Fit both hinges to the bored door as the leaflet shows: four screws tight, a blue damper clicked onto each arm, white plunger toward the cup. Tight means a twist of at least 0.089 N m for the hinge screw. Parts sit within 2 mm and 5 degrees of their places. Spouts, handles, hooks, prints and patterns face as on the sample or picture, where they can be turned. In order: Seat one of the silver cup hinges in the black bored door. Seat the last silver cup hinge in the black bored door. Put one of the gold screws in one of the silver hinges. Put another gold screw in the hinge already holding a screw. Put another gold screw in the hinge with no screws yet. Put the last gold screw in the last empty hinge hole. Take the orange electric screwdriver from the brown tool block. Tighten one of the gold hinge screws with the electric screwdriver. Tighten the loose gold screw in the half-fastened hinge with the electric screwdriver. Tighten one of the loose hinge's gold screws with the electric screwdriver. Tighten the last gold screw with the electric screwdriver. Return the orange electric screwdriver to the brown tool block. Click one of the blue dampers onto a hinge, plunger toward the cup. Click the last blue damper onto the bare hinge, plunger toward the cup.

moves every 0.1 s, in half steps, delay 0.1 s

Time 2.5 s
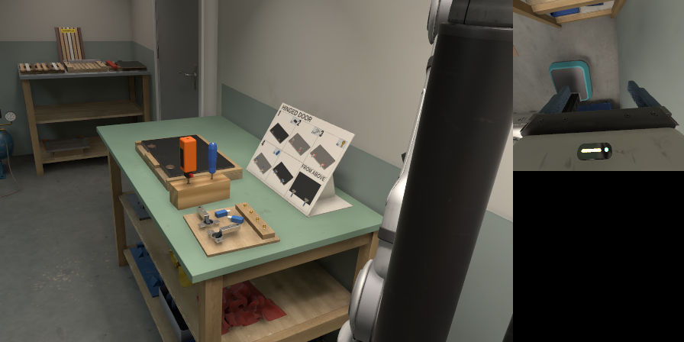C523 R601626462500600500590500543110e569505400

hold
R505500496500504500500
R514500487500508500500
R533500472500518500500
R552498457500528500500
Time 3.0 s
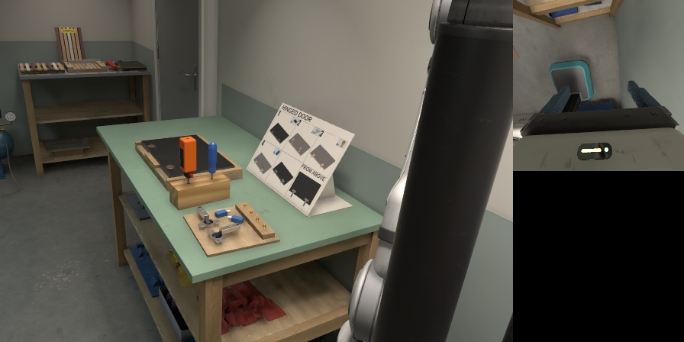C523 R603626460500600500592500539110e569505400

R568498441500540500500
R579500424500548500500
R584500414500552500500
R583500408500554500500
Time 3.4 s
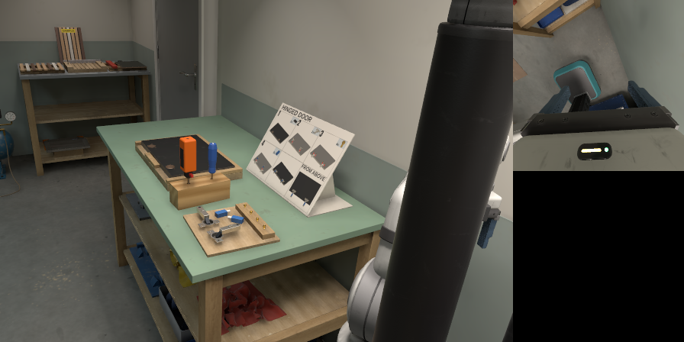C523 R618626446500600500600500509110e574504394

R578500404498556499500
R575500402498556499500
R570500399498556499500
R567500395498556499500
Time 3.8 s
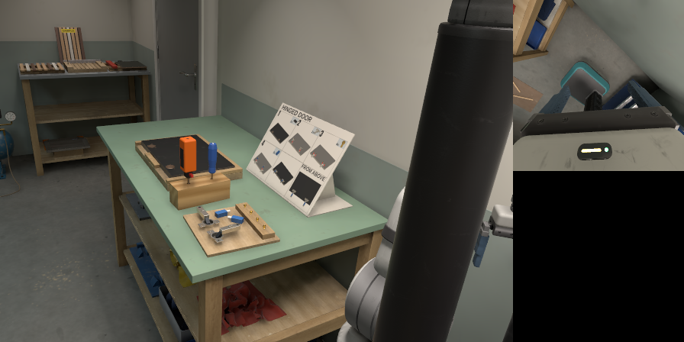C523 R635626425500600501595501467110e580504387

R563498393498556499500
R560498391498554499500
R550500397498550499500
R541500411498542499500
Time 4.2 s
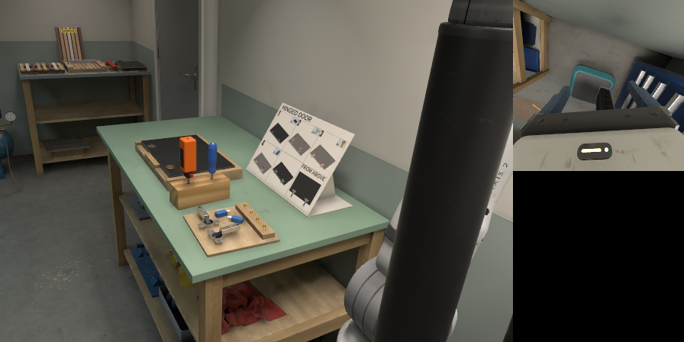C523 R648626402500600500573501432110e584504379

R530500435498532499500
R518500458498520499500
R509500480498510499500
R504500493500504500500
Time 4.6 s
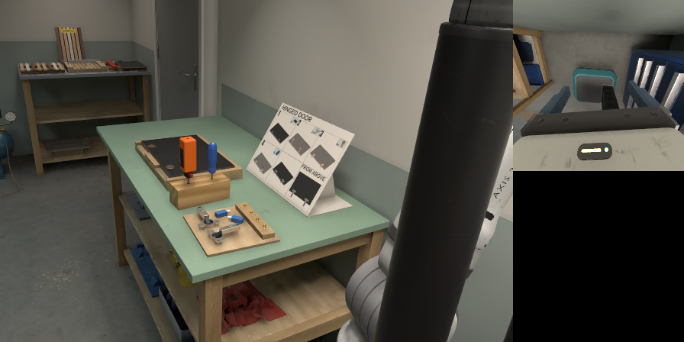C523 R654626389500600500558500418110e587504374

hold
hold
hold
B501500503
B503500509
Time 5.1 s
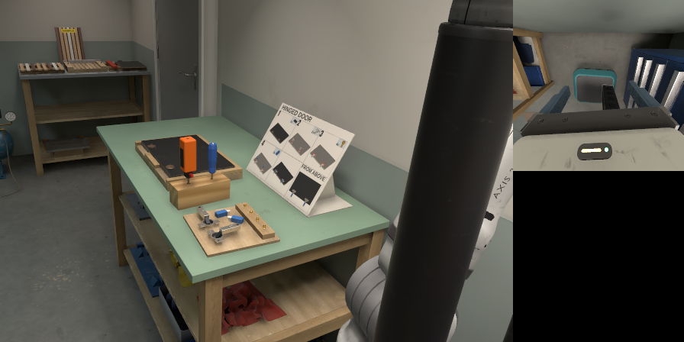C523 R654626389500600500557500418110e588504373

B506500520
R498500504 B509500533
B512500546
B514500558
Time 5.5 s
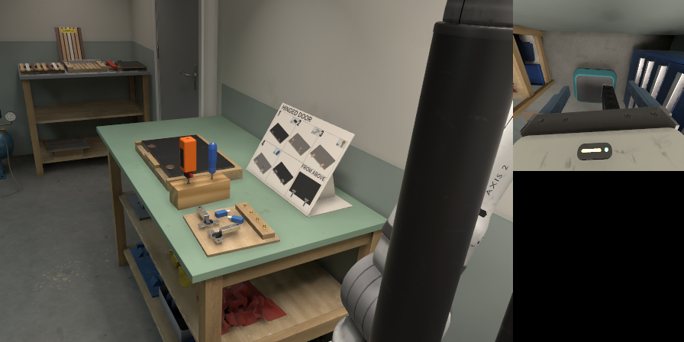C523 R652626394500600500559500420110e586504376

B516500570
R499498502 B519500581
B521499591
B523499601
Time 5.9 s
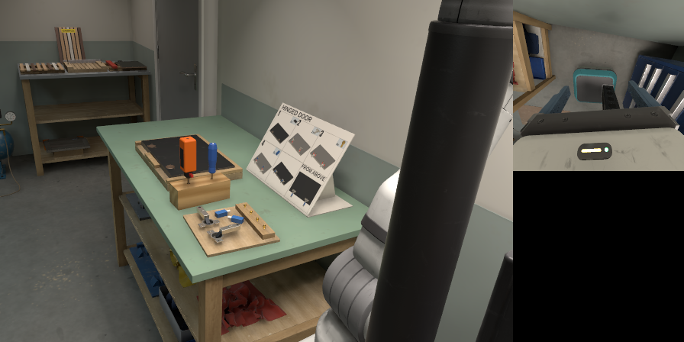C523 R641626411500600500569500428110e578504385

B524499611
R499500502 B525499620
B525498626
R500500500500498500500 B525498631
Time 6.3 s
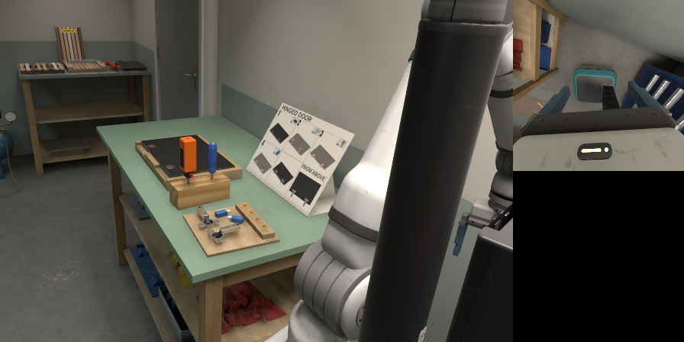C523 R621626435500600500582500442110e564504397

B525499636
B525499636
B523497631
B523498628
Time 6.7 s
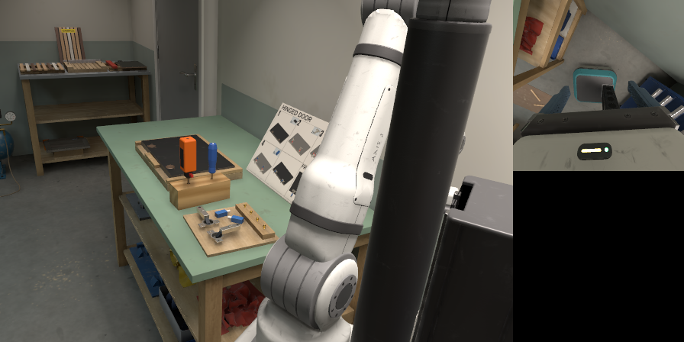C523 R593626457500600500593500464110e547504407

R496500498 B523499623
B519496612
B517497607
B516499596
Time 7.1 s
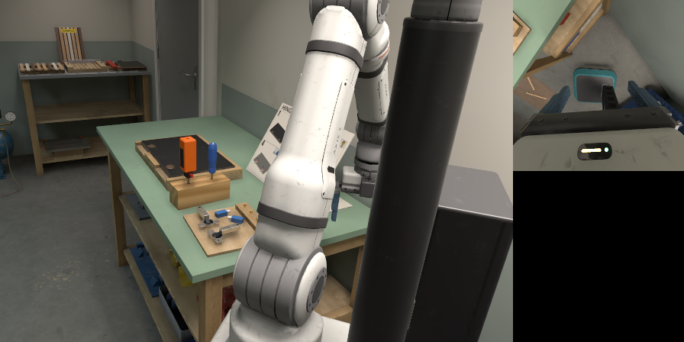C523 R565626471500600500599500485110e531504412

R494496494 B511496582
B508495567
B508498549
B505497537
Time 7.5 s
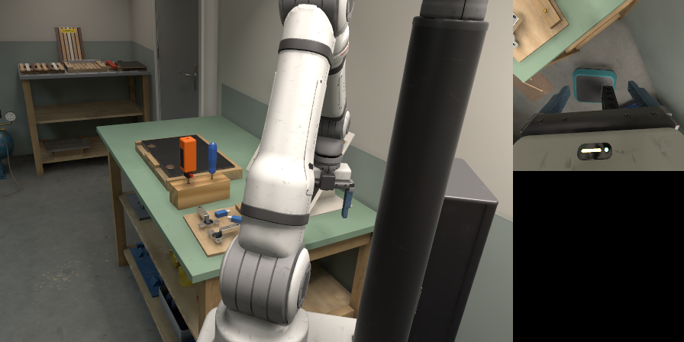C523 R543627478500600500600500502110e519504414

R501498498500502500500 B503496524
R507502504 B504497512
R501500498 B508497502
B513497496
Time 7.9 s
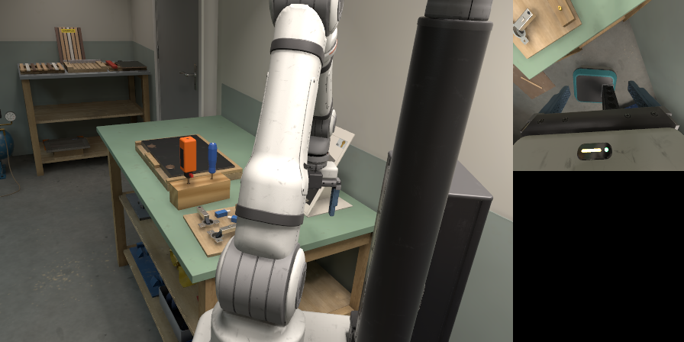C523 R537626478500600500600500506110e516504413

B518497489
R500500500 B523497483
B528497479
B532498476
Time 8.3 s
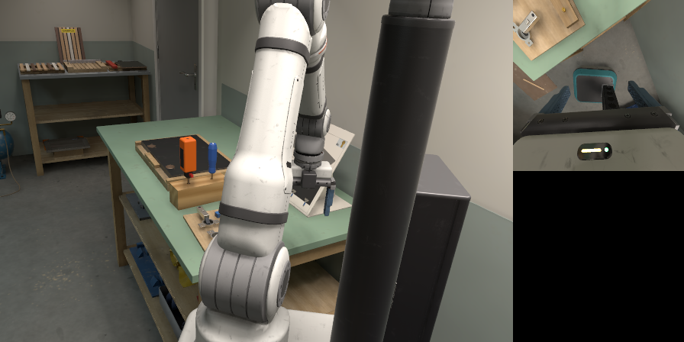C523 R533626479500600500600500503110e510504415

R500500500 B536499472
B540499466
B543499461
B545500456
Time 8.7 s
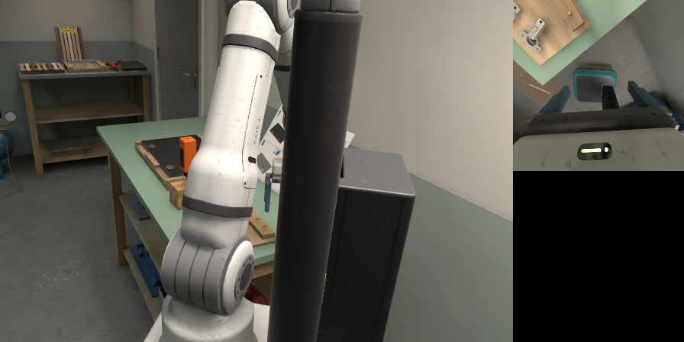C523 R527626480500600500600500496110e498504418

B548499451
B550499445
B553499443
B555499439
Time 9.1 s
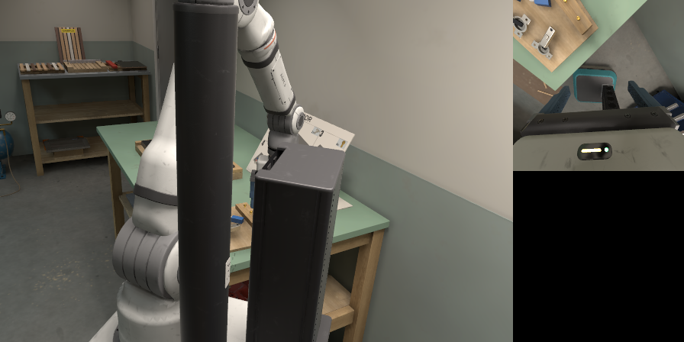C523 R518626482500600500599500484110e483504423

B558499434
R500500500 B559498430
B560498426
B561497422
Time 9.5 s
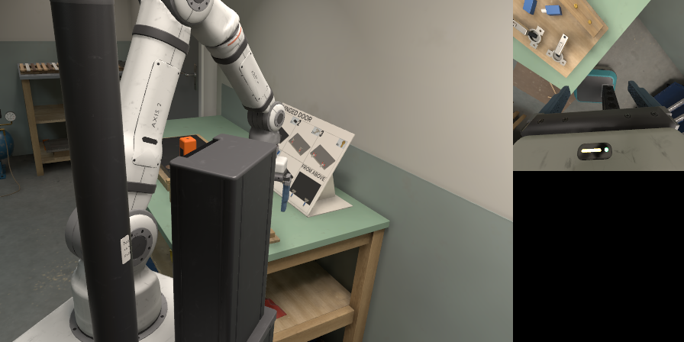C523 R507626486500600500596500472110e465504432

B561496421
B561496420
B561495419
B562493419
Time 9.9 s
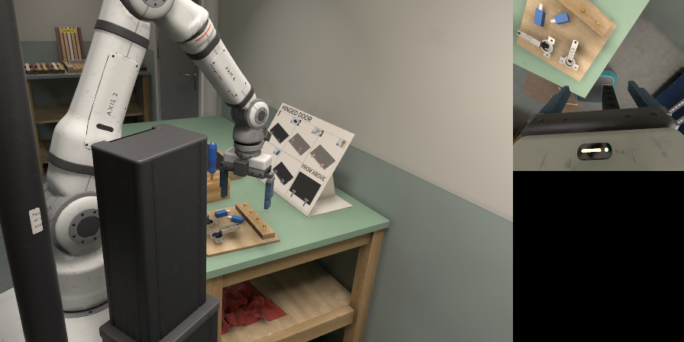C523 R498626490500600500590500457110e448504444

B561493421
B559494425
B559492427
R502502505 B557493434
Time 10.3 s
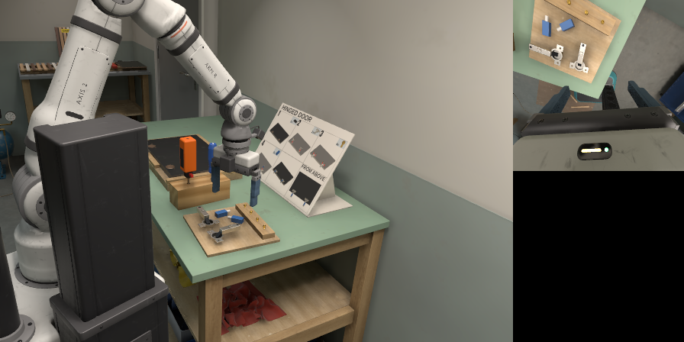C523 R491626494500600500581500442110e433504458

B553495440
B551494442
B549493446
B544495454
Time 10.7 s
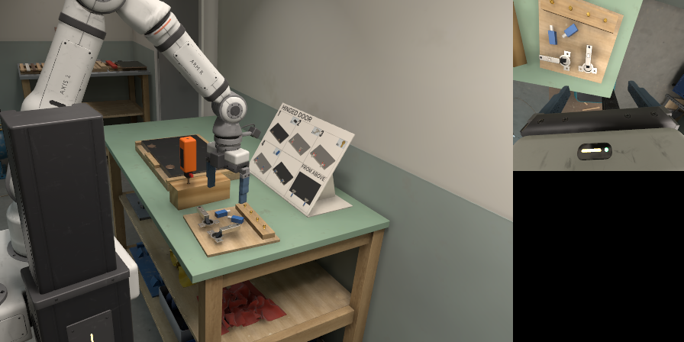C523 R485626499500600500571500429110e423504473

B541495458
B538494466
B533495474
B529496478
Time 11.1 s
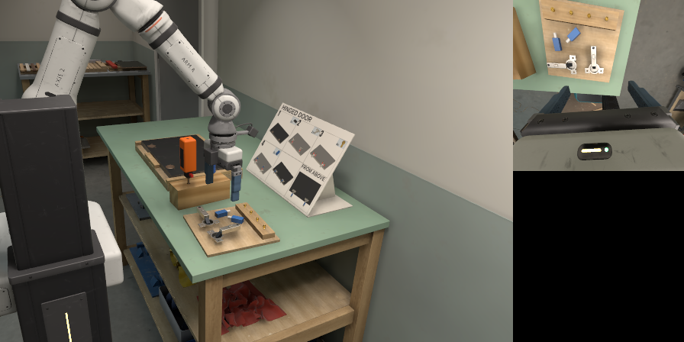C523 R482626504500600500561500421110e416504485

R499498497 B526496483
B522496486
B517497488
R499500497 B512496490
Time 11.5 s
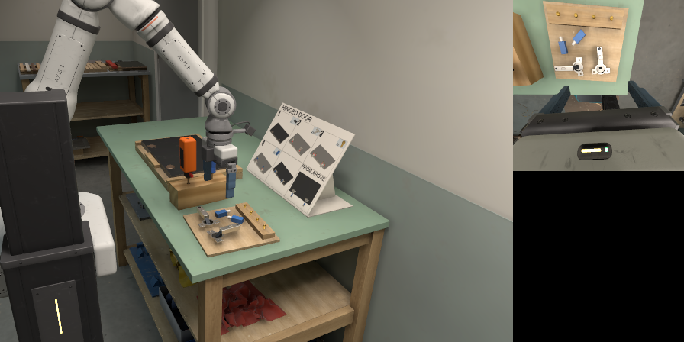C523 R479626508500600500556500417110e412504493

B508496492
hold
hold
hold
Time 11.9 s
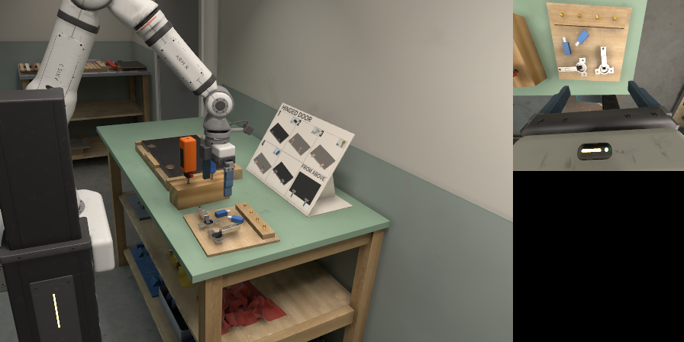C523 R478626510500600500555500416110e411504497

hold
hold
R500490500 B500500500
R500482500
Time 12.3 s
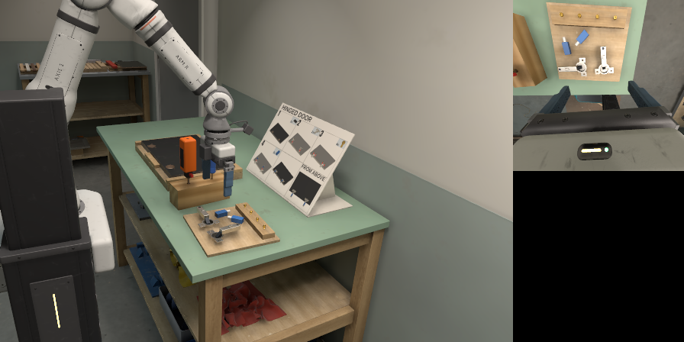C523 R478626510500600500555500416110e411504496

R503484499
R505496498500500500460
R510518498500500500460
R514540499500500500460
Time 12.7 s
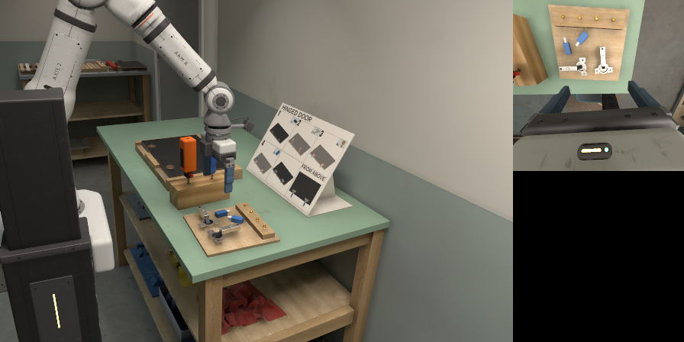C523 R479624510500600500555500416110e410504496

R520564497500500500460
R525582495500500500460
R522582496500500500460
R517570498498500499460
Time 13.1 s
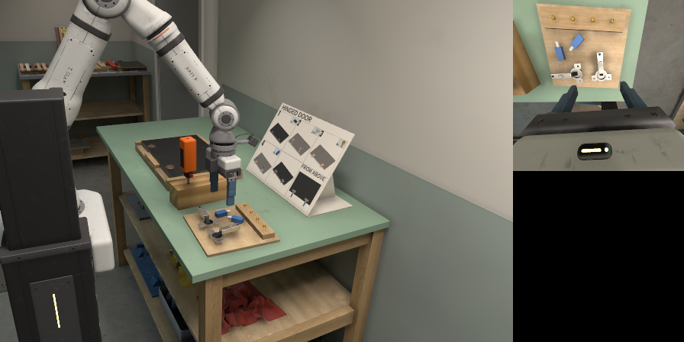C523 R483637509500600500555500416076e421509498

R508550498
R503530499
R500512500
hold
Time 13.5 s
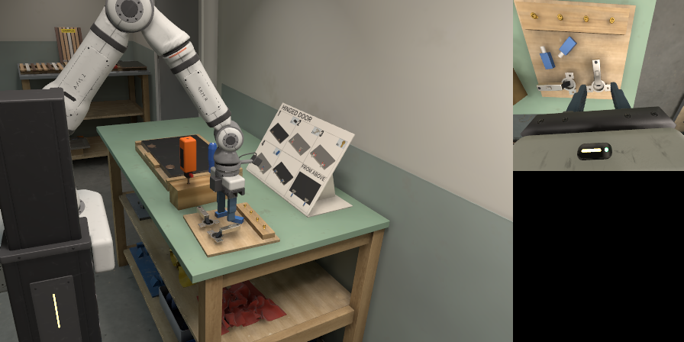C523 R485648509500600499555500416040e431515499

R500500500
hold
hold
R500508500
R499518502
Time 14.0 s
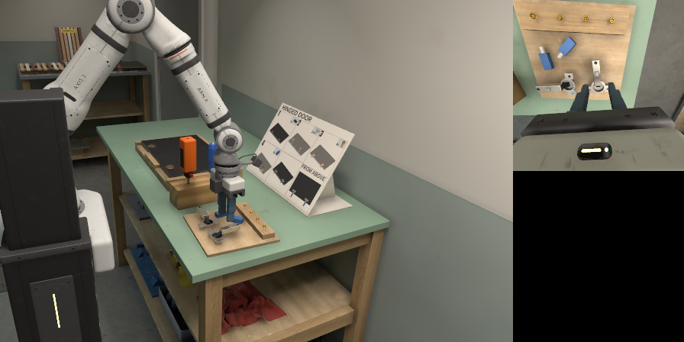C523 R485649509500600500555500416036e431515499

R499528502
R501534503
R499538502
R499538502
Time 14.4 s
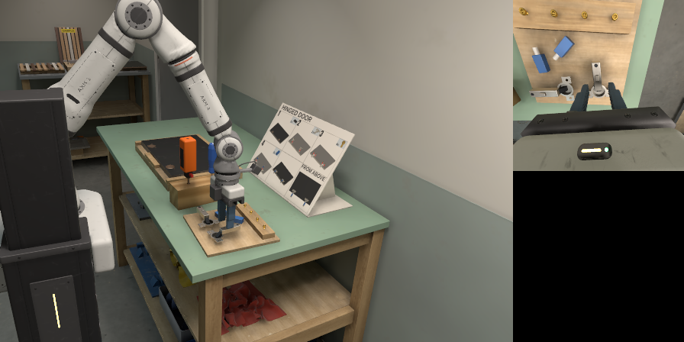C523 R485655509500600500555500416036e435518500

R499532502
R501522503
R500510500
R500502500
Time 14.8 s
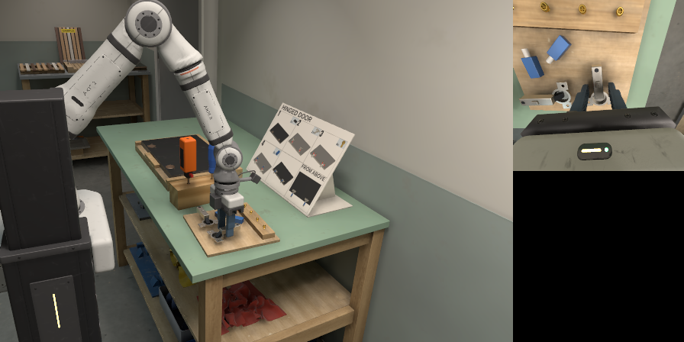C523 R485662510500600500555500416036e439522502

hold
R500500500500500500471
hold
hold
hold
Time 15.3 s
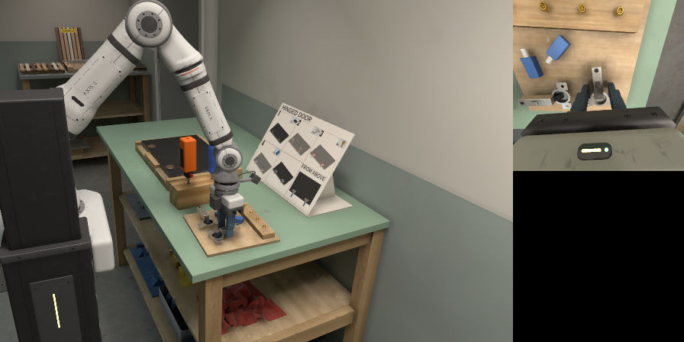C523 R485662509500600500555500416031e440522502

hold
hold
hold
hold
R500488500
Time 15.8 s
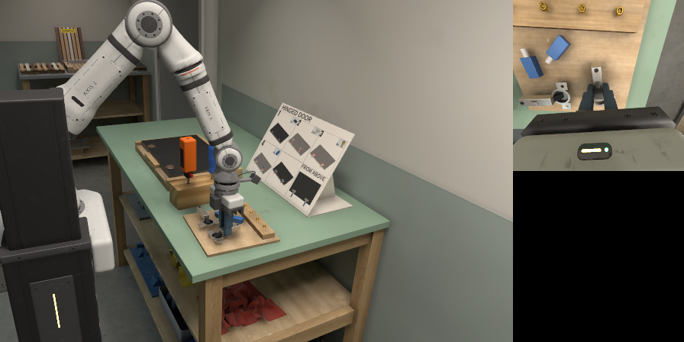C523 R485662509500600500555500416016e440522502

R499474502
R494462508502496501500
R488454514502490501500
R484446521500484500500
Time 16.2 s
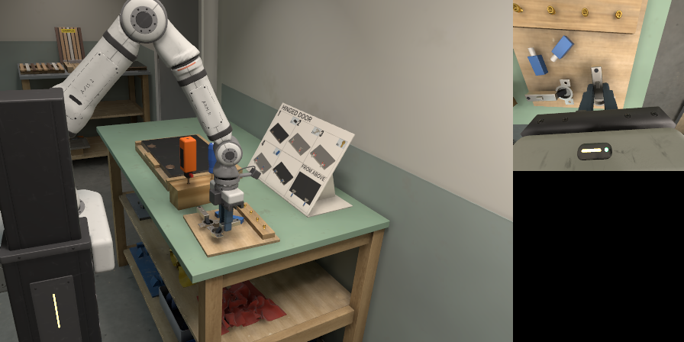C523 R485657510500600500556500417016e436519501

R479438527500480500500
R473422538500474500500
R466408547500468500500
R458400557500460500500
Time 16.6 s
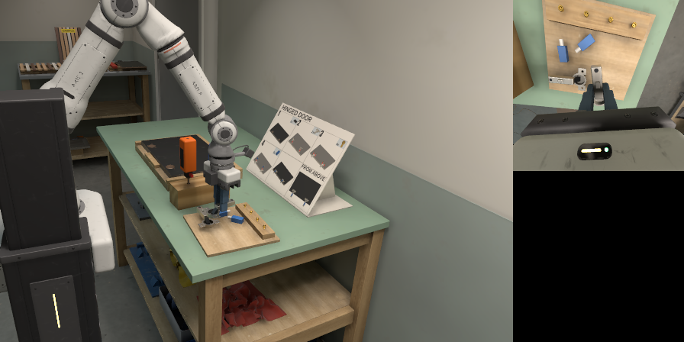C523 R480643516500600500568500426016e424511502

R456402562500456500500
R451406567499450502500
R449412570501444503500
R446418576502440501500
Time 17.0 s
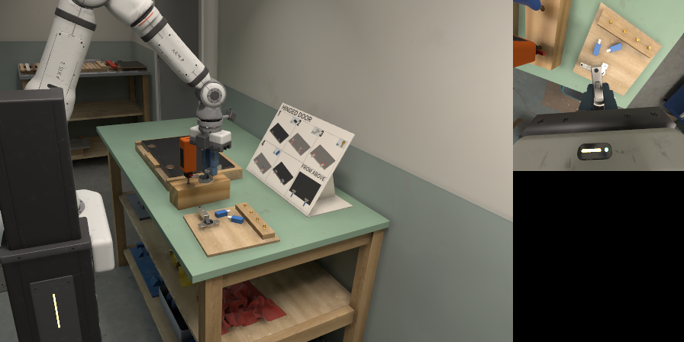C523 R471622529501600499588499452016e405503502

R444424579502436501500
R442434584499434502500
R440446588500432500500
R436460591502432501500
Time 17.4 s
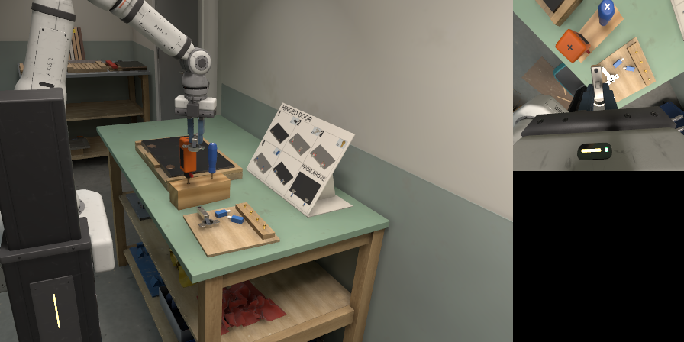C523 R459605546500600499600500497016e392499501

R434472594502432501500
R432490598501432503500
R430504601501432503500
R429514603502434501500
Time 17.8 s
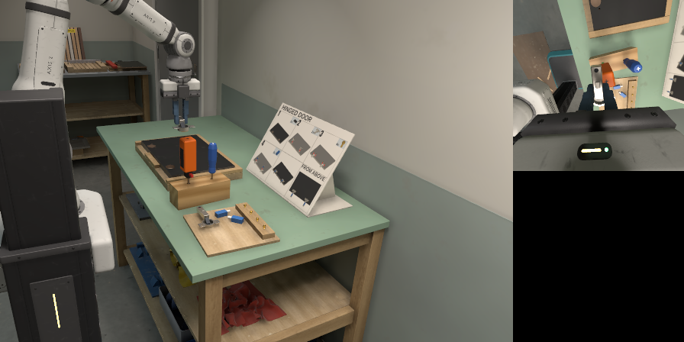C523 R444599566500600500588500547016e388499504

R429520603502436501500
R429528603502436501500
R431534604502438501500
R430538601502440501500
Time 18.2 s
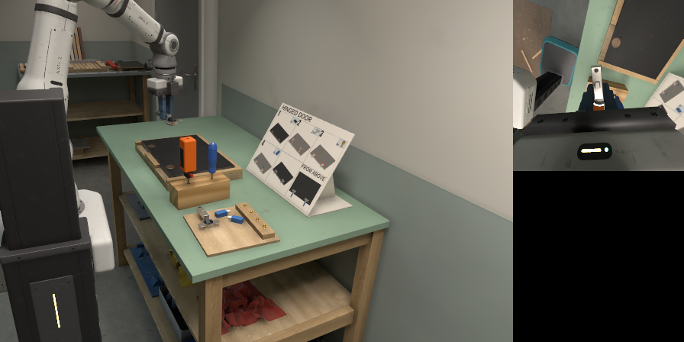C523 R429603588500600500556500583016e389502516

R431542599500440500500
R434548599500442500500
R434552599502444501500
R435552597502448501500
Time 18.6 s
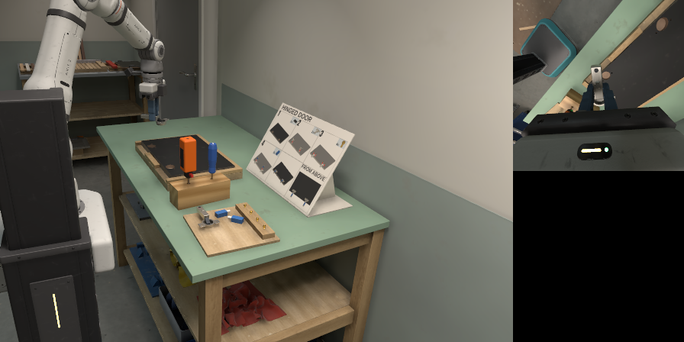C523 R414611609500600499515501599016e388508532

R433554596502452501500
R433556596502456501500
R436558595502460501500
R438558592502466501500
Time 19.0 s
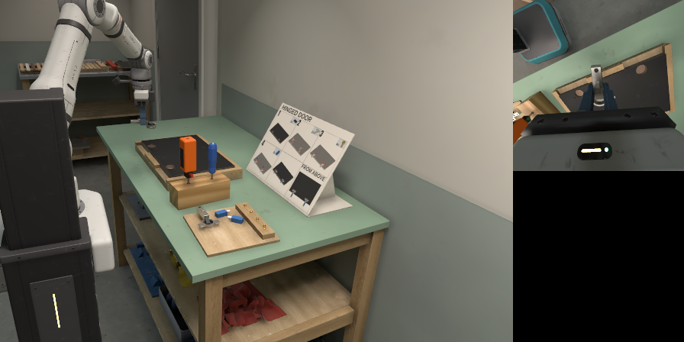C523 R400622630500600499478501598016e385519550

R440558588502472501500
R449554575502476501500
R461548556502482501500
R476538537502490501500
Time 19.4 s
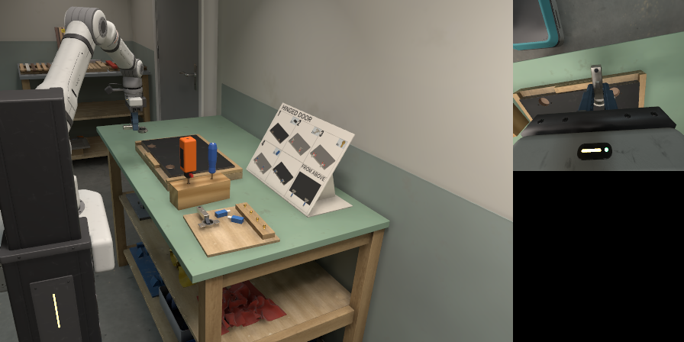C523 R387634648500600499457501590016e380533565

R489528521502494501500
R495516509
hold
hold
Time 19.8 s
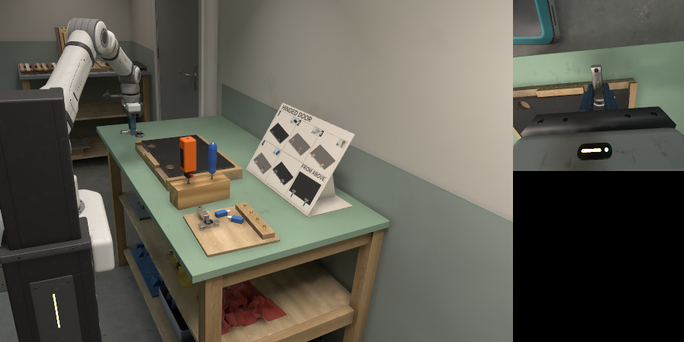C523 R384640653500600500451500587016e378539570

hold
hold
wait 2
R509506505
R518514512
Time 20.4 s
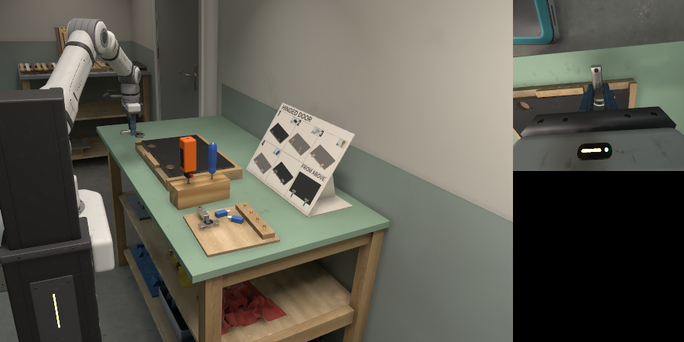C523 R384640653500600500452500587016e378539570

R532524521
R541532526
R539534525501502498500
R530532520
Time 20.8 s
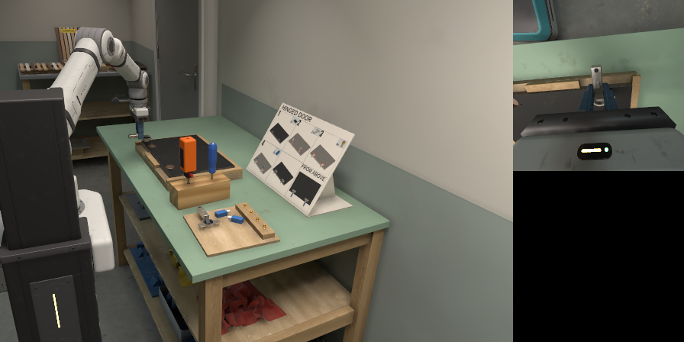C523 R391646658499600500452500588016e382546574

R515528510
R505524503
R503520499
R501516498
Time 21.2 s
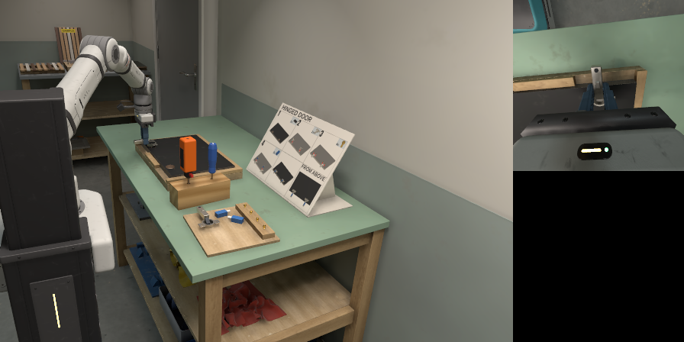C523 R394652660500600500452500588016e384551577

R500514500
R500512500
hold
hold
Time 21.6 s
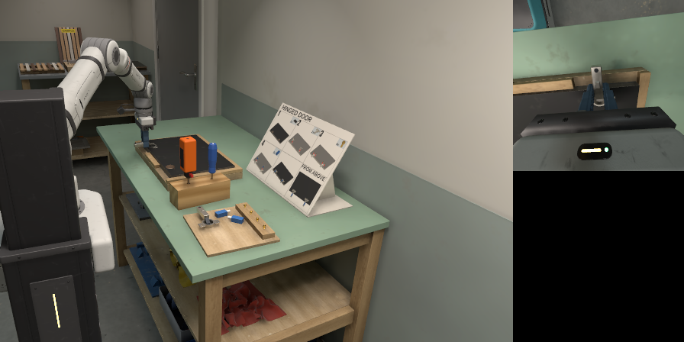C523 R394655660500600500452500588016e384553578

hold
R500504500500500500516
hold
hold
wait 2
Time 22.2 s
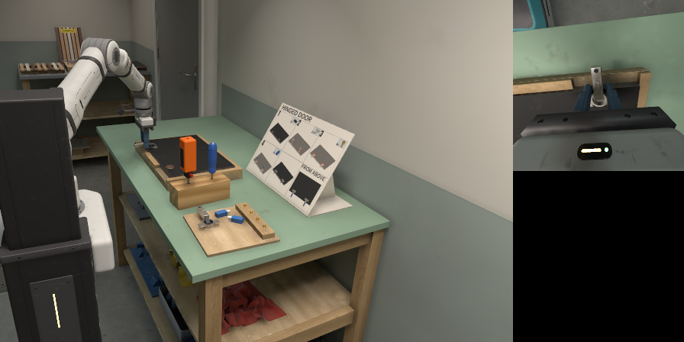C523 R394655660500600500452500588031e384553578

hold
hold
hold
R500486500
R501472498
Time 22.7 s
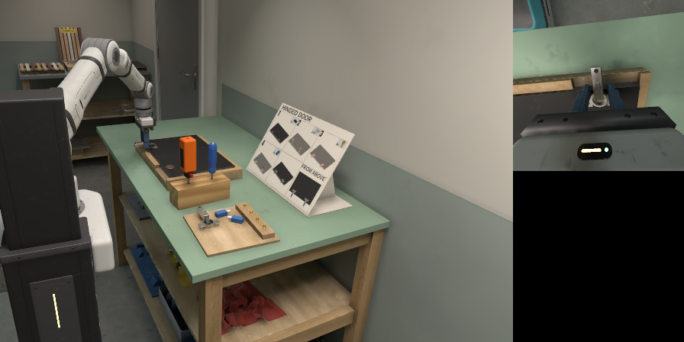C523 R394655660500600500452500588032e384553578

R502464492
R502462483500504500500
R505466464499508502500
R509470444497512501500
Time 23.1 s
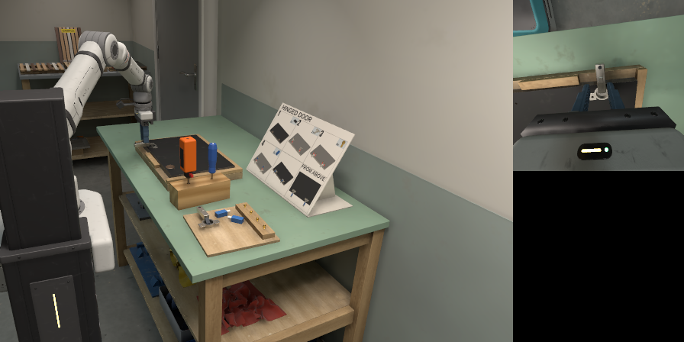C523 R394648658500600500454500589032e384548575

R515472420498516499500
R519472399500522500500
R521474384500526500500
R525478377500530500504
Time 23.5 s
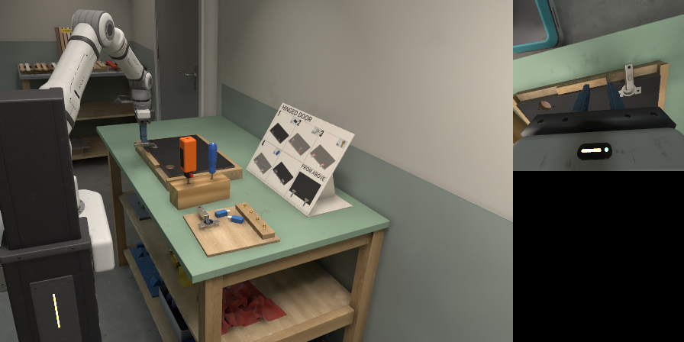C523 R398642639500600500467500594032e385533565

R525486377498532499500
R525490375498534499500
R527494376498534499500
R529496377497534501500
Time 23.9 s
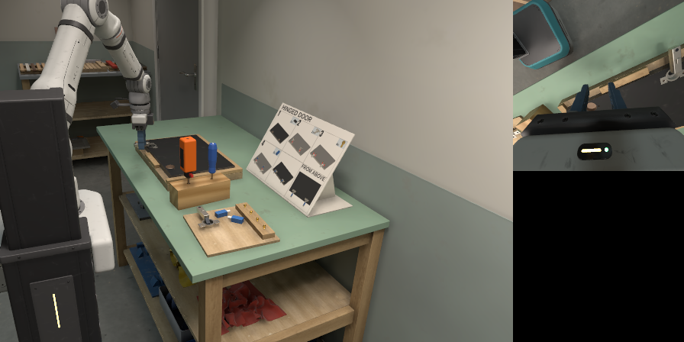C523 R403639612500600500491500600036e387518548

R531500378499536502500
R531502378500536500500
R533502377498536499500
R537504379498536499500
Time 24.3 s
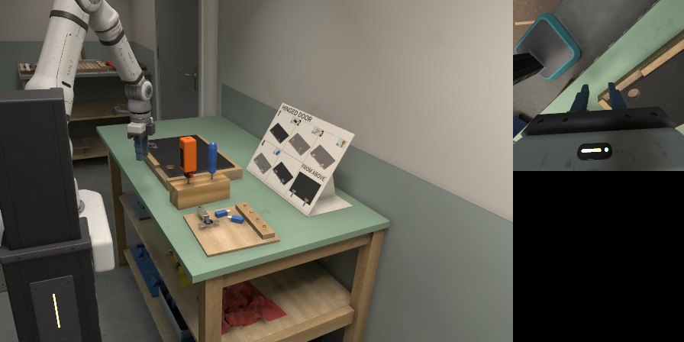C523 R410639585500600501517499598036e389508532

R541508381498536499500
R545508381498536499500
R550510384498538499500
R557512388497538501500
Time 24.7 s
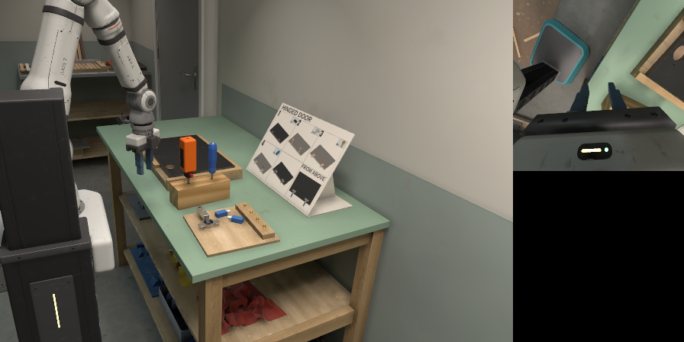C523 R418641559500600501544499590036e392503519

R567514395497540501500
R576516400498540499500
R589518414498540499500
R603520430498538499500
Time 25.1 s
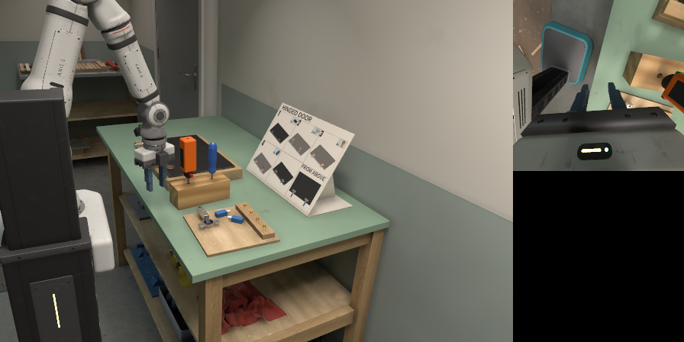C523 R433644536499600500568500573036e398502510

R616520457498534499500
R620520482498528499500
R610522497498520499500
R592524506498514499500
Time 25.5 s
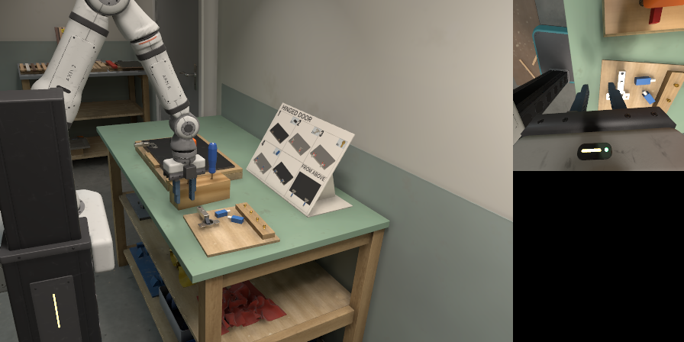C523 R457648529499600500584501555036e414507509

R562524508499508497500
R534520504499504497500
R514512503
hold
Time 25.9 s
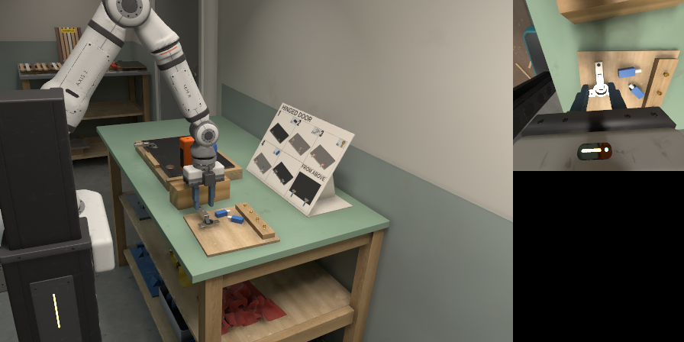C523 R468653529500600500587501550036e424513511

hold
hold
hold
R500508500
R500518500
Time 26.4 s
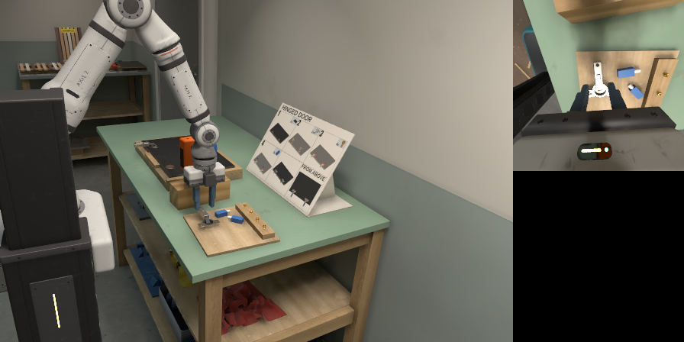C523 R468653530500600500587500550036e425514511

R502528501
R502534501
R502530501
R502522501
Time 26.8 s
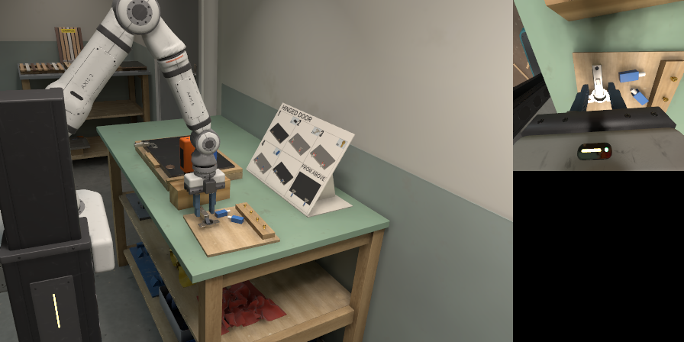C523 R468659530500600500587500550036e429517513

hold
R500504500
hold
R500500500500500500471
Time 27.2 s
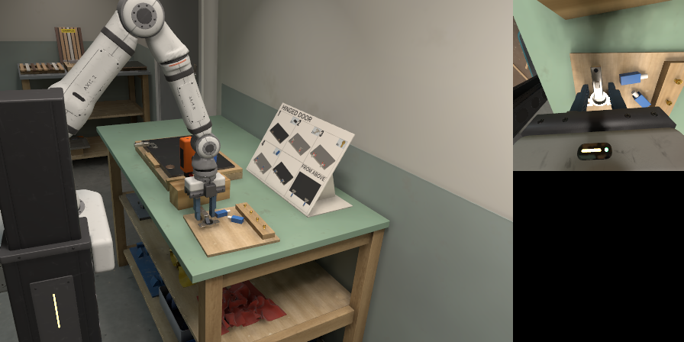C523 R468662530500600500587500550036e431519514

hold
hold
hold
hold
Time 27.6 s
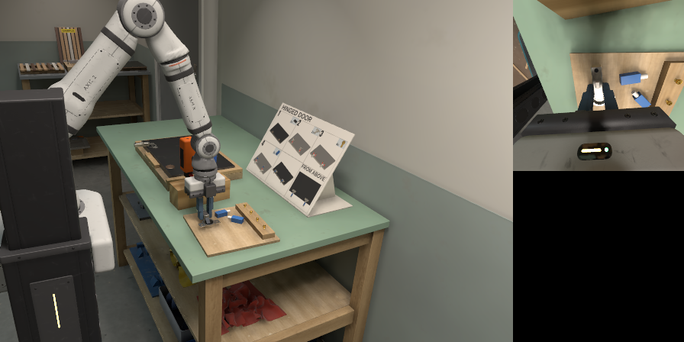C523 R468662530500600500587500550017e431519514

hold
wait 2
R498488499
R496474500
R483464498500494500500
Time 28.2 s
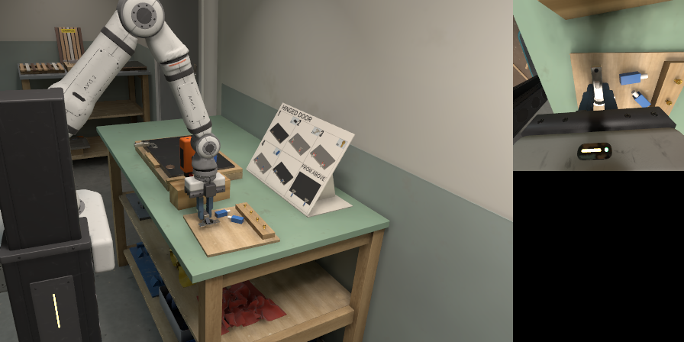C523 R468661530500600500587500550016e431518514

R464460495500488500500
R439458490500478500500
R416458492500466500500
R398456505500452500500
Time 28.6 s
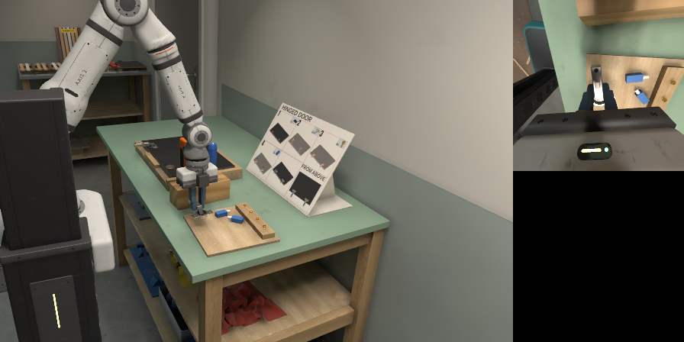C523 R461652529500600500582500558016e421511511

R391454521499440502500
R397456545499434502500
R408460567501432503500
R425466589501434503500
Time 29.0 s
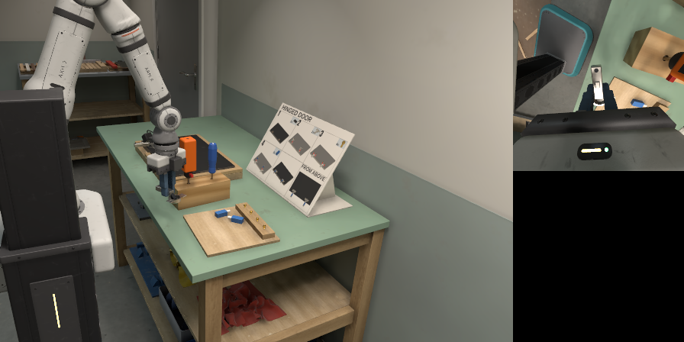C523 R439643533501600499551500586016e401503508

R439470606502436501500
R451476619502440501500
R459482623501442503500
R465490626501446503500
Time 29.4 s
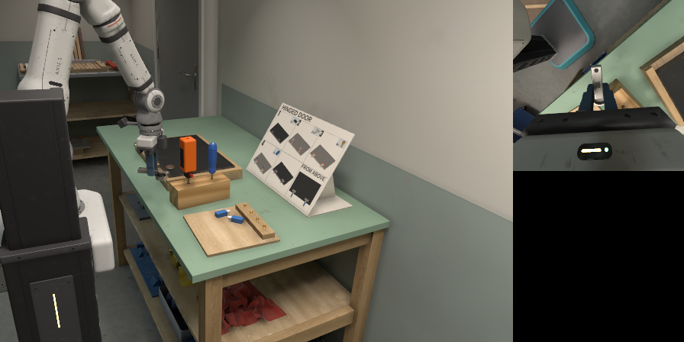C523 R425636554501600500506500600016e392501512

R470496629502450501500
R474502629502456501500
R478506627502462501500
R480512614502470501500
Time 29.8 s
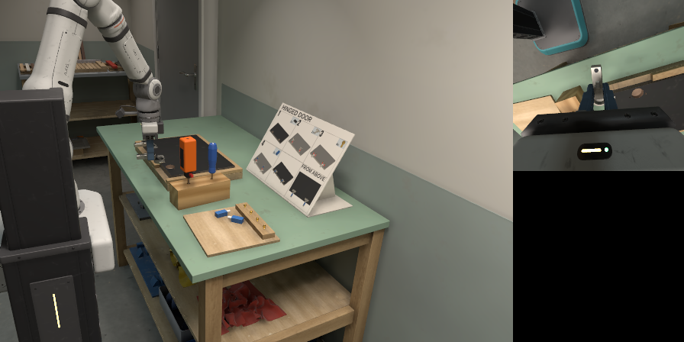C523 R418635581500600499469501595016e392506527

R483516595502478501500
R491520563502486501500
R497520535
R500512513501498498500
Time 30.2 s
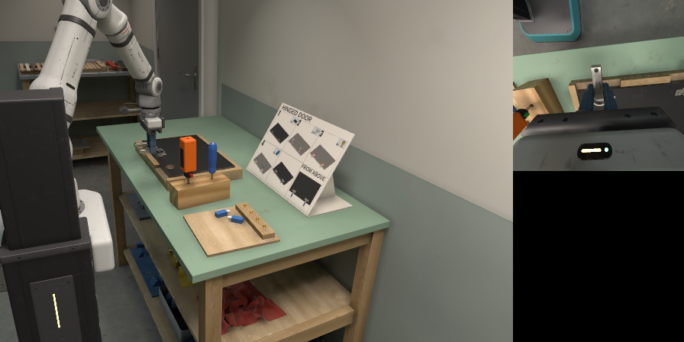C523 R414639601500600499452500588016e392513540

hold
hold
hold
hold
hold
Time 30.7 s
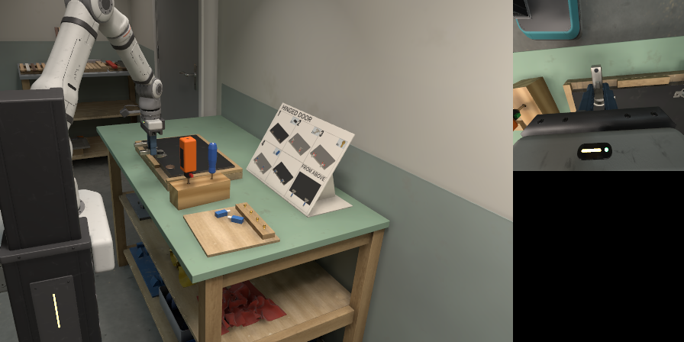C523 R414640603500600500451500587016e392514542

hold
R507506504
R516514508
R527526517
R533534520
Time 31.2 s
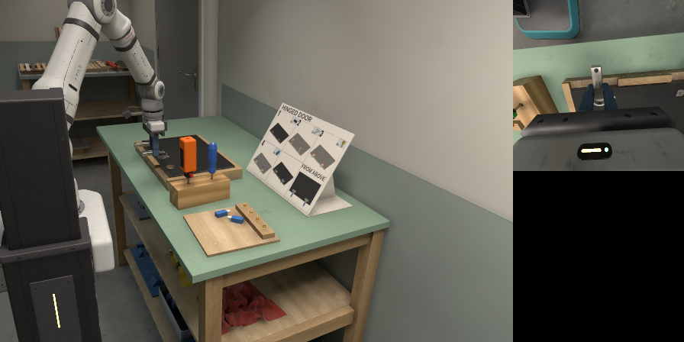C523 R417642604500600500452500587016e394516543

R530536516
R521532511502502501500
R511526506
R504522502
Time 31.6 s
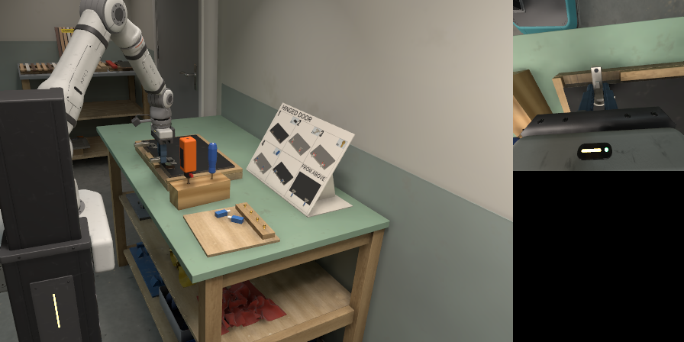C523 R422650607500600500452500588016e398521549

R500518500
R498514499
R500514500
R500512500
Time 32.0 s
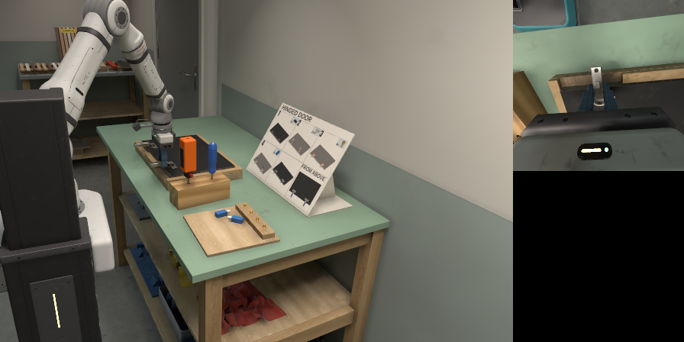C523 R422654607500600500452500588016e399523552

hold
hold
hold
R500502500500500500516
hold
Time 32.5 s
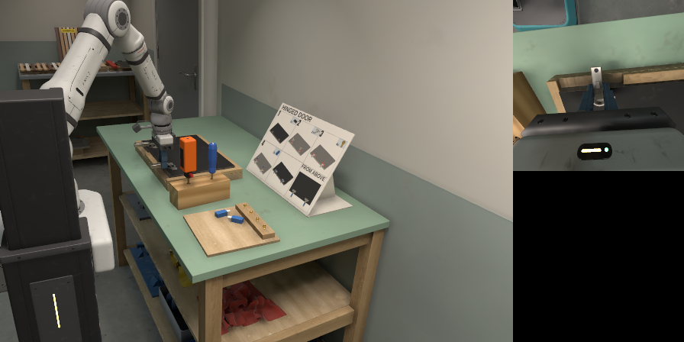C523 R422655607500600500452500588016e400524552

hold
hold
hold
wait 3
R500488500
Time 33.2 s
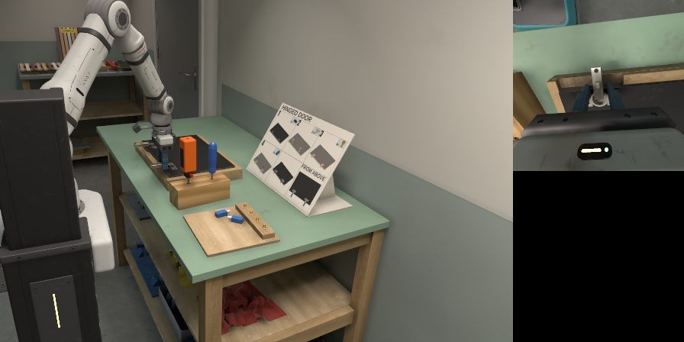C523 R422655607500600500452500588032e400524553

R501474498
R505464498500502500500
R515460497499506502500
R536462496499514502500
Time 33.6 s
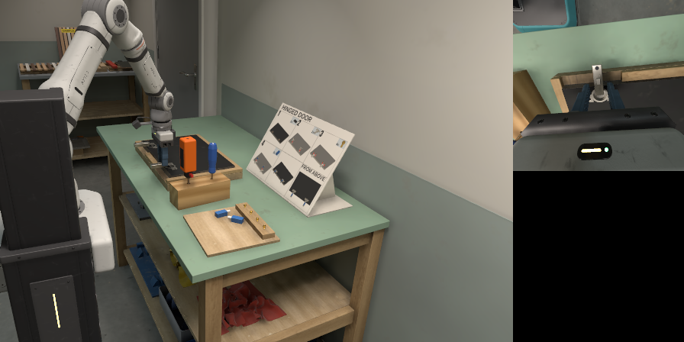C523 R423650607500600500453500588032e399522550

R557466494500522500500
R582466494500534500500
R602464491500544500488
R614466486500554500500
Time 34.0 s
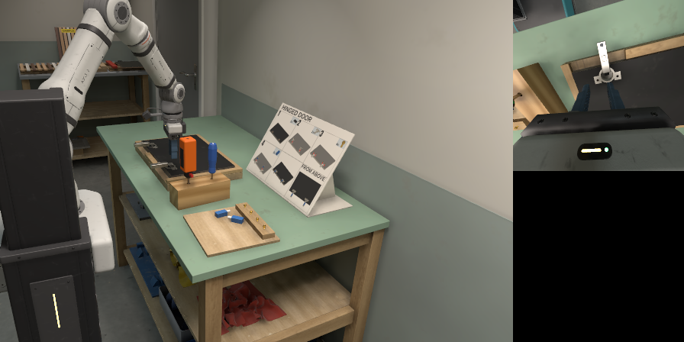C523 R435642606500600500468500595032e403520546

R617470481498562499500
R615474475498566499500
R610478472500566500500
R604480462500568500500
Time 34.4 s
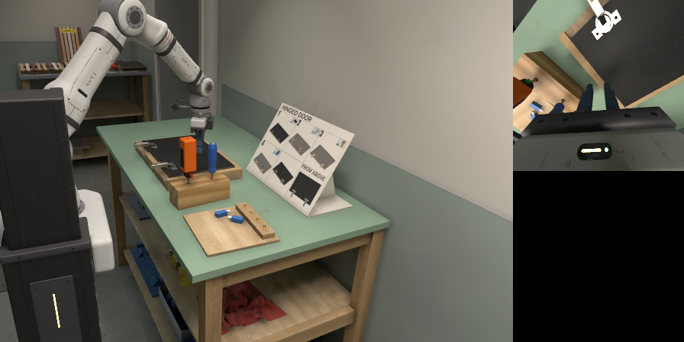C523 R460636602499600500513500599020e414522542

R600486453498568499500
R594490446499566497500
R586496437501566498500
R575504427500566500500
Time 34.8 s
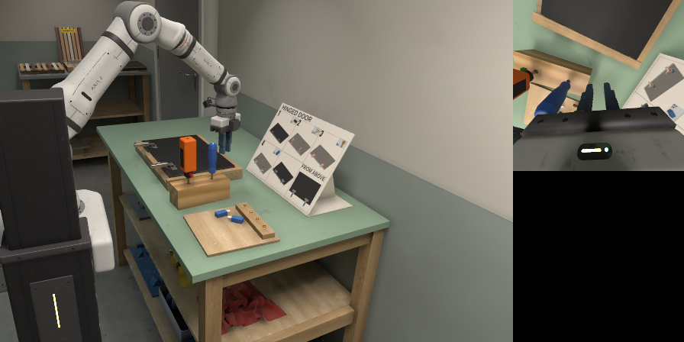C523 R482632592500600500560500580020e424525537

R566514418500566500500
R555526409498566499500
R541538402498564499500
R522554399500556500500
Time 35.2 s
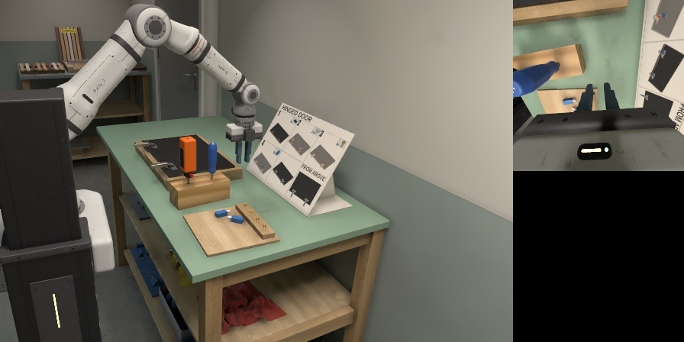C523 R496635575500600500591500542020e432526530

R509564403500546500500
R498564418498534499500
R494558435498522499500
R494544460500512500500
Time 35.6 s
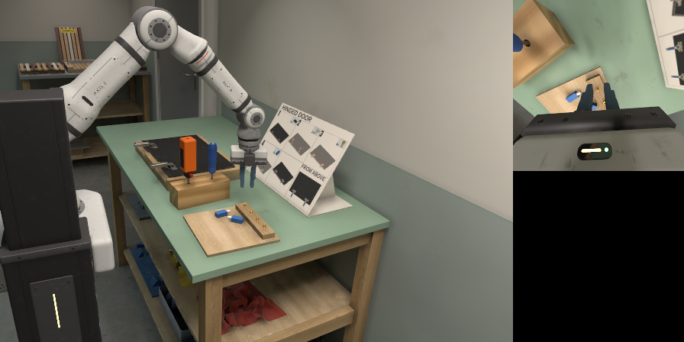C523 R499648554500600500600500507020e438527522

R497530480500506500500
R499516493
hold
hold
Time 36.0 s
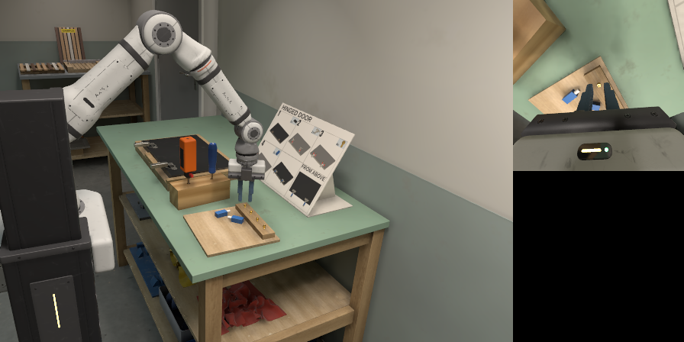C523 R498655548500600500600500501020e440529521

hold
hold
R501504498
R501510494
R501516494
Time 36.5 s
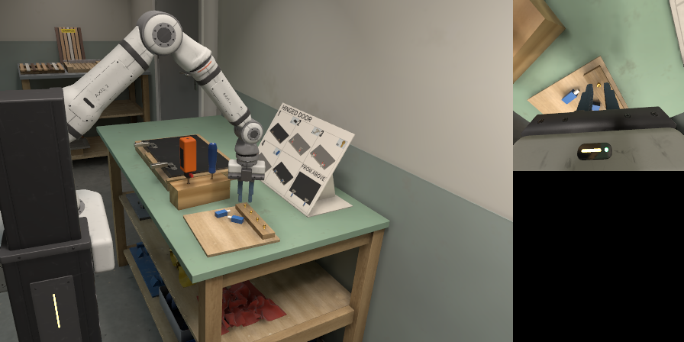C523 R498656548500600500600500501020e441529521

R499516497
R500510500
R500504500
hold
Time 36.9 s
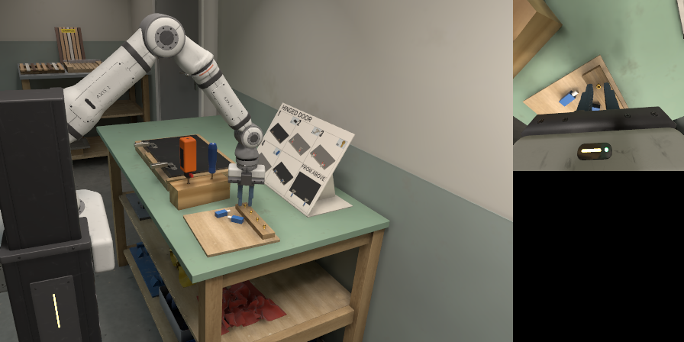C523 R498659547500600500600500501020e442531521

R500500500500500500488
hold
hold
hold
hold
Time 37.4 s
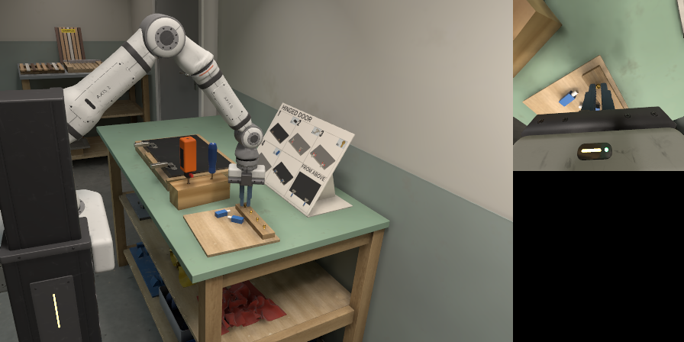C523 R498659547500600500600500501008e442531521

hold
R500488500
R499474502
R498462508500502500500
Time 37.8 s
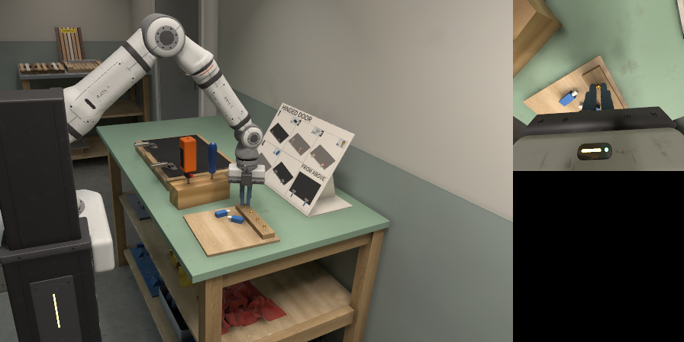C523 R499658547500600500600500501008e442530521

R497456519500504500500
R496448537500508500500
R493440551500512500500
R486432569500518500500
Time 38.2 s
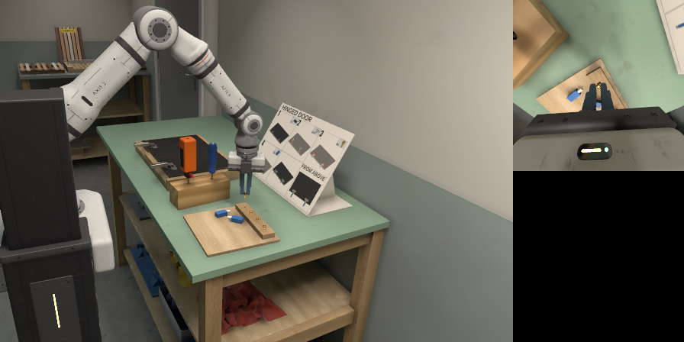C523 R498649552500600500600500498008e437526521

R476432584499522502500
R461442595499524502500
R447458599500526500500
R434474599500528500500
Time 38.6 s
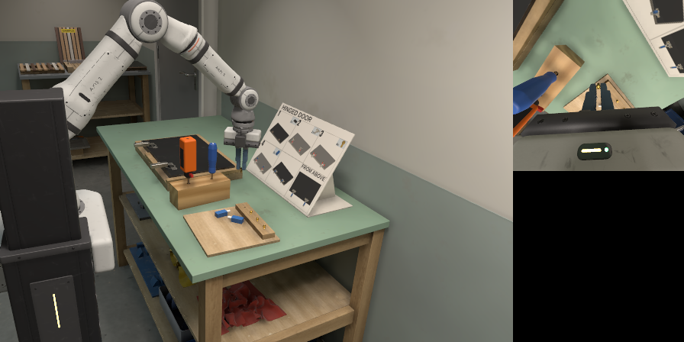C523 R493635569500600500598500482008e429523527

R426484597500530500500
R424492596502528501500
R423498593502526501500
R420504591500526500500
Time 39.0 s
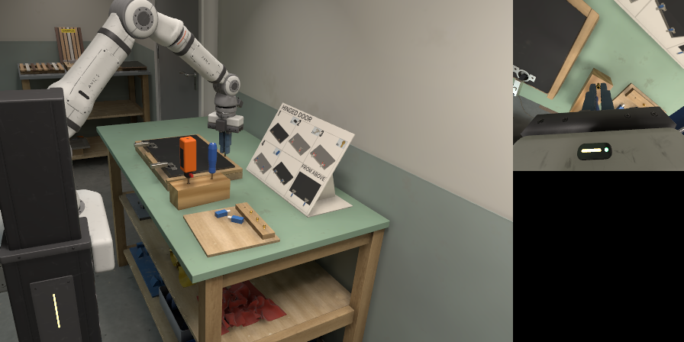C523 R477630590500600500592500462008e421522536

R418508590500526500500
R416510589502526501500
R417512587502526501500
R417514587502524501500
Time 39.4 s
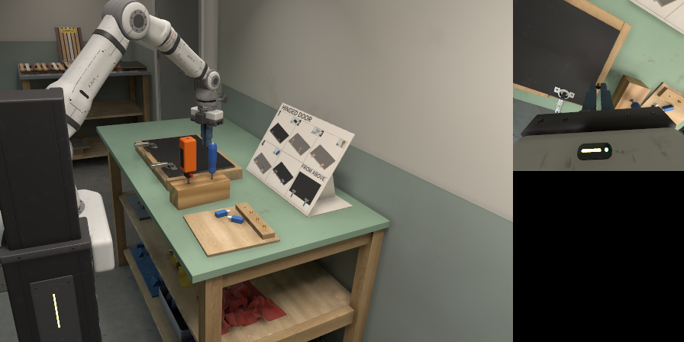C523 R460632610501600499583499444008e414525546

R416518586499524502500
R416518586499524502500
R416518586502522501500
R416518586502522501500
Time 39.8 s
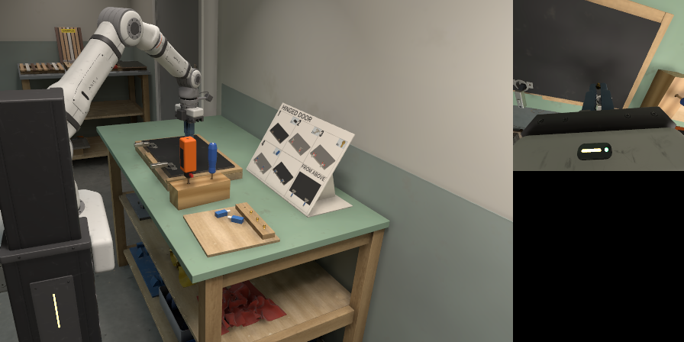C523 R442635629500600499571499430008e406531557

R414518586502522501500
R416522586500520500500
R416522585500518500500
R417522583502514501500
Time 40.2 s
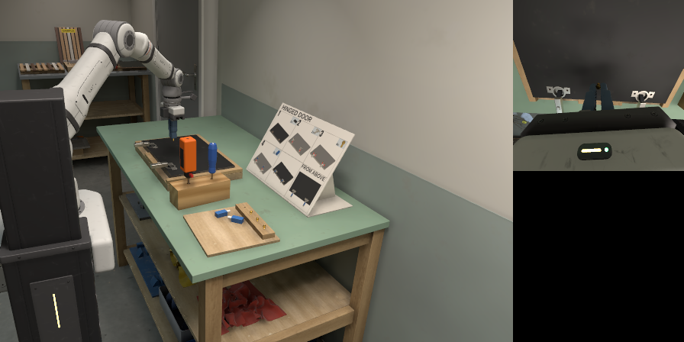C523 R423640648500600499559499419008e398541568

R418522581502512501500
R429524569502510501500
R443526556500508500500
R465522536500506500500
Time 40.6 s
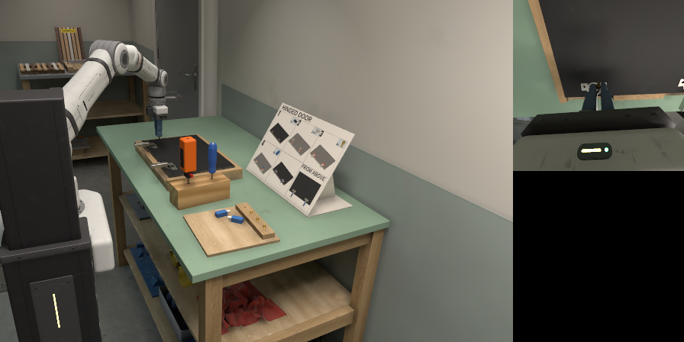C523 R406645665500600499551500414008e390556579

R481520519
hold
R499502502502500501500
hold
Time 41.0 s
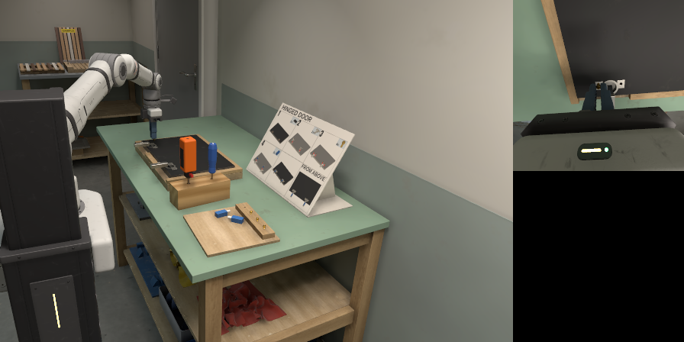C523 R400649671500600499549499413008e387564582

hold
hold
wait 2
R495504493
R488508489
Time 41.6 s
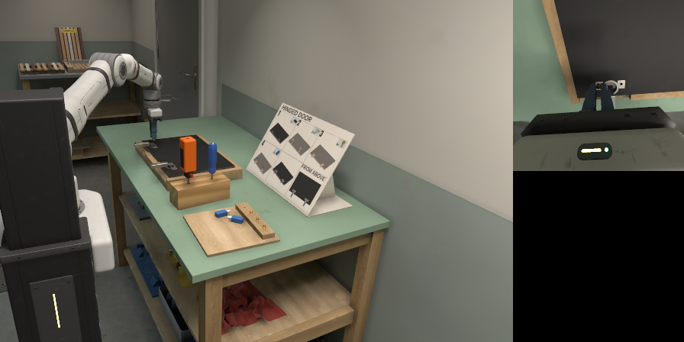C523 R400649671500600500548500413008e387564582

R490510493
R497510496
R501512498
R500510500
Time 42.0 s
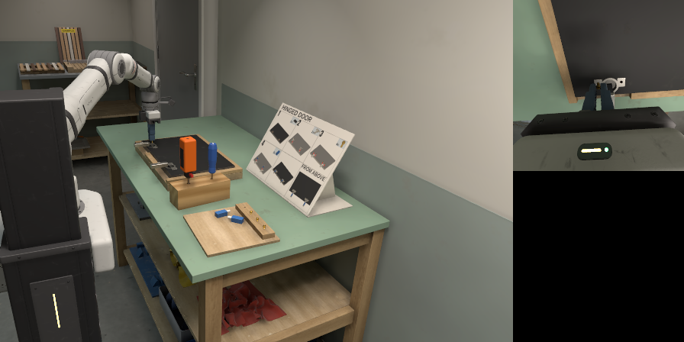C523 R399651669500600500549500413008e386563582

R500510500
R500514500
hold
hold
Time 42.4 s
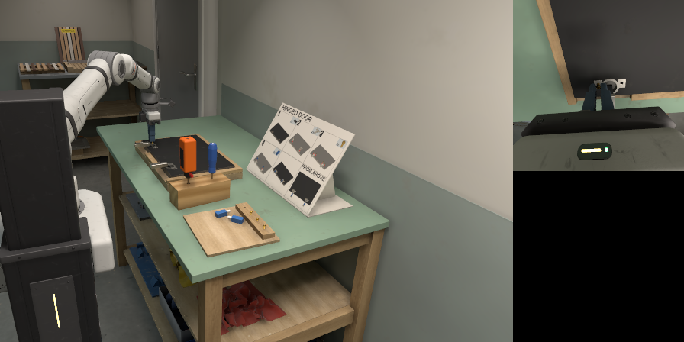C523 R399652669500600500549500413008e386563582

hold
R500506500
R500498500
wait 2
R500502500
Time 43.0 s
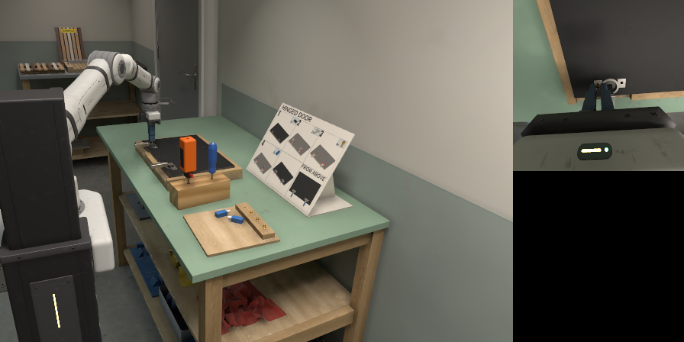C523 R399652669500600500549500413008e386563582

R499504502
R500508500
R500514500
hold
hold
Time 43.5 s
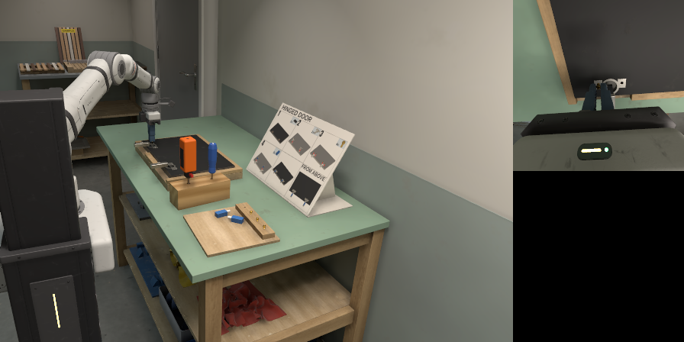C523 R399652669500600500549500413008e386563582

hold
R500506500
R500494500
R500476500
R500460500
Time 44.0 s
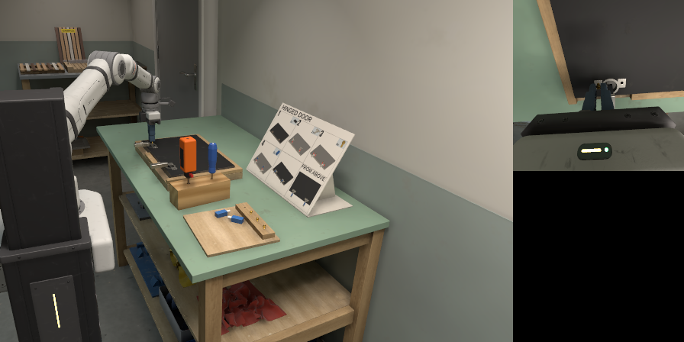C523 R399651669500600500549500413008e386563582

R504462502
R507476504
R509496505499502502500
R509512505
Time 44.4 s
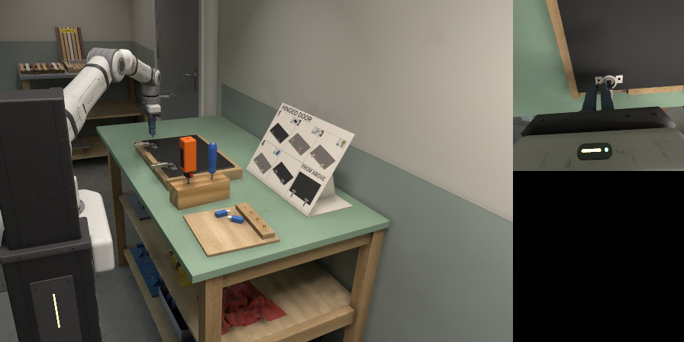C523 R400644670500600500548500412008e386561581

R507522504
R502522501
R500512500
hold
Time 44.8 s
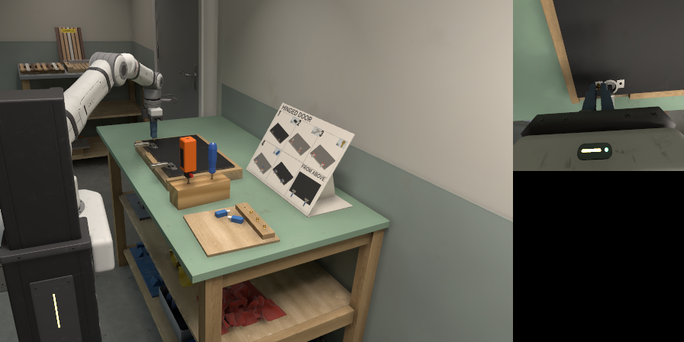C523 R401648670499600499548500412008e387564582

hold
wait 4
R494504494
R487508491
R489510492
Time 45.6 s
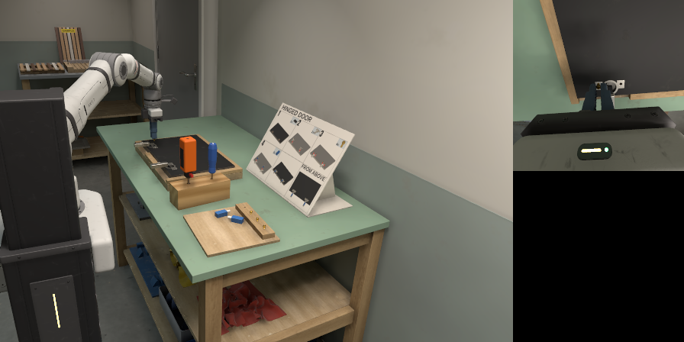C523 R400649670499600500548500412008e387564582

R496510498
R501512498
R500510500
R500504500
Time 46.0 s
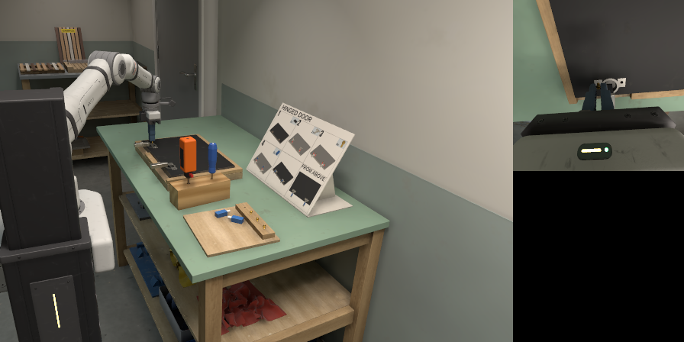C523 R399652669499600500548500412008e387563582

R500504500
hold
R500506500
R500510500
R500514500
hold
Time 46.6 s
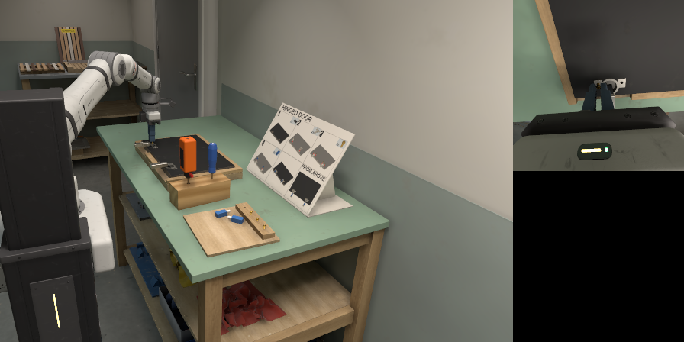C523 R399652669499600500548500412008e387563582

hold
hold
R500506500
R500494500
R500476500
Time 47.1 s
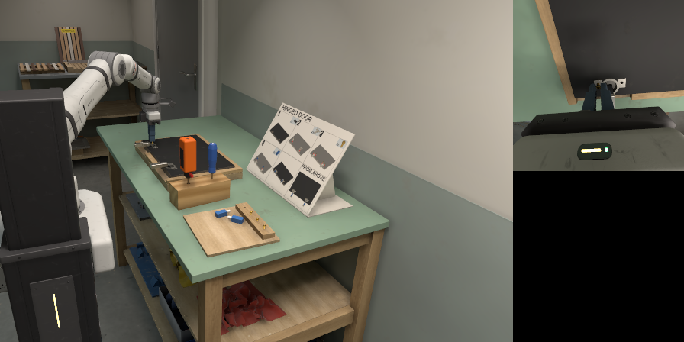C523 R399652669499600500548500412008e386563582

R500460500
R504462502
R507476504500502500500
R509496505
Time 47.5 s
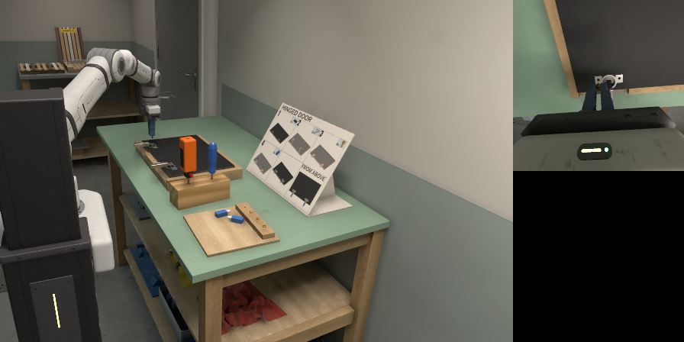C523 R399645669499600500548500412008e386561581

R509512505
R505522503503500499500
R502522501
R501512498500500500500
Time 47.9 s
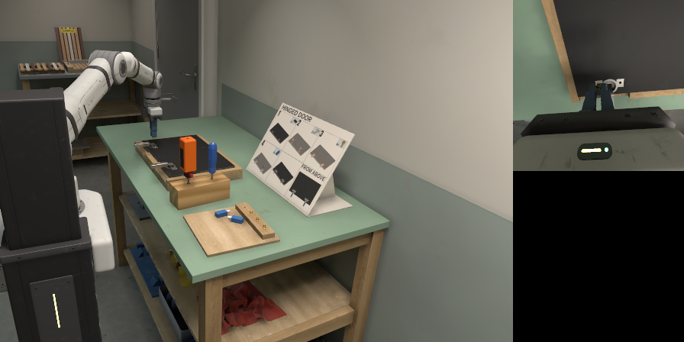C523 R401648670499600501547501412008e387562582

hold
hold
hold
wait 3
R493502496
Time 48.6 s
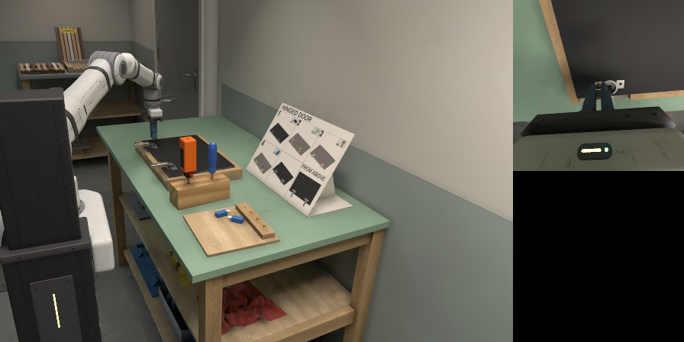C523 R401649670499600500547501412008e387563582

R486508492
R488510493
R497512496
R500512500
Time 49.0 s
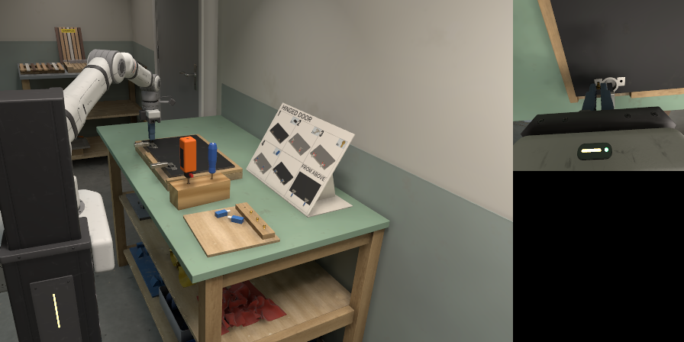C523 R399650669499600500547501412008e386562582

R500510500
R500504500
R501504498
hold
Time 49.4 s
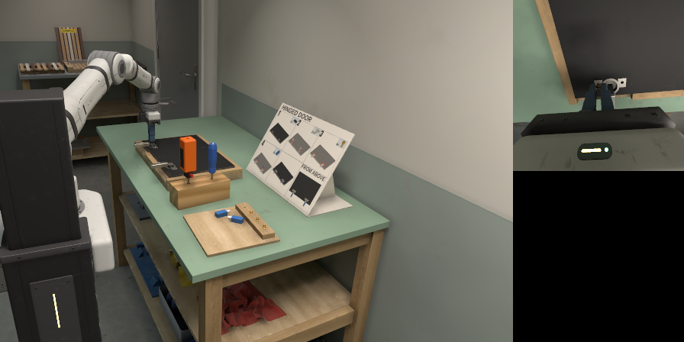C523 R399652669499600500547501412008e386563582

R500506500
R500510500
R500514500
hold
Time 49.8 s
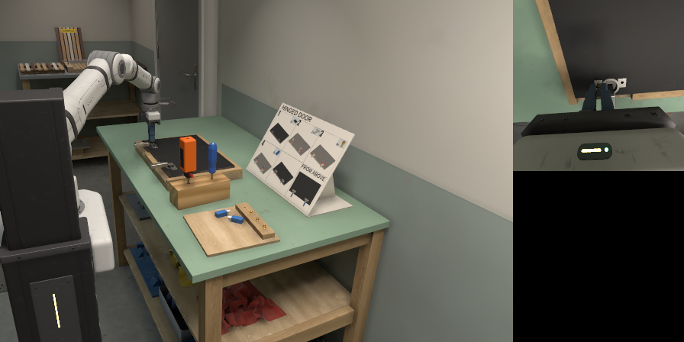C523 R399652669499600501547501412008e386563582

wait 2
R501504498
R501494498
R501476498
R500460500
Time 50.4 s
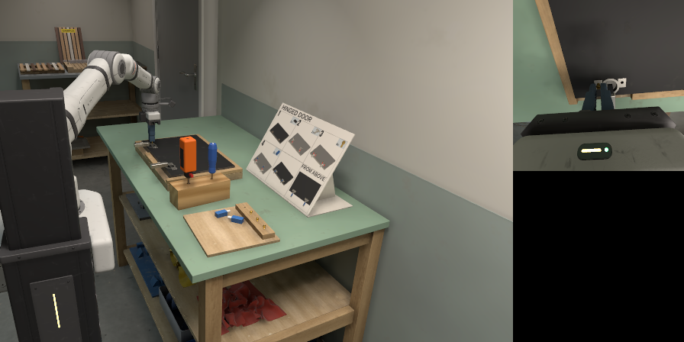C523 R399652669499600500547501412008e386562582

R504462502
R507476504
R509494505
R509512505499500502500
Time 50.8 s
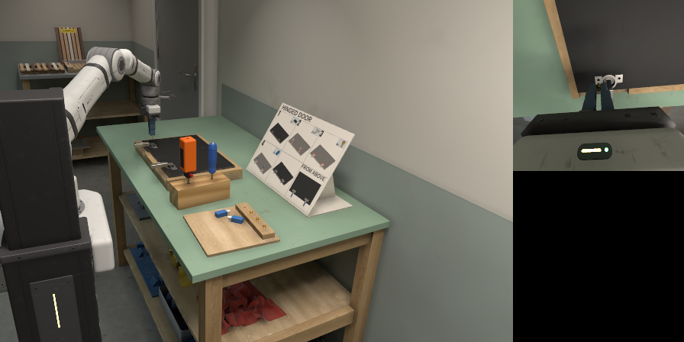C523 R399645670499600500547501412008e387560581

R505522503
R504522502
R500512500
hold
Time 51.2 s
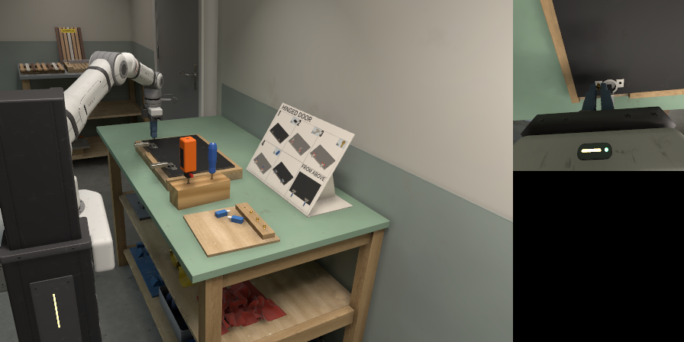C523 R401648670498600500547501412008e388563582

hold
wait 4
R492504494
R487510491
R489510494
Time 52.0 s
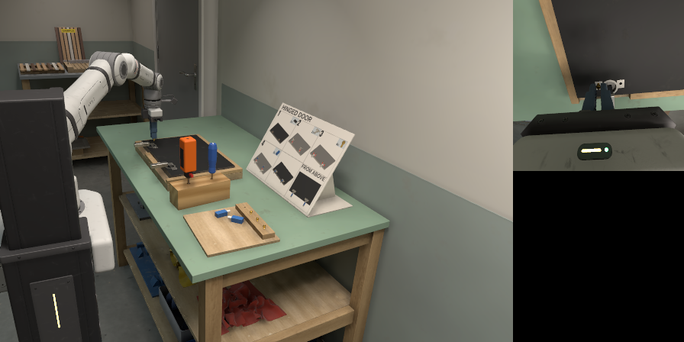C523 R400649670498600500547501412008e387563582

R496512498
R500512500
R500510500
hold
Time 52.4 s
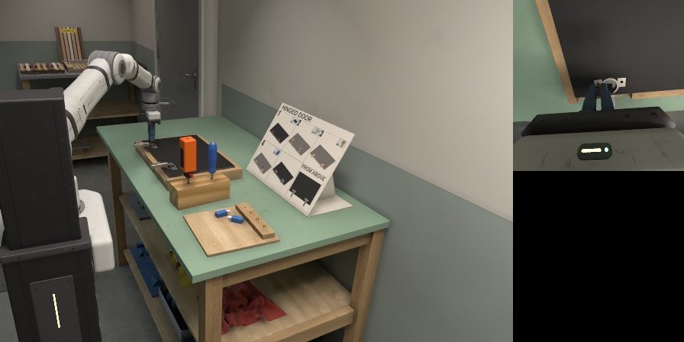C523 R399652669498600500547501412008e387563582

R500504500
R500506500
hold
R500510500
R500514500
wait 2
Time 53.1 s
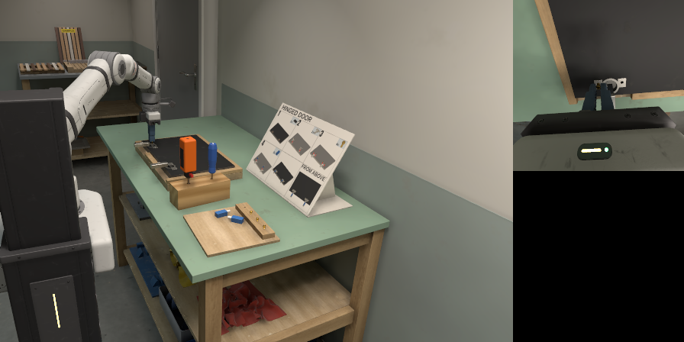C523 R399652669499600500547501412008e387563582

hold
R500506500
R498500499
R498498499
R498498499
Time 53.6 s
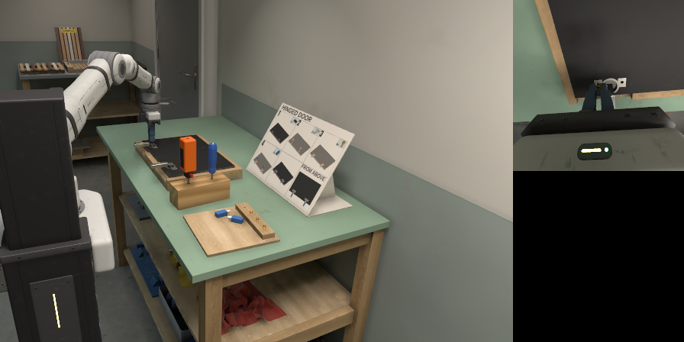C523 R399652669498600500547501412008e387563582

R498500499
R500504500
R500506500
R500506500
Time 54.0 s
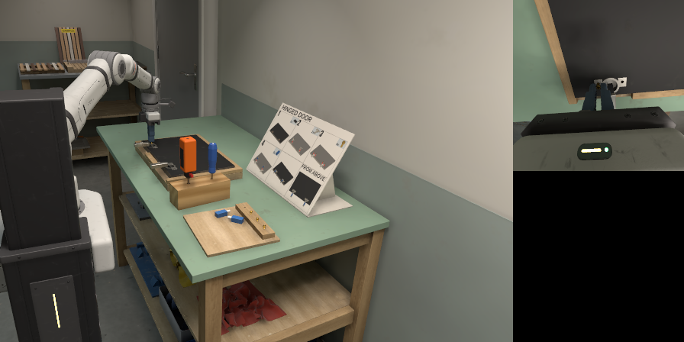C523 R398652669498600500547501412008e386563582

hold
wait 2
R501500498500500500509
hold
hold
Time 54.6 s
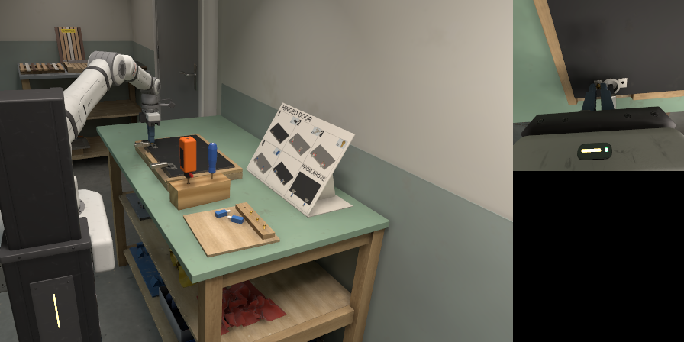C523 R398653669498600500547501412008e386563582

R500500500
hold
hold
hold
R500488500
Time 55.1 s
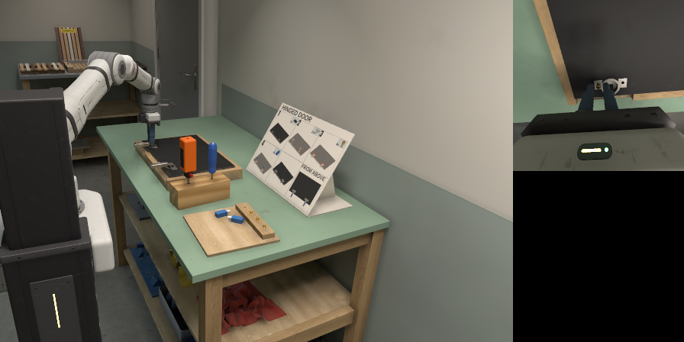C523 R398653669498600500547501412017e386563582

R501476498
R512470490
R525472479
R543476466
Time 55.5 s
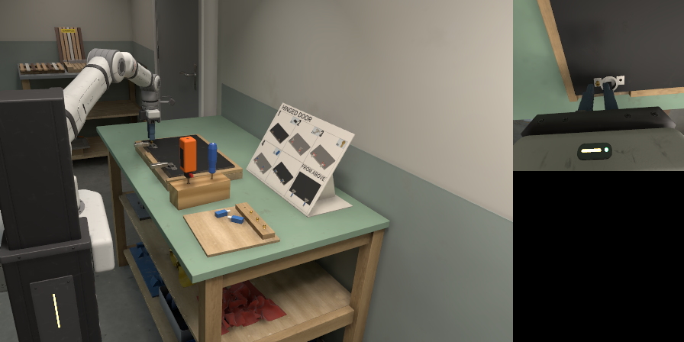C523 R399649668499600500547501412017e387560581

R559480452500502500500
R578482439
R592484429500500500503
R598486423
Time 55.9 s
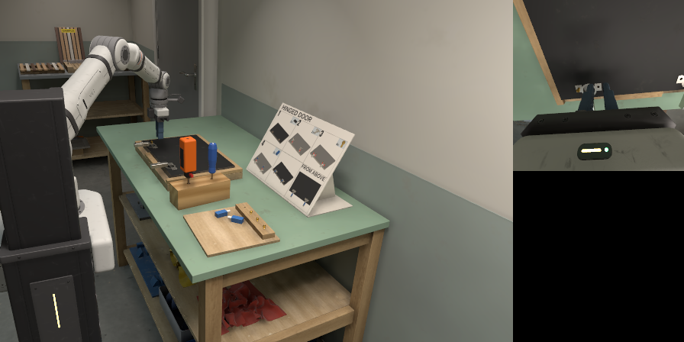C523 R412644658498600500546501411017e393550575

R597488420498502499500
R595490419
R595492419
R595492419501500498500
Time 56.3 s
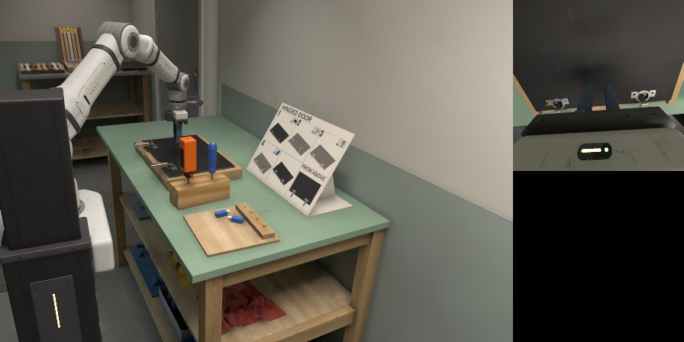C523 R433642641498600500546501411020e403539565

R593492418
R591494415498502499500
R589496414498502499500
R589498414
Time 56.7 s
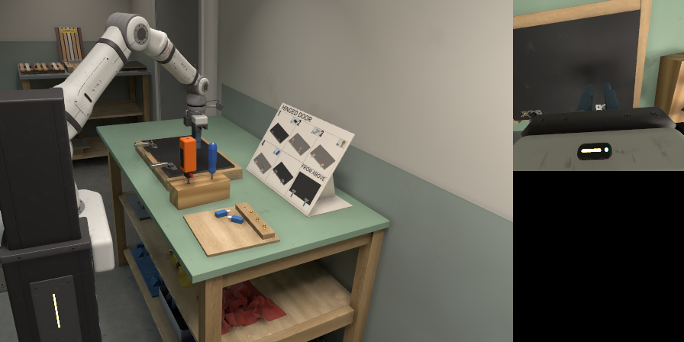C523 R453640623499600500545501411020e413533555

R586500410
R582502405
R578504404501502498500
R574506399
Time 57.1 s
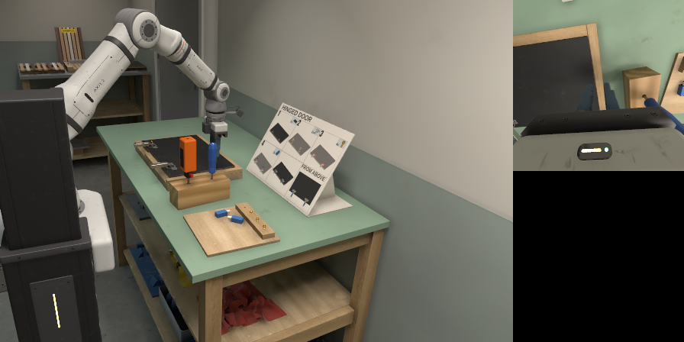C523 R472640603499600500545501411020e422529545

R569508396498502499500
R562512392
R557516392
R554520390
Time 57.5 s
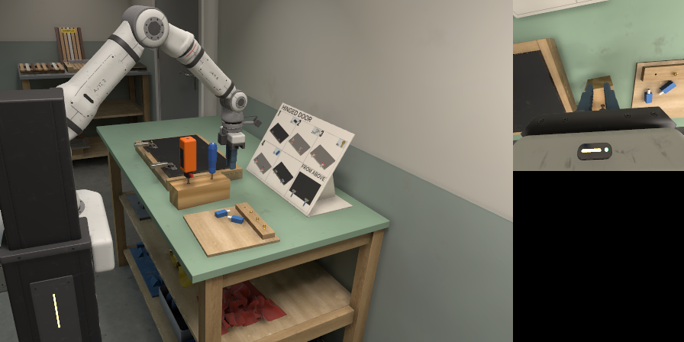C523 R487642581499600500544501410020e429527534

R550522389
R544524387499502497500
R539528389
R531528403
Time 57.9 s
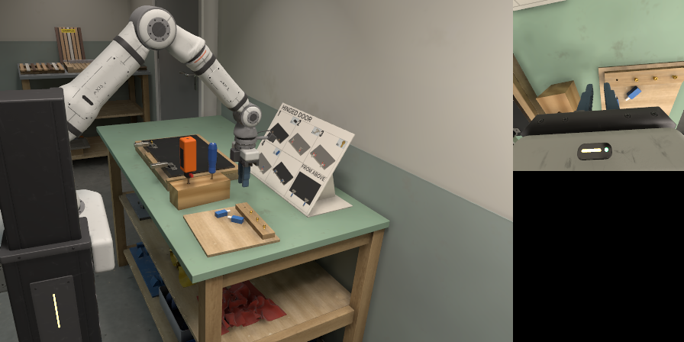C523 R497647557500600500543500410020e436527523

R525528423
R516526449
R507522474
R503514490
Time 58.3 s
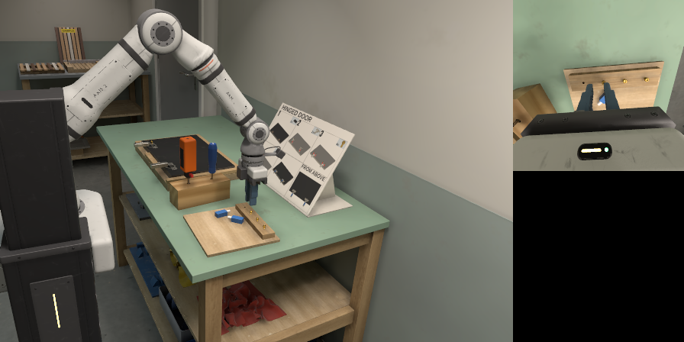C523 R503653539500600500543500410020e442528516

hold
hold
hold
hold
R500508500
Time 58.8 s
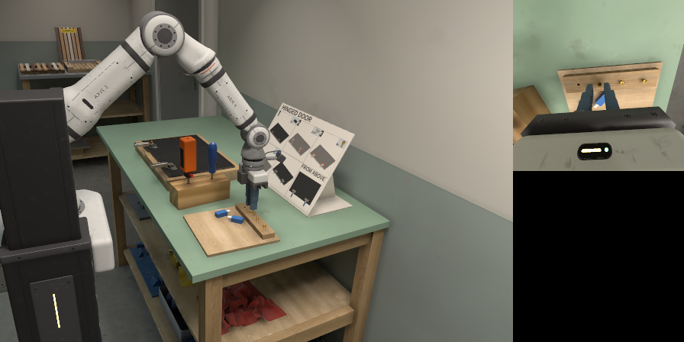C523 R503655538500600500543500410020e443529515

R501518498
R501524498
R501522498
R501512498
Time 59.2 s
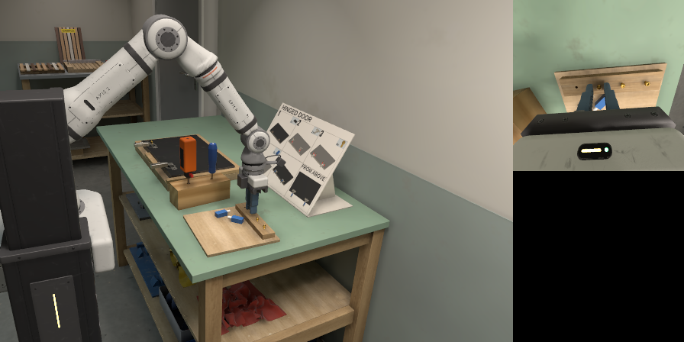C523 R503659538500600500543500410020e444531516

hold
hold
R500500500500500500488
hold
hold
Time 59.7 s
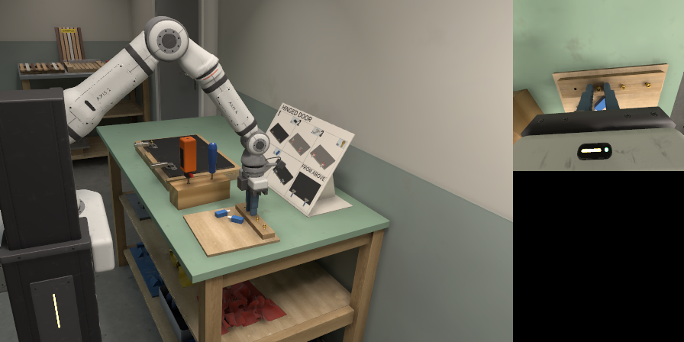C523 R503660537500600500543500410020e445532516

hold
hold
hold
R498488499
R499476502
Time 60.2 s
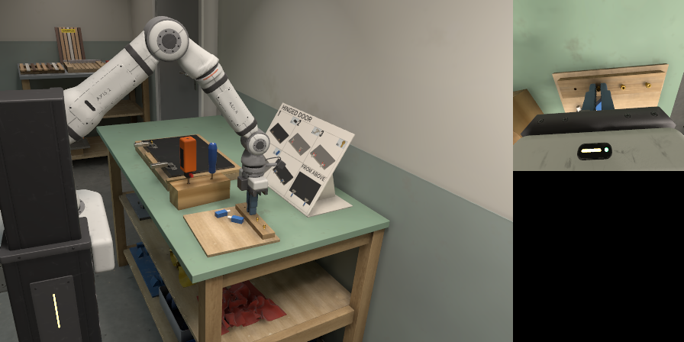C523 R504660537500600500543500410008e445532516

R495468513
R491466529
R485466553
R478466575
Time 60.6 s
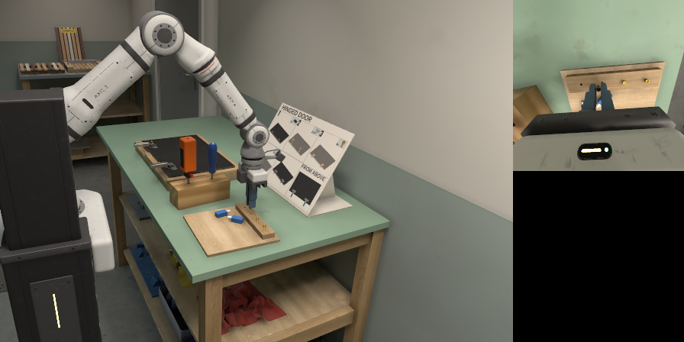C523 R502654540500600500543500410008e442529517

R470466595
R462468609
R455470614
R452474612501498503500
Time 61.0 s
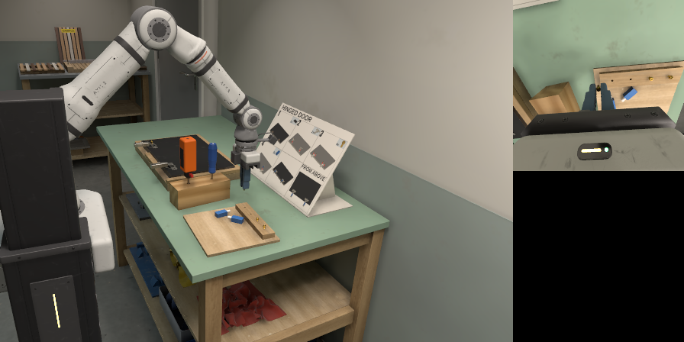C523 R496647560501600500543499410008e435527525

R447478612
R444484610
R437488607
R431490604500498500500
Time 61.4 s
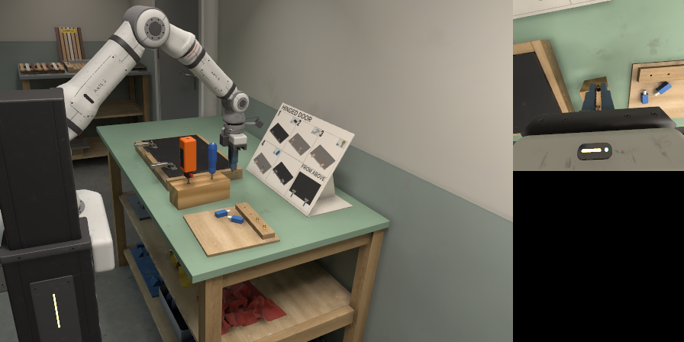C523 R485642584500600500544500410008e428528536

R424492600
R419496597
R414498593502498501500
R414500590
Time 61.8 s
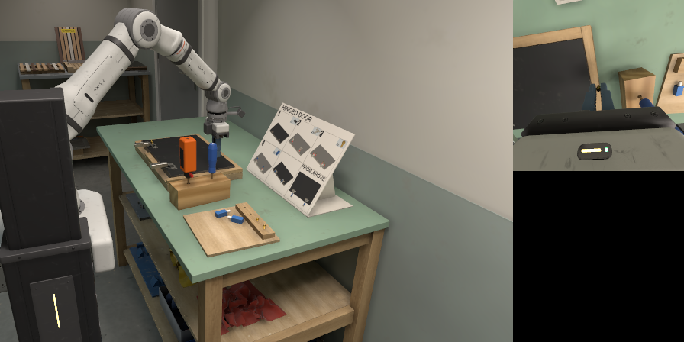C523 R469640607500600499545499410008e420530547

R411504586
R408504584
R404506583
R403506580500498500500
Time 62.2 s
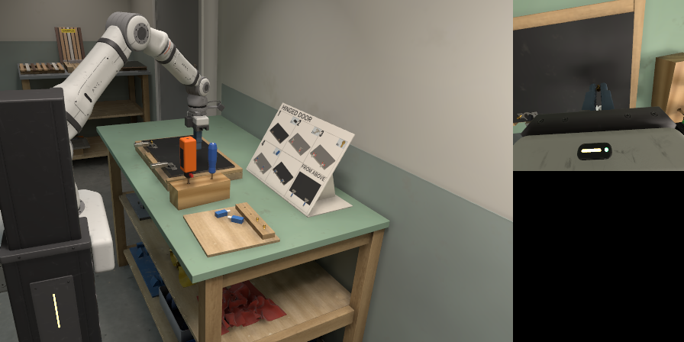C523 R449641626500600500545500411008e411533557

R404510578
R404510578
R401510576
R402512575502498501500
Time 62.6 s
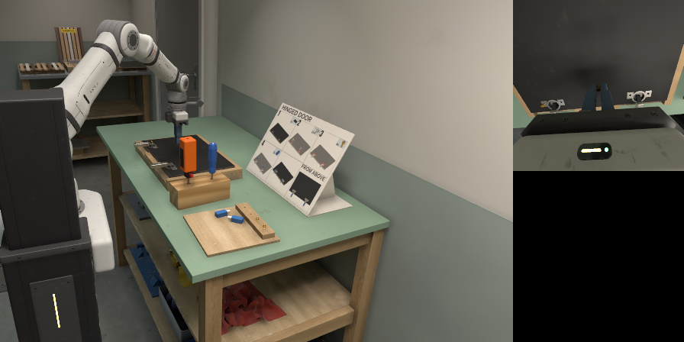C523 R428643643500600499546499411008e401540566

R413514565
R432516552
R455518533
R477518517
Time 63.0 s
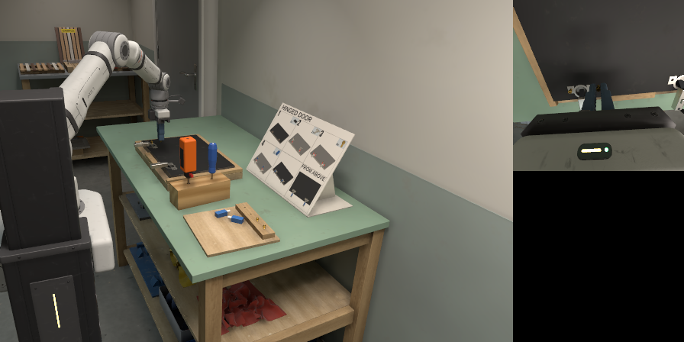C523 R410646657500600500547500412008e391549575

R492512507
hold
hold
hold
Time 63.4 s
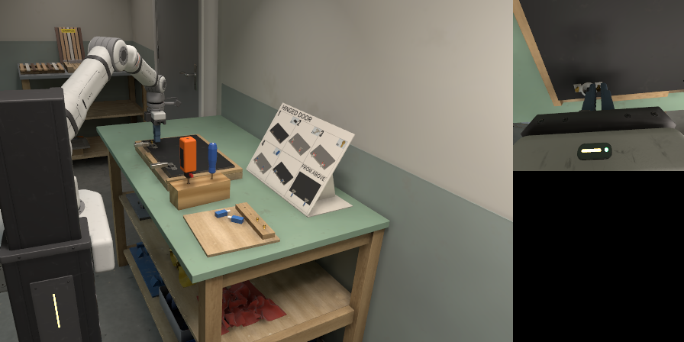C523 R406649660500600500547500412008e390552577

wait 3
R494504494
R489508492
R490510493
R497512496
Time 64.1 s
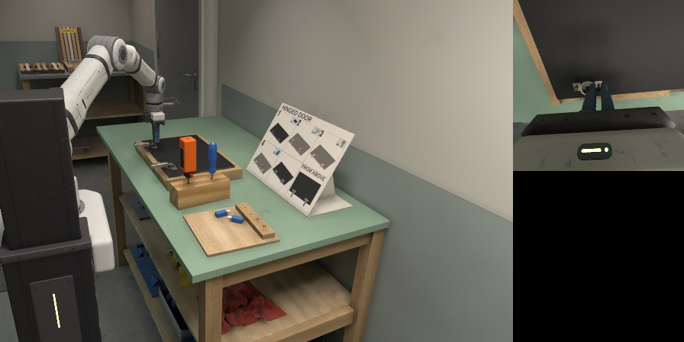C523 R405649659500600500547500412008e389551576

R500512500
R500512500
R500510500
R501510498
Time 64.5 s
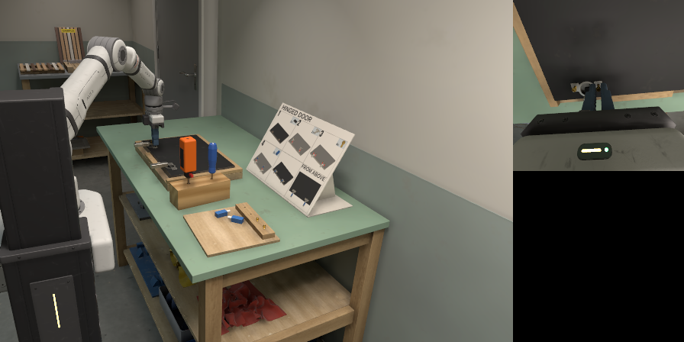C523 R405652659500600500547500412008e389552577

hold
hold
R500500500
hold
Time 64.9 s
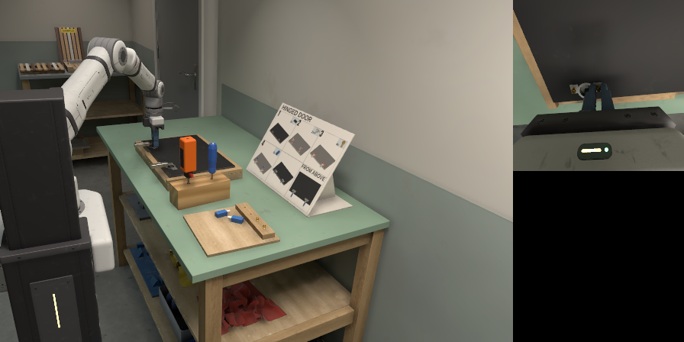C523 R405653659500600500547500412008e389552577

hold
hold
R500498500500500500509
hold
hold
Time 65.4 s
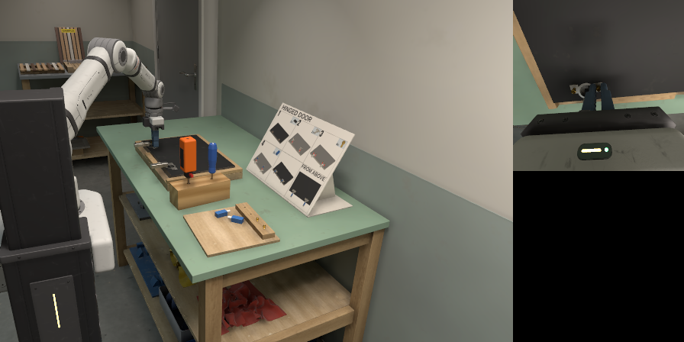C523 R405654659500600500547500412008e389553577

hold
hold
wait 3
R501488498
R502476496
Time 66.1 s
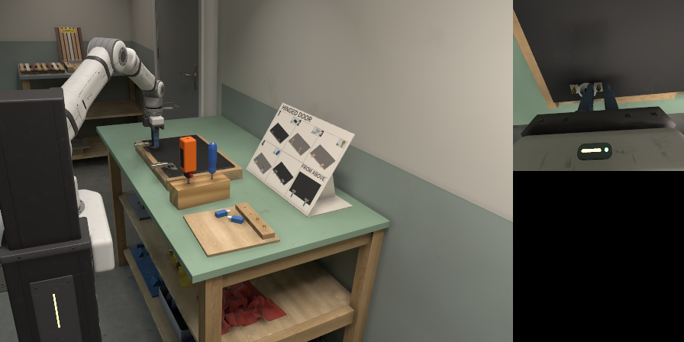C523 R405653659500600500547500412017e389553577

R512470490
R524468481
R540470467
R556470455
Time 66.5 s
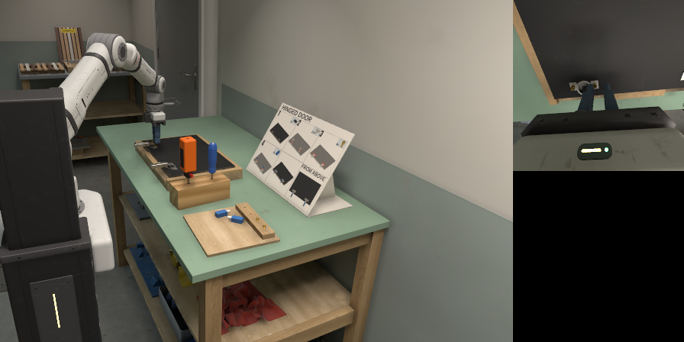C523 R407648656500600500547500412017e391548574

R576472438500502500500
R589472427500502500503
R592474420
R593476418
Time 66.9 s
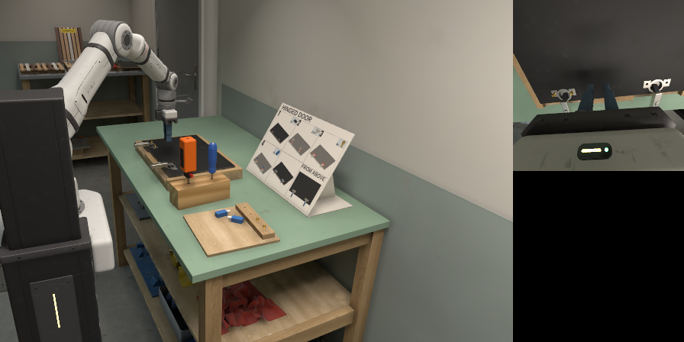C523 R423642644500600501546501411017e398538566

R593478418
R594480416
R592484416498502499500
R591486415
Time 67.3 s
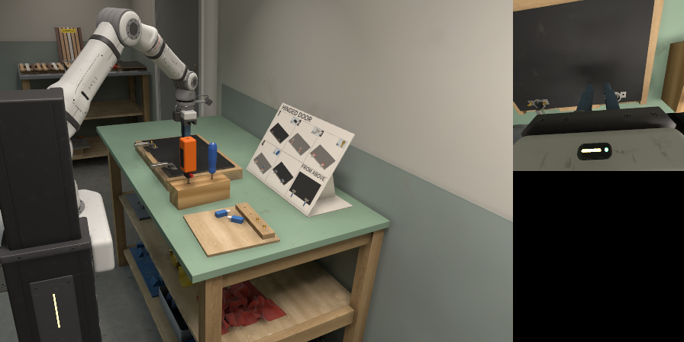C523 R443637626500600501546501411020e407530555

R589490414
R586492410
R586496407500502500500
R582500405
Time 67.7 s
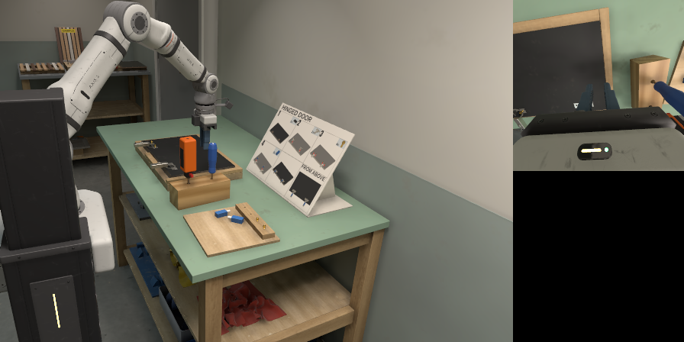C523 R462635607500600500545500411020e415525545

R578504404
R575508402
R572512398499502497500
R569518396
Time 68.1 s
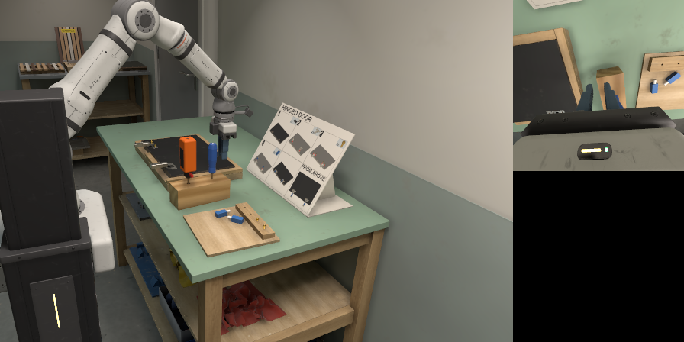C523 R480635586499600501544501410020e424523534

R563522395
R559528393
R555530391
R551532391
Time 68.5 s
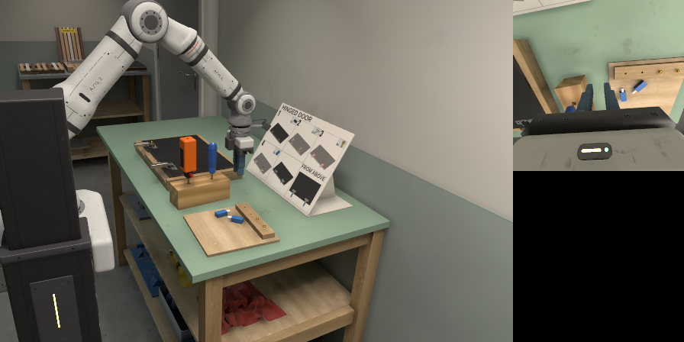C523 R494640563500600501544500410020e432523525

R547534391500502500500
R543536394
R535538405
R527536424498500499500
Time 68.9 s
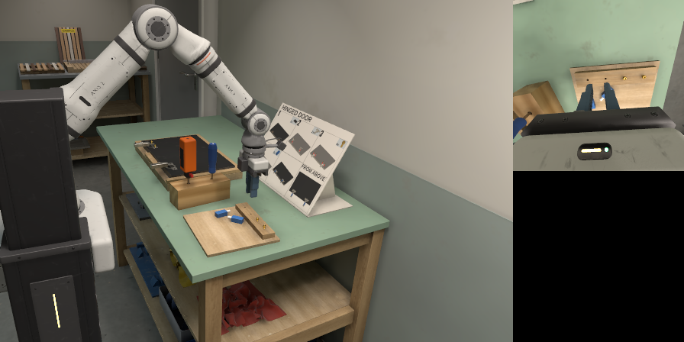C523 R504648539500600501543501410020e440526514

R518530453
R510524476
R503512490
R499504497
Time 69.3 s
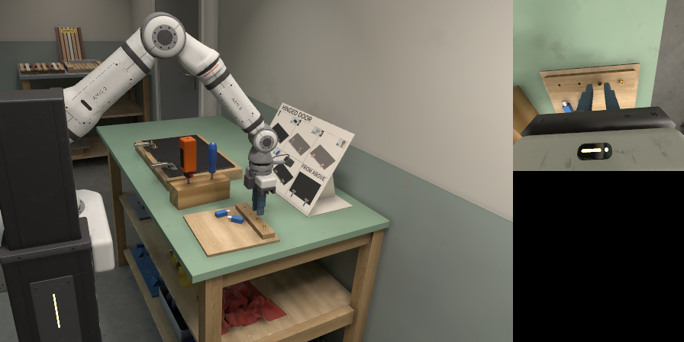C523 R508655527500600501543501410020e445530510

hold
hold
hold
R499510502
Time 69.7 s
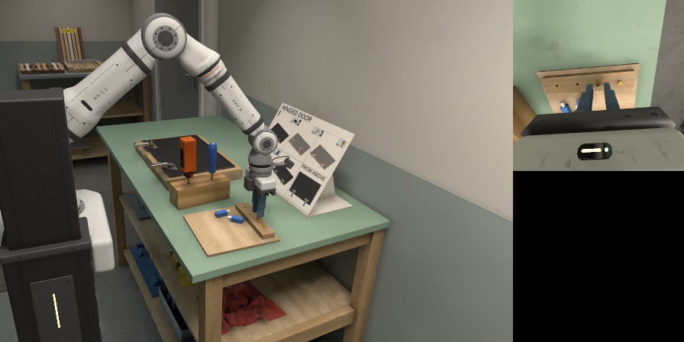C523 R508655527500600500543500410020e446530509

R499520502
R500524500
R500520500
R500512500
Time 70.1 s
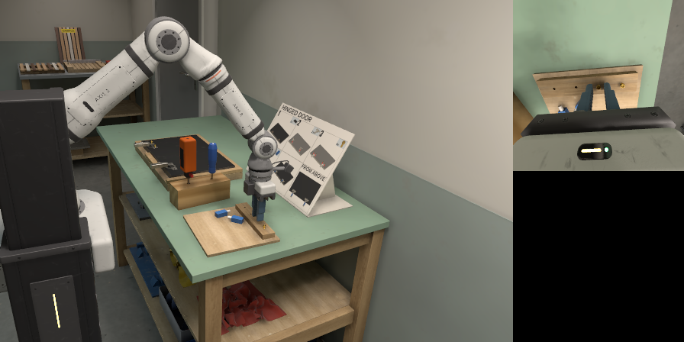C523 R508659527500600500543500410020e447532510

hold
hold
R498500499500500500488
hold
hold
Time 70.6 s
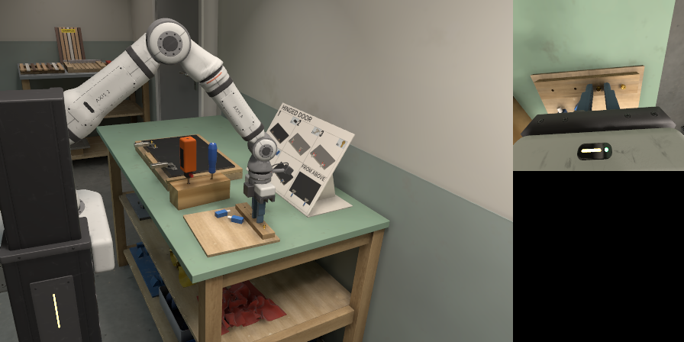C523 R508660527500600500543500410020e448533510

hold
hold
hold
R500488500
R499474502
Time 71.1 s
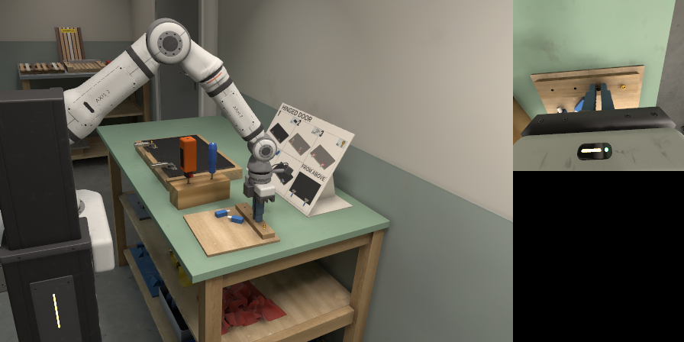C523 R508660527500600500543500410008e448532510

R494464506
R488456514
R481448524
R471440532
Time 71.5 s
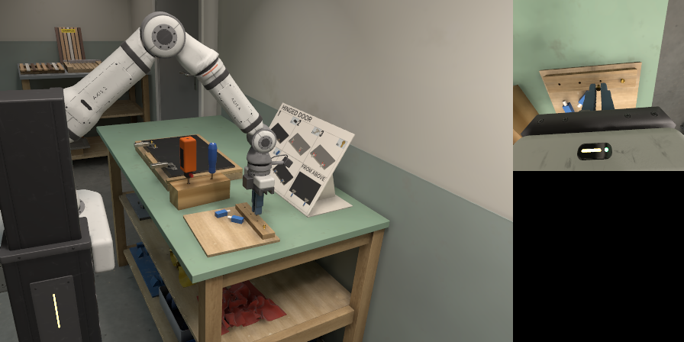C523 R507653528500600500543500410008e444528510

R460428545
R450418555
R445414561500498500500
R443416565
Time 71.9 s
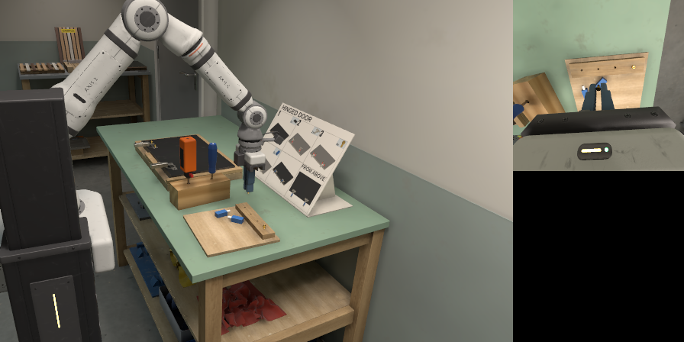C523 R499638538500600500543500410008e432519512

R442418567
R439422567499498502500
R435430572
R432438577502498501500
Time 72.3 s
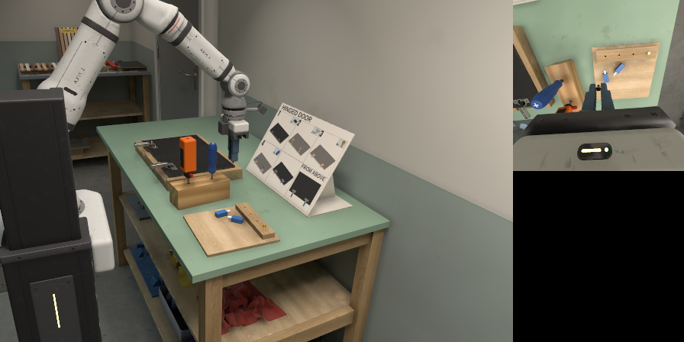C523 R486620552501600500544499410008e418510514

R429452582502498501500
R424466587
R423488590499498502500
R423506590
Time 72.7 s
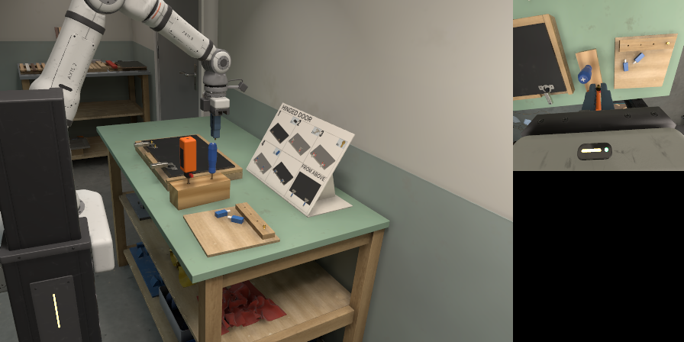C523 R470609570501600500545500411008e407507517

R424526587502498501500
R427544581502498501500
R431560579
R435568576502498501500
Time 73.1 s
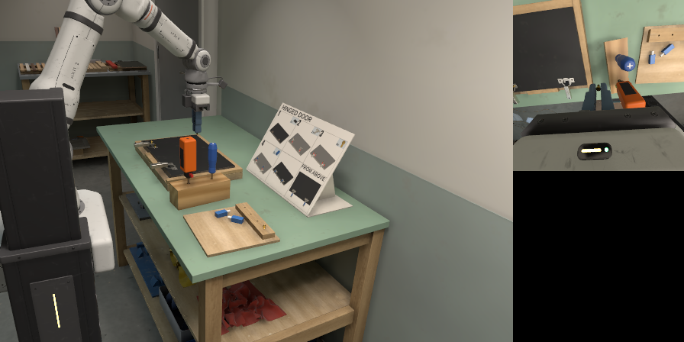C523 R454614589500600500547499412008e403509526

R439574572
R440576570
R442578567500498500500
R445578561
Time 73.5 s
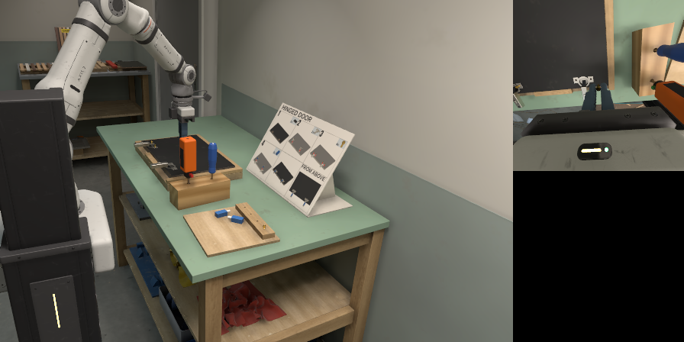C523 R440630605500600500548500412008e403516540

R455572551
R468560539
R479544523
R489528512
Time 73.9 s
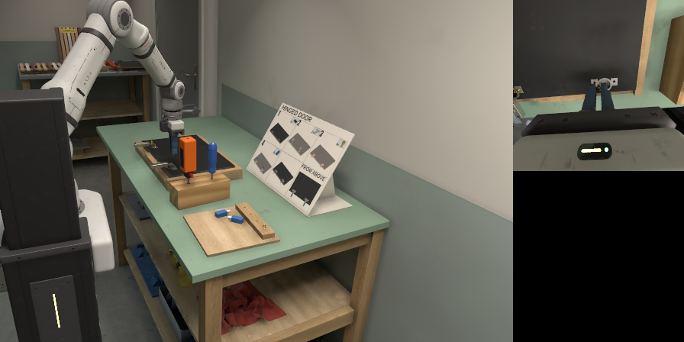C523 R430645616500600499548499412008e402525552

R495512504
hold
R501500498
hold
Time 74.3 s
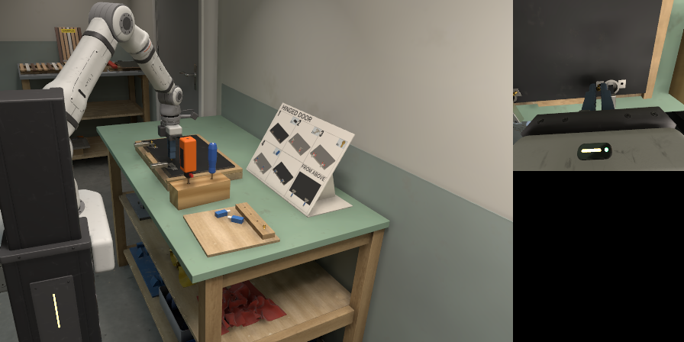C523 R429649618500600500548500412008e401527555

hold
hold
hold
R496504495
R491508491
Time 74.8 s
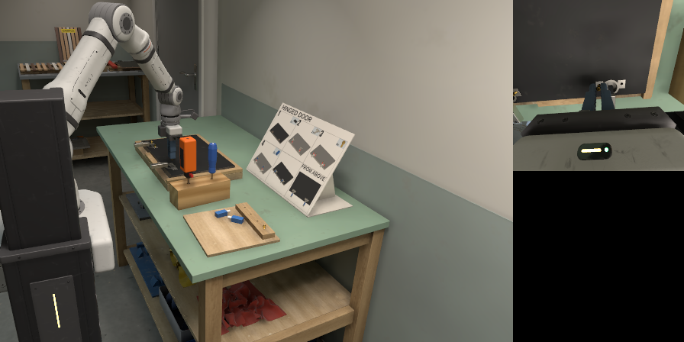C523 R429649618500600500548500412008e402527555

R492510494
R496510498
R500512500
R500512500
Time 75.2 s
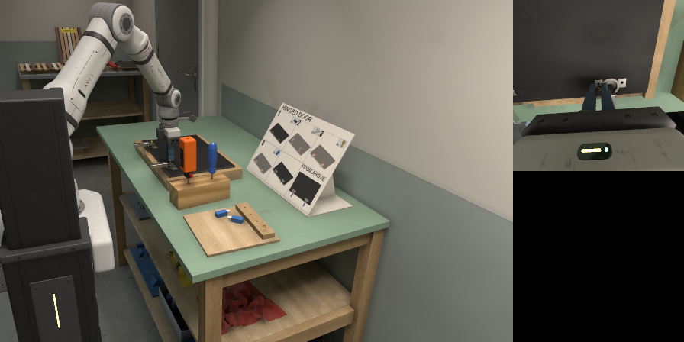C523 R427651617500600500548500412008e401527555

R499510497
R500510500
R500506500
hold
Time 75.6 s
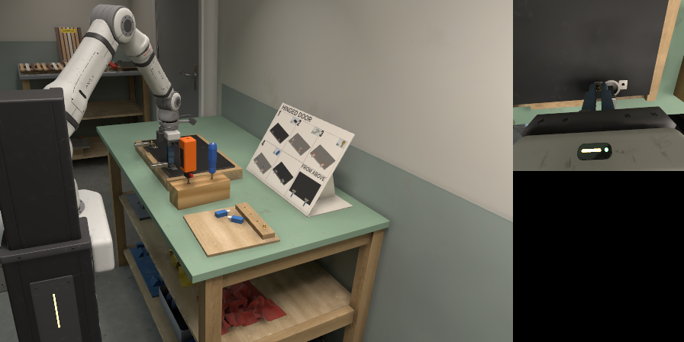C523 R427654616500600500548500412008e402529556

hold
R500500500500500500508
hold
hold
hold
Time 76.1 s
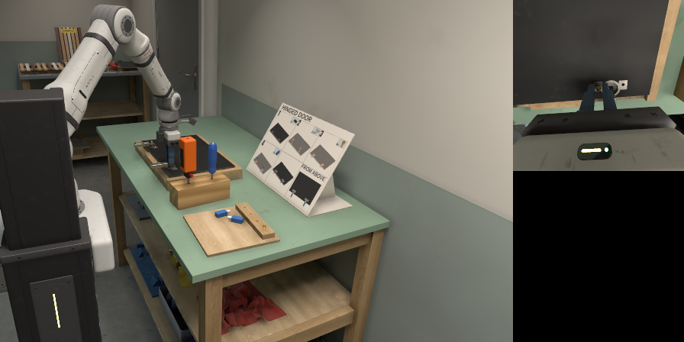C523 R427654616500600500548500412016e402529556

hold
hold
R500488500
R501474498
R506462492
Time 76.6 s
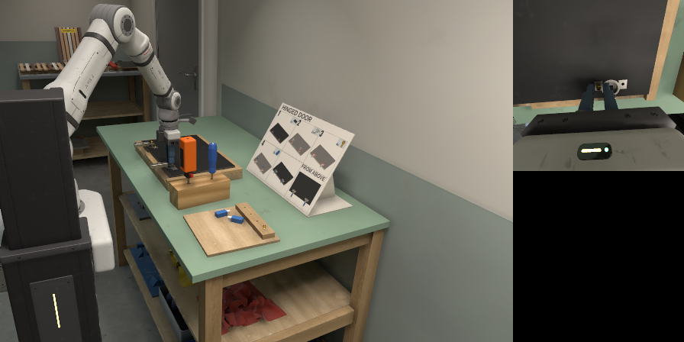C523 R427652616500600500548500412016e402528556

R513456484
R523446474
R533438463
R545428449500502500500
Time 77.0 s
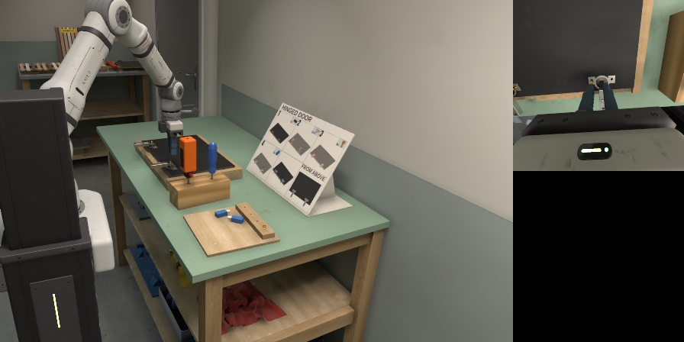C523 R431642612500600500548500412016e401523550

R554420436500502500503
R561420428
R564424426
R568430423500502500500
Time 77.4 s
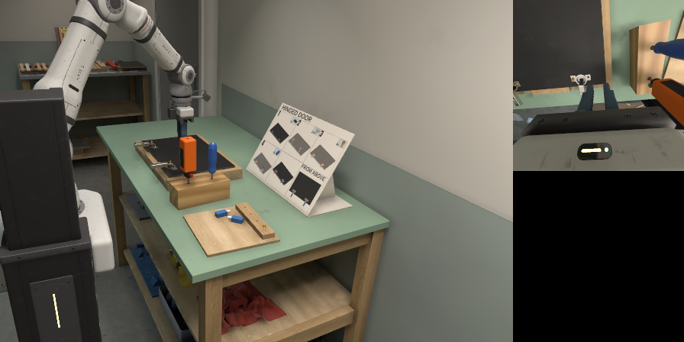C523 R443625598500600501547500412019e402513536

R570438419
R573450414498502499500
R576464412
R580484409498502499500
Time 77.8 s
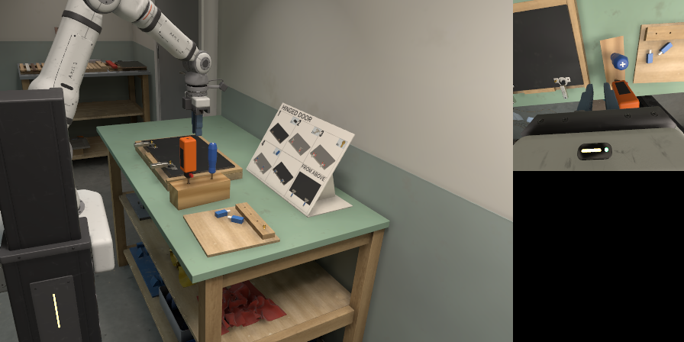C523 R459612580500600501546500411019e403507522

R581500407
R580518409
R577532410500502500500
R576544412
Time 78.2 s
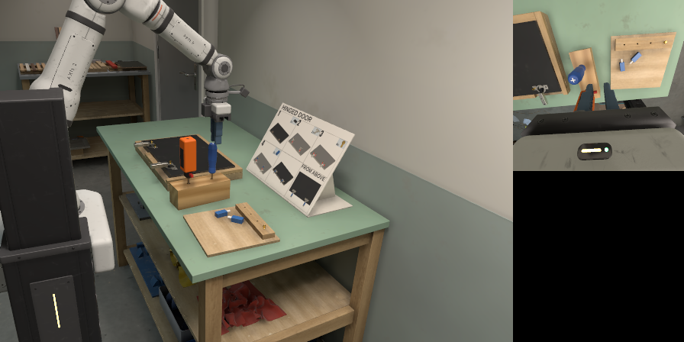C523 R476614560500600500545500411019e409507515

R575554415498502499500
R570562419
R568568423
R567572425499502497500
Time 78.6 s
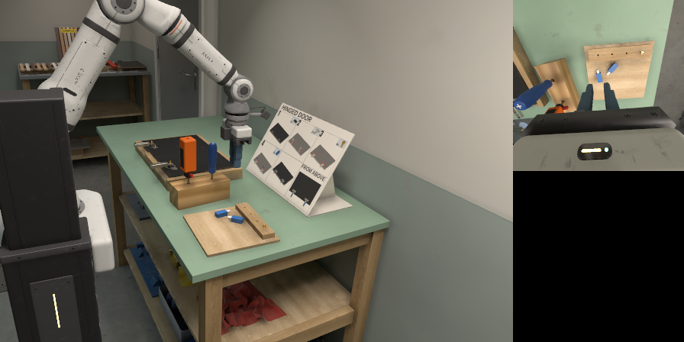C523 R491626542499600500544500410019e421511511

R566576426
R564578427
R561578433500502500500
R551572443
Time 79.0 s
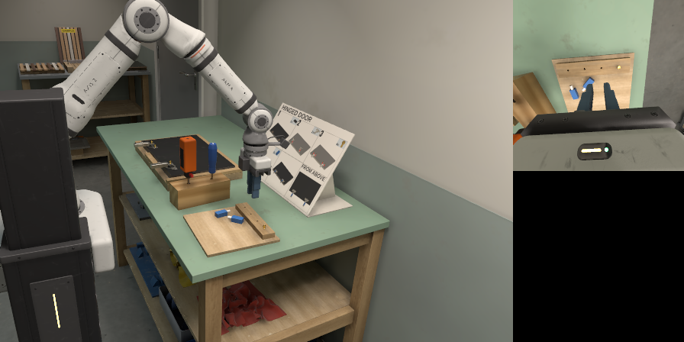C523 R505642525500600500543500410019e436520507

R540562455
R524544472
R512530486
R505516496
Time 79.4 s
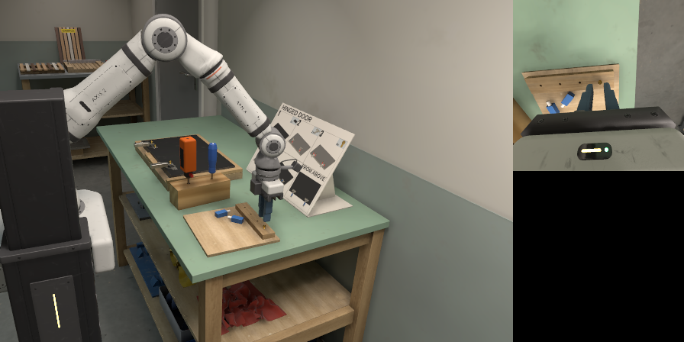C523 R513654517499600500543501410019e447530504

hold
hold
hold
hold
R498508499
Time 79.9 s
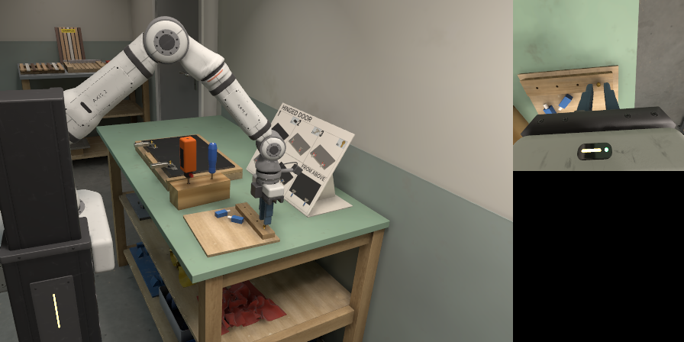C523 R513655517500600500543500410019e448531504

R498518499
R500522500
R499520502
R499512502
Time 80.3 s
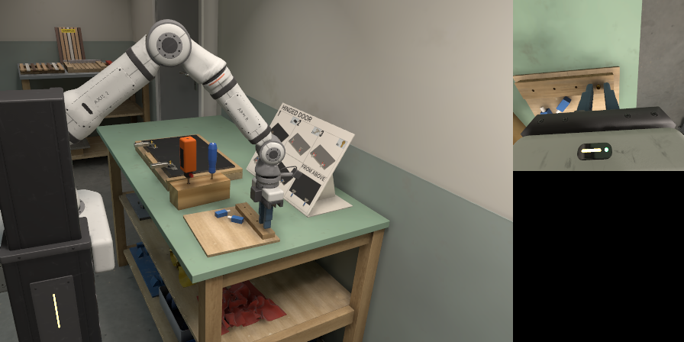C523 R513659517500600500543500410019e450533504

hold
hold
R500500500500500500489
hold
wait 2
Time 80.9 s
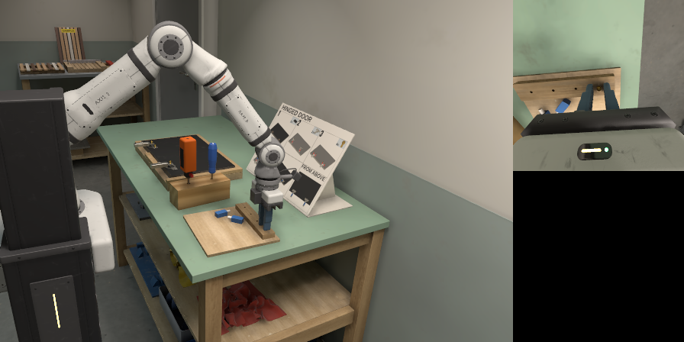C523 R513660517500600500543500410017e450534505

hold
hold
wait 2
R500486500
R497472501
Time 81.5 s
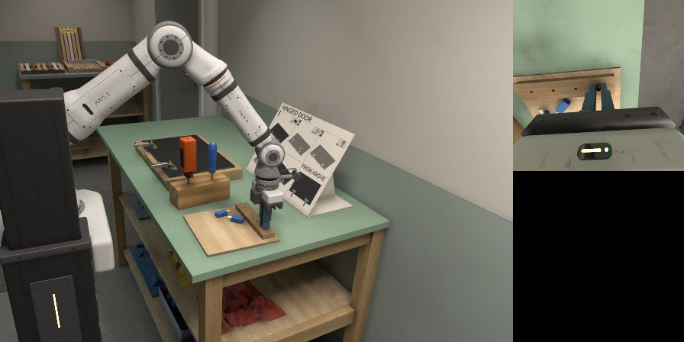C523 R513660517500600500543500410008e450534505

R492462507
R484456517
R472446531
R460436545500498500500
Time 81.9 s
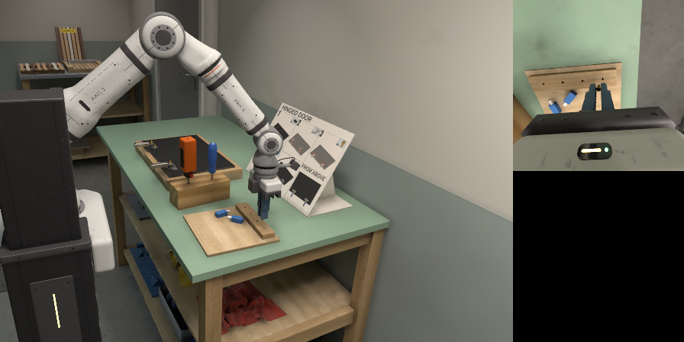C523 R511651519500600500543500410008e446529505

R447426558
R438420566
R434418574
R433420575
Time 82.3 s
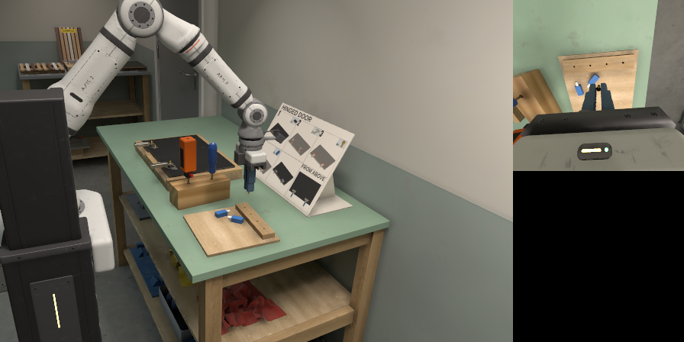C523 R499635532500600500544500410008e433518508

R430424576499498502500
R429428578
R426434583
R424440587
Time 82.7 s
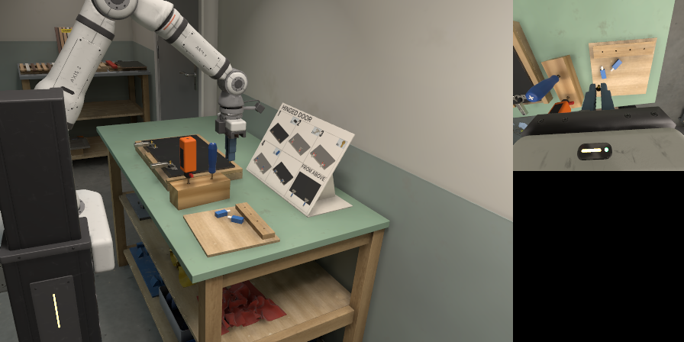C523 R484618549500600499544499410008e417509511

R424450588502498501500
R423464593
R422484596
R421508598
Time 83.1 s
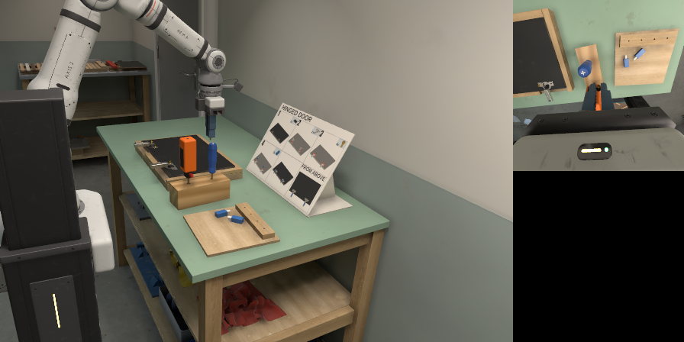C523 R467609569501600500545500411008e406506515

R423536593499498502500
R432560586
R437576580502498501500
R440586575
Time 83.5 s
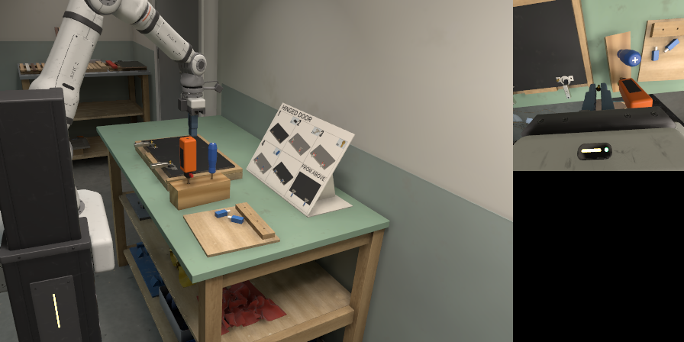C523 R451618588500600499546499411008e403508525

R444594567
R449596561
R458588550
R469574538
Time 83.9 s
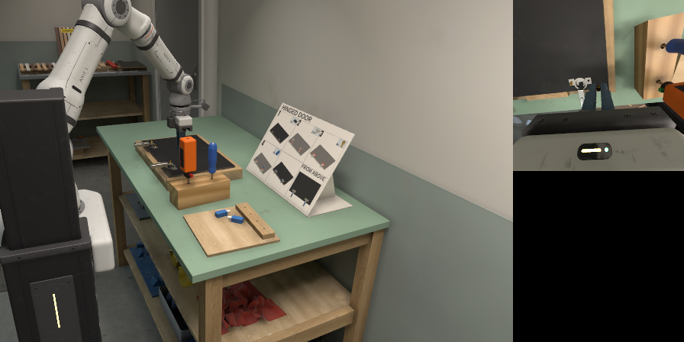C523 R439638602500600499546499411008e404516540

R482554522
R490536510
R495518504
hold
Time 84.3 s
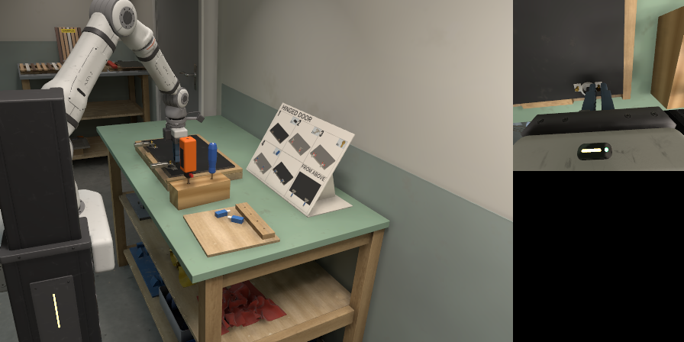C523 R435648607500600500546500411008e405523549

hold
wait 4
R493504496
R488508493
R489512494
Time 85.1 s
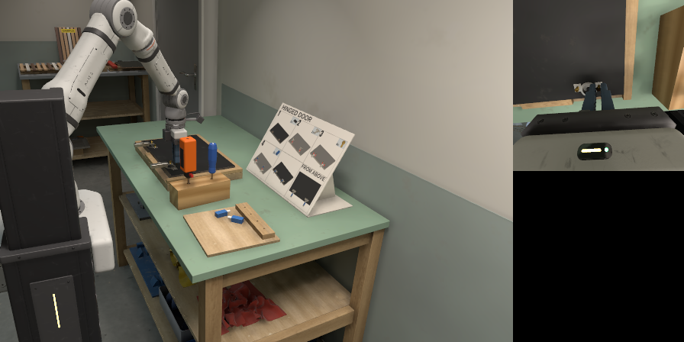C523 R435649607500600500546500411008e405523549

R496512498
R500512500
R500510500
R500510500
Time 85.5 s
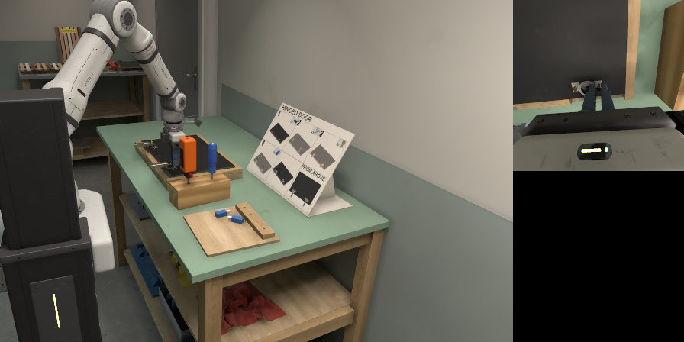C523 R433652606500600500546500411008e405524550

R500510500
hold
R500502500
hold
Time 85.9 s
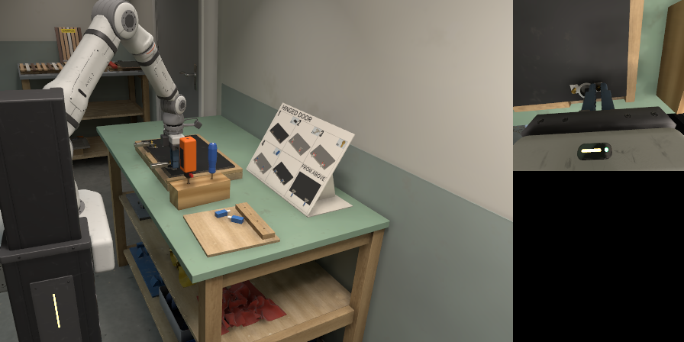C523 R433653606500600500546500411008e405525551

hold
R500500500500500500508
hold
hold
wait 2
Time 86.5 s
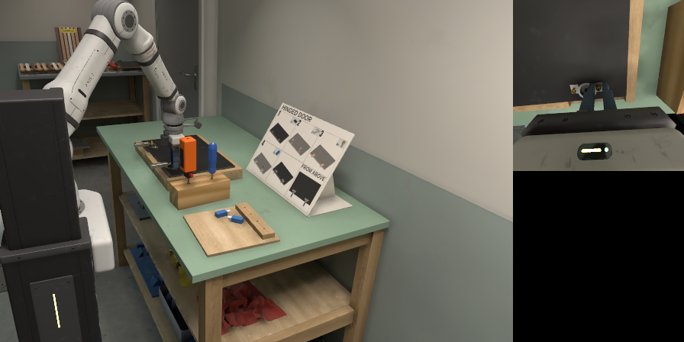C523 R433654606500600500546500411016e405525551

hold
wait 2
R500488500
R501474498
R503462495501506498500
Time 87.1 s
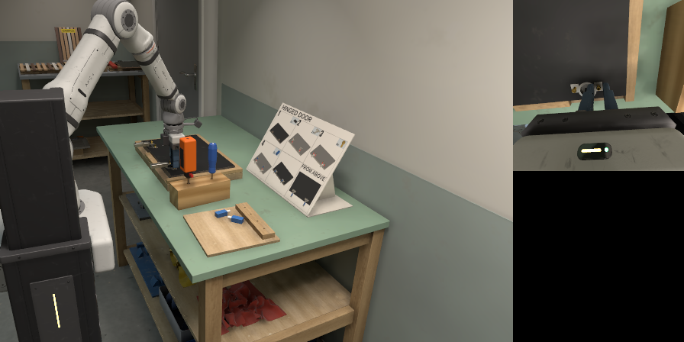C523 R433652606500600500546500411016e405525551

R507452488503516495500
R510446476504530488500
R516442466505544482540
R518444462505552478540
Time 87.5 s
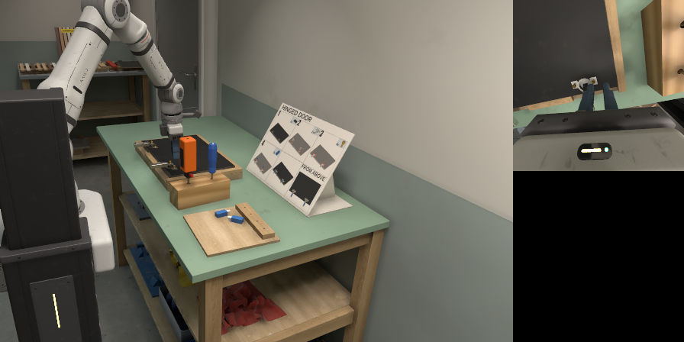C523 R435641602506600502531500405016e402518544

R518448462503556477540
R518452462500560475540
R517452459497560476536
R516452457494560477500
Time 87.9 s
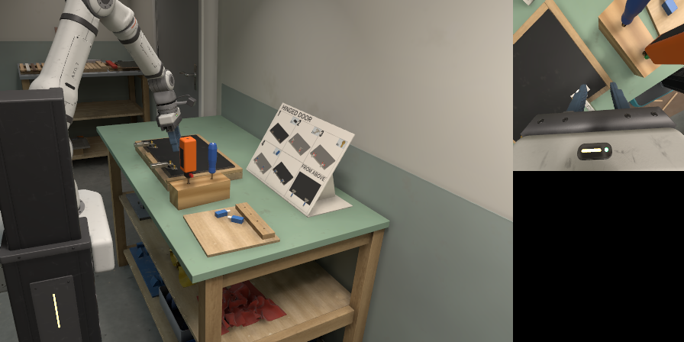C523 R439630594524597497489500401048e396511534

R517452455493560476500
R517454455490560476500
R515454454486560479500
R516452449483560480500
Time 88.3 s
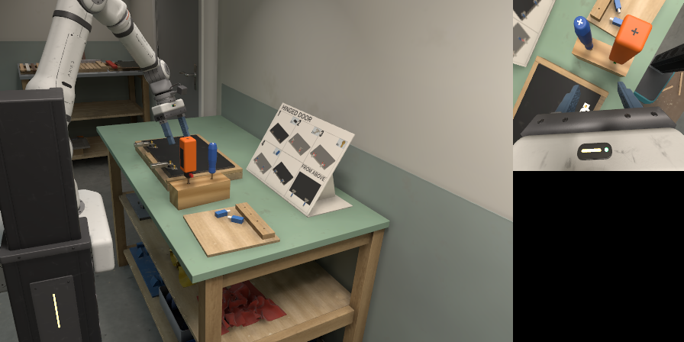C523 R443620584535591478447500415070e393508531

R515452447484556483500
R513462450486544488500
R513474455489530492500
R512494468494518494500
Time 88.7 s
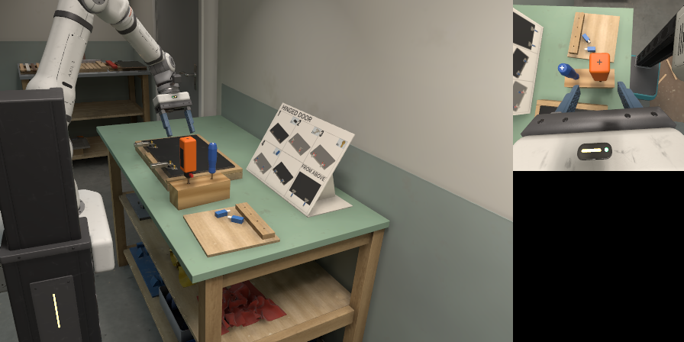C523 R446611573533584456420500441070e393508530

R509508480496508498500
R505508491
hold
R500500500
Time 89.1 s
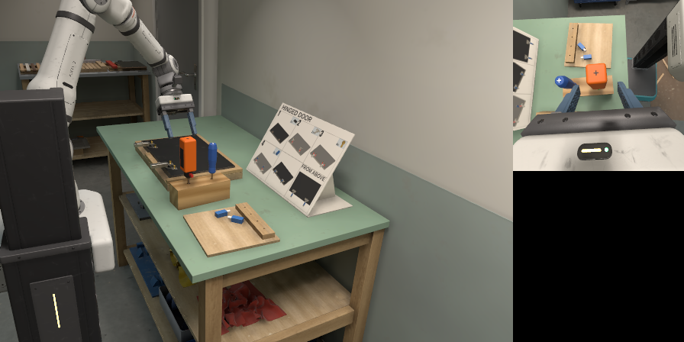C523 R447611569531582452416500445070e395508530

hold
hold
R505508496
R510516490
R516526483
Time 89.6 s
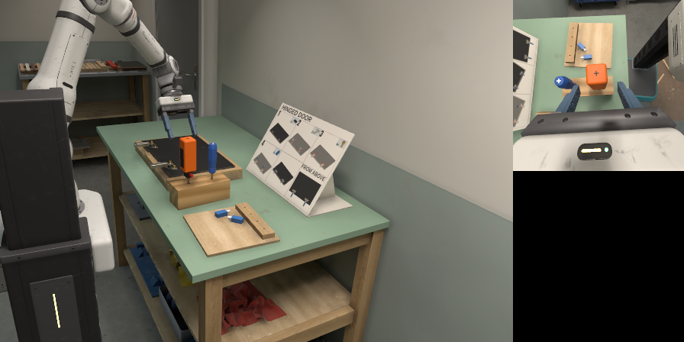C523 R448612569531582452416500445070e395508530

R517532477
R517534477
R516534479
R513534480
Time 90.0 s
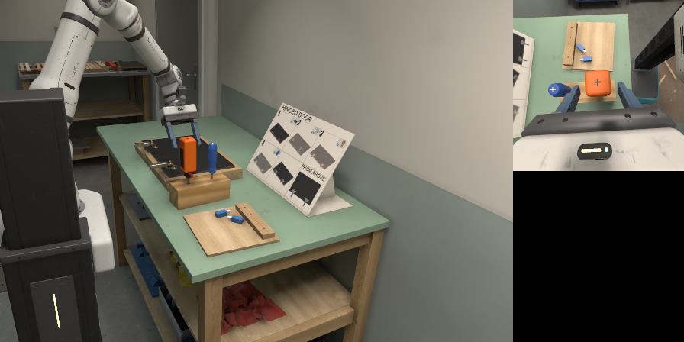C523 R451619564531582452416500445070e398510531

R512534482
R510528485
R508520489
R504510493
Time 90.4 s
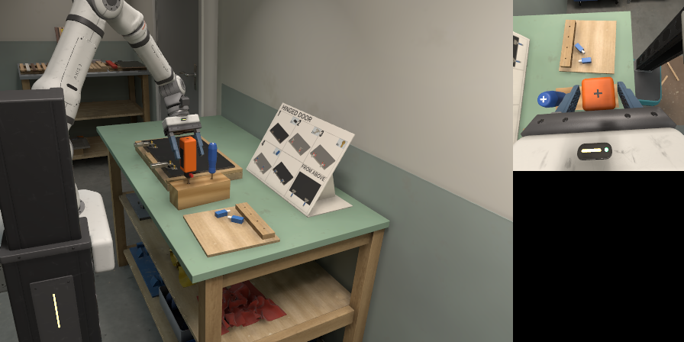C523 R454626560531582452416500445070e401511533

hold
hold
R500500500500500500460
R500500500500500500460
R500500500500500500460
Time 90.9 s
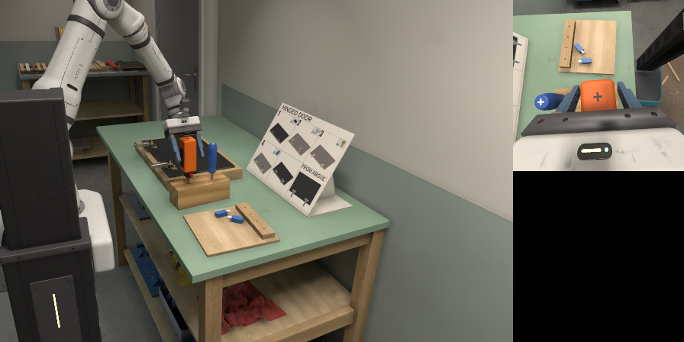C523 R454627560531582452416500445065e402512533

R500500500500500500468
hold
hold
hold
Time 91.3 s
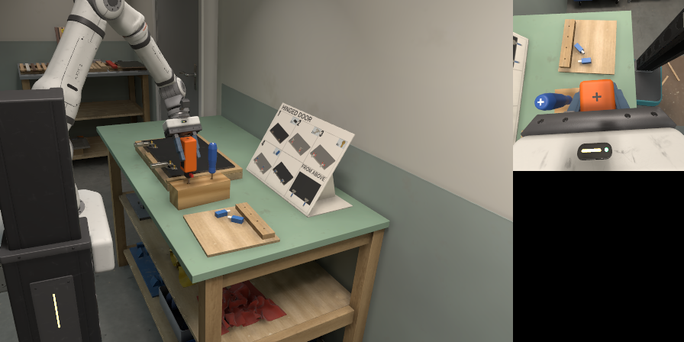C523 R454627560531582452416500445042e402512533

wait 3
R500486500
R500472500
R498456499
R498444499
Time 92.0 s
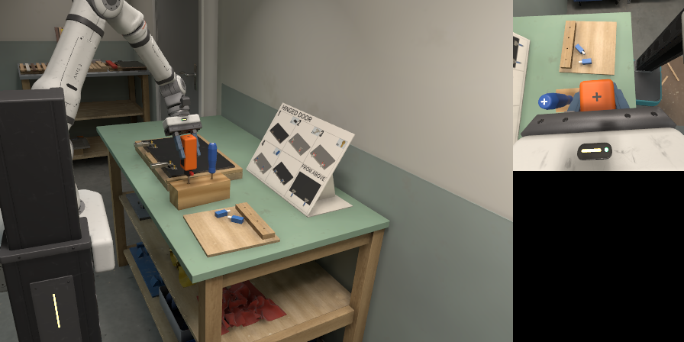C523 R454624560531582452416500445042e401511532

R500440500
R499442502
R499448506500498500500
R494456515500496500500
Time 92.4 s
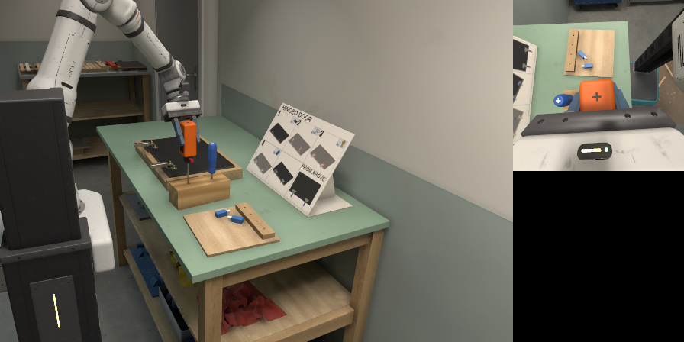C523 R454612560531582452416500445042e397507526

R484462534500490500500
R474468558500480500500
R464474585498470499500
R455480605500462500500
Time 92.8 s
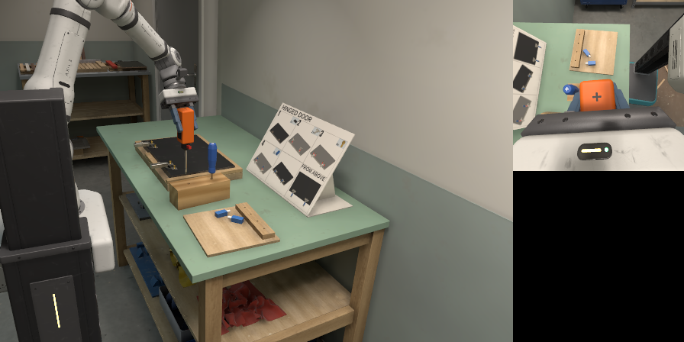C523 R451604567535582455421500438042e393506525

R450488616500454500500
R448494619501448498500
R447500621500446500500
R447502621502446501500
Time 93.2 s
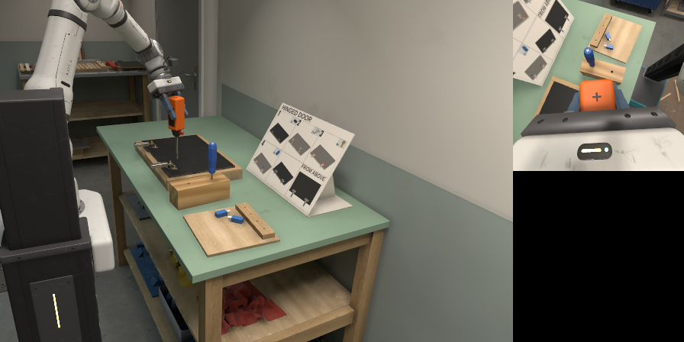C523 R441601591549581468446500416042e388508533

R449506622502446501500
R446506623502446501500
R445508625500448500500
R443508624500448500500
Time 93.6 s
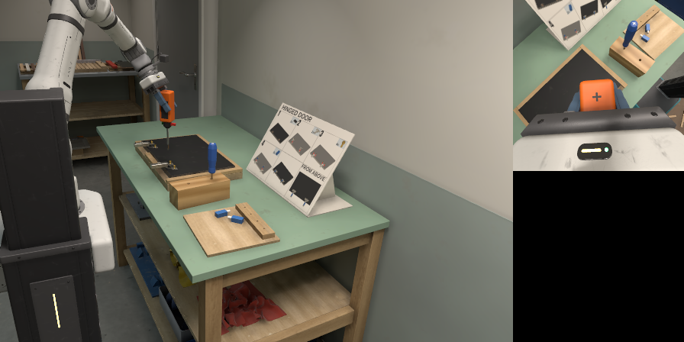C523 R429602618557582490483499401042e382513542

R444510622502448501500
R444510622503448499500
R444510622503454499500
R443510619500460500500
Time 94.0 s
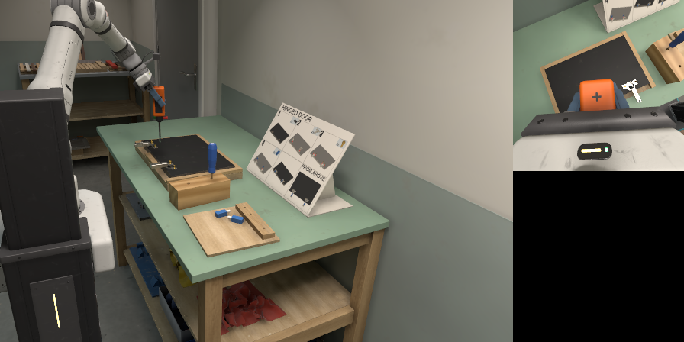C523 R417605645557582511521499402042e378520553

R451512605500468500500
R458514587502476501500
R474514558502484501500
R487512534
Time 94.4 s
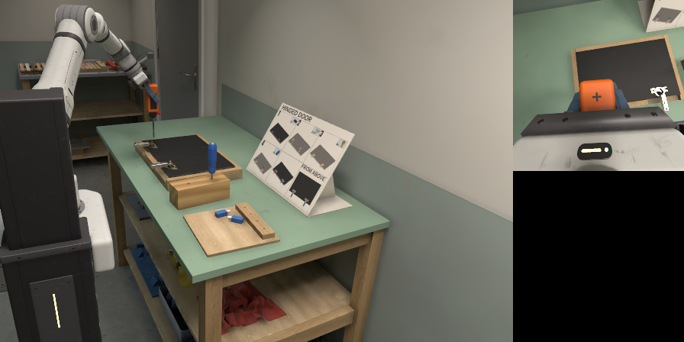C523 R406608667552582524544499410042e374532564

R495506513502496501500
hold
hold
hold
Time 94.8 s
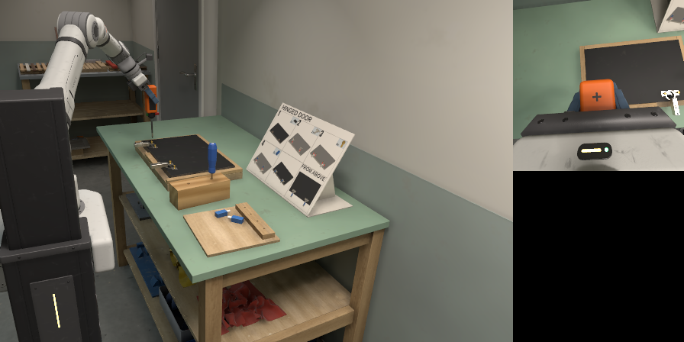C523 R404610672551582527548500412042e373535567

hold
hold
hold
R497506496
R494514494
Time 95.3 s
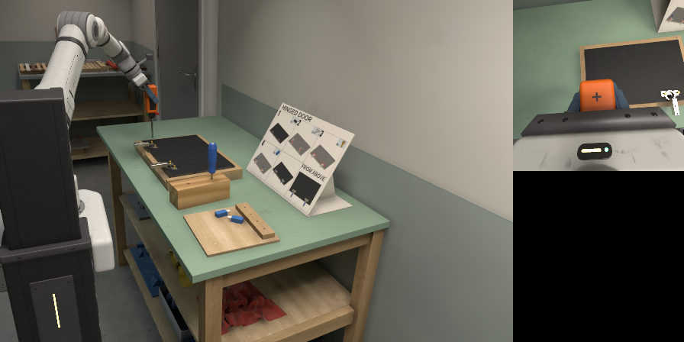C523 R404610672551582527547500412042e373535567

R496514495
R498510499
R501510498
R501510498
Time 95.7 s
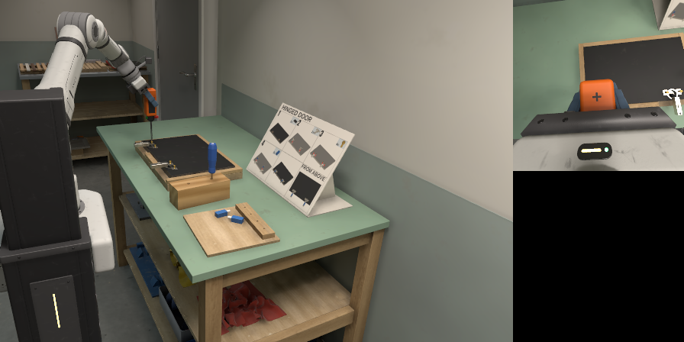C523 R403613671551582527547500412042e373535567

R501512498
R500518500
hold
R500520500
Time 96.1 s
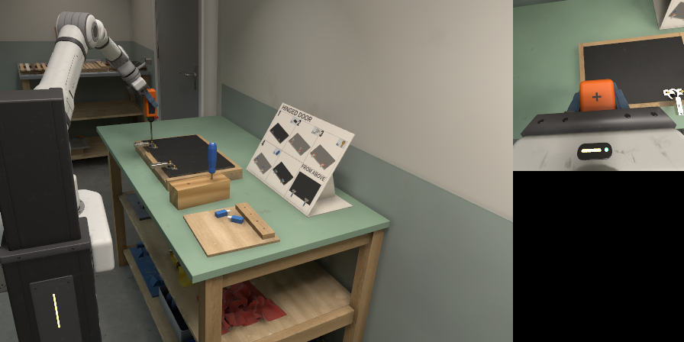C523 R403614671551581528548500412042e373535567

hold
R502520501
R502520501
R502522501
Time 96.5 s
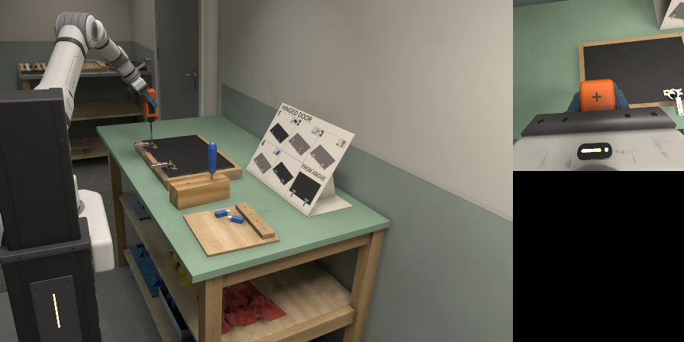C523 R403614671551581528548500412042e373535567

hold
hold
hold
R502520501
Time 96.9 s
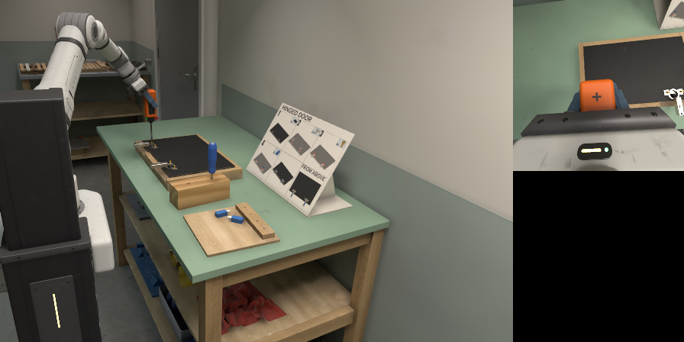C523 R403614671551581528548500412042e373536568

R502520501
R502520501
hold
R502520501
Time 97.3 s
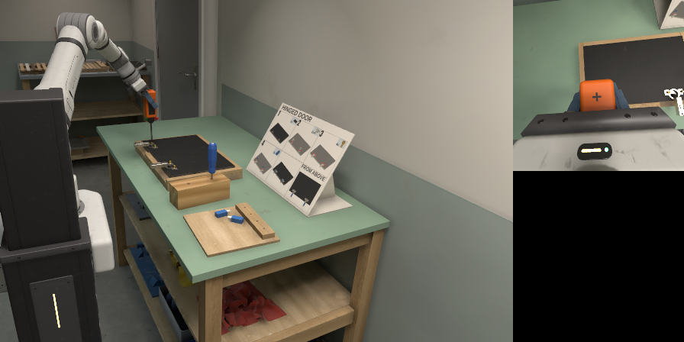C523 R403615671551581528548500412042e373536568

hold
hold
R502520501
hold
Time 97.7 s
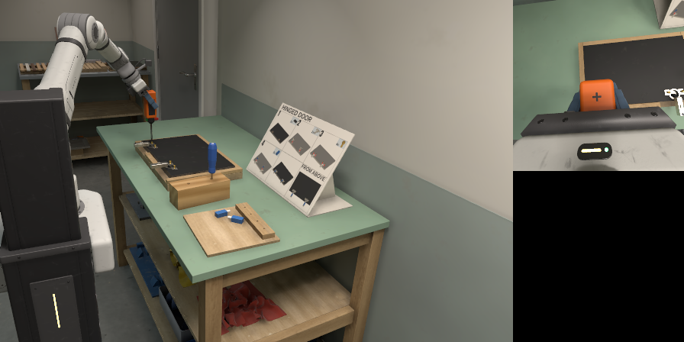C523 R403615671551581527548500412042e373536568

hold
hold
hold
hold
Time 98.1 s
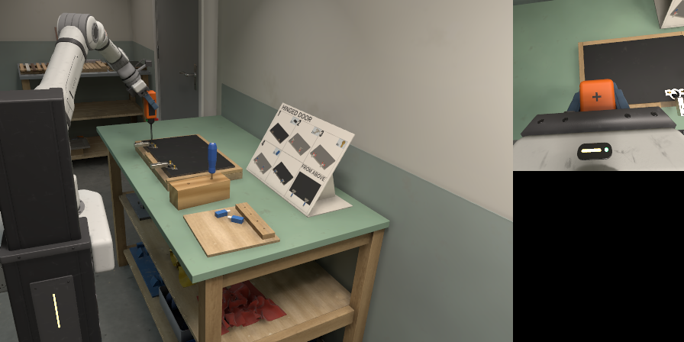C523 R403616671551581528548500412042e373536568

hold
hold
hold
hold
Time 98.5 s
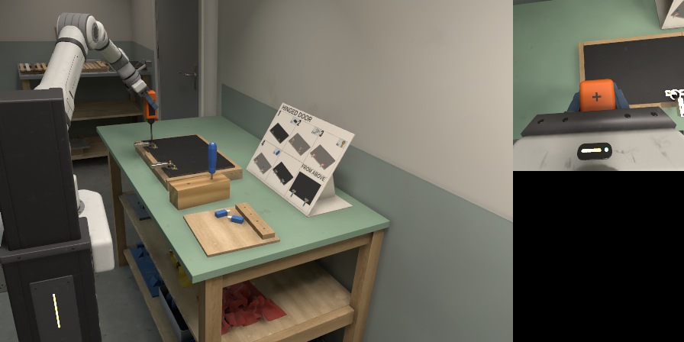C523 R403616671551581528549500413042e373536568

hold
hold
hold
R501508498
R501504498
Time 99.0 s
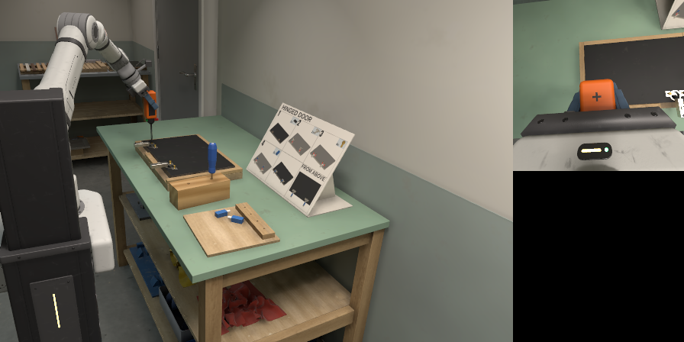C523 R403616671551581528549500413042e373536568

R501500498499500502500
R500496500499496502500
R500488500
R501478498500498500500
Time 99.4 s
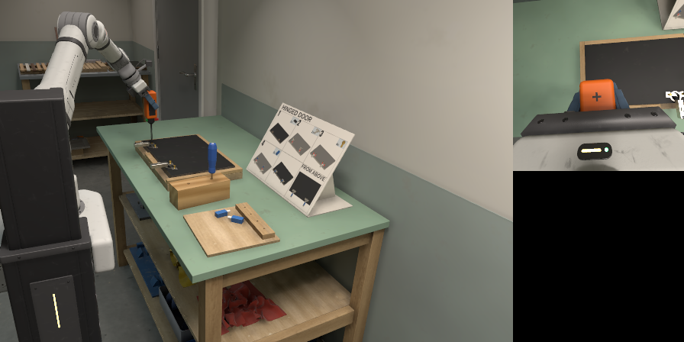C523 R403616672550582529551500414042e373535567

R501464494
R505460487
R518468475500502500500
R527478462500504500500
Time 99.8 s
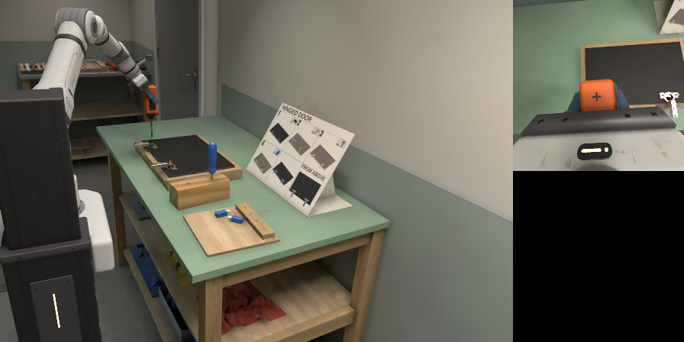C523 R404609670550582529551500414042e374532565

R529488459500506500500
R523498465
R514510478
R506512489
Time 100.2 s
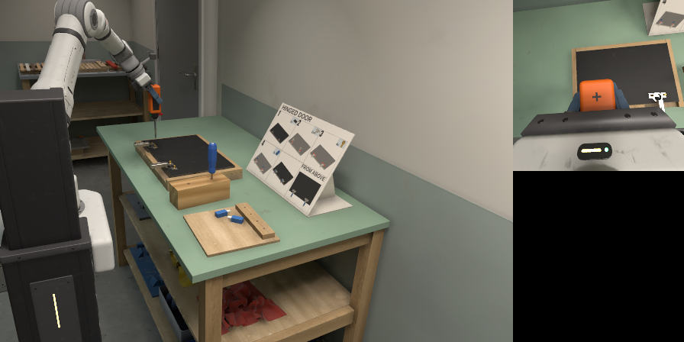C523 R409608662551582528548500412042e376526559

R502508496
hold
hold
hold
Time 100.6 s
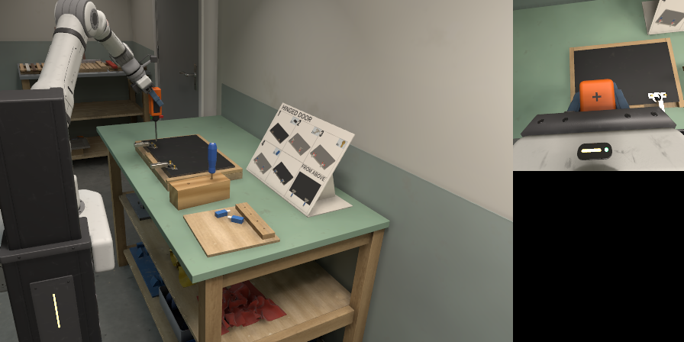C523 R410610661551582528548500412042e376526559

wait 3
R495506497
R492514494
R494514494499500502500
R496510498
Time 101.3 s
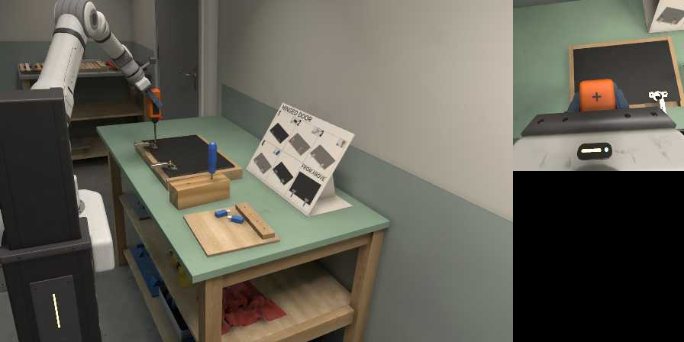C523 R409612661551582528548500412042e376526559

R500510500
R500512500
R501512498
R499516497
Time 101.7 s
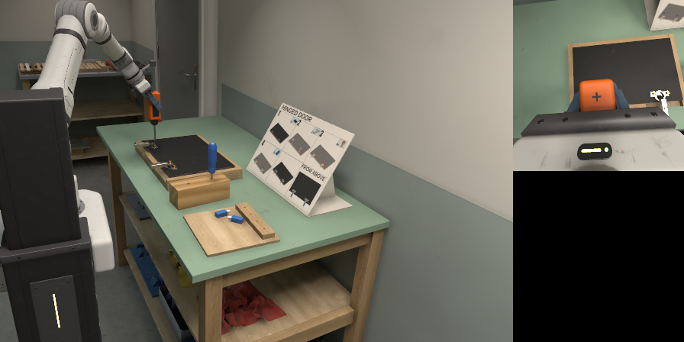C523 R409614661550582528548500412042e376527560

R500518500
hold
R500520500
hold
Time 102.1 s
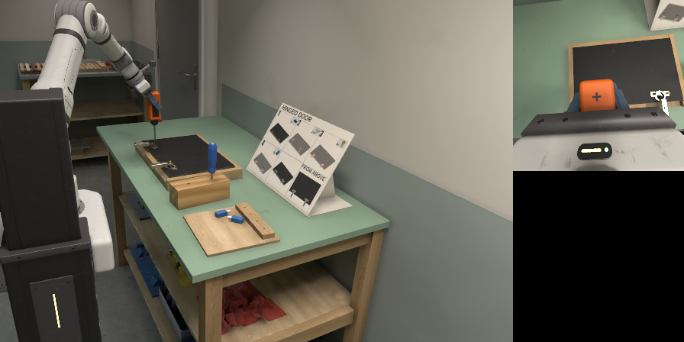C523 R409614661550582528548500412042e376527560

R500520500
hold
R500520500
R500520500
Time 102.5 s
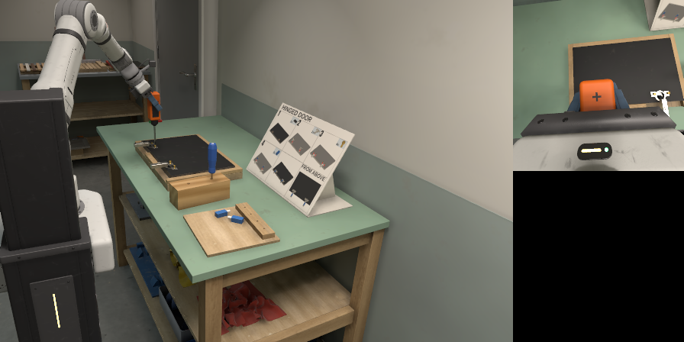C523 R409614661551582528548500412042e376527560

R500520500
hold
R500520500
hold
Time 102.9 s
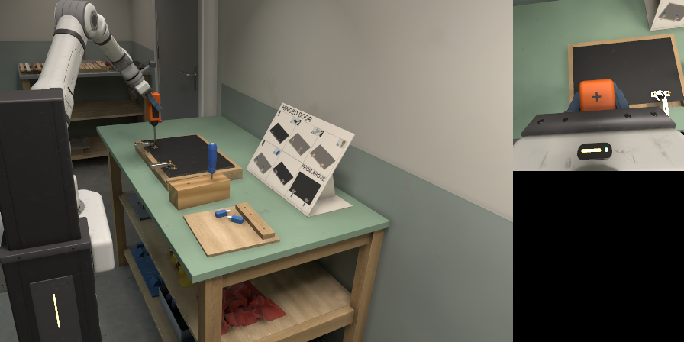C523 R409614661551582528548500412042e376527560

R500520500
hold
hold
R500518500
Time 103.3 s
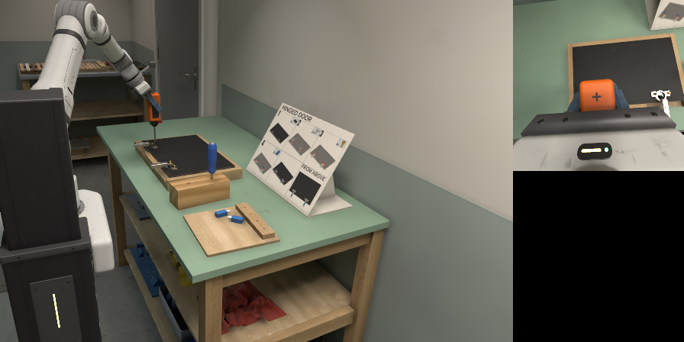C523 R409615661551582528548500412042e376527561

R500518500
R500518500
hold
R500518500
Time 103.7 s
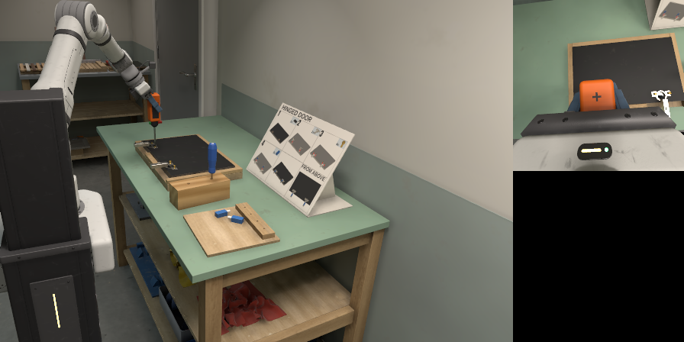C523 R409615661551582528548500412042e376528561

hold
hold
hold
hold
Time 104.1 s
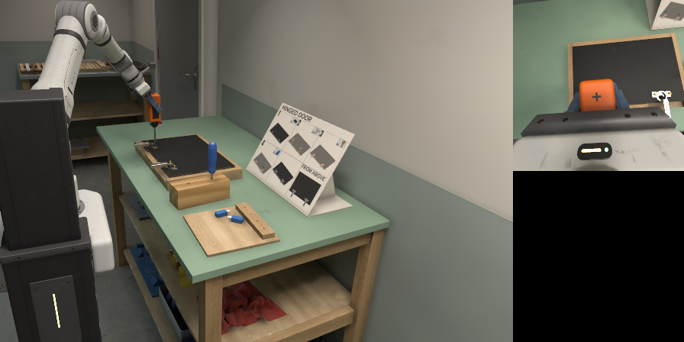C523 R409616661551582528549500413042e376528561

hold
hold
R501514498
hold
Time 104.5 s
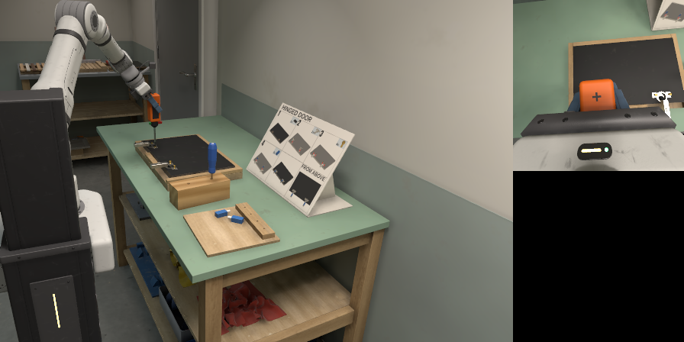C523 R409616661550581529550500413042e376527561

hold
hold
R501508498
R501502498
R501500498499500502500
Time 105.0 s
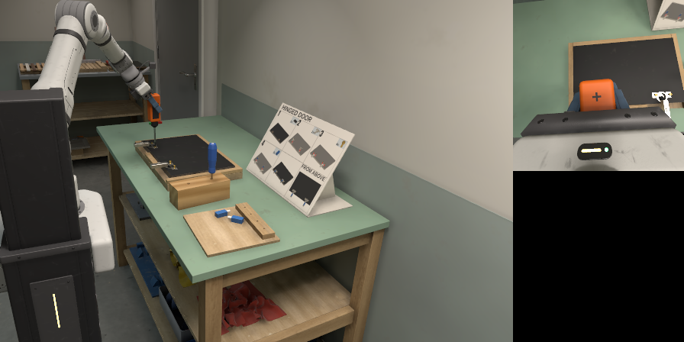C523 R409616661550582529550500413042e376527560

R500496500499496502500
R500486500
R499474497500498500500
R506462485
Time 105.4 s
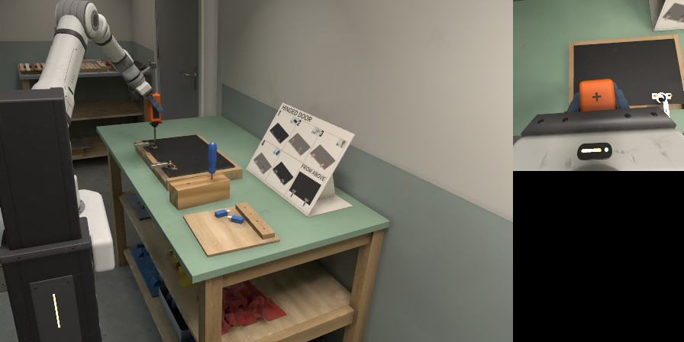C523 R409615661549582529551500414042e376527560

R514466469500500500500
R530476448500502500500
R544482426500504500500
R551486409500504500500
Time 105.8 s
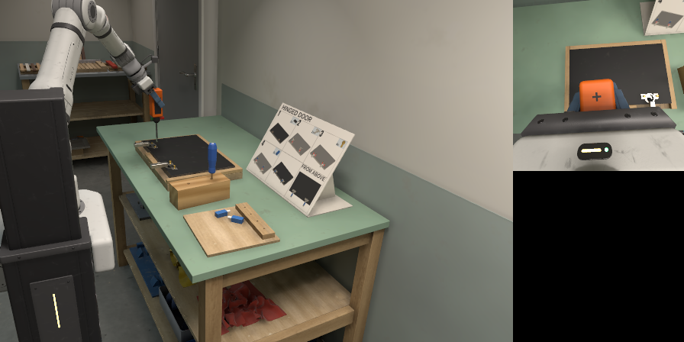C523 R413609653549582529551500414042e378521554

R555490400500506500500
R555496400
R554498402497504501500
R547500416497504501500
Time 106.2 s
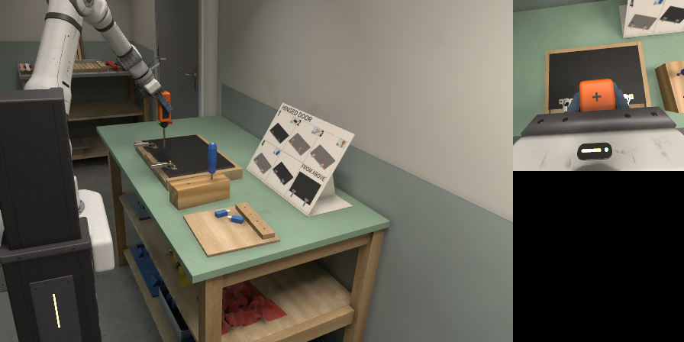C523 R425607632550582528548500412042e382511539

R537502434498504499500
R523510458
R511512479
R504508493
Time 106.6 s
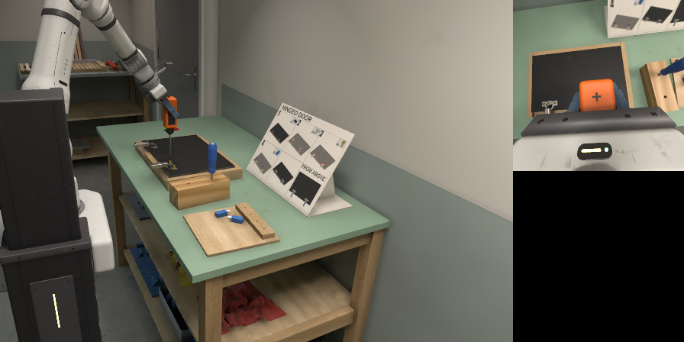C523 R432609619551582526547500411042e384507530

hold
hold
hold
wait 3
R496506498502500501500
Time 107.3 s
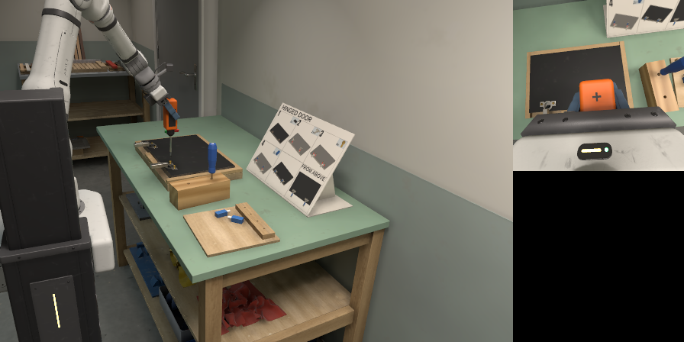C523 R432610619551582526547499411042e384507531

R495514497503500499500
R495514497
R496510498
R499510497
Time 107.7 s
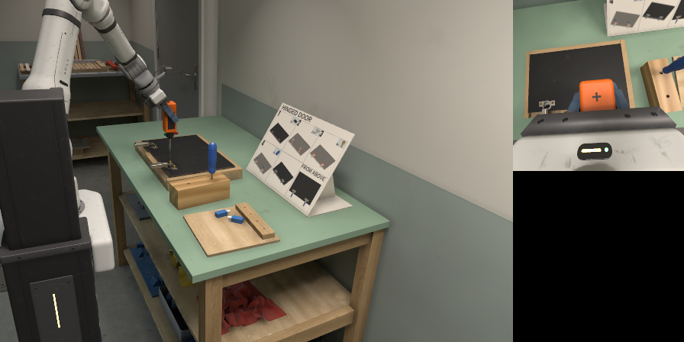C523 R432612619551582527546500411042e384507531

R501512498
R500512500
R500516500
R500518500
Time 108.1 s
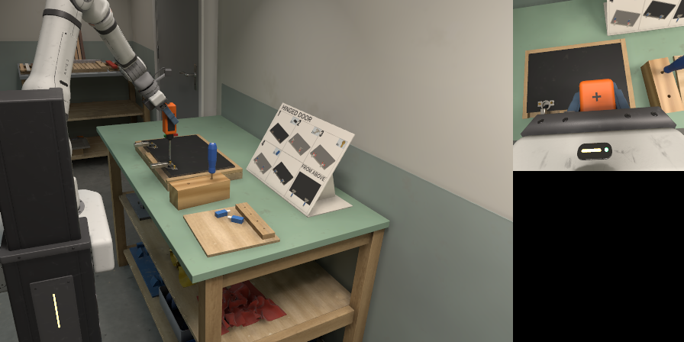C523 R432614618551581527547500412042e384507532

hold
R502518501
R502520501
hold
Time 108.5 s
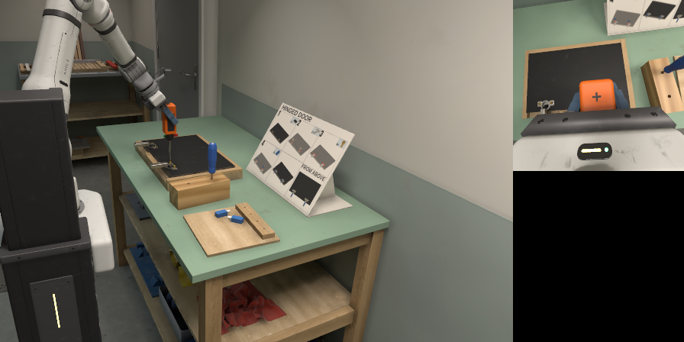C523 R431614618552581527547500412042e384508533

hold
hold
R502520501
hold
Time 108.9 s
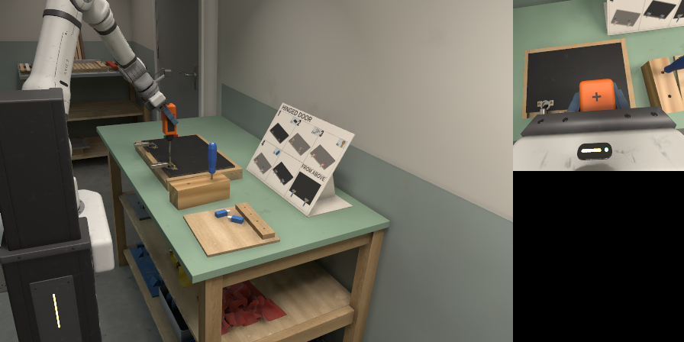C523 R431614618552581527547500412042e384508533

hold
R502518501
hold
R502518501
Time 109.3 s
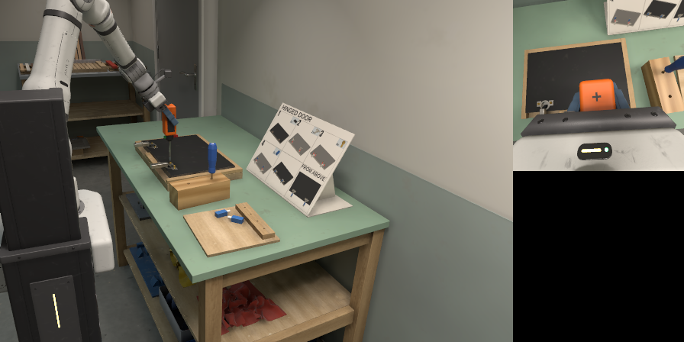C523 R431615618552581527547500412042e384508533

hold
R502518501
hold
hold
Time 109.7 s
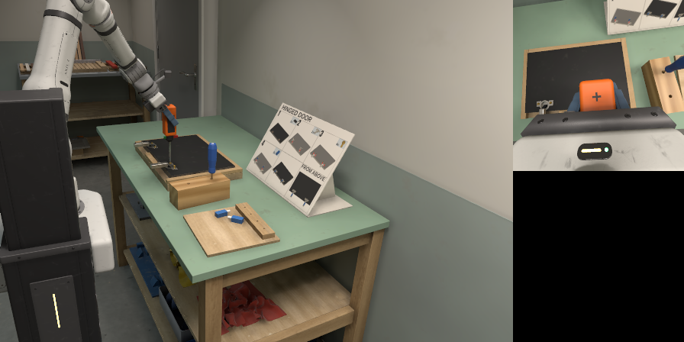C523 R431615618551581527547500412042e385508533

hold
R502516501
hold
R501514498
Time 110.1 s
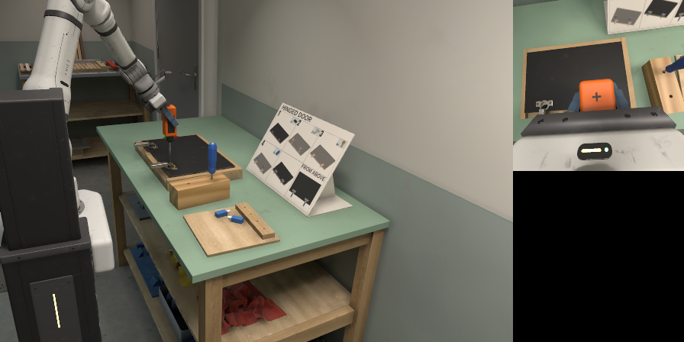C523 R432616619551581527547500412042e385508534

hold
hold
hold
hold
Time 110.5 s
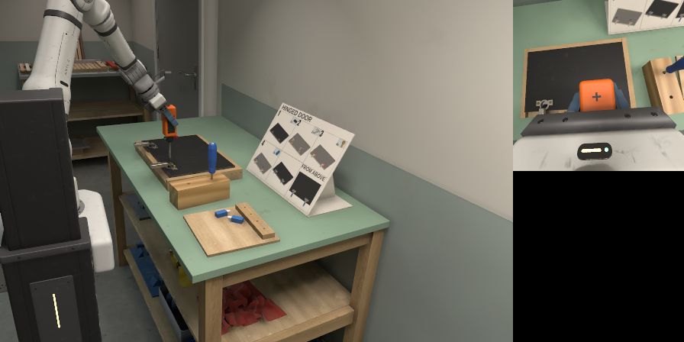C523 R431616618551581528548500412042e385508533

hold
hold
R502508501
R502502501
R502498501499500502500
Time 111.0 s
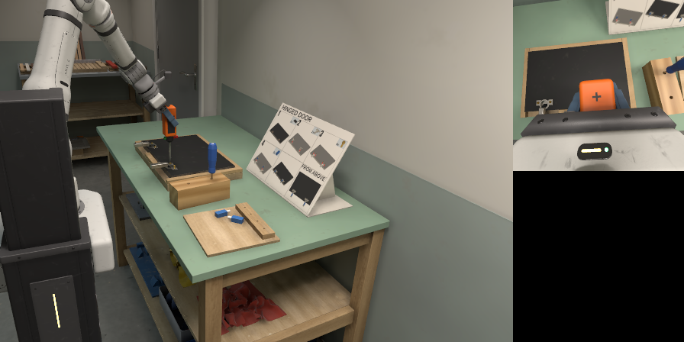C523 R431616619551581528548500412042e385508533

R500492500499496502500
R501478498
R502460496
R509458482
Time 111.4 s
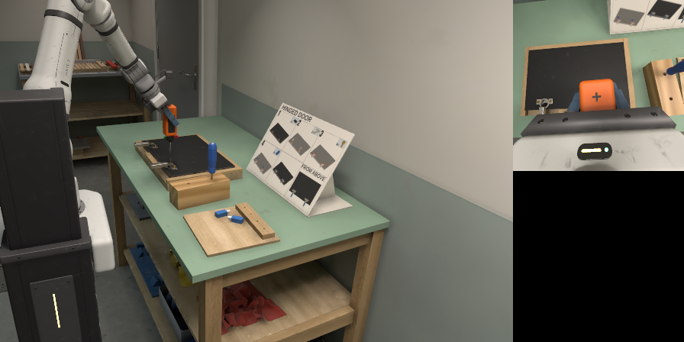C523 R432614619550582529550500413042e385507532

R519468469500504500500
R527480458500506500500
R528492456500506500500
R521506468500504500500
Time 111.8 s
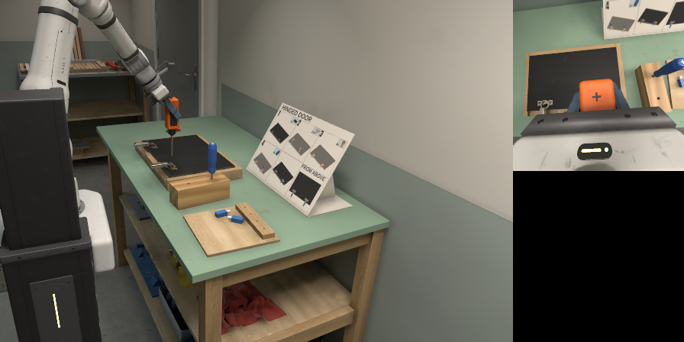C523 R435607613550582528548500412042e385504525

R510512485
R503510495
R499504497
hold
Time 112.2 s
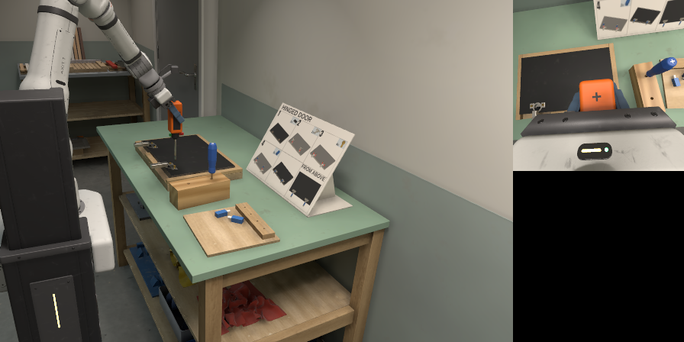C523 R438609609551582527546500411042e385504523

hold
hold
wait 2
R496506498
R493514496501500498500
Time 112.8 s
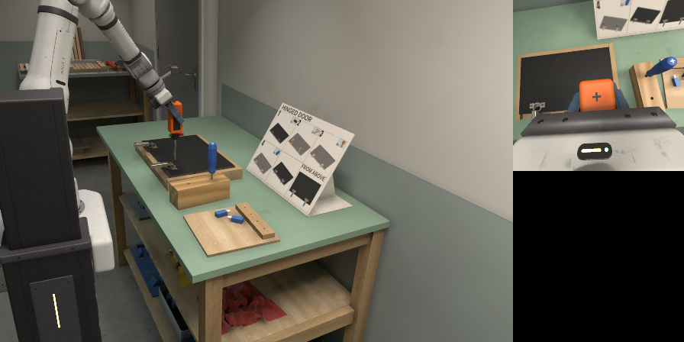C523 R438610608551582527546500411042e385504523

R493514496
R496512498
R498510499
R500512500
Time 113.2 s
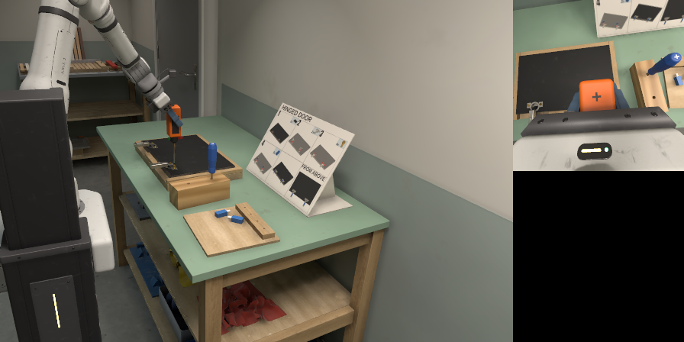C523 R437613608552581527546500411042e385504525

R500512500
R500514500
R500516500
R502518501
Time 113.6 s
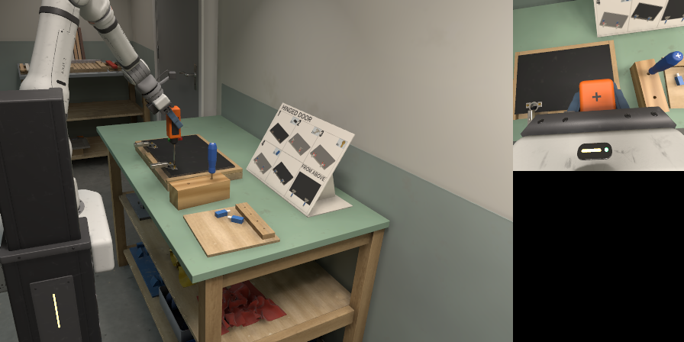C523 R437614608552581527546500411042e386505526

R502518501
hold
R502518501
R502518501
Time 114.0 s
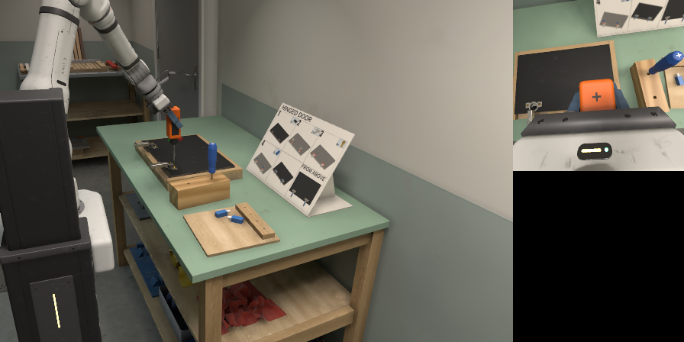C523 R437614608552581527546500411042e386505526

R502518501
R502518501
R502518501
hold
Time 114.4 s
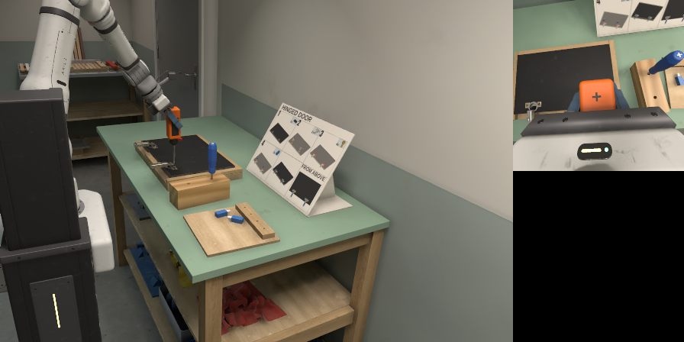C523 R437614608552581527546500411042e386505526

R502518501
hold
R503518499
hold
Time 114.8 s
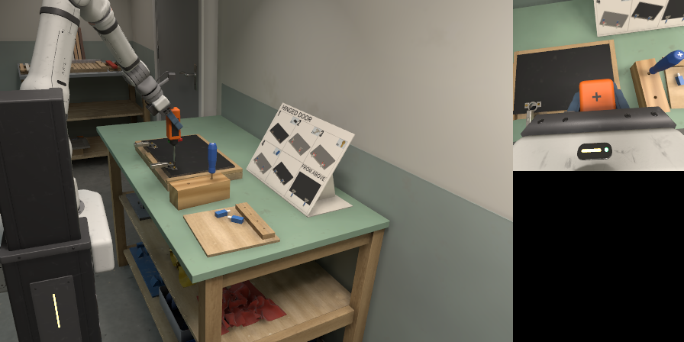C523 R437615608552581527546500411042e386505526

hold
R502516501
R502516501
R502516501
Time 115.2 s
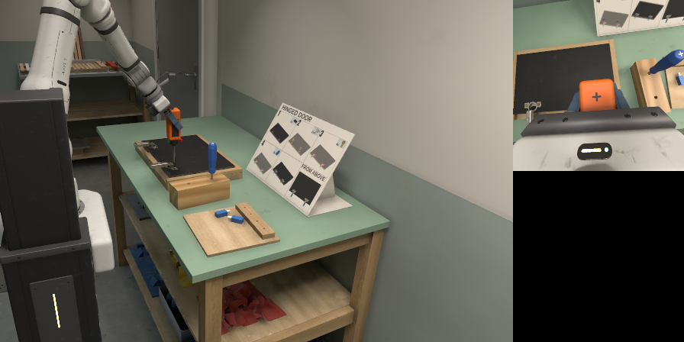C523 R437615608552581527546500411042e386505526

hold
hold
hold
hold
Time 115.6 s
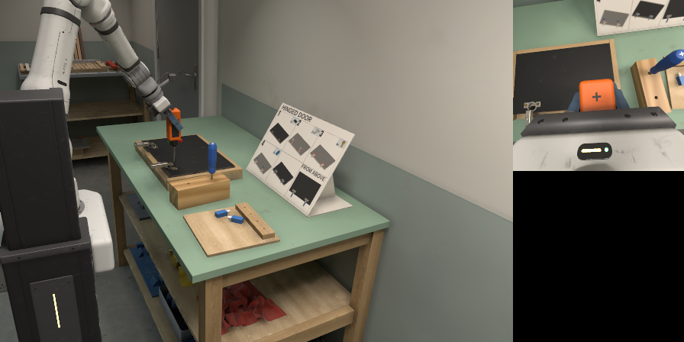C523 R437616608552581528547500412042e386505527

hold
hold
hold
hold
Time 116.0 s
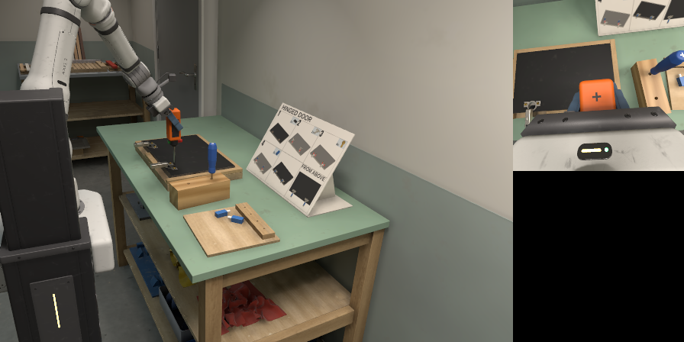C523 R437616608552581528548500412042e386505527

hold
hold
R503506499
R503500499
R500498500499500502500
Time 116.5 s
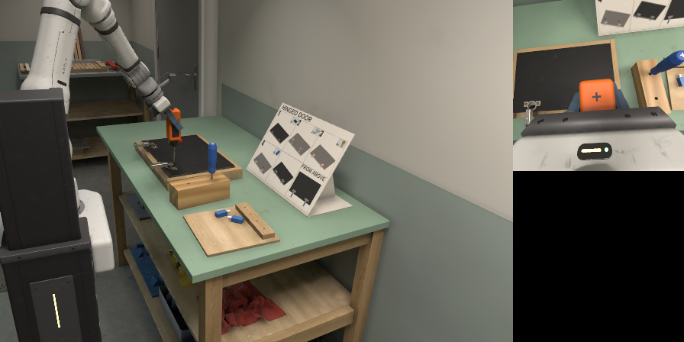C523 R437616608551581528548500412042e386505527

R500494500500496500500
R500482500
R503468495500502500500
R507462479500514500500
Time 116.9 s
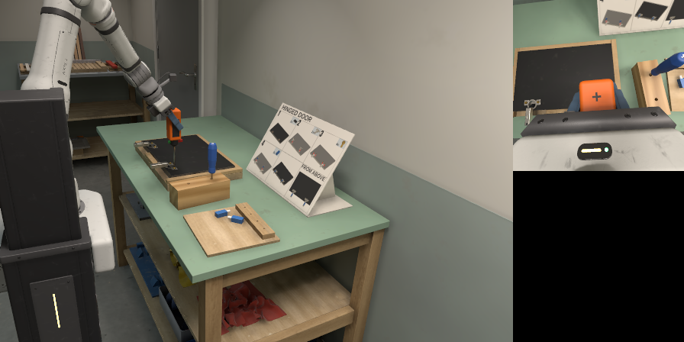C523 R437615608551581529549500413042e386505525

R515468463500528500500
R523476449500544500500
R527482437500558500500
R527486433500564500500
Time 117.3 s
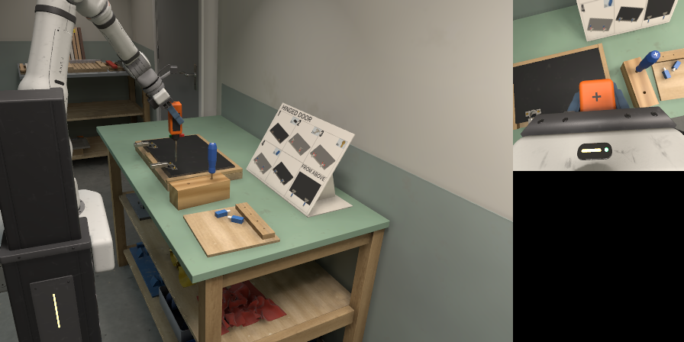C523 R440608601555581518531500405042e385503521

R524488433500566500500
R522490433500568500500
R521490434500568500500
R521492434498566499500
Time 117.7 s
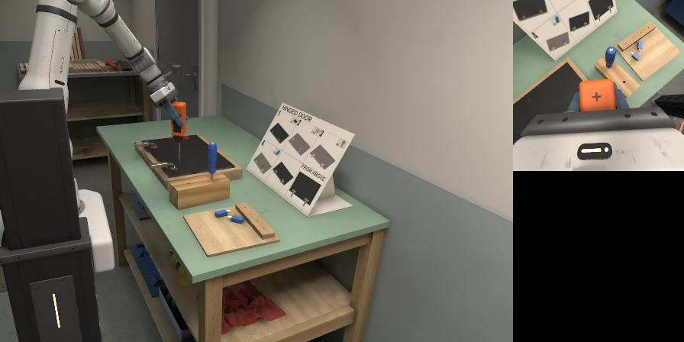C523 R446605586557581490483501402042e386503521

R522494433498566499500
R520494432500566500500
R520494432500564500500
R520498436500554500500
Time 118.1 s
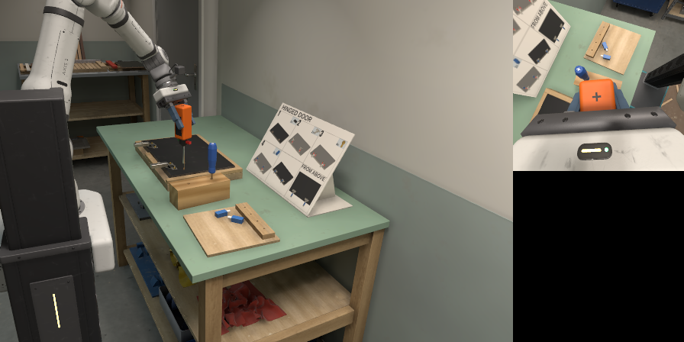C523 R450604572546581464438501422042e390504523

R518504444500540500500
R511510463500522500500
R505514482498510499500
R500510496498504499500
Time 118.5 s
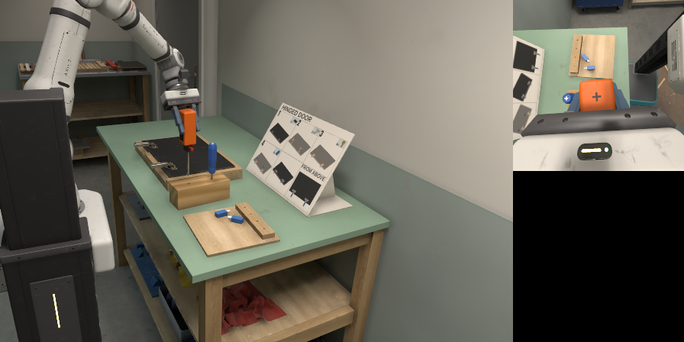C523 R454605560532582452417501445042e395505523

hold
hold
R500498500
hold
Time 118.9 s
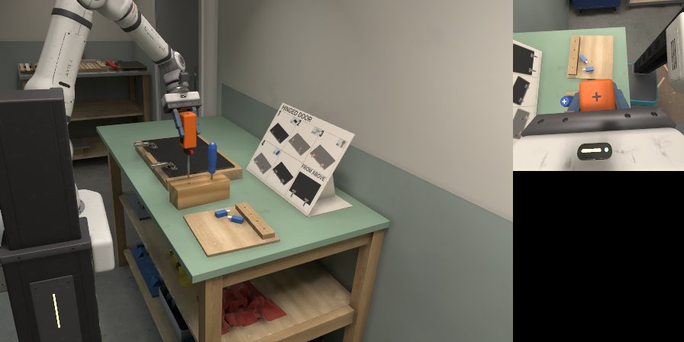C523 R454607560532581451416501446042e395506524

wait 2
R499506502
R499514502
R499518502
R499518502
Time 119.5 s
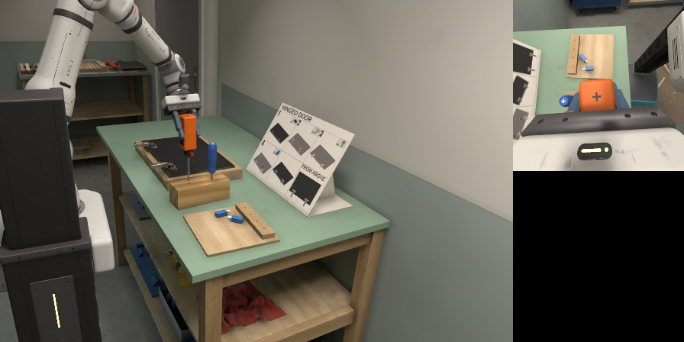C523 R454609560532581451416500446042e396506524

R499520502
R499524502
R500528500
R500532500
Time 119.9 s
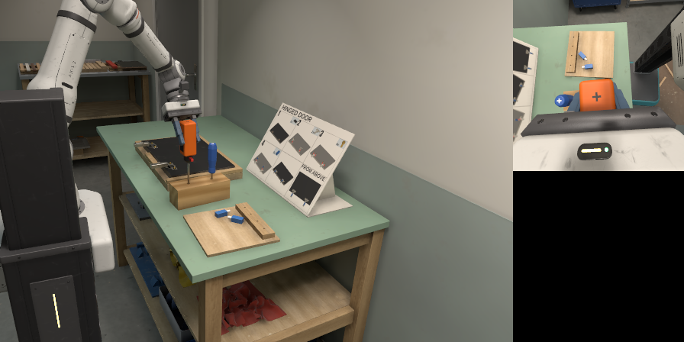C523 R454614560532581451416500446042e397508527

R500536500
R500536500
R500532500
R500528500
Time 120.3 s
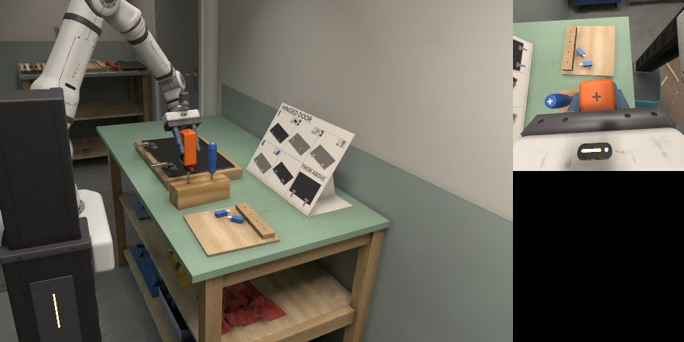C523 R454622560532581451416500446042e400510531

R500522500
R500514500
R500506500
hold
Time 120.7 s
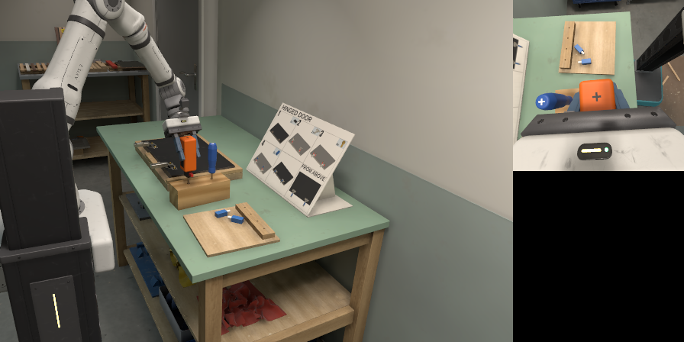C523 R454627560532581451416500446042e401512534

hold
R500500500500500500518
hold
hold
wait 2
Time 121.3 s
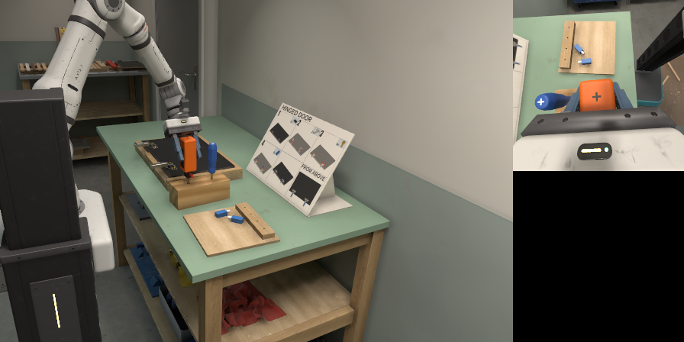C523 R454627560532581451416500446054e402512534

hold
hold
hold
R494488506
R491476513
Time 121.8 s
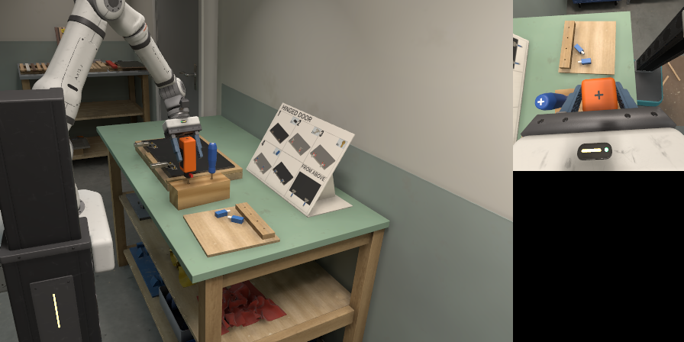C523 R454627560532581451416500446060e402512534

R487464520
R484458526
R483456527
R482456525
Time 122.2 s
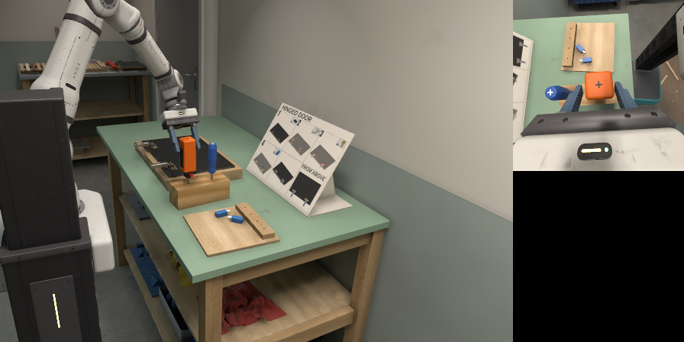C523 R452620564532581451416500446060e399510532

R489458517500494500500
R496460507502484501500
R509460491505466503500
R519460476506450506500
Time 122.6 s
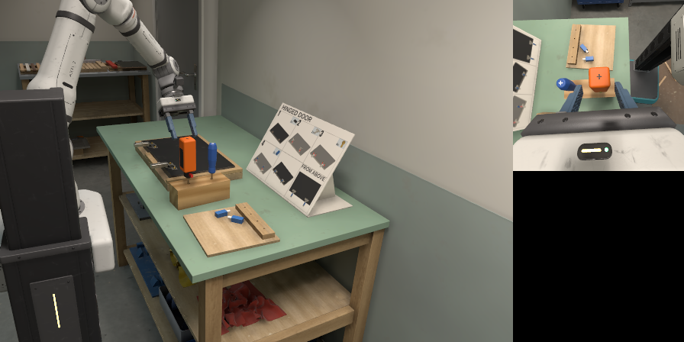C523 R449611568534582453419500442060e395508529

R527464467507438508500
R529472466506434510466
R529480470506432510500
R527488474504432509500
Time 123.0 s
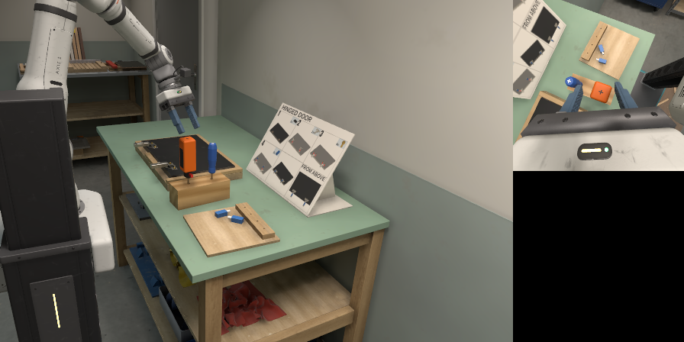C523 R454603562545586475451500413060e388500511

R529494475502432510500
R529498475502432510500
R527502478502436510500
R525504479497438510500
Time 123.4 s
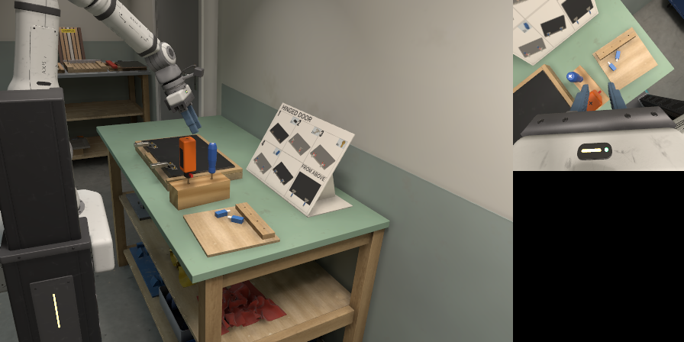C523 R460602556544590501500501400031e383498498

R521508482495440509500
R521510482495440509500
R519514481495438509500
R521518482494436508500
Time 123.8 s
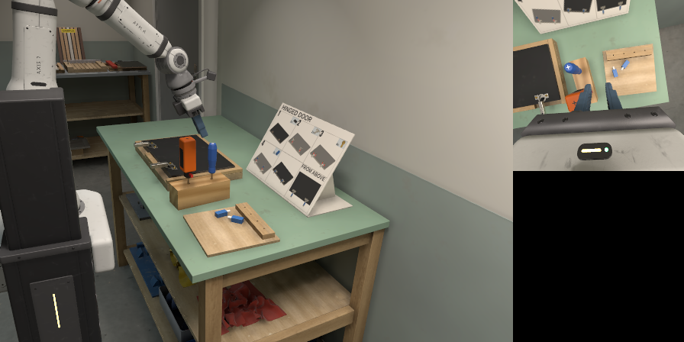C523 R465603552533593516544500410026e384498496

R521522482492434507500
R521528482492432507500
R522532480493430505500
R522534480491430504500
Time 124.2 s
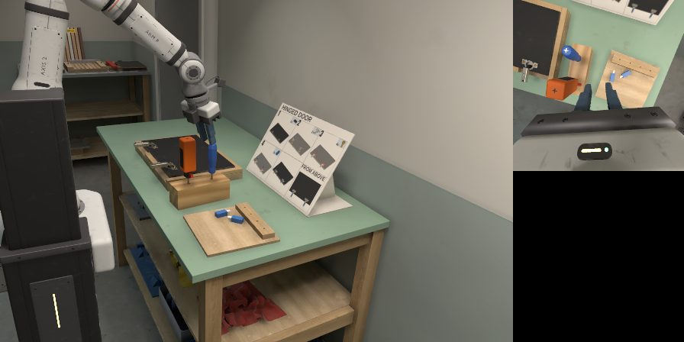C523 R470608547517595524581500441026e392499498

R519536481489430503500
R519540481488430501500
R522542480488430498500
R522544480488432498500
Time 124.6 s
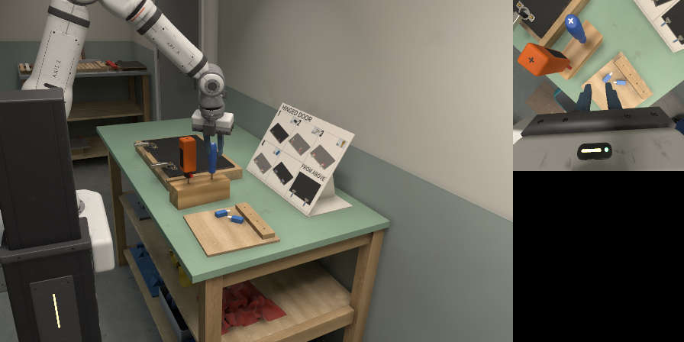C523 R474616543502597522599500489026e405503502

R521546482488432498500
R523548483488432496500
R525550484489432494500
R526554482492432494500
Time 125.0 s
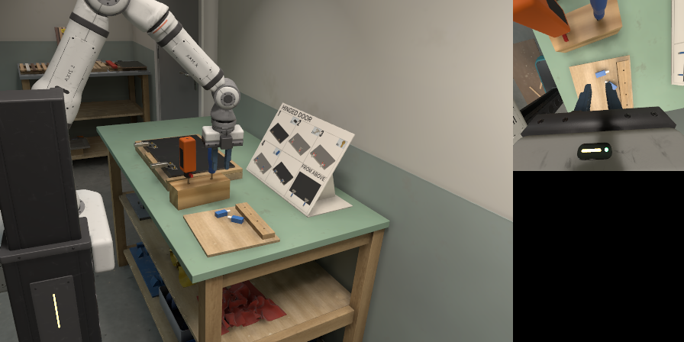C523 R479626539494599512592500540026e417508506

R528562481492432494500
R533570481491432491500
R534576482494436490500
R530576482496446491500
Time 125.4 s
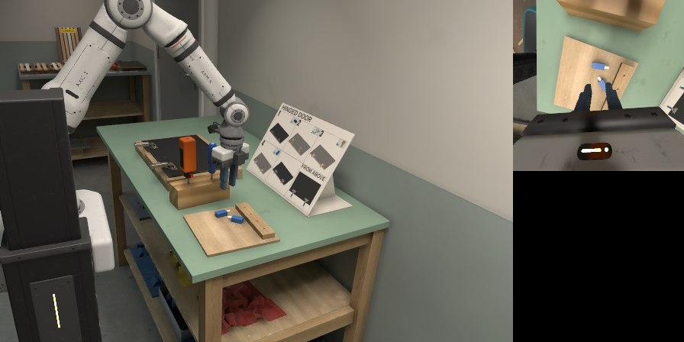C523 R486640535495600503560500580026e428515510

R524566485498460492500
R515548492498478495500
R508530498499490497500
R503512499
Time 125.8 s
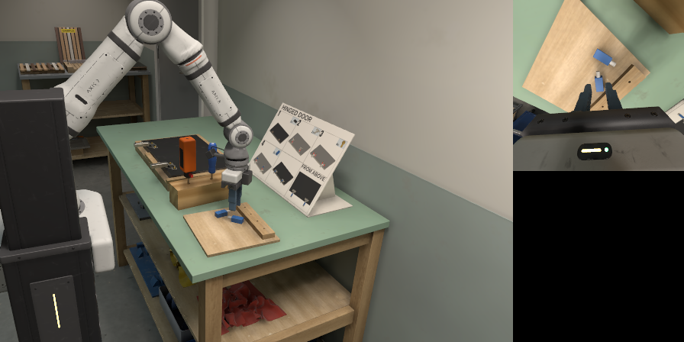C523 R491654532500600500533500594026e437522512

hold
hold
hold
R500500500
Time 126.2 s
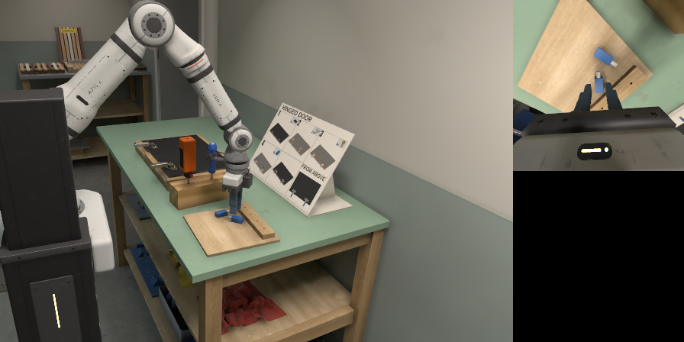C523 R491656532500600500532500595026e438523513

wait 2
R500508500
R500518500
R502530501
R502534501
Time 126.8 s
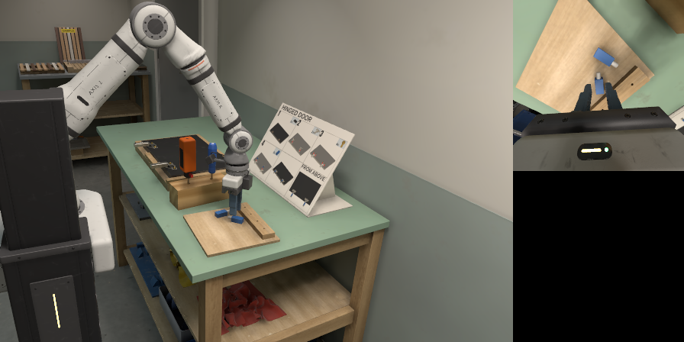C523 R491658532500600500532500595026e439524513

R500532500
R502522501
R500512500
hold
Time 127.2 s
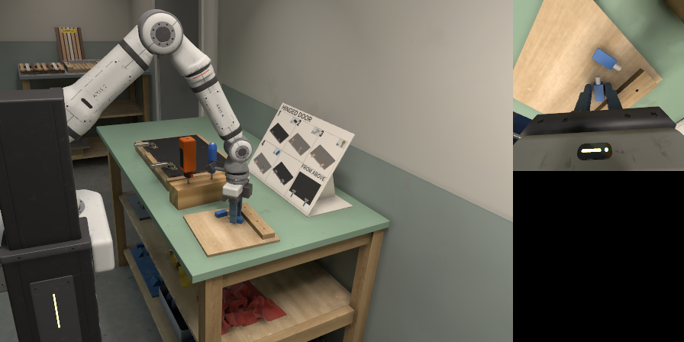C523 R491664532500600500532500595026e443528514

hold
R500498500500500500482
hold
hold
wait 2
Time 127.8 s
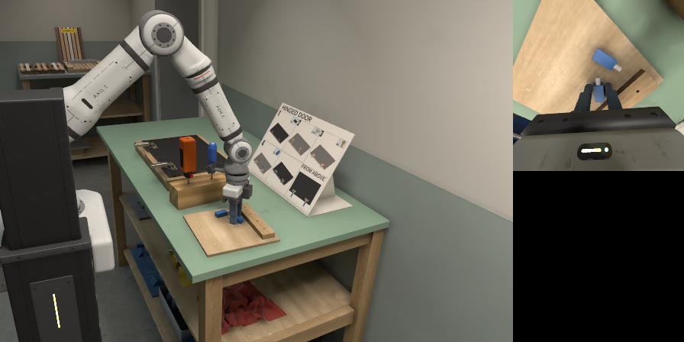C523 R491665532500600500532500595026e443529515

hold
hold
hold
hold
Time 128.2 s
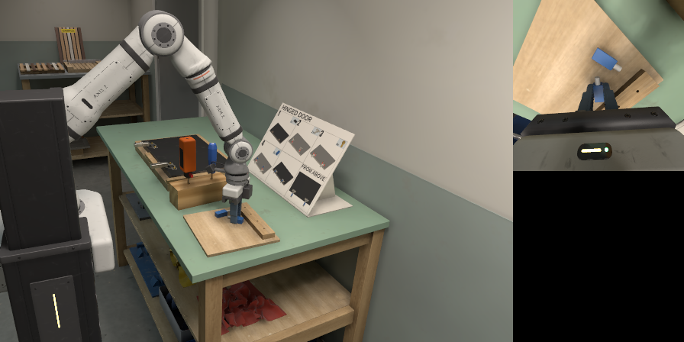C523 R491665532500600500532500595017e443529515

hold
R500488500
R499476502
R496462507500504500500
R493454512500508500500
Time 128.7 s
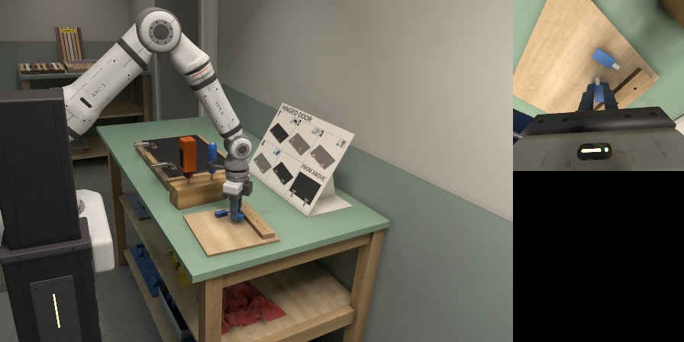C523 R491661532500600500532500595017e441527514

R491442518500512500500
R488434523499518502500
R482418534499524502500
R478402545500530500500
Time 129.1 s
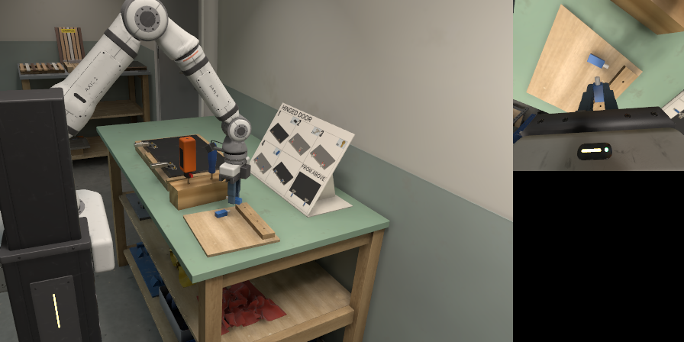C523 R489648537500600500543500590017e434520514

R472396553500536500500
R467400557502542501500
R461406565501548503500
R455412571501554503500
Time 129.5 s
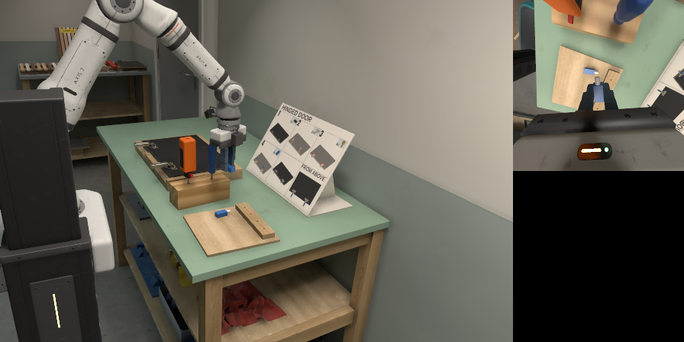C523 R483626548500600500567500574017e420511513

R450422577500558500500
R445434582500560500500
R437452589499560502500
R432470593501560503500
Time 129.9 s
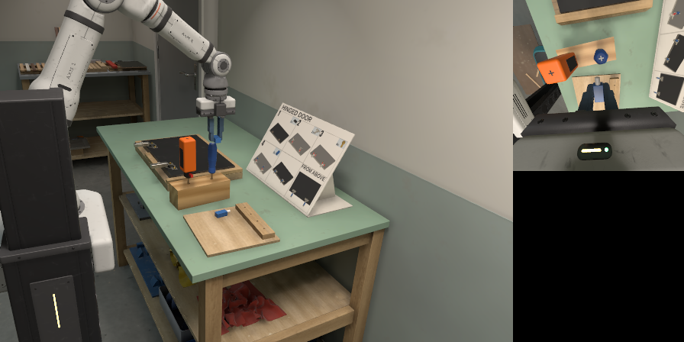C523 R471610566501600500592500539017e408506515

R429488596502558501500
R426500597502556501500
R424512596500552500500
R425520594499550502500
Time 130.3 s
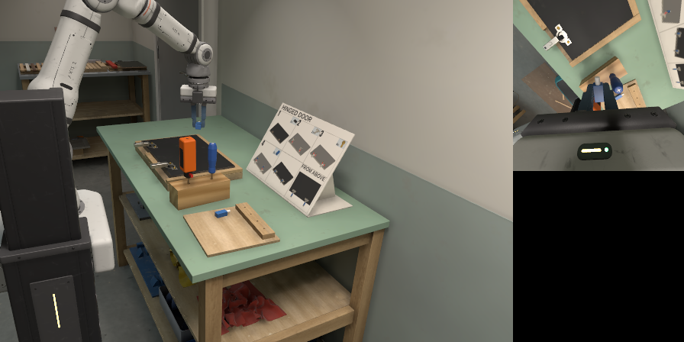C523 R456608587500600500600500498017e403507522

R426526592501548503500
R426528592502548501500
R425532589502546501500
R425536589502546501500
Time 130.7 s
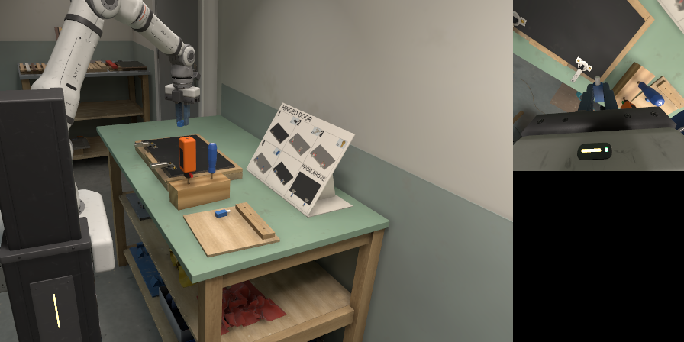C523 R439613607500600500593500462017e400511533

R427538590500544500500
R428540589500542500500
R426540588502538501500
R426540588502536501500
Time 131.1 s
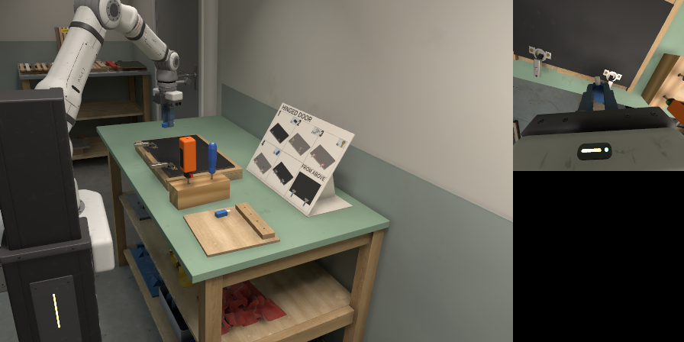C523 R423622626500600499576499435017e396519547

R427542586502532501500
R429546587500530500500
R430546585500526500500
R433544580502522501500
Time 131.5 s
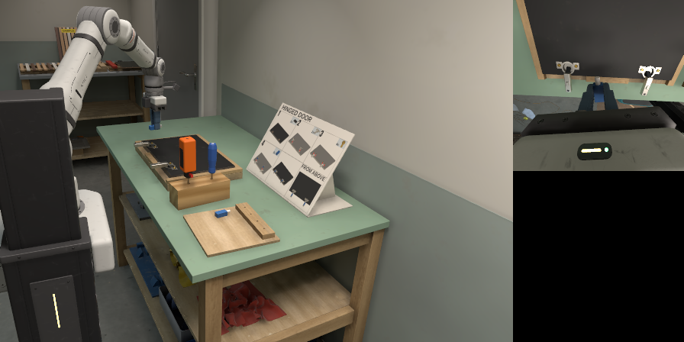C523 R407631645500600499558499419017e390530562

R445540566502516501500
R458536550502512501500
R473530533502508501500
R486522518500506500500
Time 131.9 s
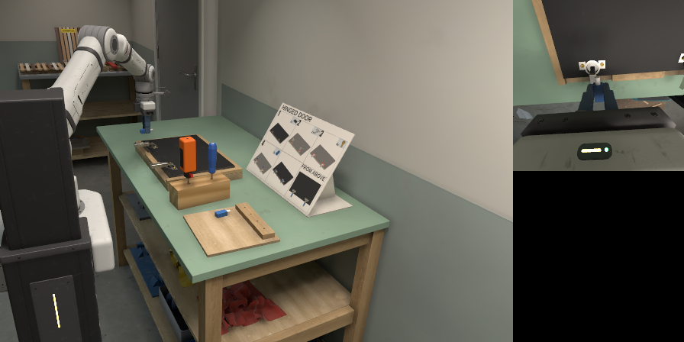C523 R396640658500600500549500413017e385544573

R494512506
hold
hold
hold
hold
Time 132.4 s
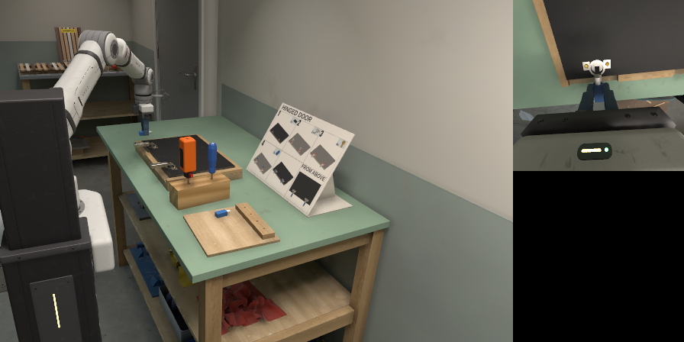C523 R395642660500600499547500412017e384547575

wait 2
R495510497
R488522496503500499500
R487528495
R491526495
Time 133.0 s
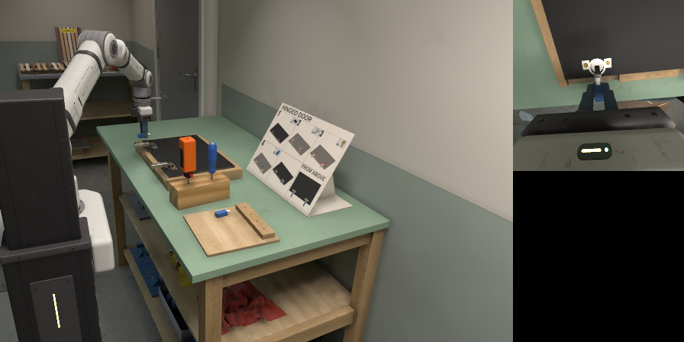C523 R393645660500600500547500412017e383548575

R496522495
R498516499
R500512500
R500512500
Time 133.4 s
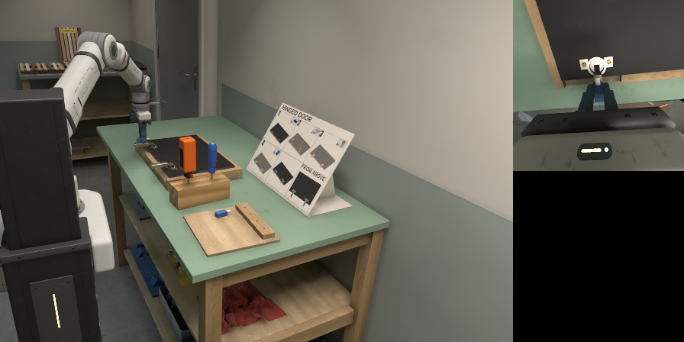C523 R392649659500600501547500412017e383549576

R500514500
R500520500
R500526500
R503530499
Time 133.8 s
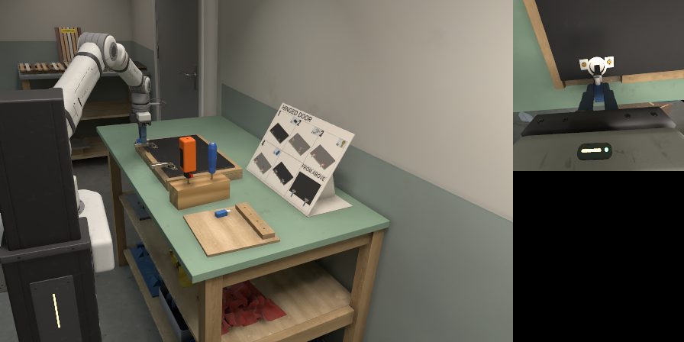C523 R392650659500600501547501412017e383549576

R502530501
hold
hold
R502522501
R502514501
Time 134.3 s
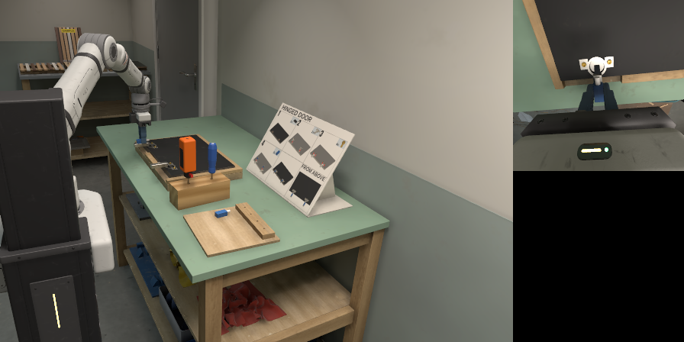C523 R392650659500600501547501412017e383550577

R502506501
R502498501
R502496501
hold
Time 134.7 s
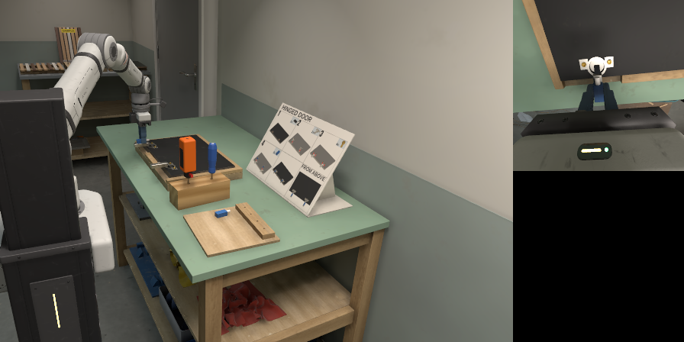C523 R392650659500600500547500412017e383549576

hold
R502496501500500500514
hold
hold
hold
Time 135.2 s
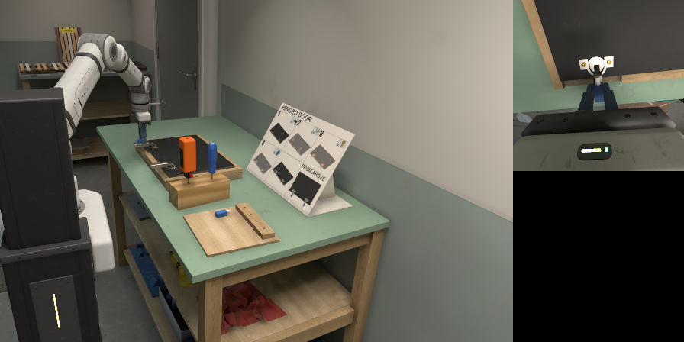C523 R392650659501600500547499412017e383550576

hold
hold
hold
hold
R501488498
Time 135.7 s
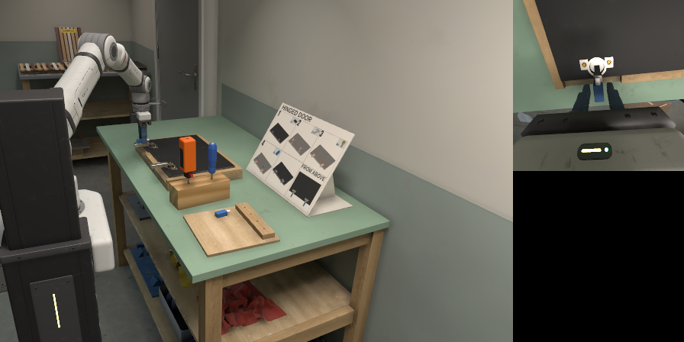C523 R392650659500600500547500412031e383549576

R502476496
R507466490
R514464482
R525464470
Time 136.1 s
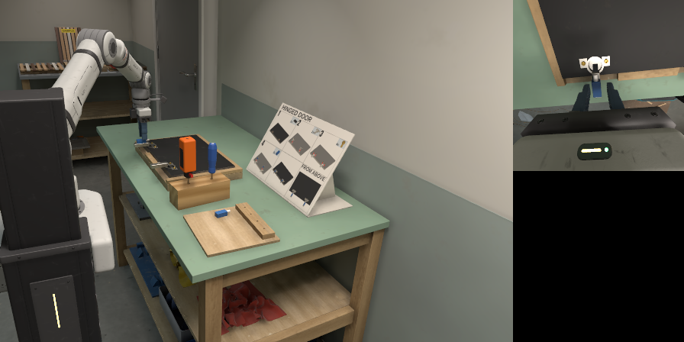C523 R393644658501600500547500412031e383546575

R539462457
R552458440500498500500
R565452424
R573450414500498500500
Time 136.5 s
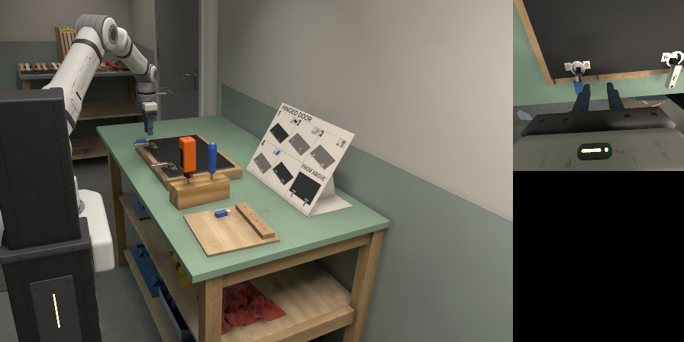C523 R403636647500600500548500412031e387536567

R574452412
R574454412
R576454412498498499500
R577456410
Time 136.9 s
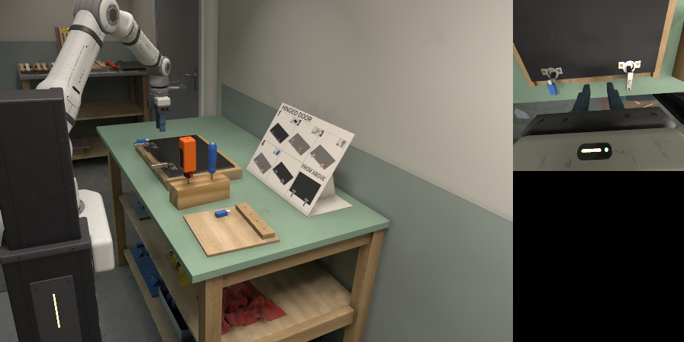C523 R419625628500600501549501413031e393522552

R576458412500498500500
R575460411500496500500
R576462409
R577464407
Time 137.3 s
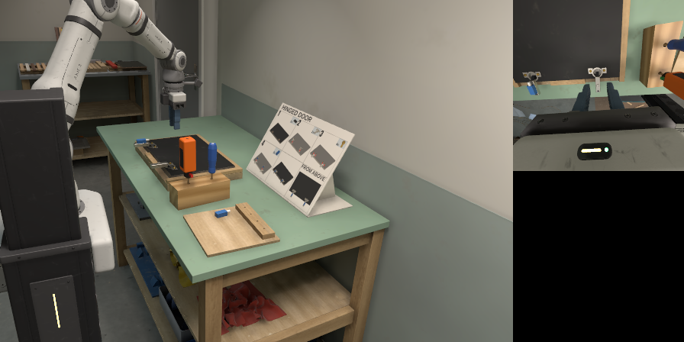C523 R435616608500600501551501414031e397513537

R577468407498498499500
R578470405
R578474405498498499500
R577484403498496499500
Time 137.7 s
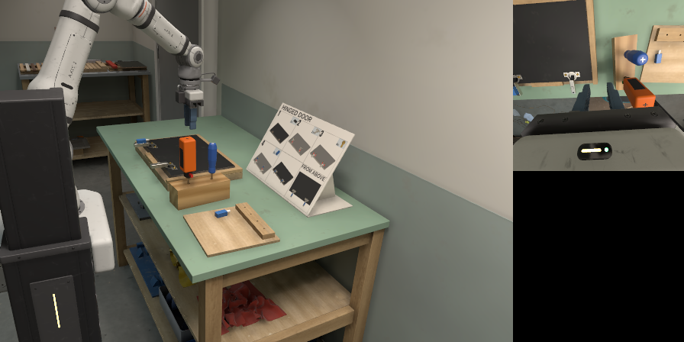C523 R452609588500600501552501414031e401507524

R575496402
R572514402498498499500
R567532404498498499500
R558556408500496500500
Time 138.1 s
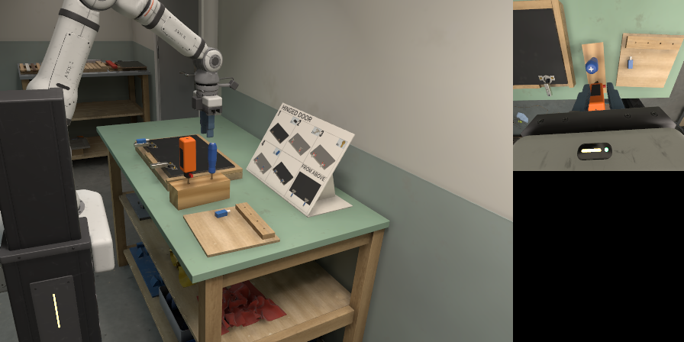C523 R468610566500600501554500416031e404505515

R550574415
R539590426498498499500
R528602438
R519610451
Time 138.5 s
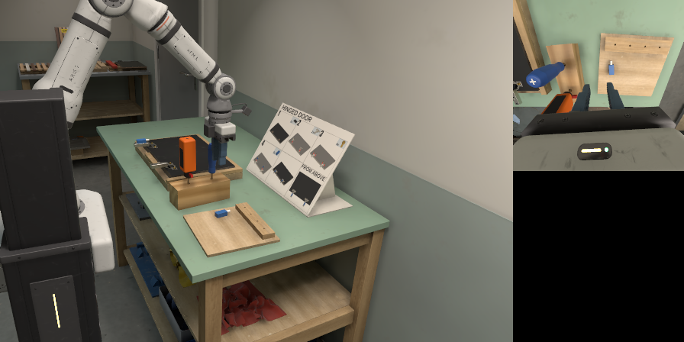C523 R478627549500600501555501417031e414508513

R512610461
R506596472498498499500
R504578480
R502554488
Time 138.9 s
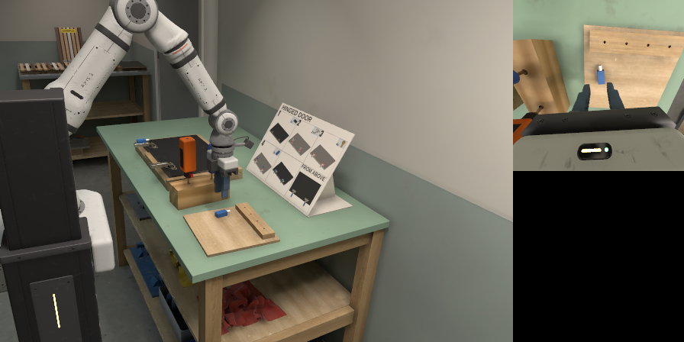C523 R480649541500600500556500417031e427516515

R501534494
R501516498
hold
R500500500
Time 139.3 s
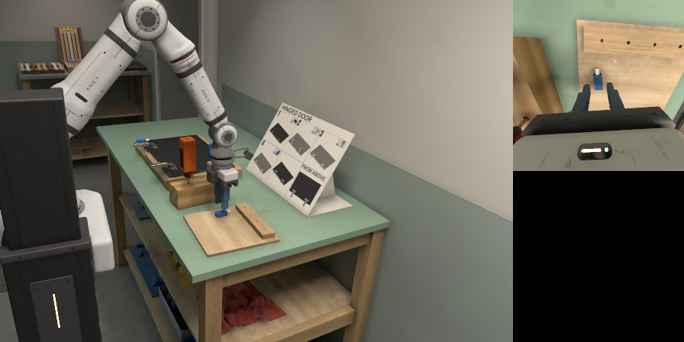C523 R480656540500600500556500417031e432521517

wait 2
R500508500
R500518500
R500528500
R500534500
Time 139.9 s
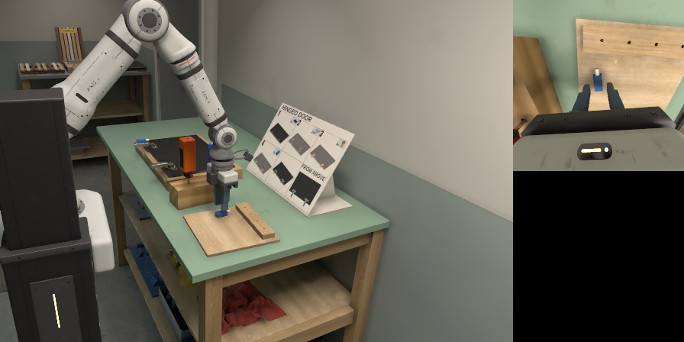C523 R480658540500600500556500417031e434522518

R500530500
R500522500
R500512500
R500504500500498500500
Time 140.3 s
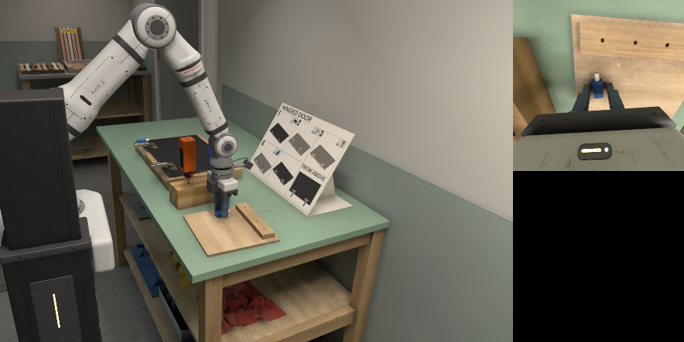C523 R480664540500600500556500417031e437525519

hold
R499498502500500500477
hold
R500500500
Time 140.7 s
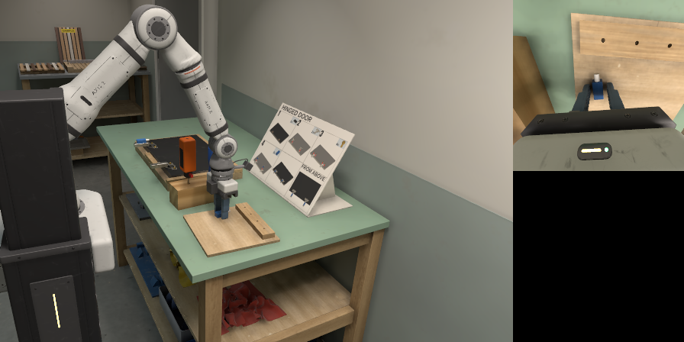C523 R480665540500600500557500418030e437526520

hold
hold
hold
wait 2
R500488500
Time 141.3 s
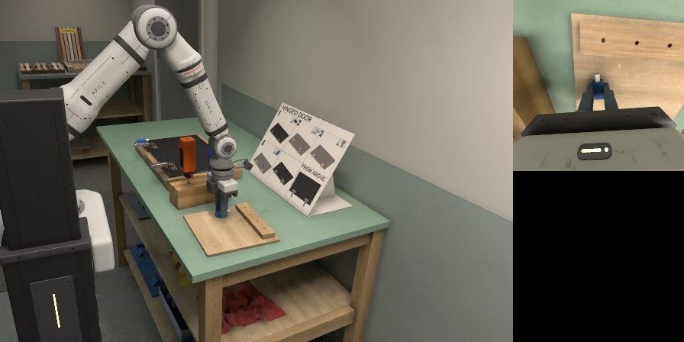C523 R480665540500600500557500418017e437526520

R500474500
R500460504
R501448512
R499432520
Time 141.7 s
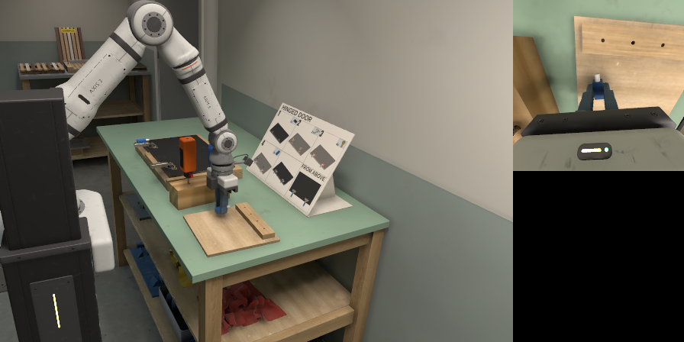C523 R480660540500600500557500418017e435523518

R499418527502502501500
R497402535
R495390543500502500500
R491388552
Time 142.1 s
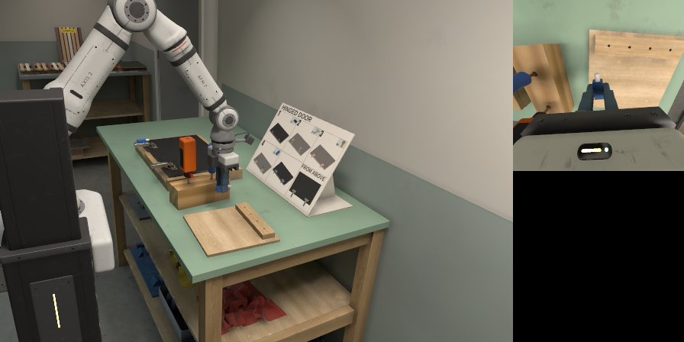C523 R480642546500600501556501417017e424515516

R483392557500504500500
R474400566
R465412574501504503500
R450438585499504502500
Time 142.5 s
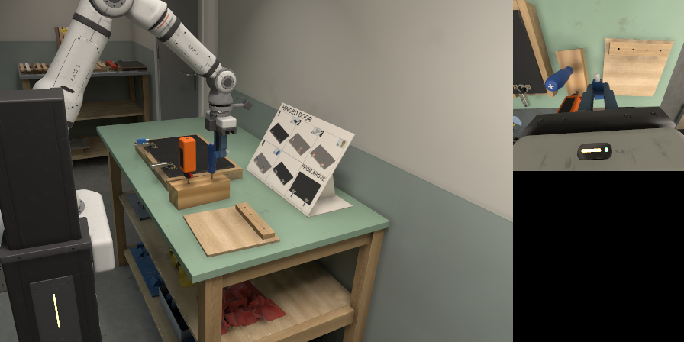C523 R477619558501600500554500416017e412508515

R438466592500504500500
R426494592502506501500
R417516587
R415538579500504500500
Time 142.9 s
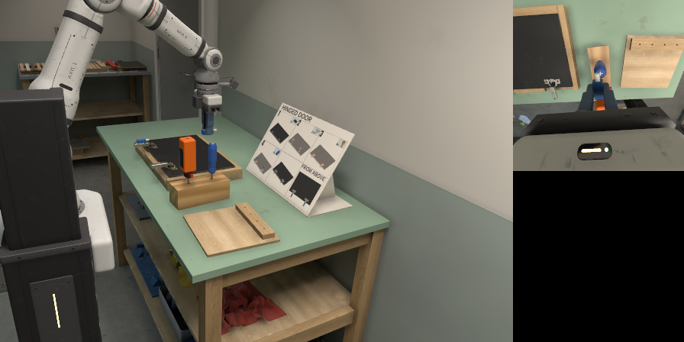C523 R464610577500600500551500414017e405507520

R412552571500504500500
R410560563
R411566557502502501500
R413568553502504501500
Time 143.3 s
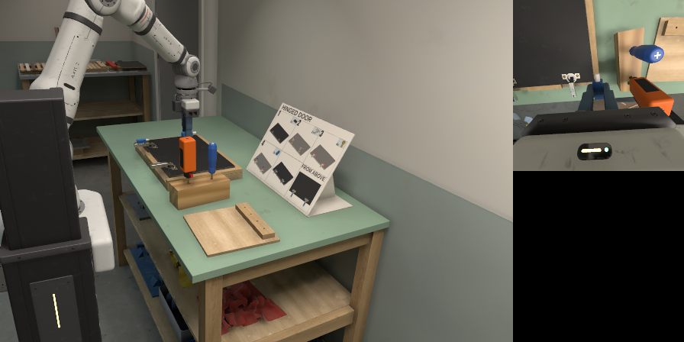C523 R445620593501600500549499413017e401509529

R416570548
R428564541
R443556531
R466544518
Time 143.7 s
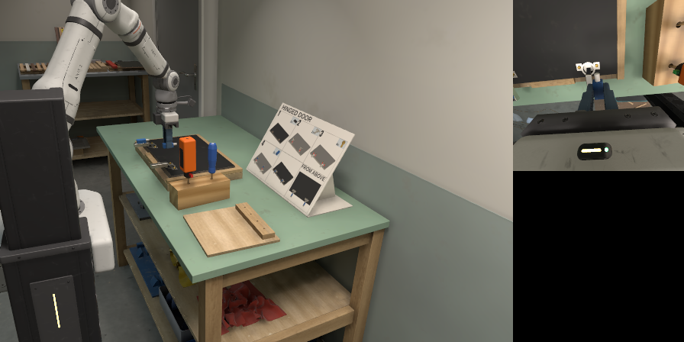C523 R427635604501600500547500412017e397514540

R482530508
R494514503
hold
R500500500
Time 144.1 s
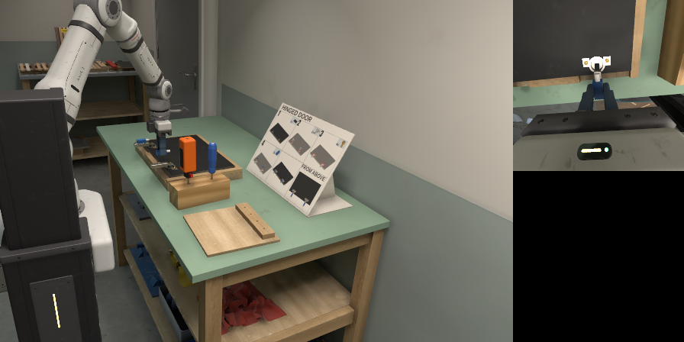C523 R422642606500600500547500412017e396517545

hold
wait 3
R496510498500502500500
R491522495
R489528494
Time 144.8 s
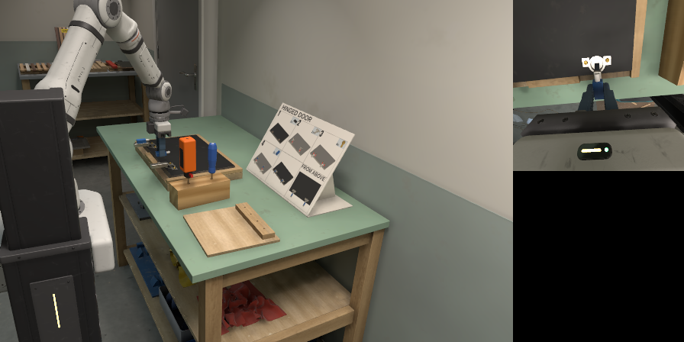C523 R421643606500600500546500411017e396518545

R491528495
R495522497
R498516499
R500514500
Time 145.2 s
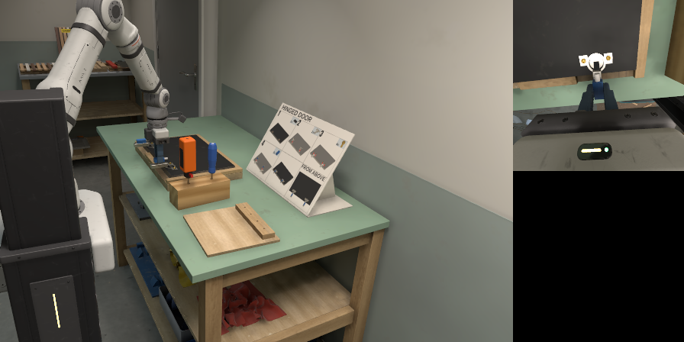C523 R419649605500600500546500411017e397520548

R500514500
R500514500
R500520500
R500526500
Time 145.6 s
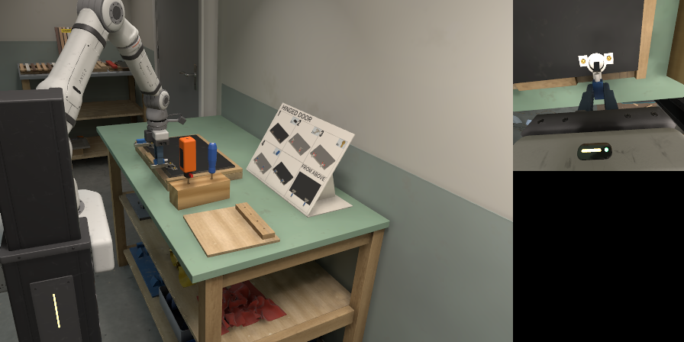C523 R419650605500600501546501411017e397521549

R500530500
R500530500
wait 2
R500522500
R500514500
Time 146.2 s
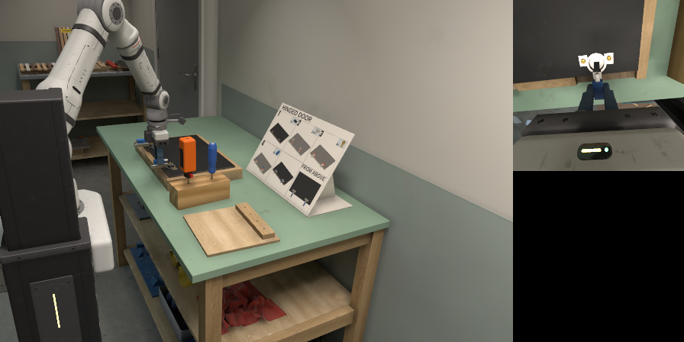C523 R419650605500600501546500411017e397521550

R500506500
R500498500
hold
R500496500
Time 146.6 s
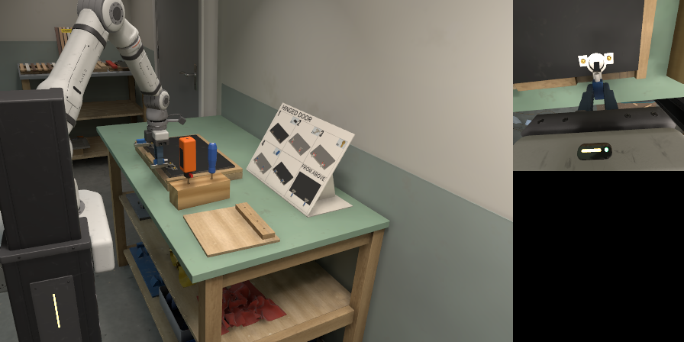C523 R419650606500600500546500411017e397521549

hold
hold
R500496500500500500514
hold
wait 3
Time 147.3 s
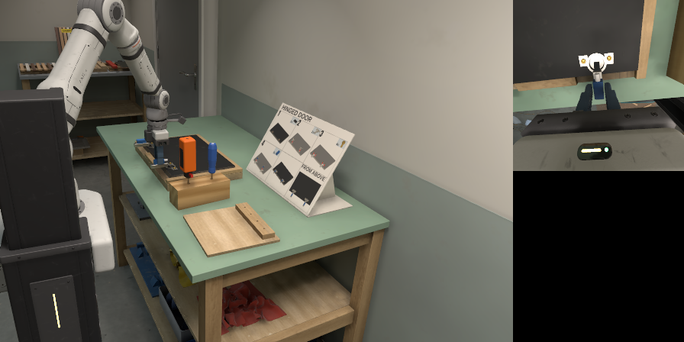C523 R419650606500600500546500411027e397520549

hold
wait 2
R500490500
R500474500500500500519
R501452498
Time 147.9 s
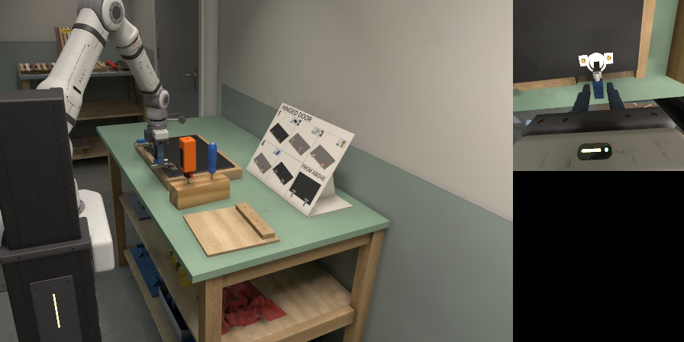C523 R419649606500600500546500411031e397520549

R501436498
R500426500
R500426500
R500442500
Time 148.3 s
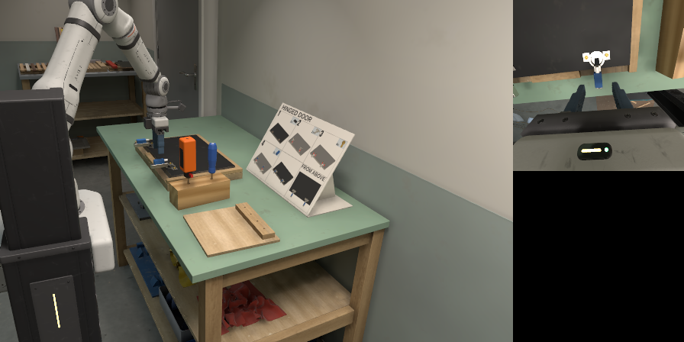C523 R419636605500600500546500411050e394514541

R500464500
R500484500
hold
hold
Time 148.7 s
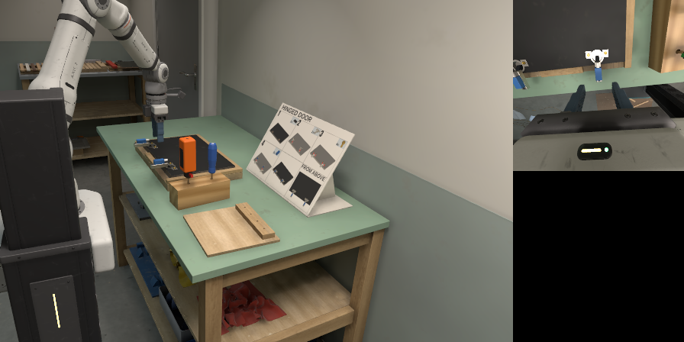C523 R419627605500600500546500411050e392511537

hold
hold
hold
hold
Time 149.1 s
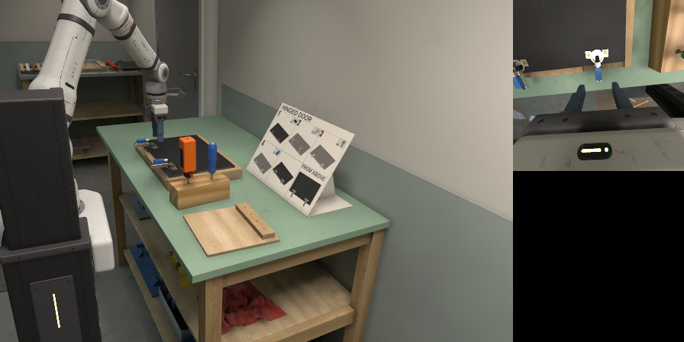C523 R419627605500600500546500411050e392511537

hold
hold
hold
hold
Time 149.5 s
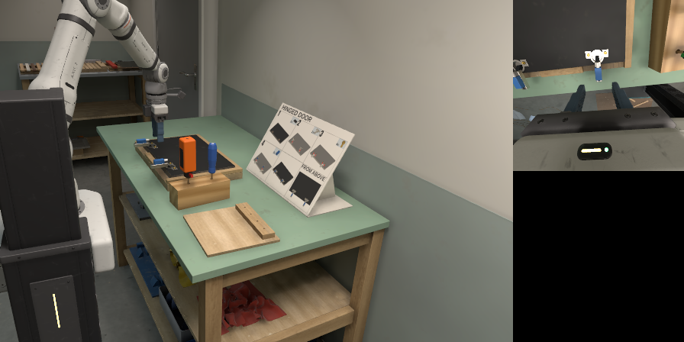C523 R419627605500600500546500411050e392511537

done
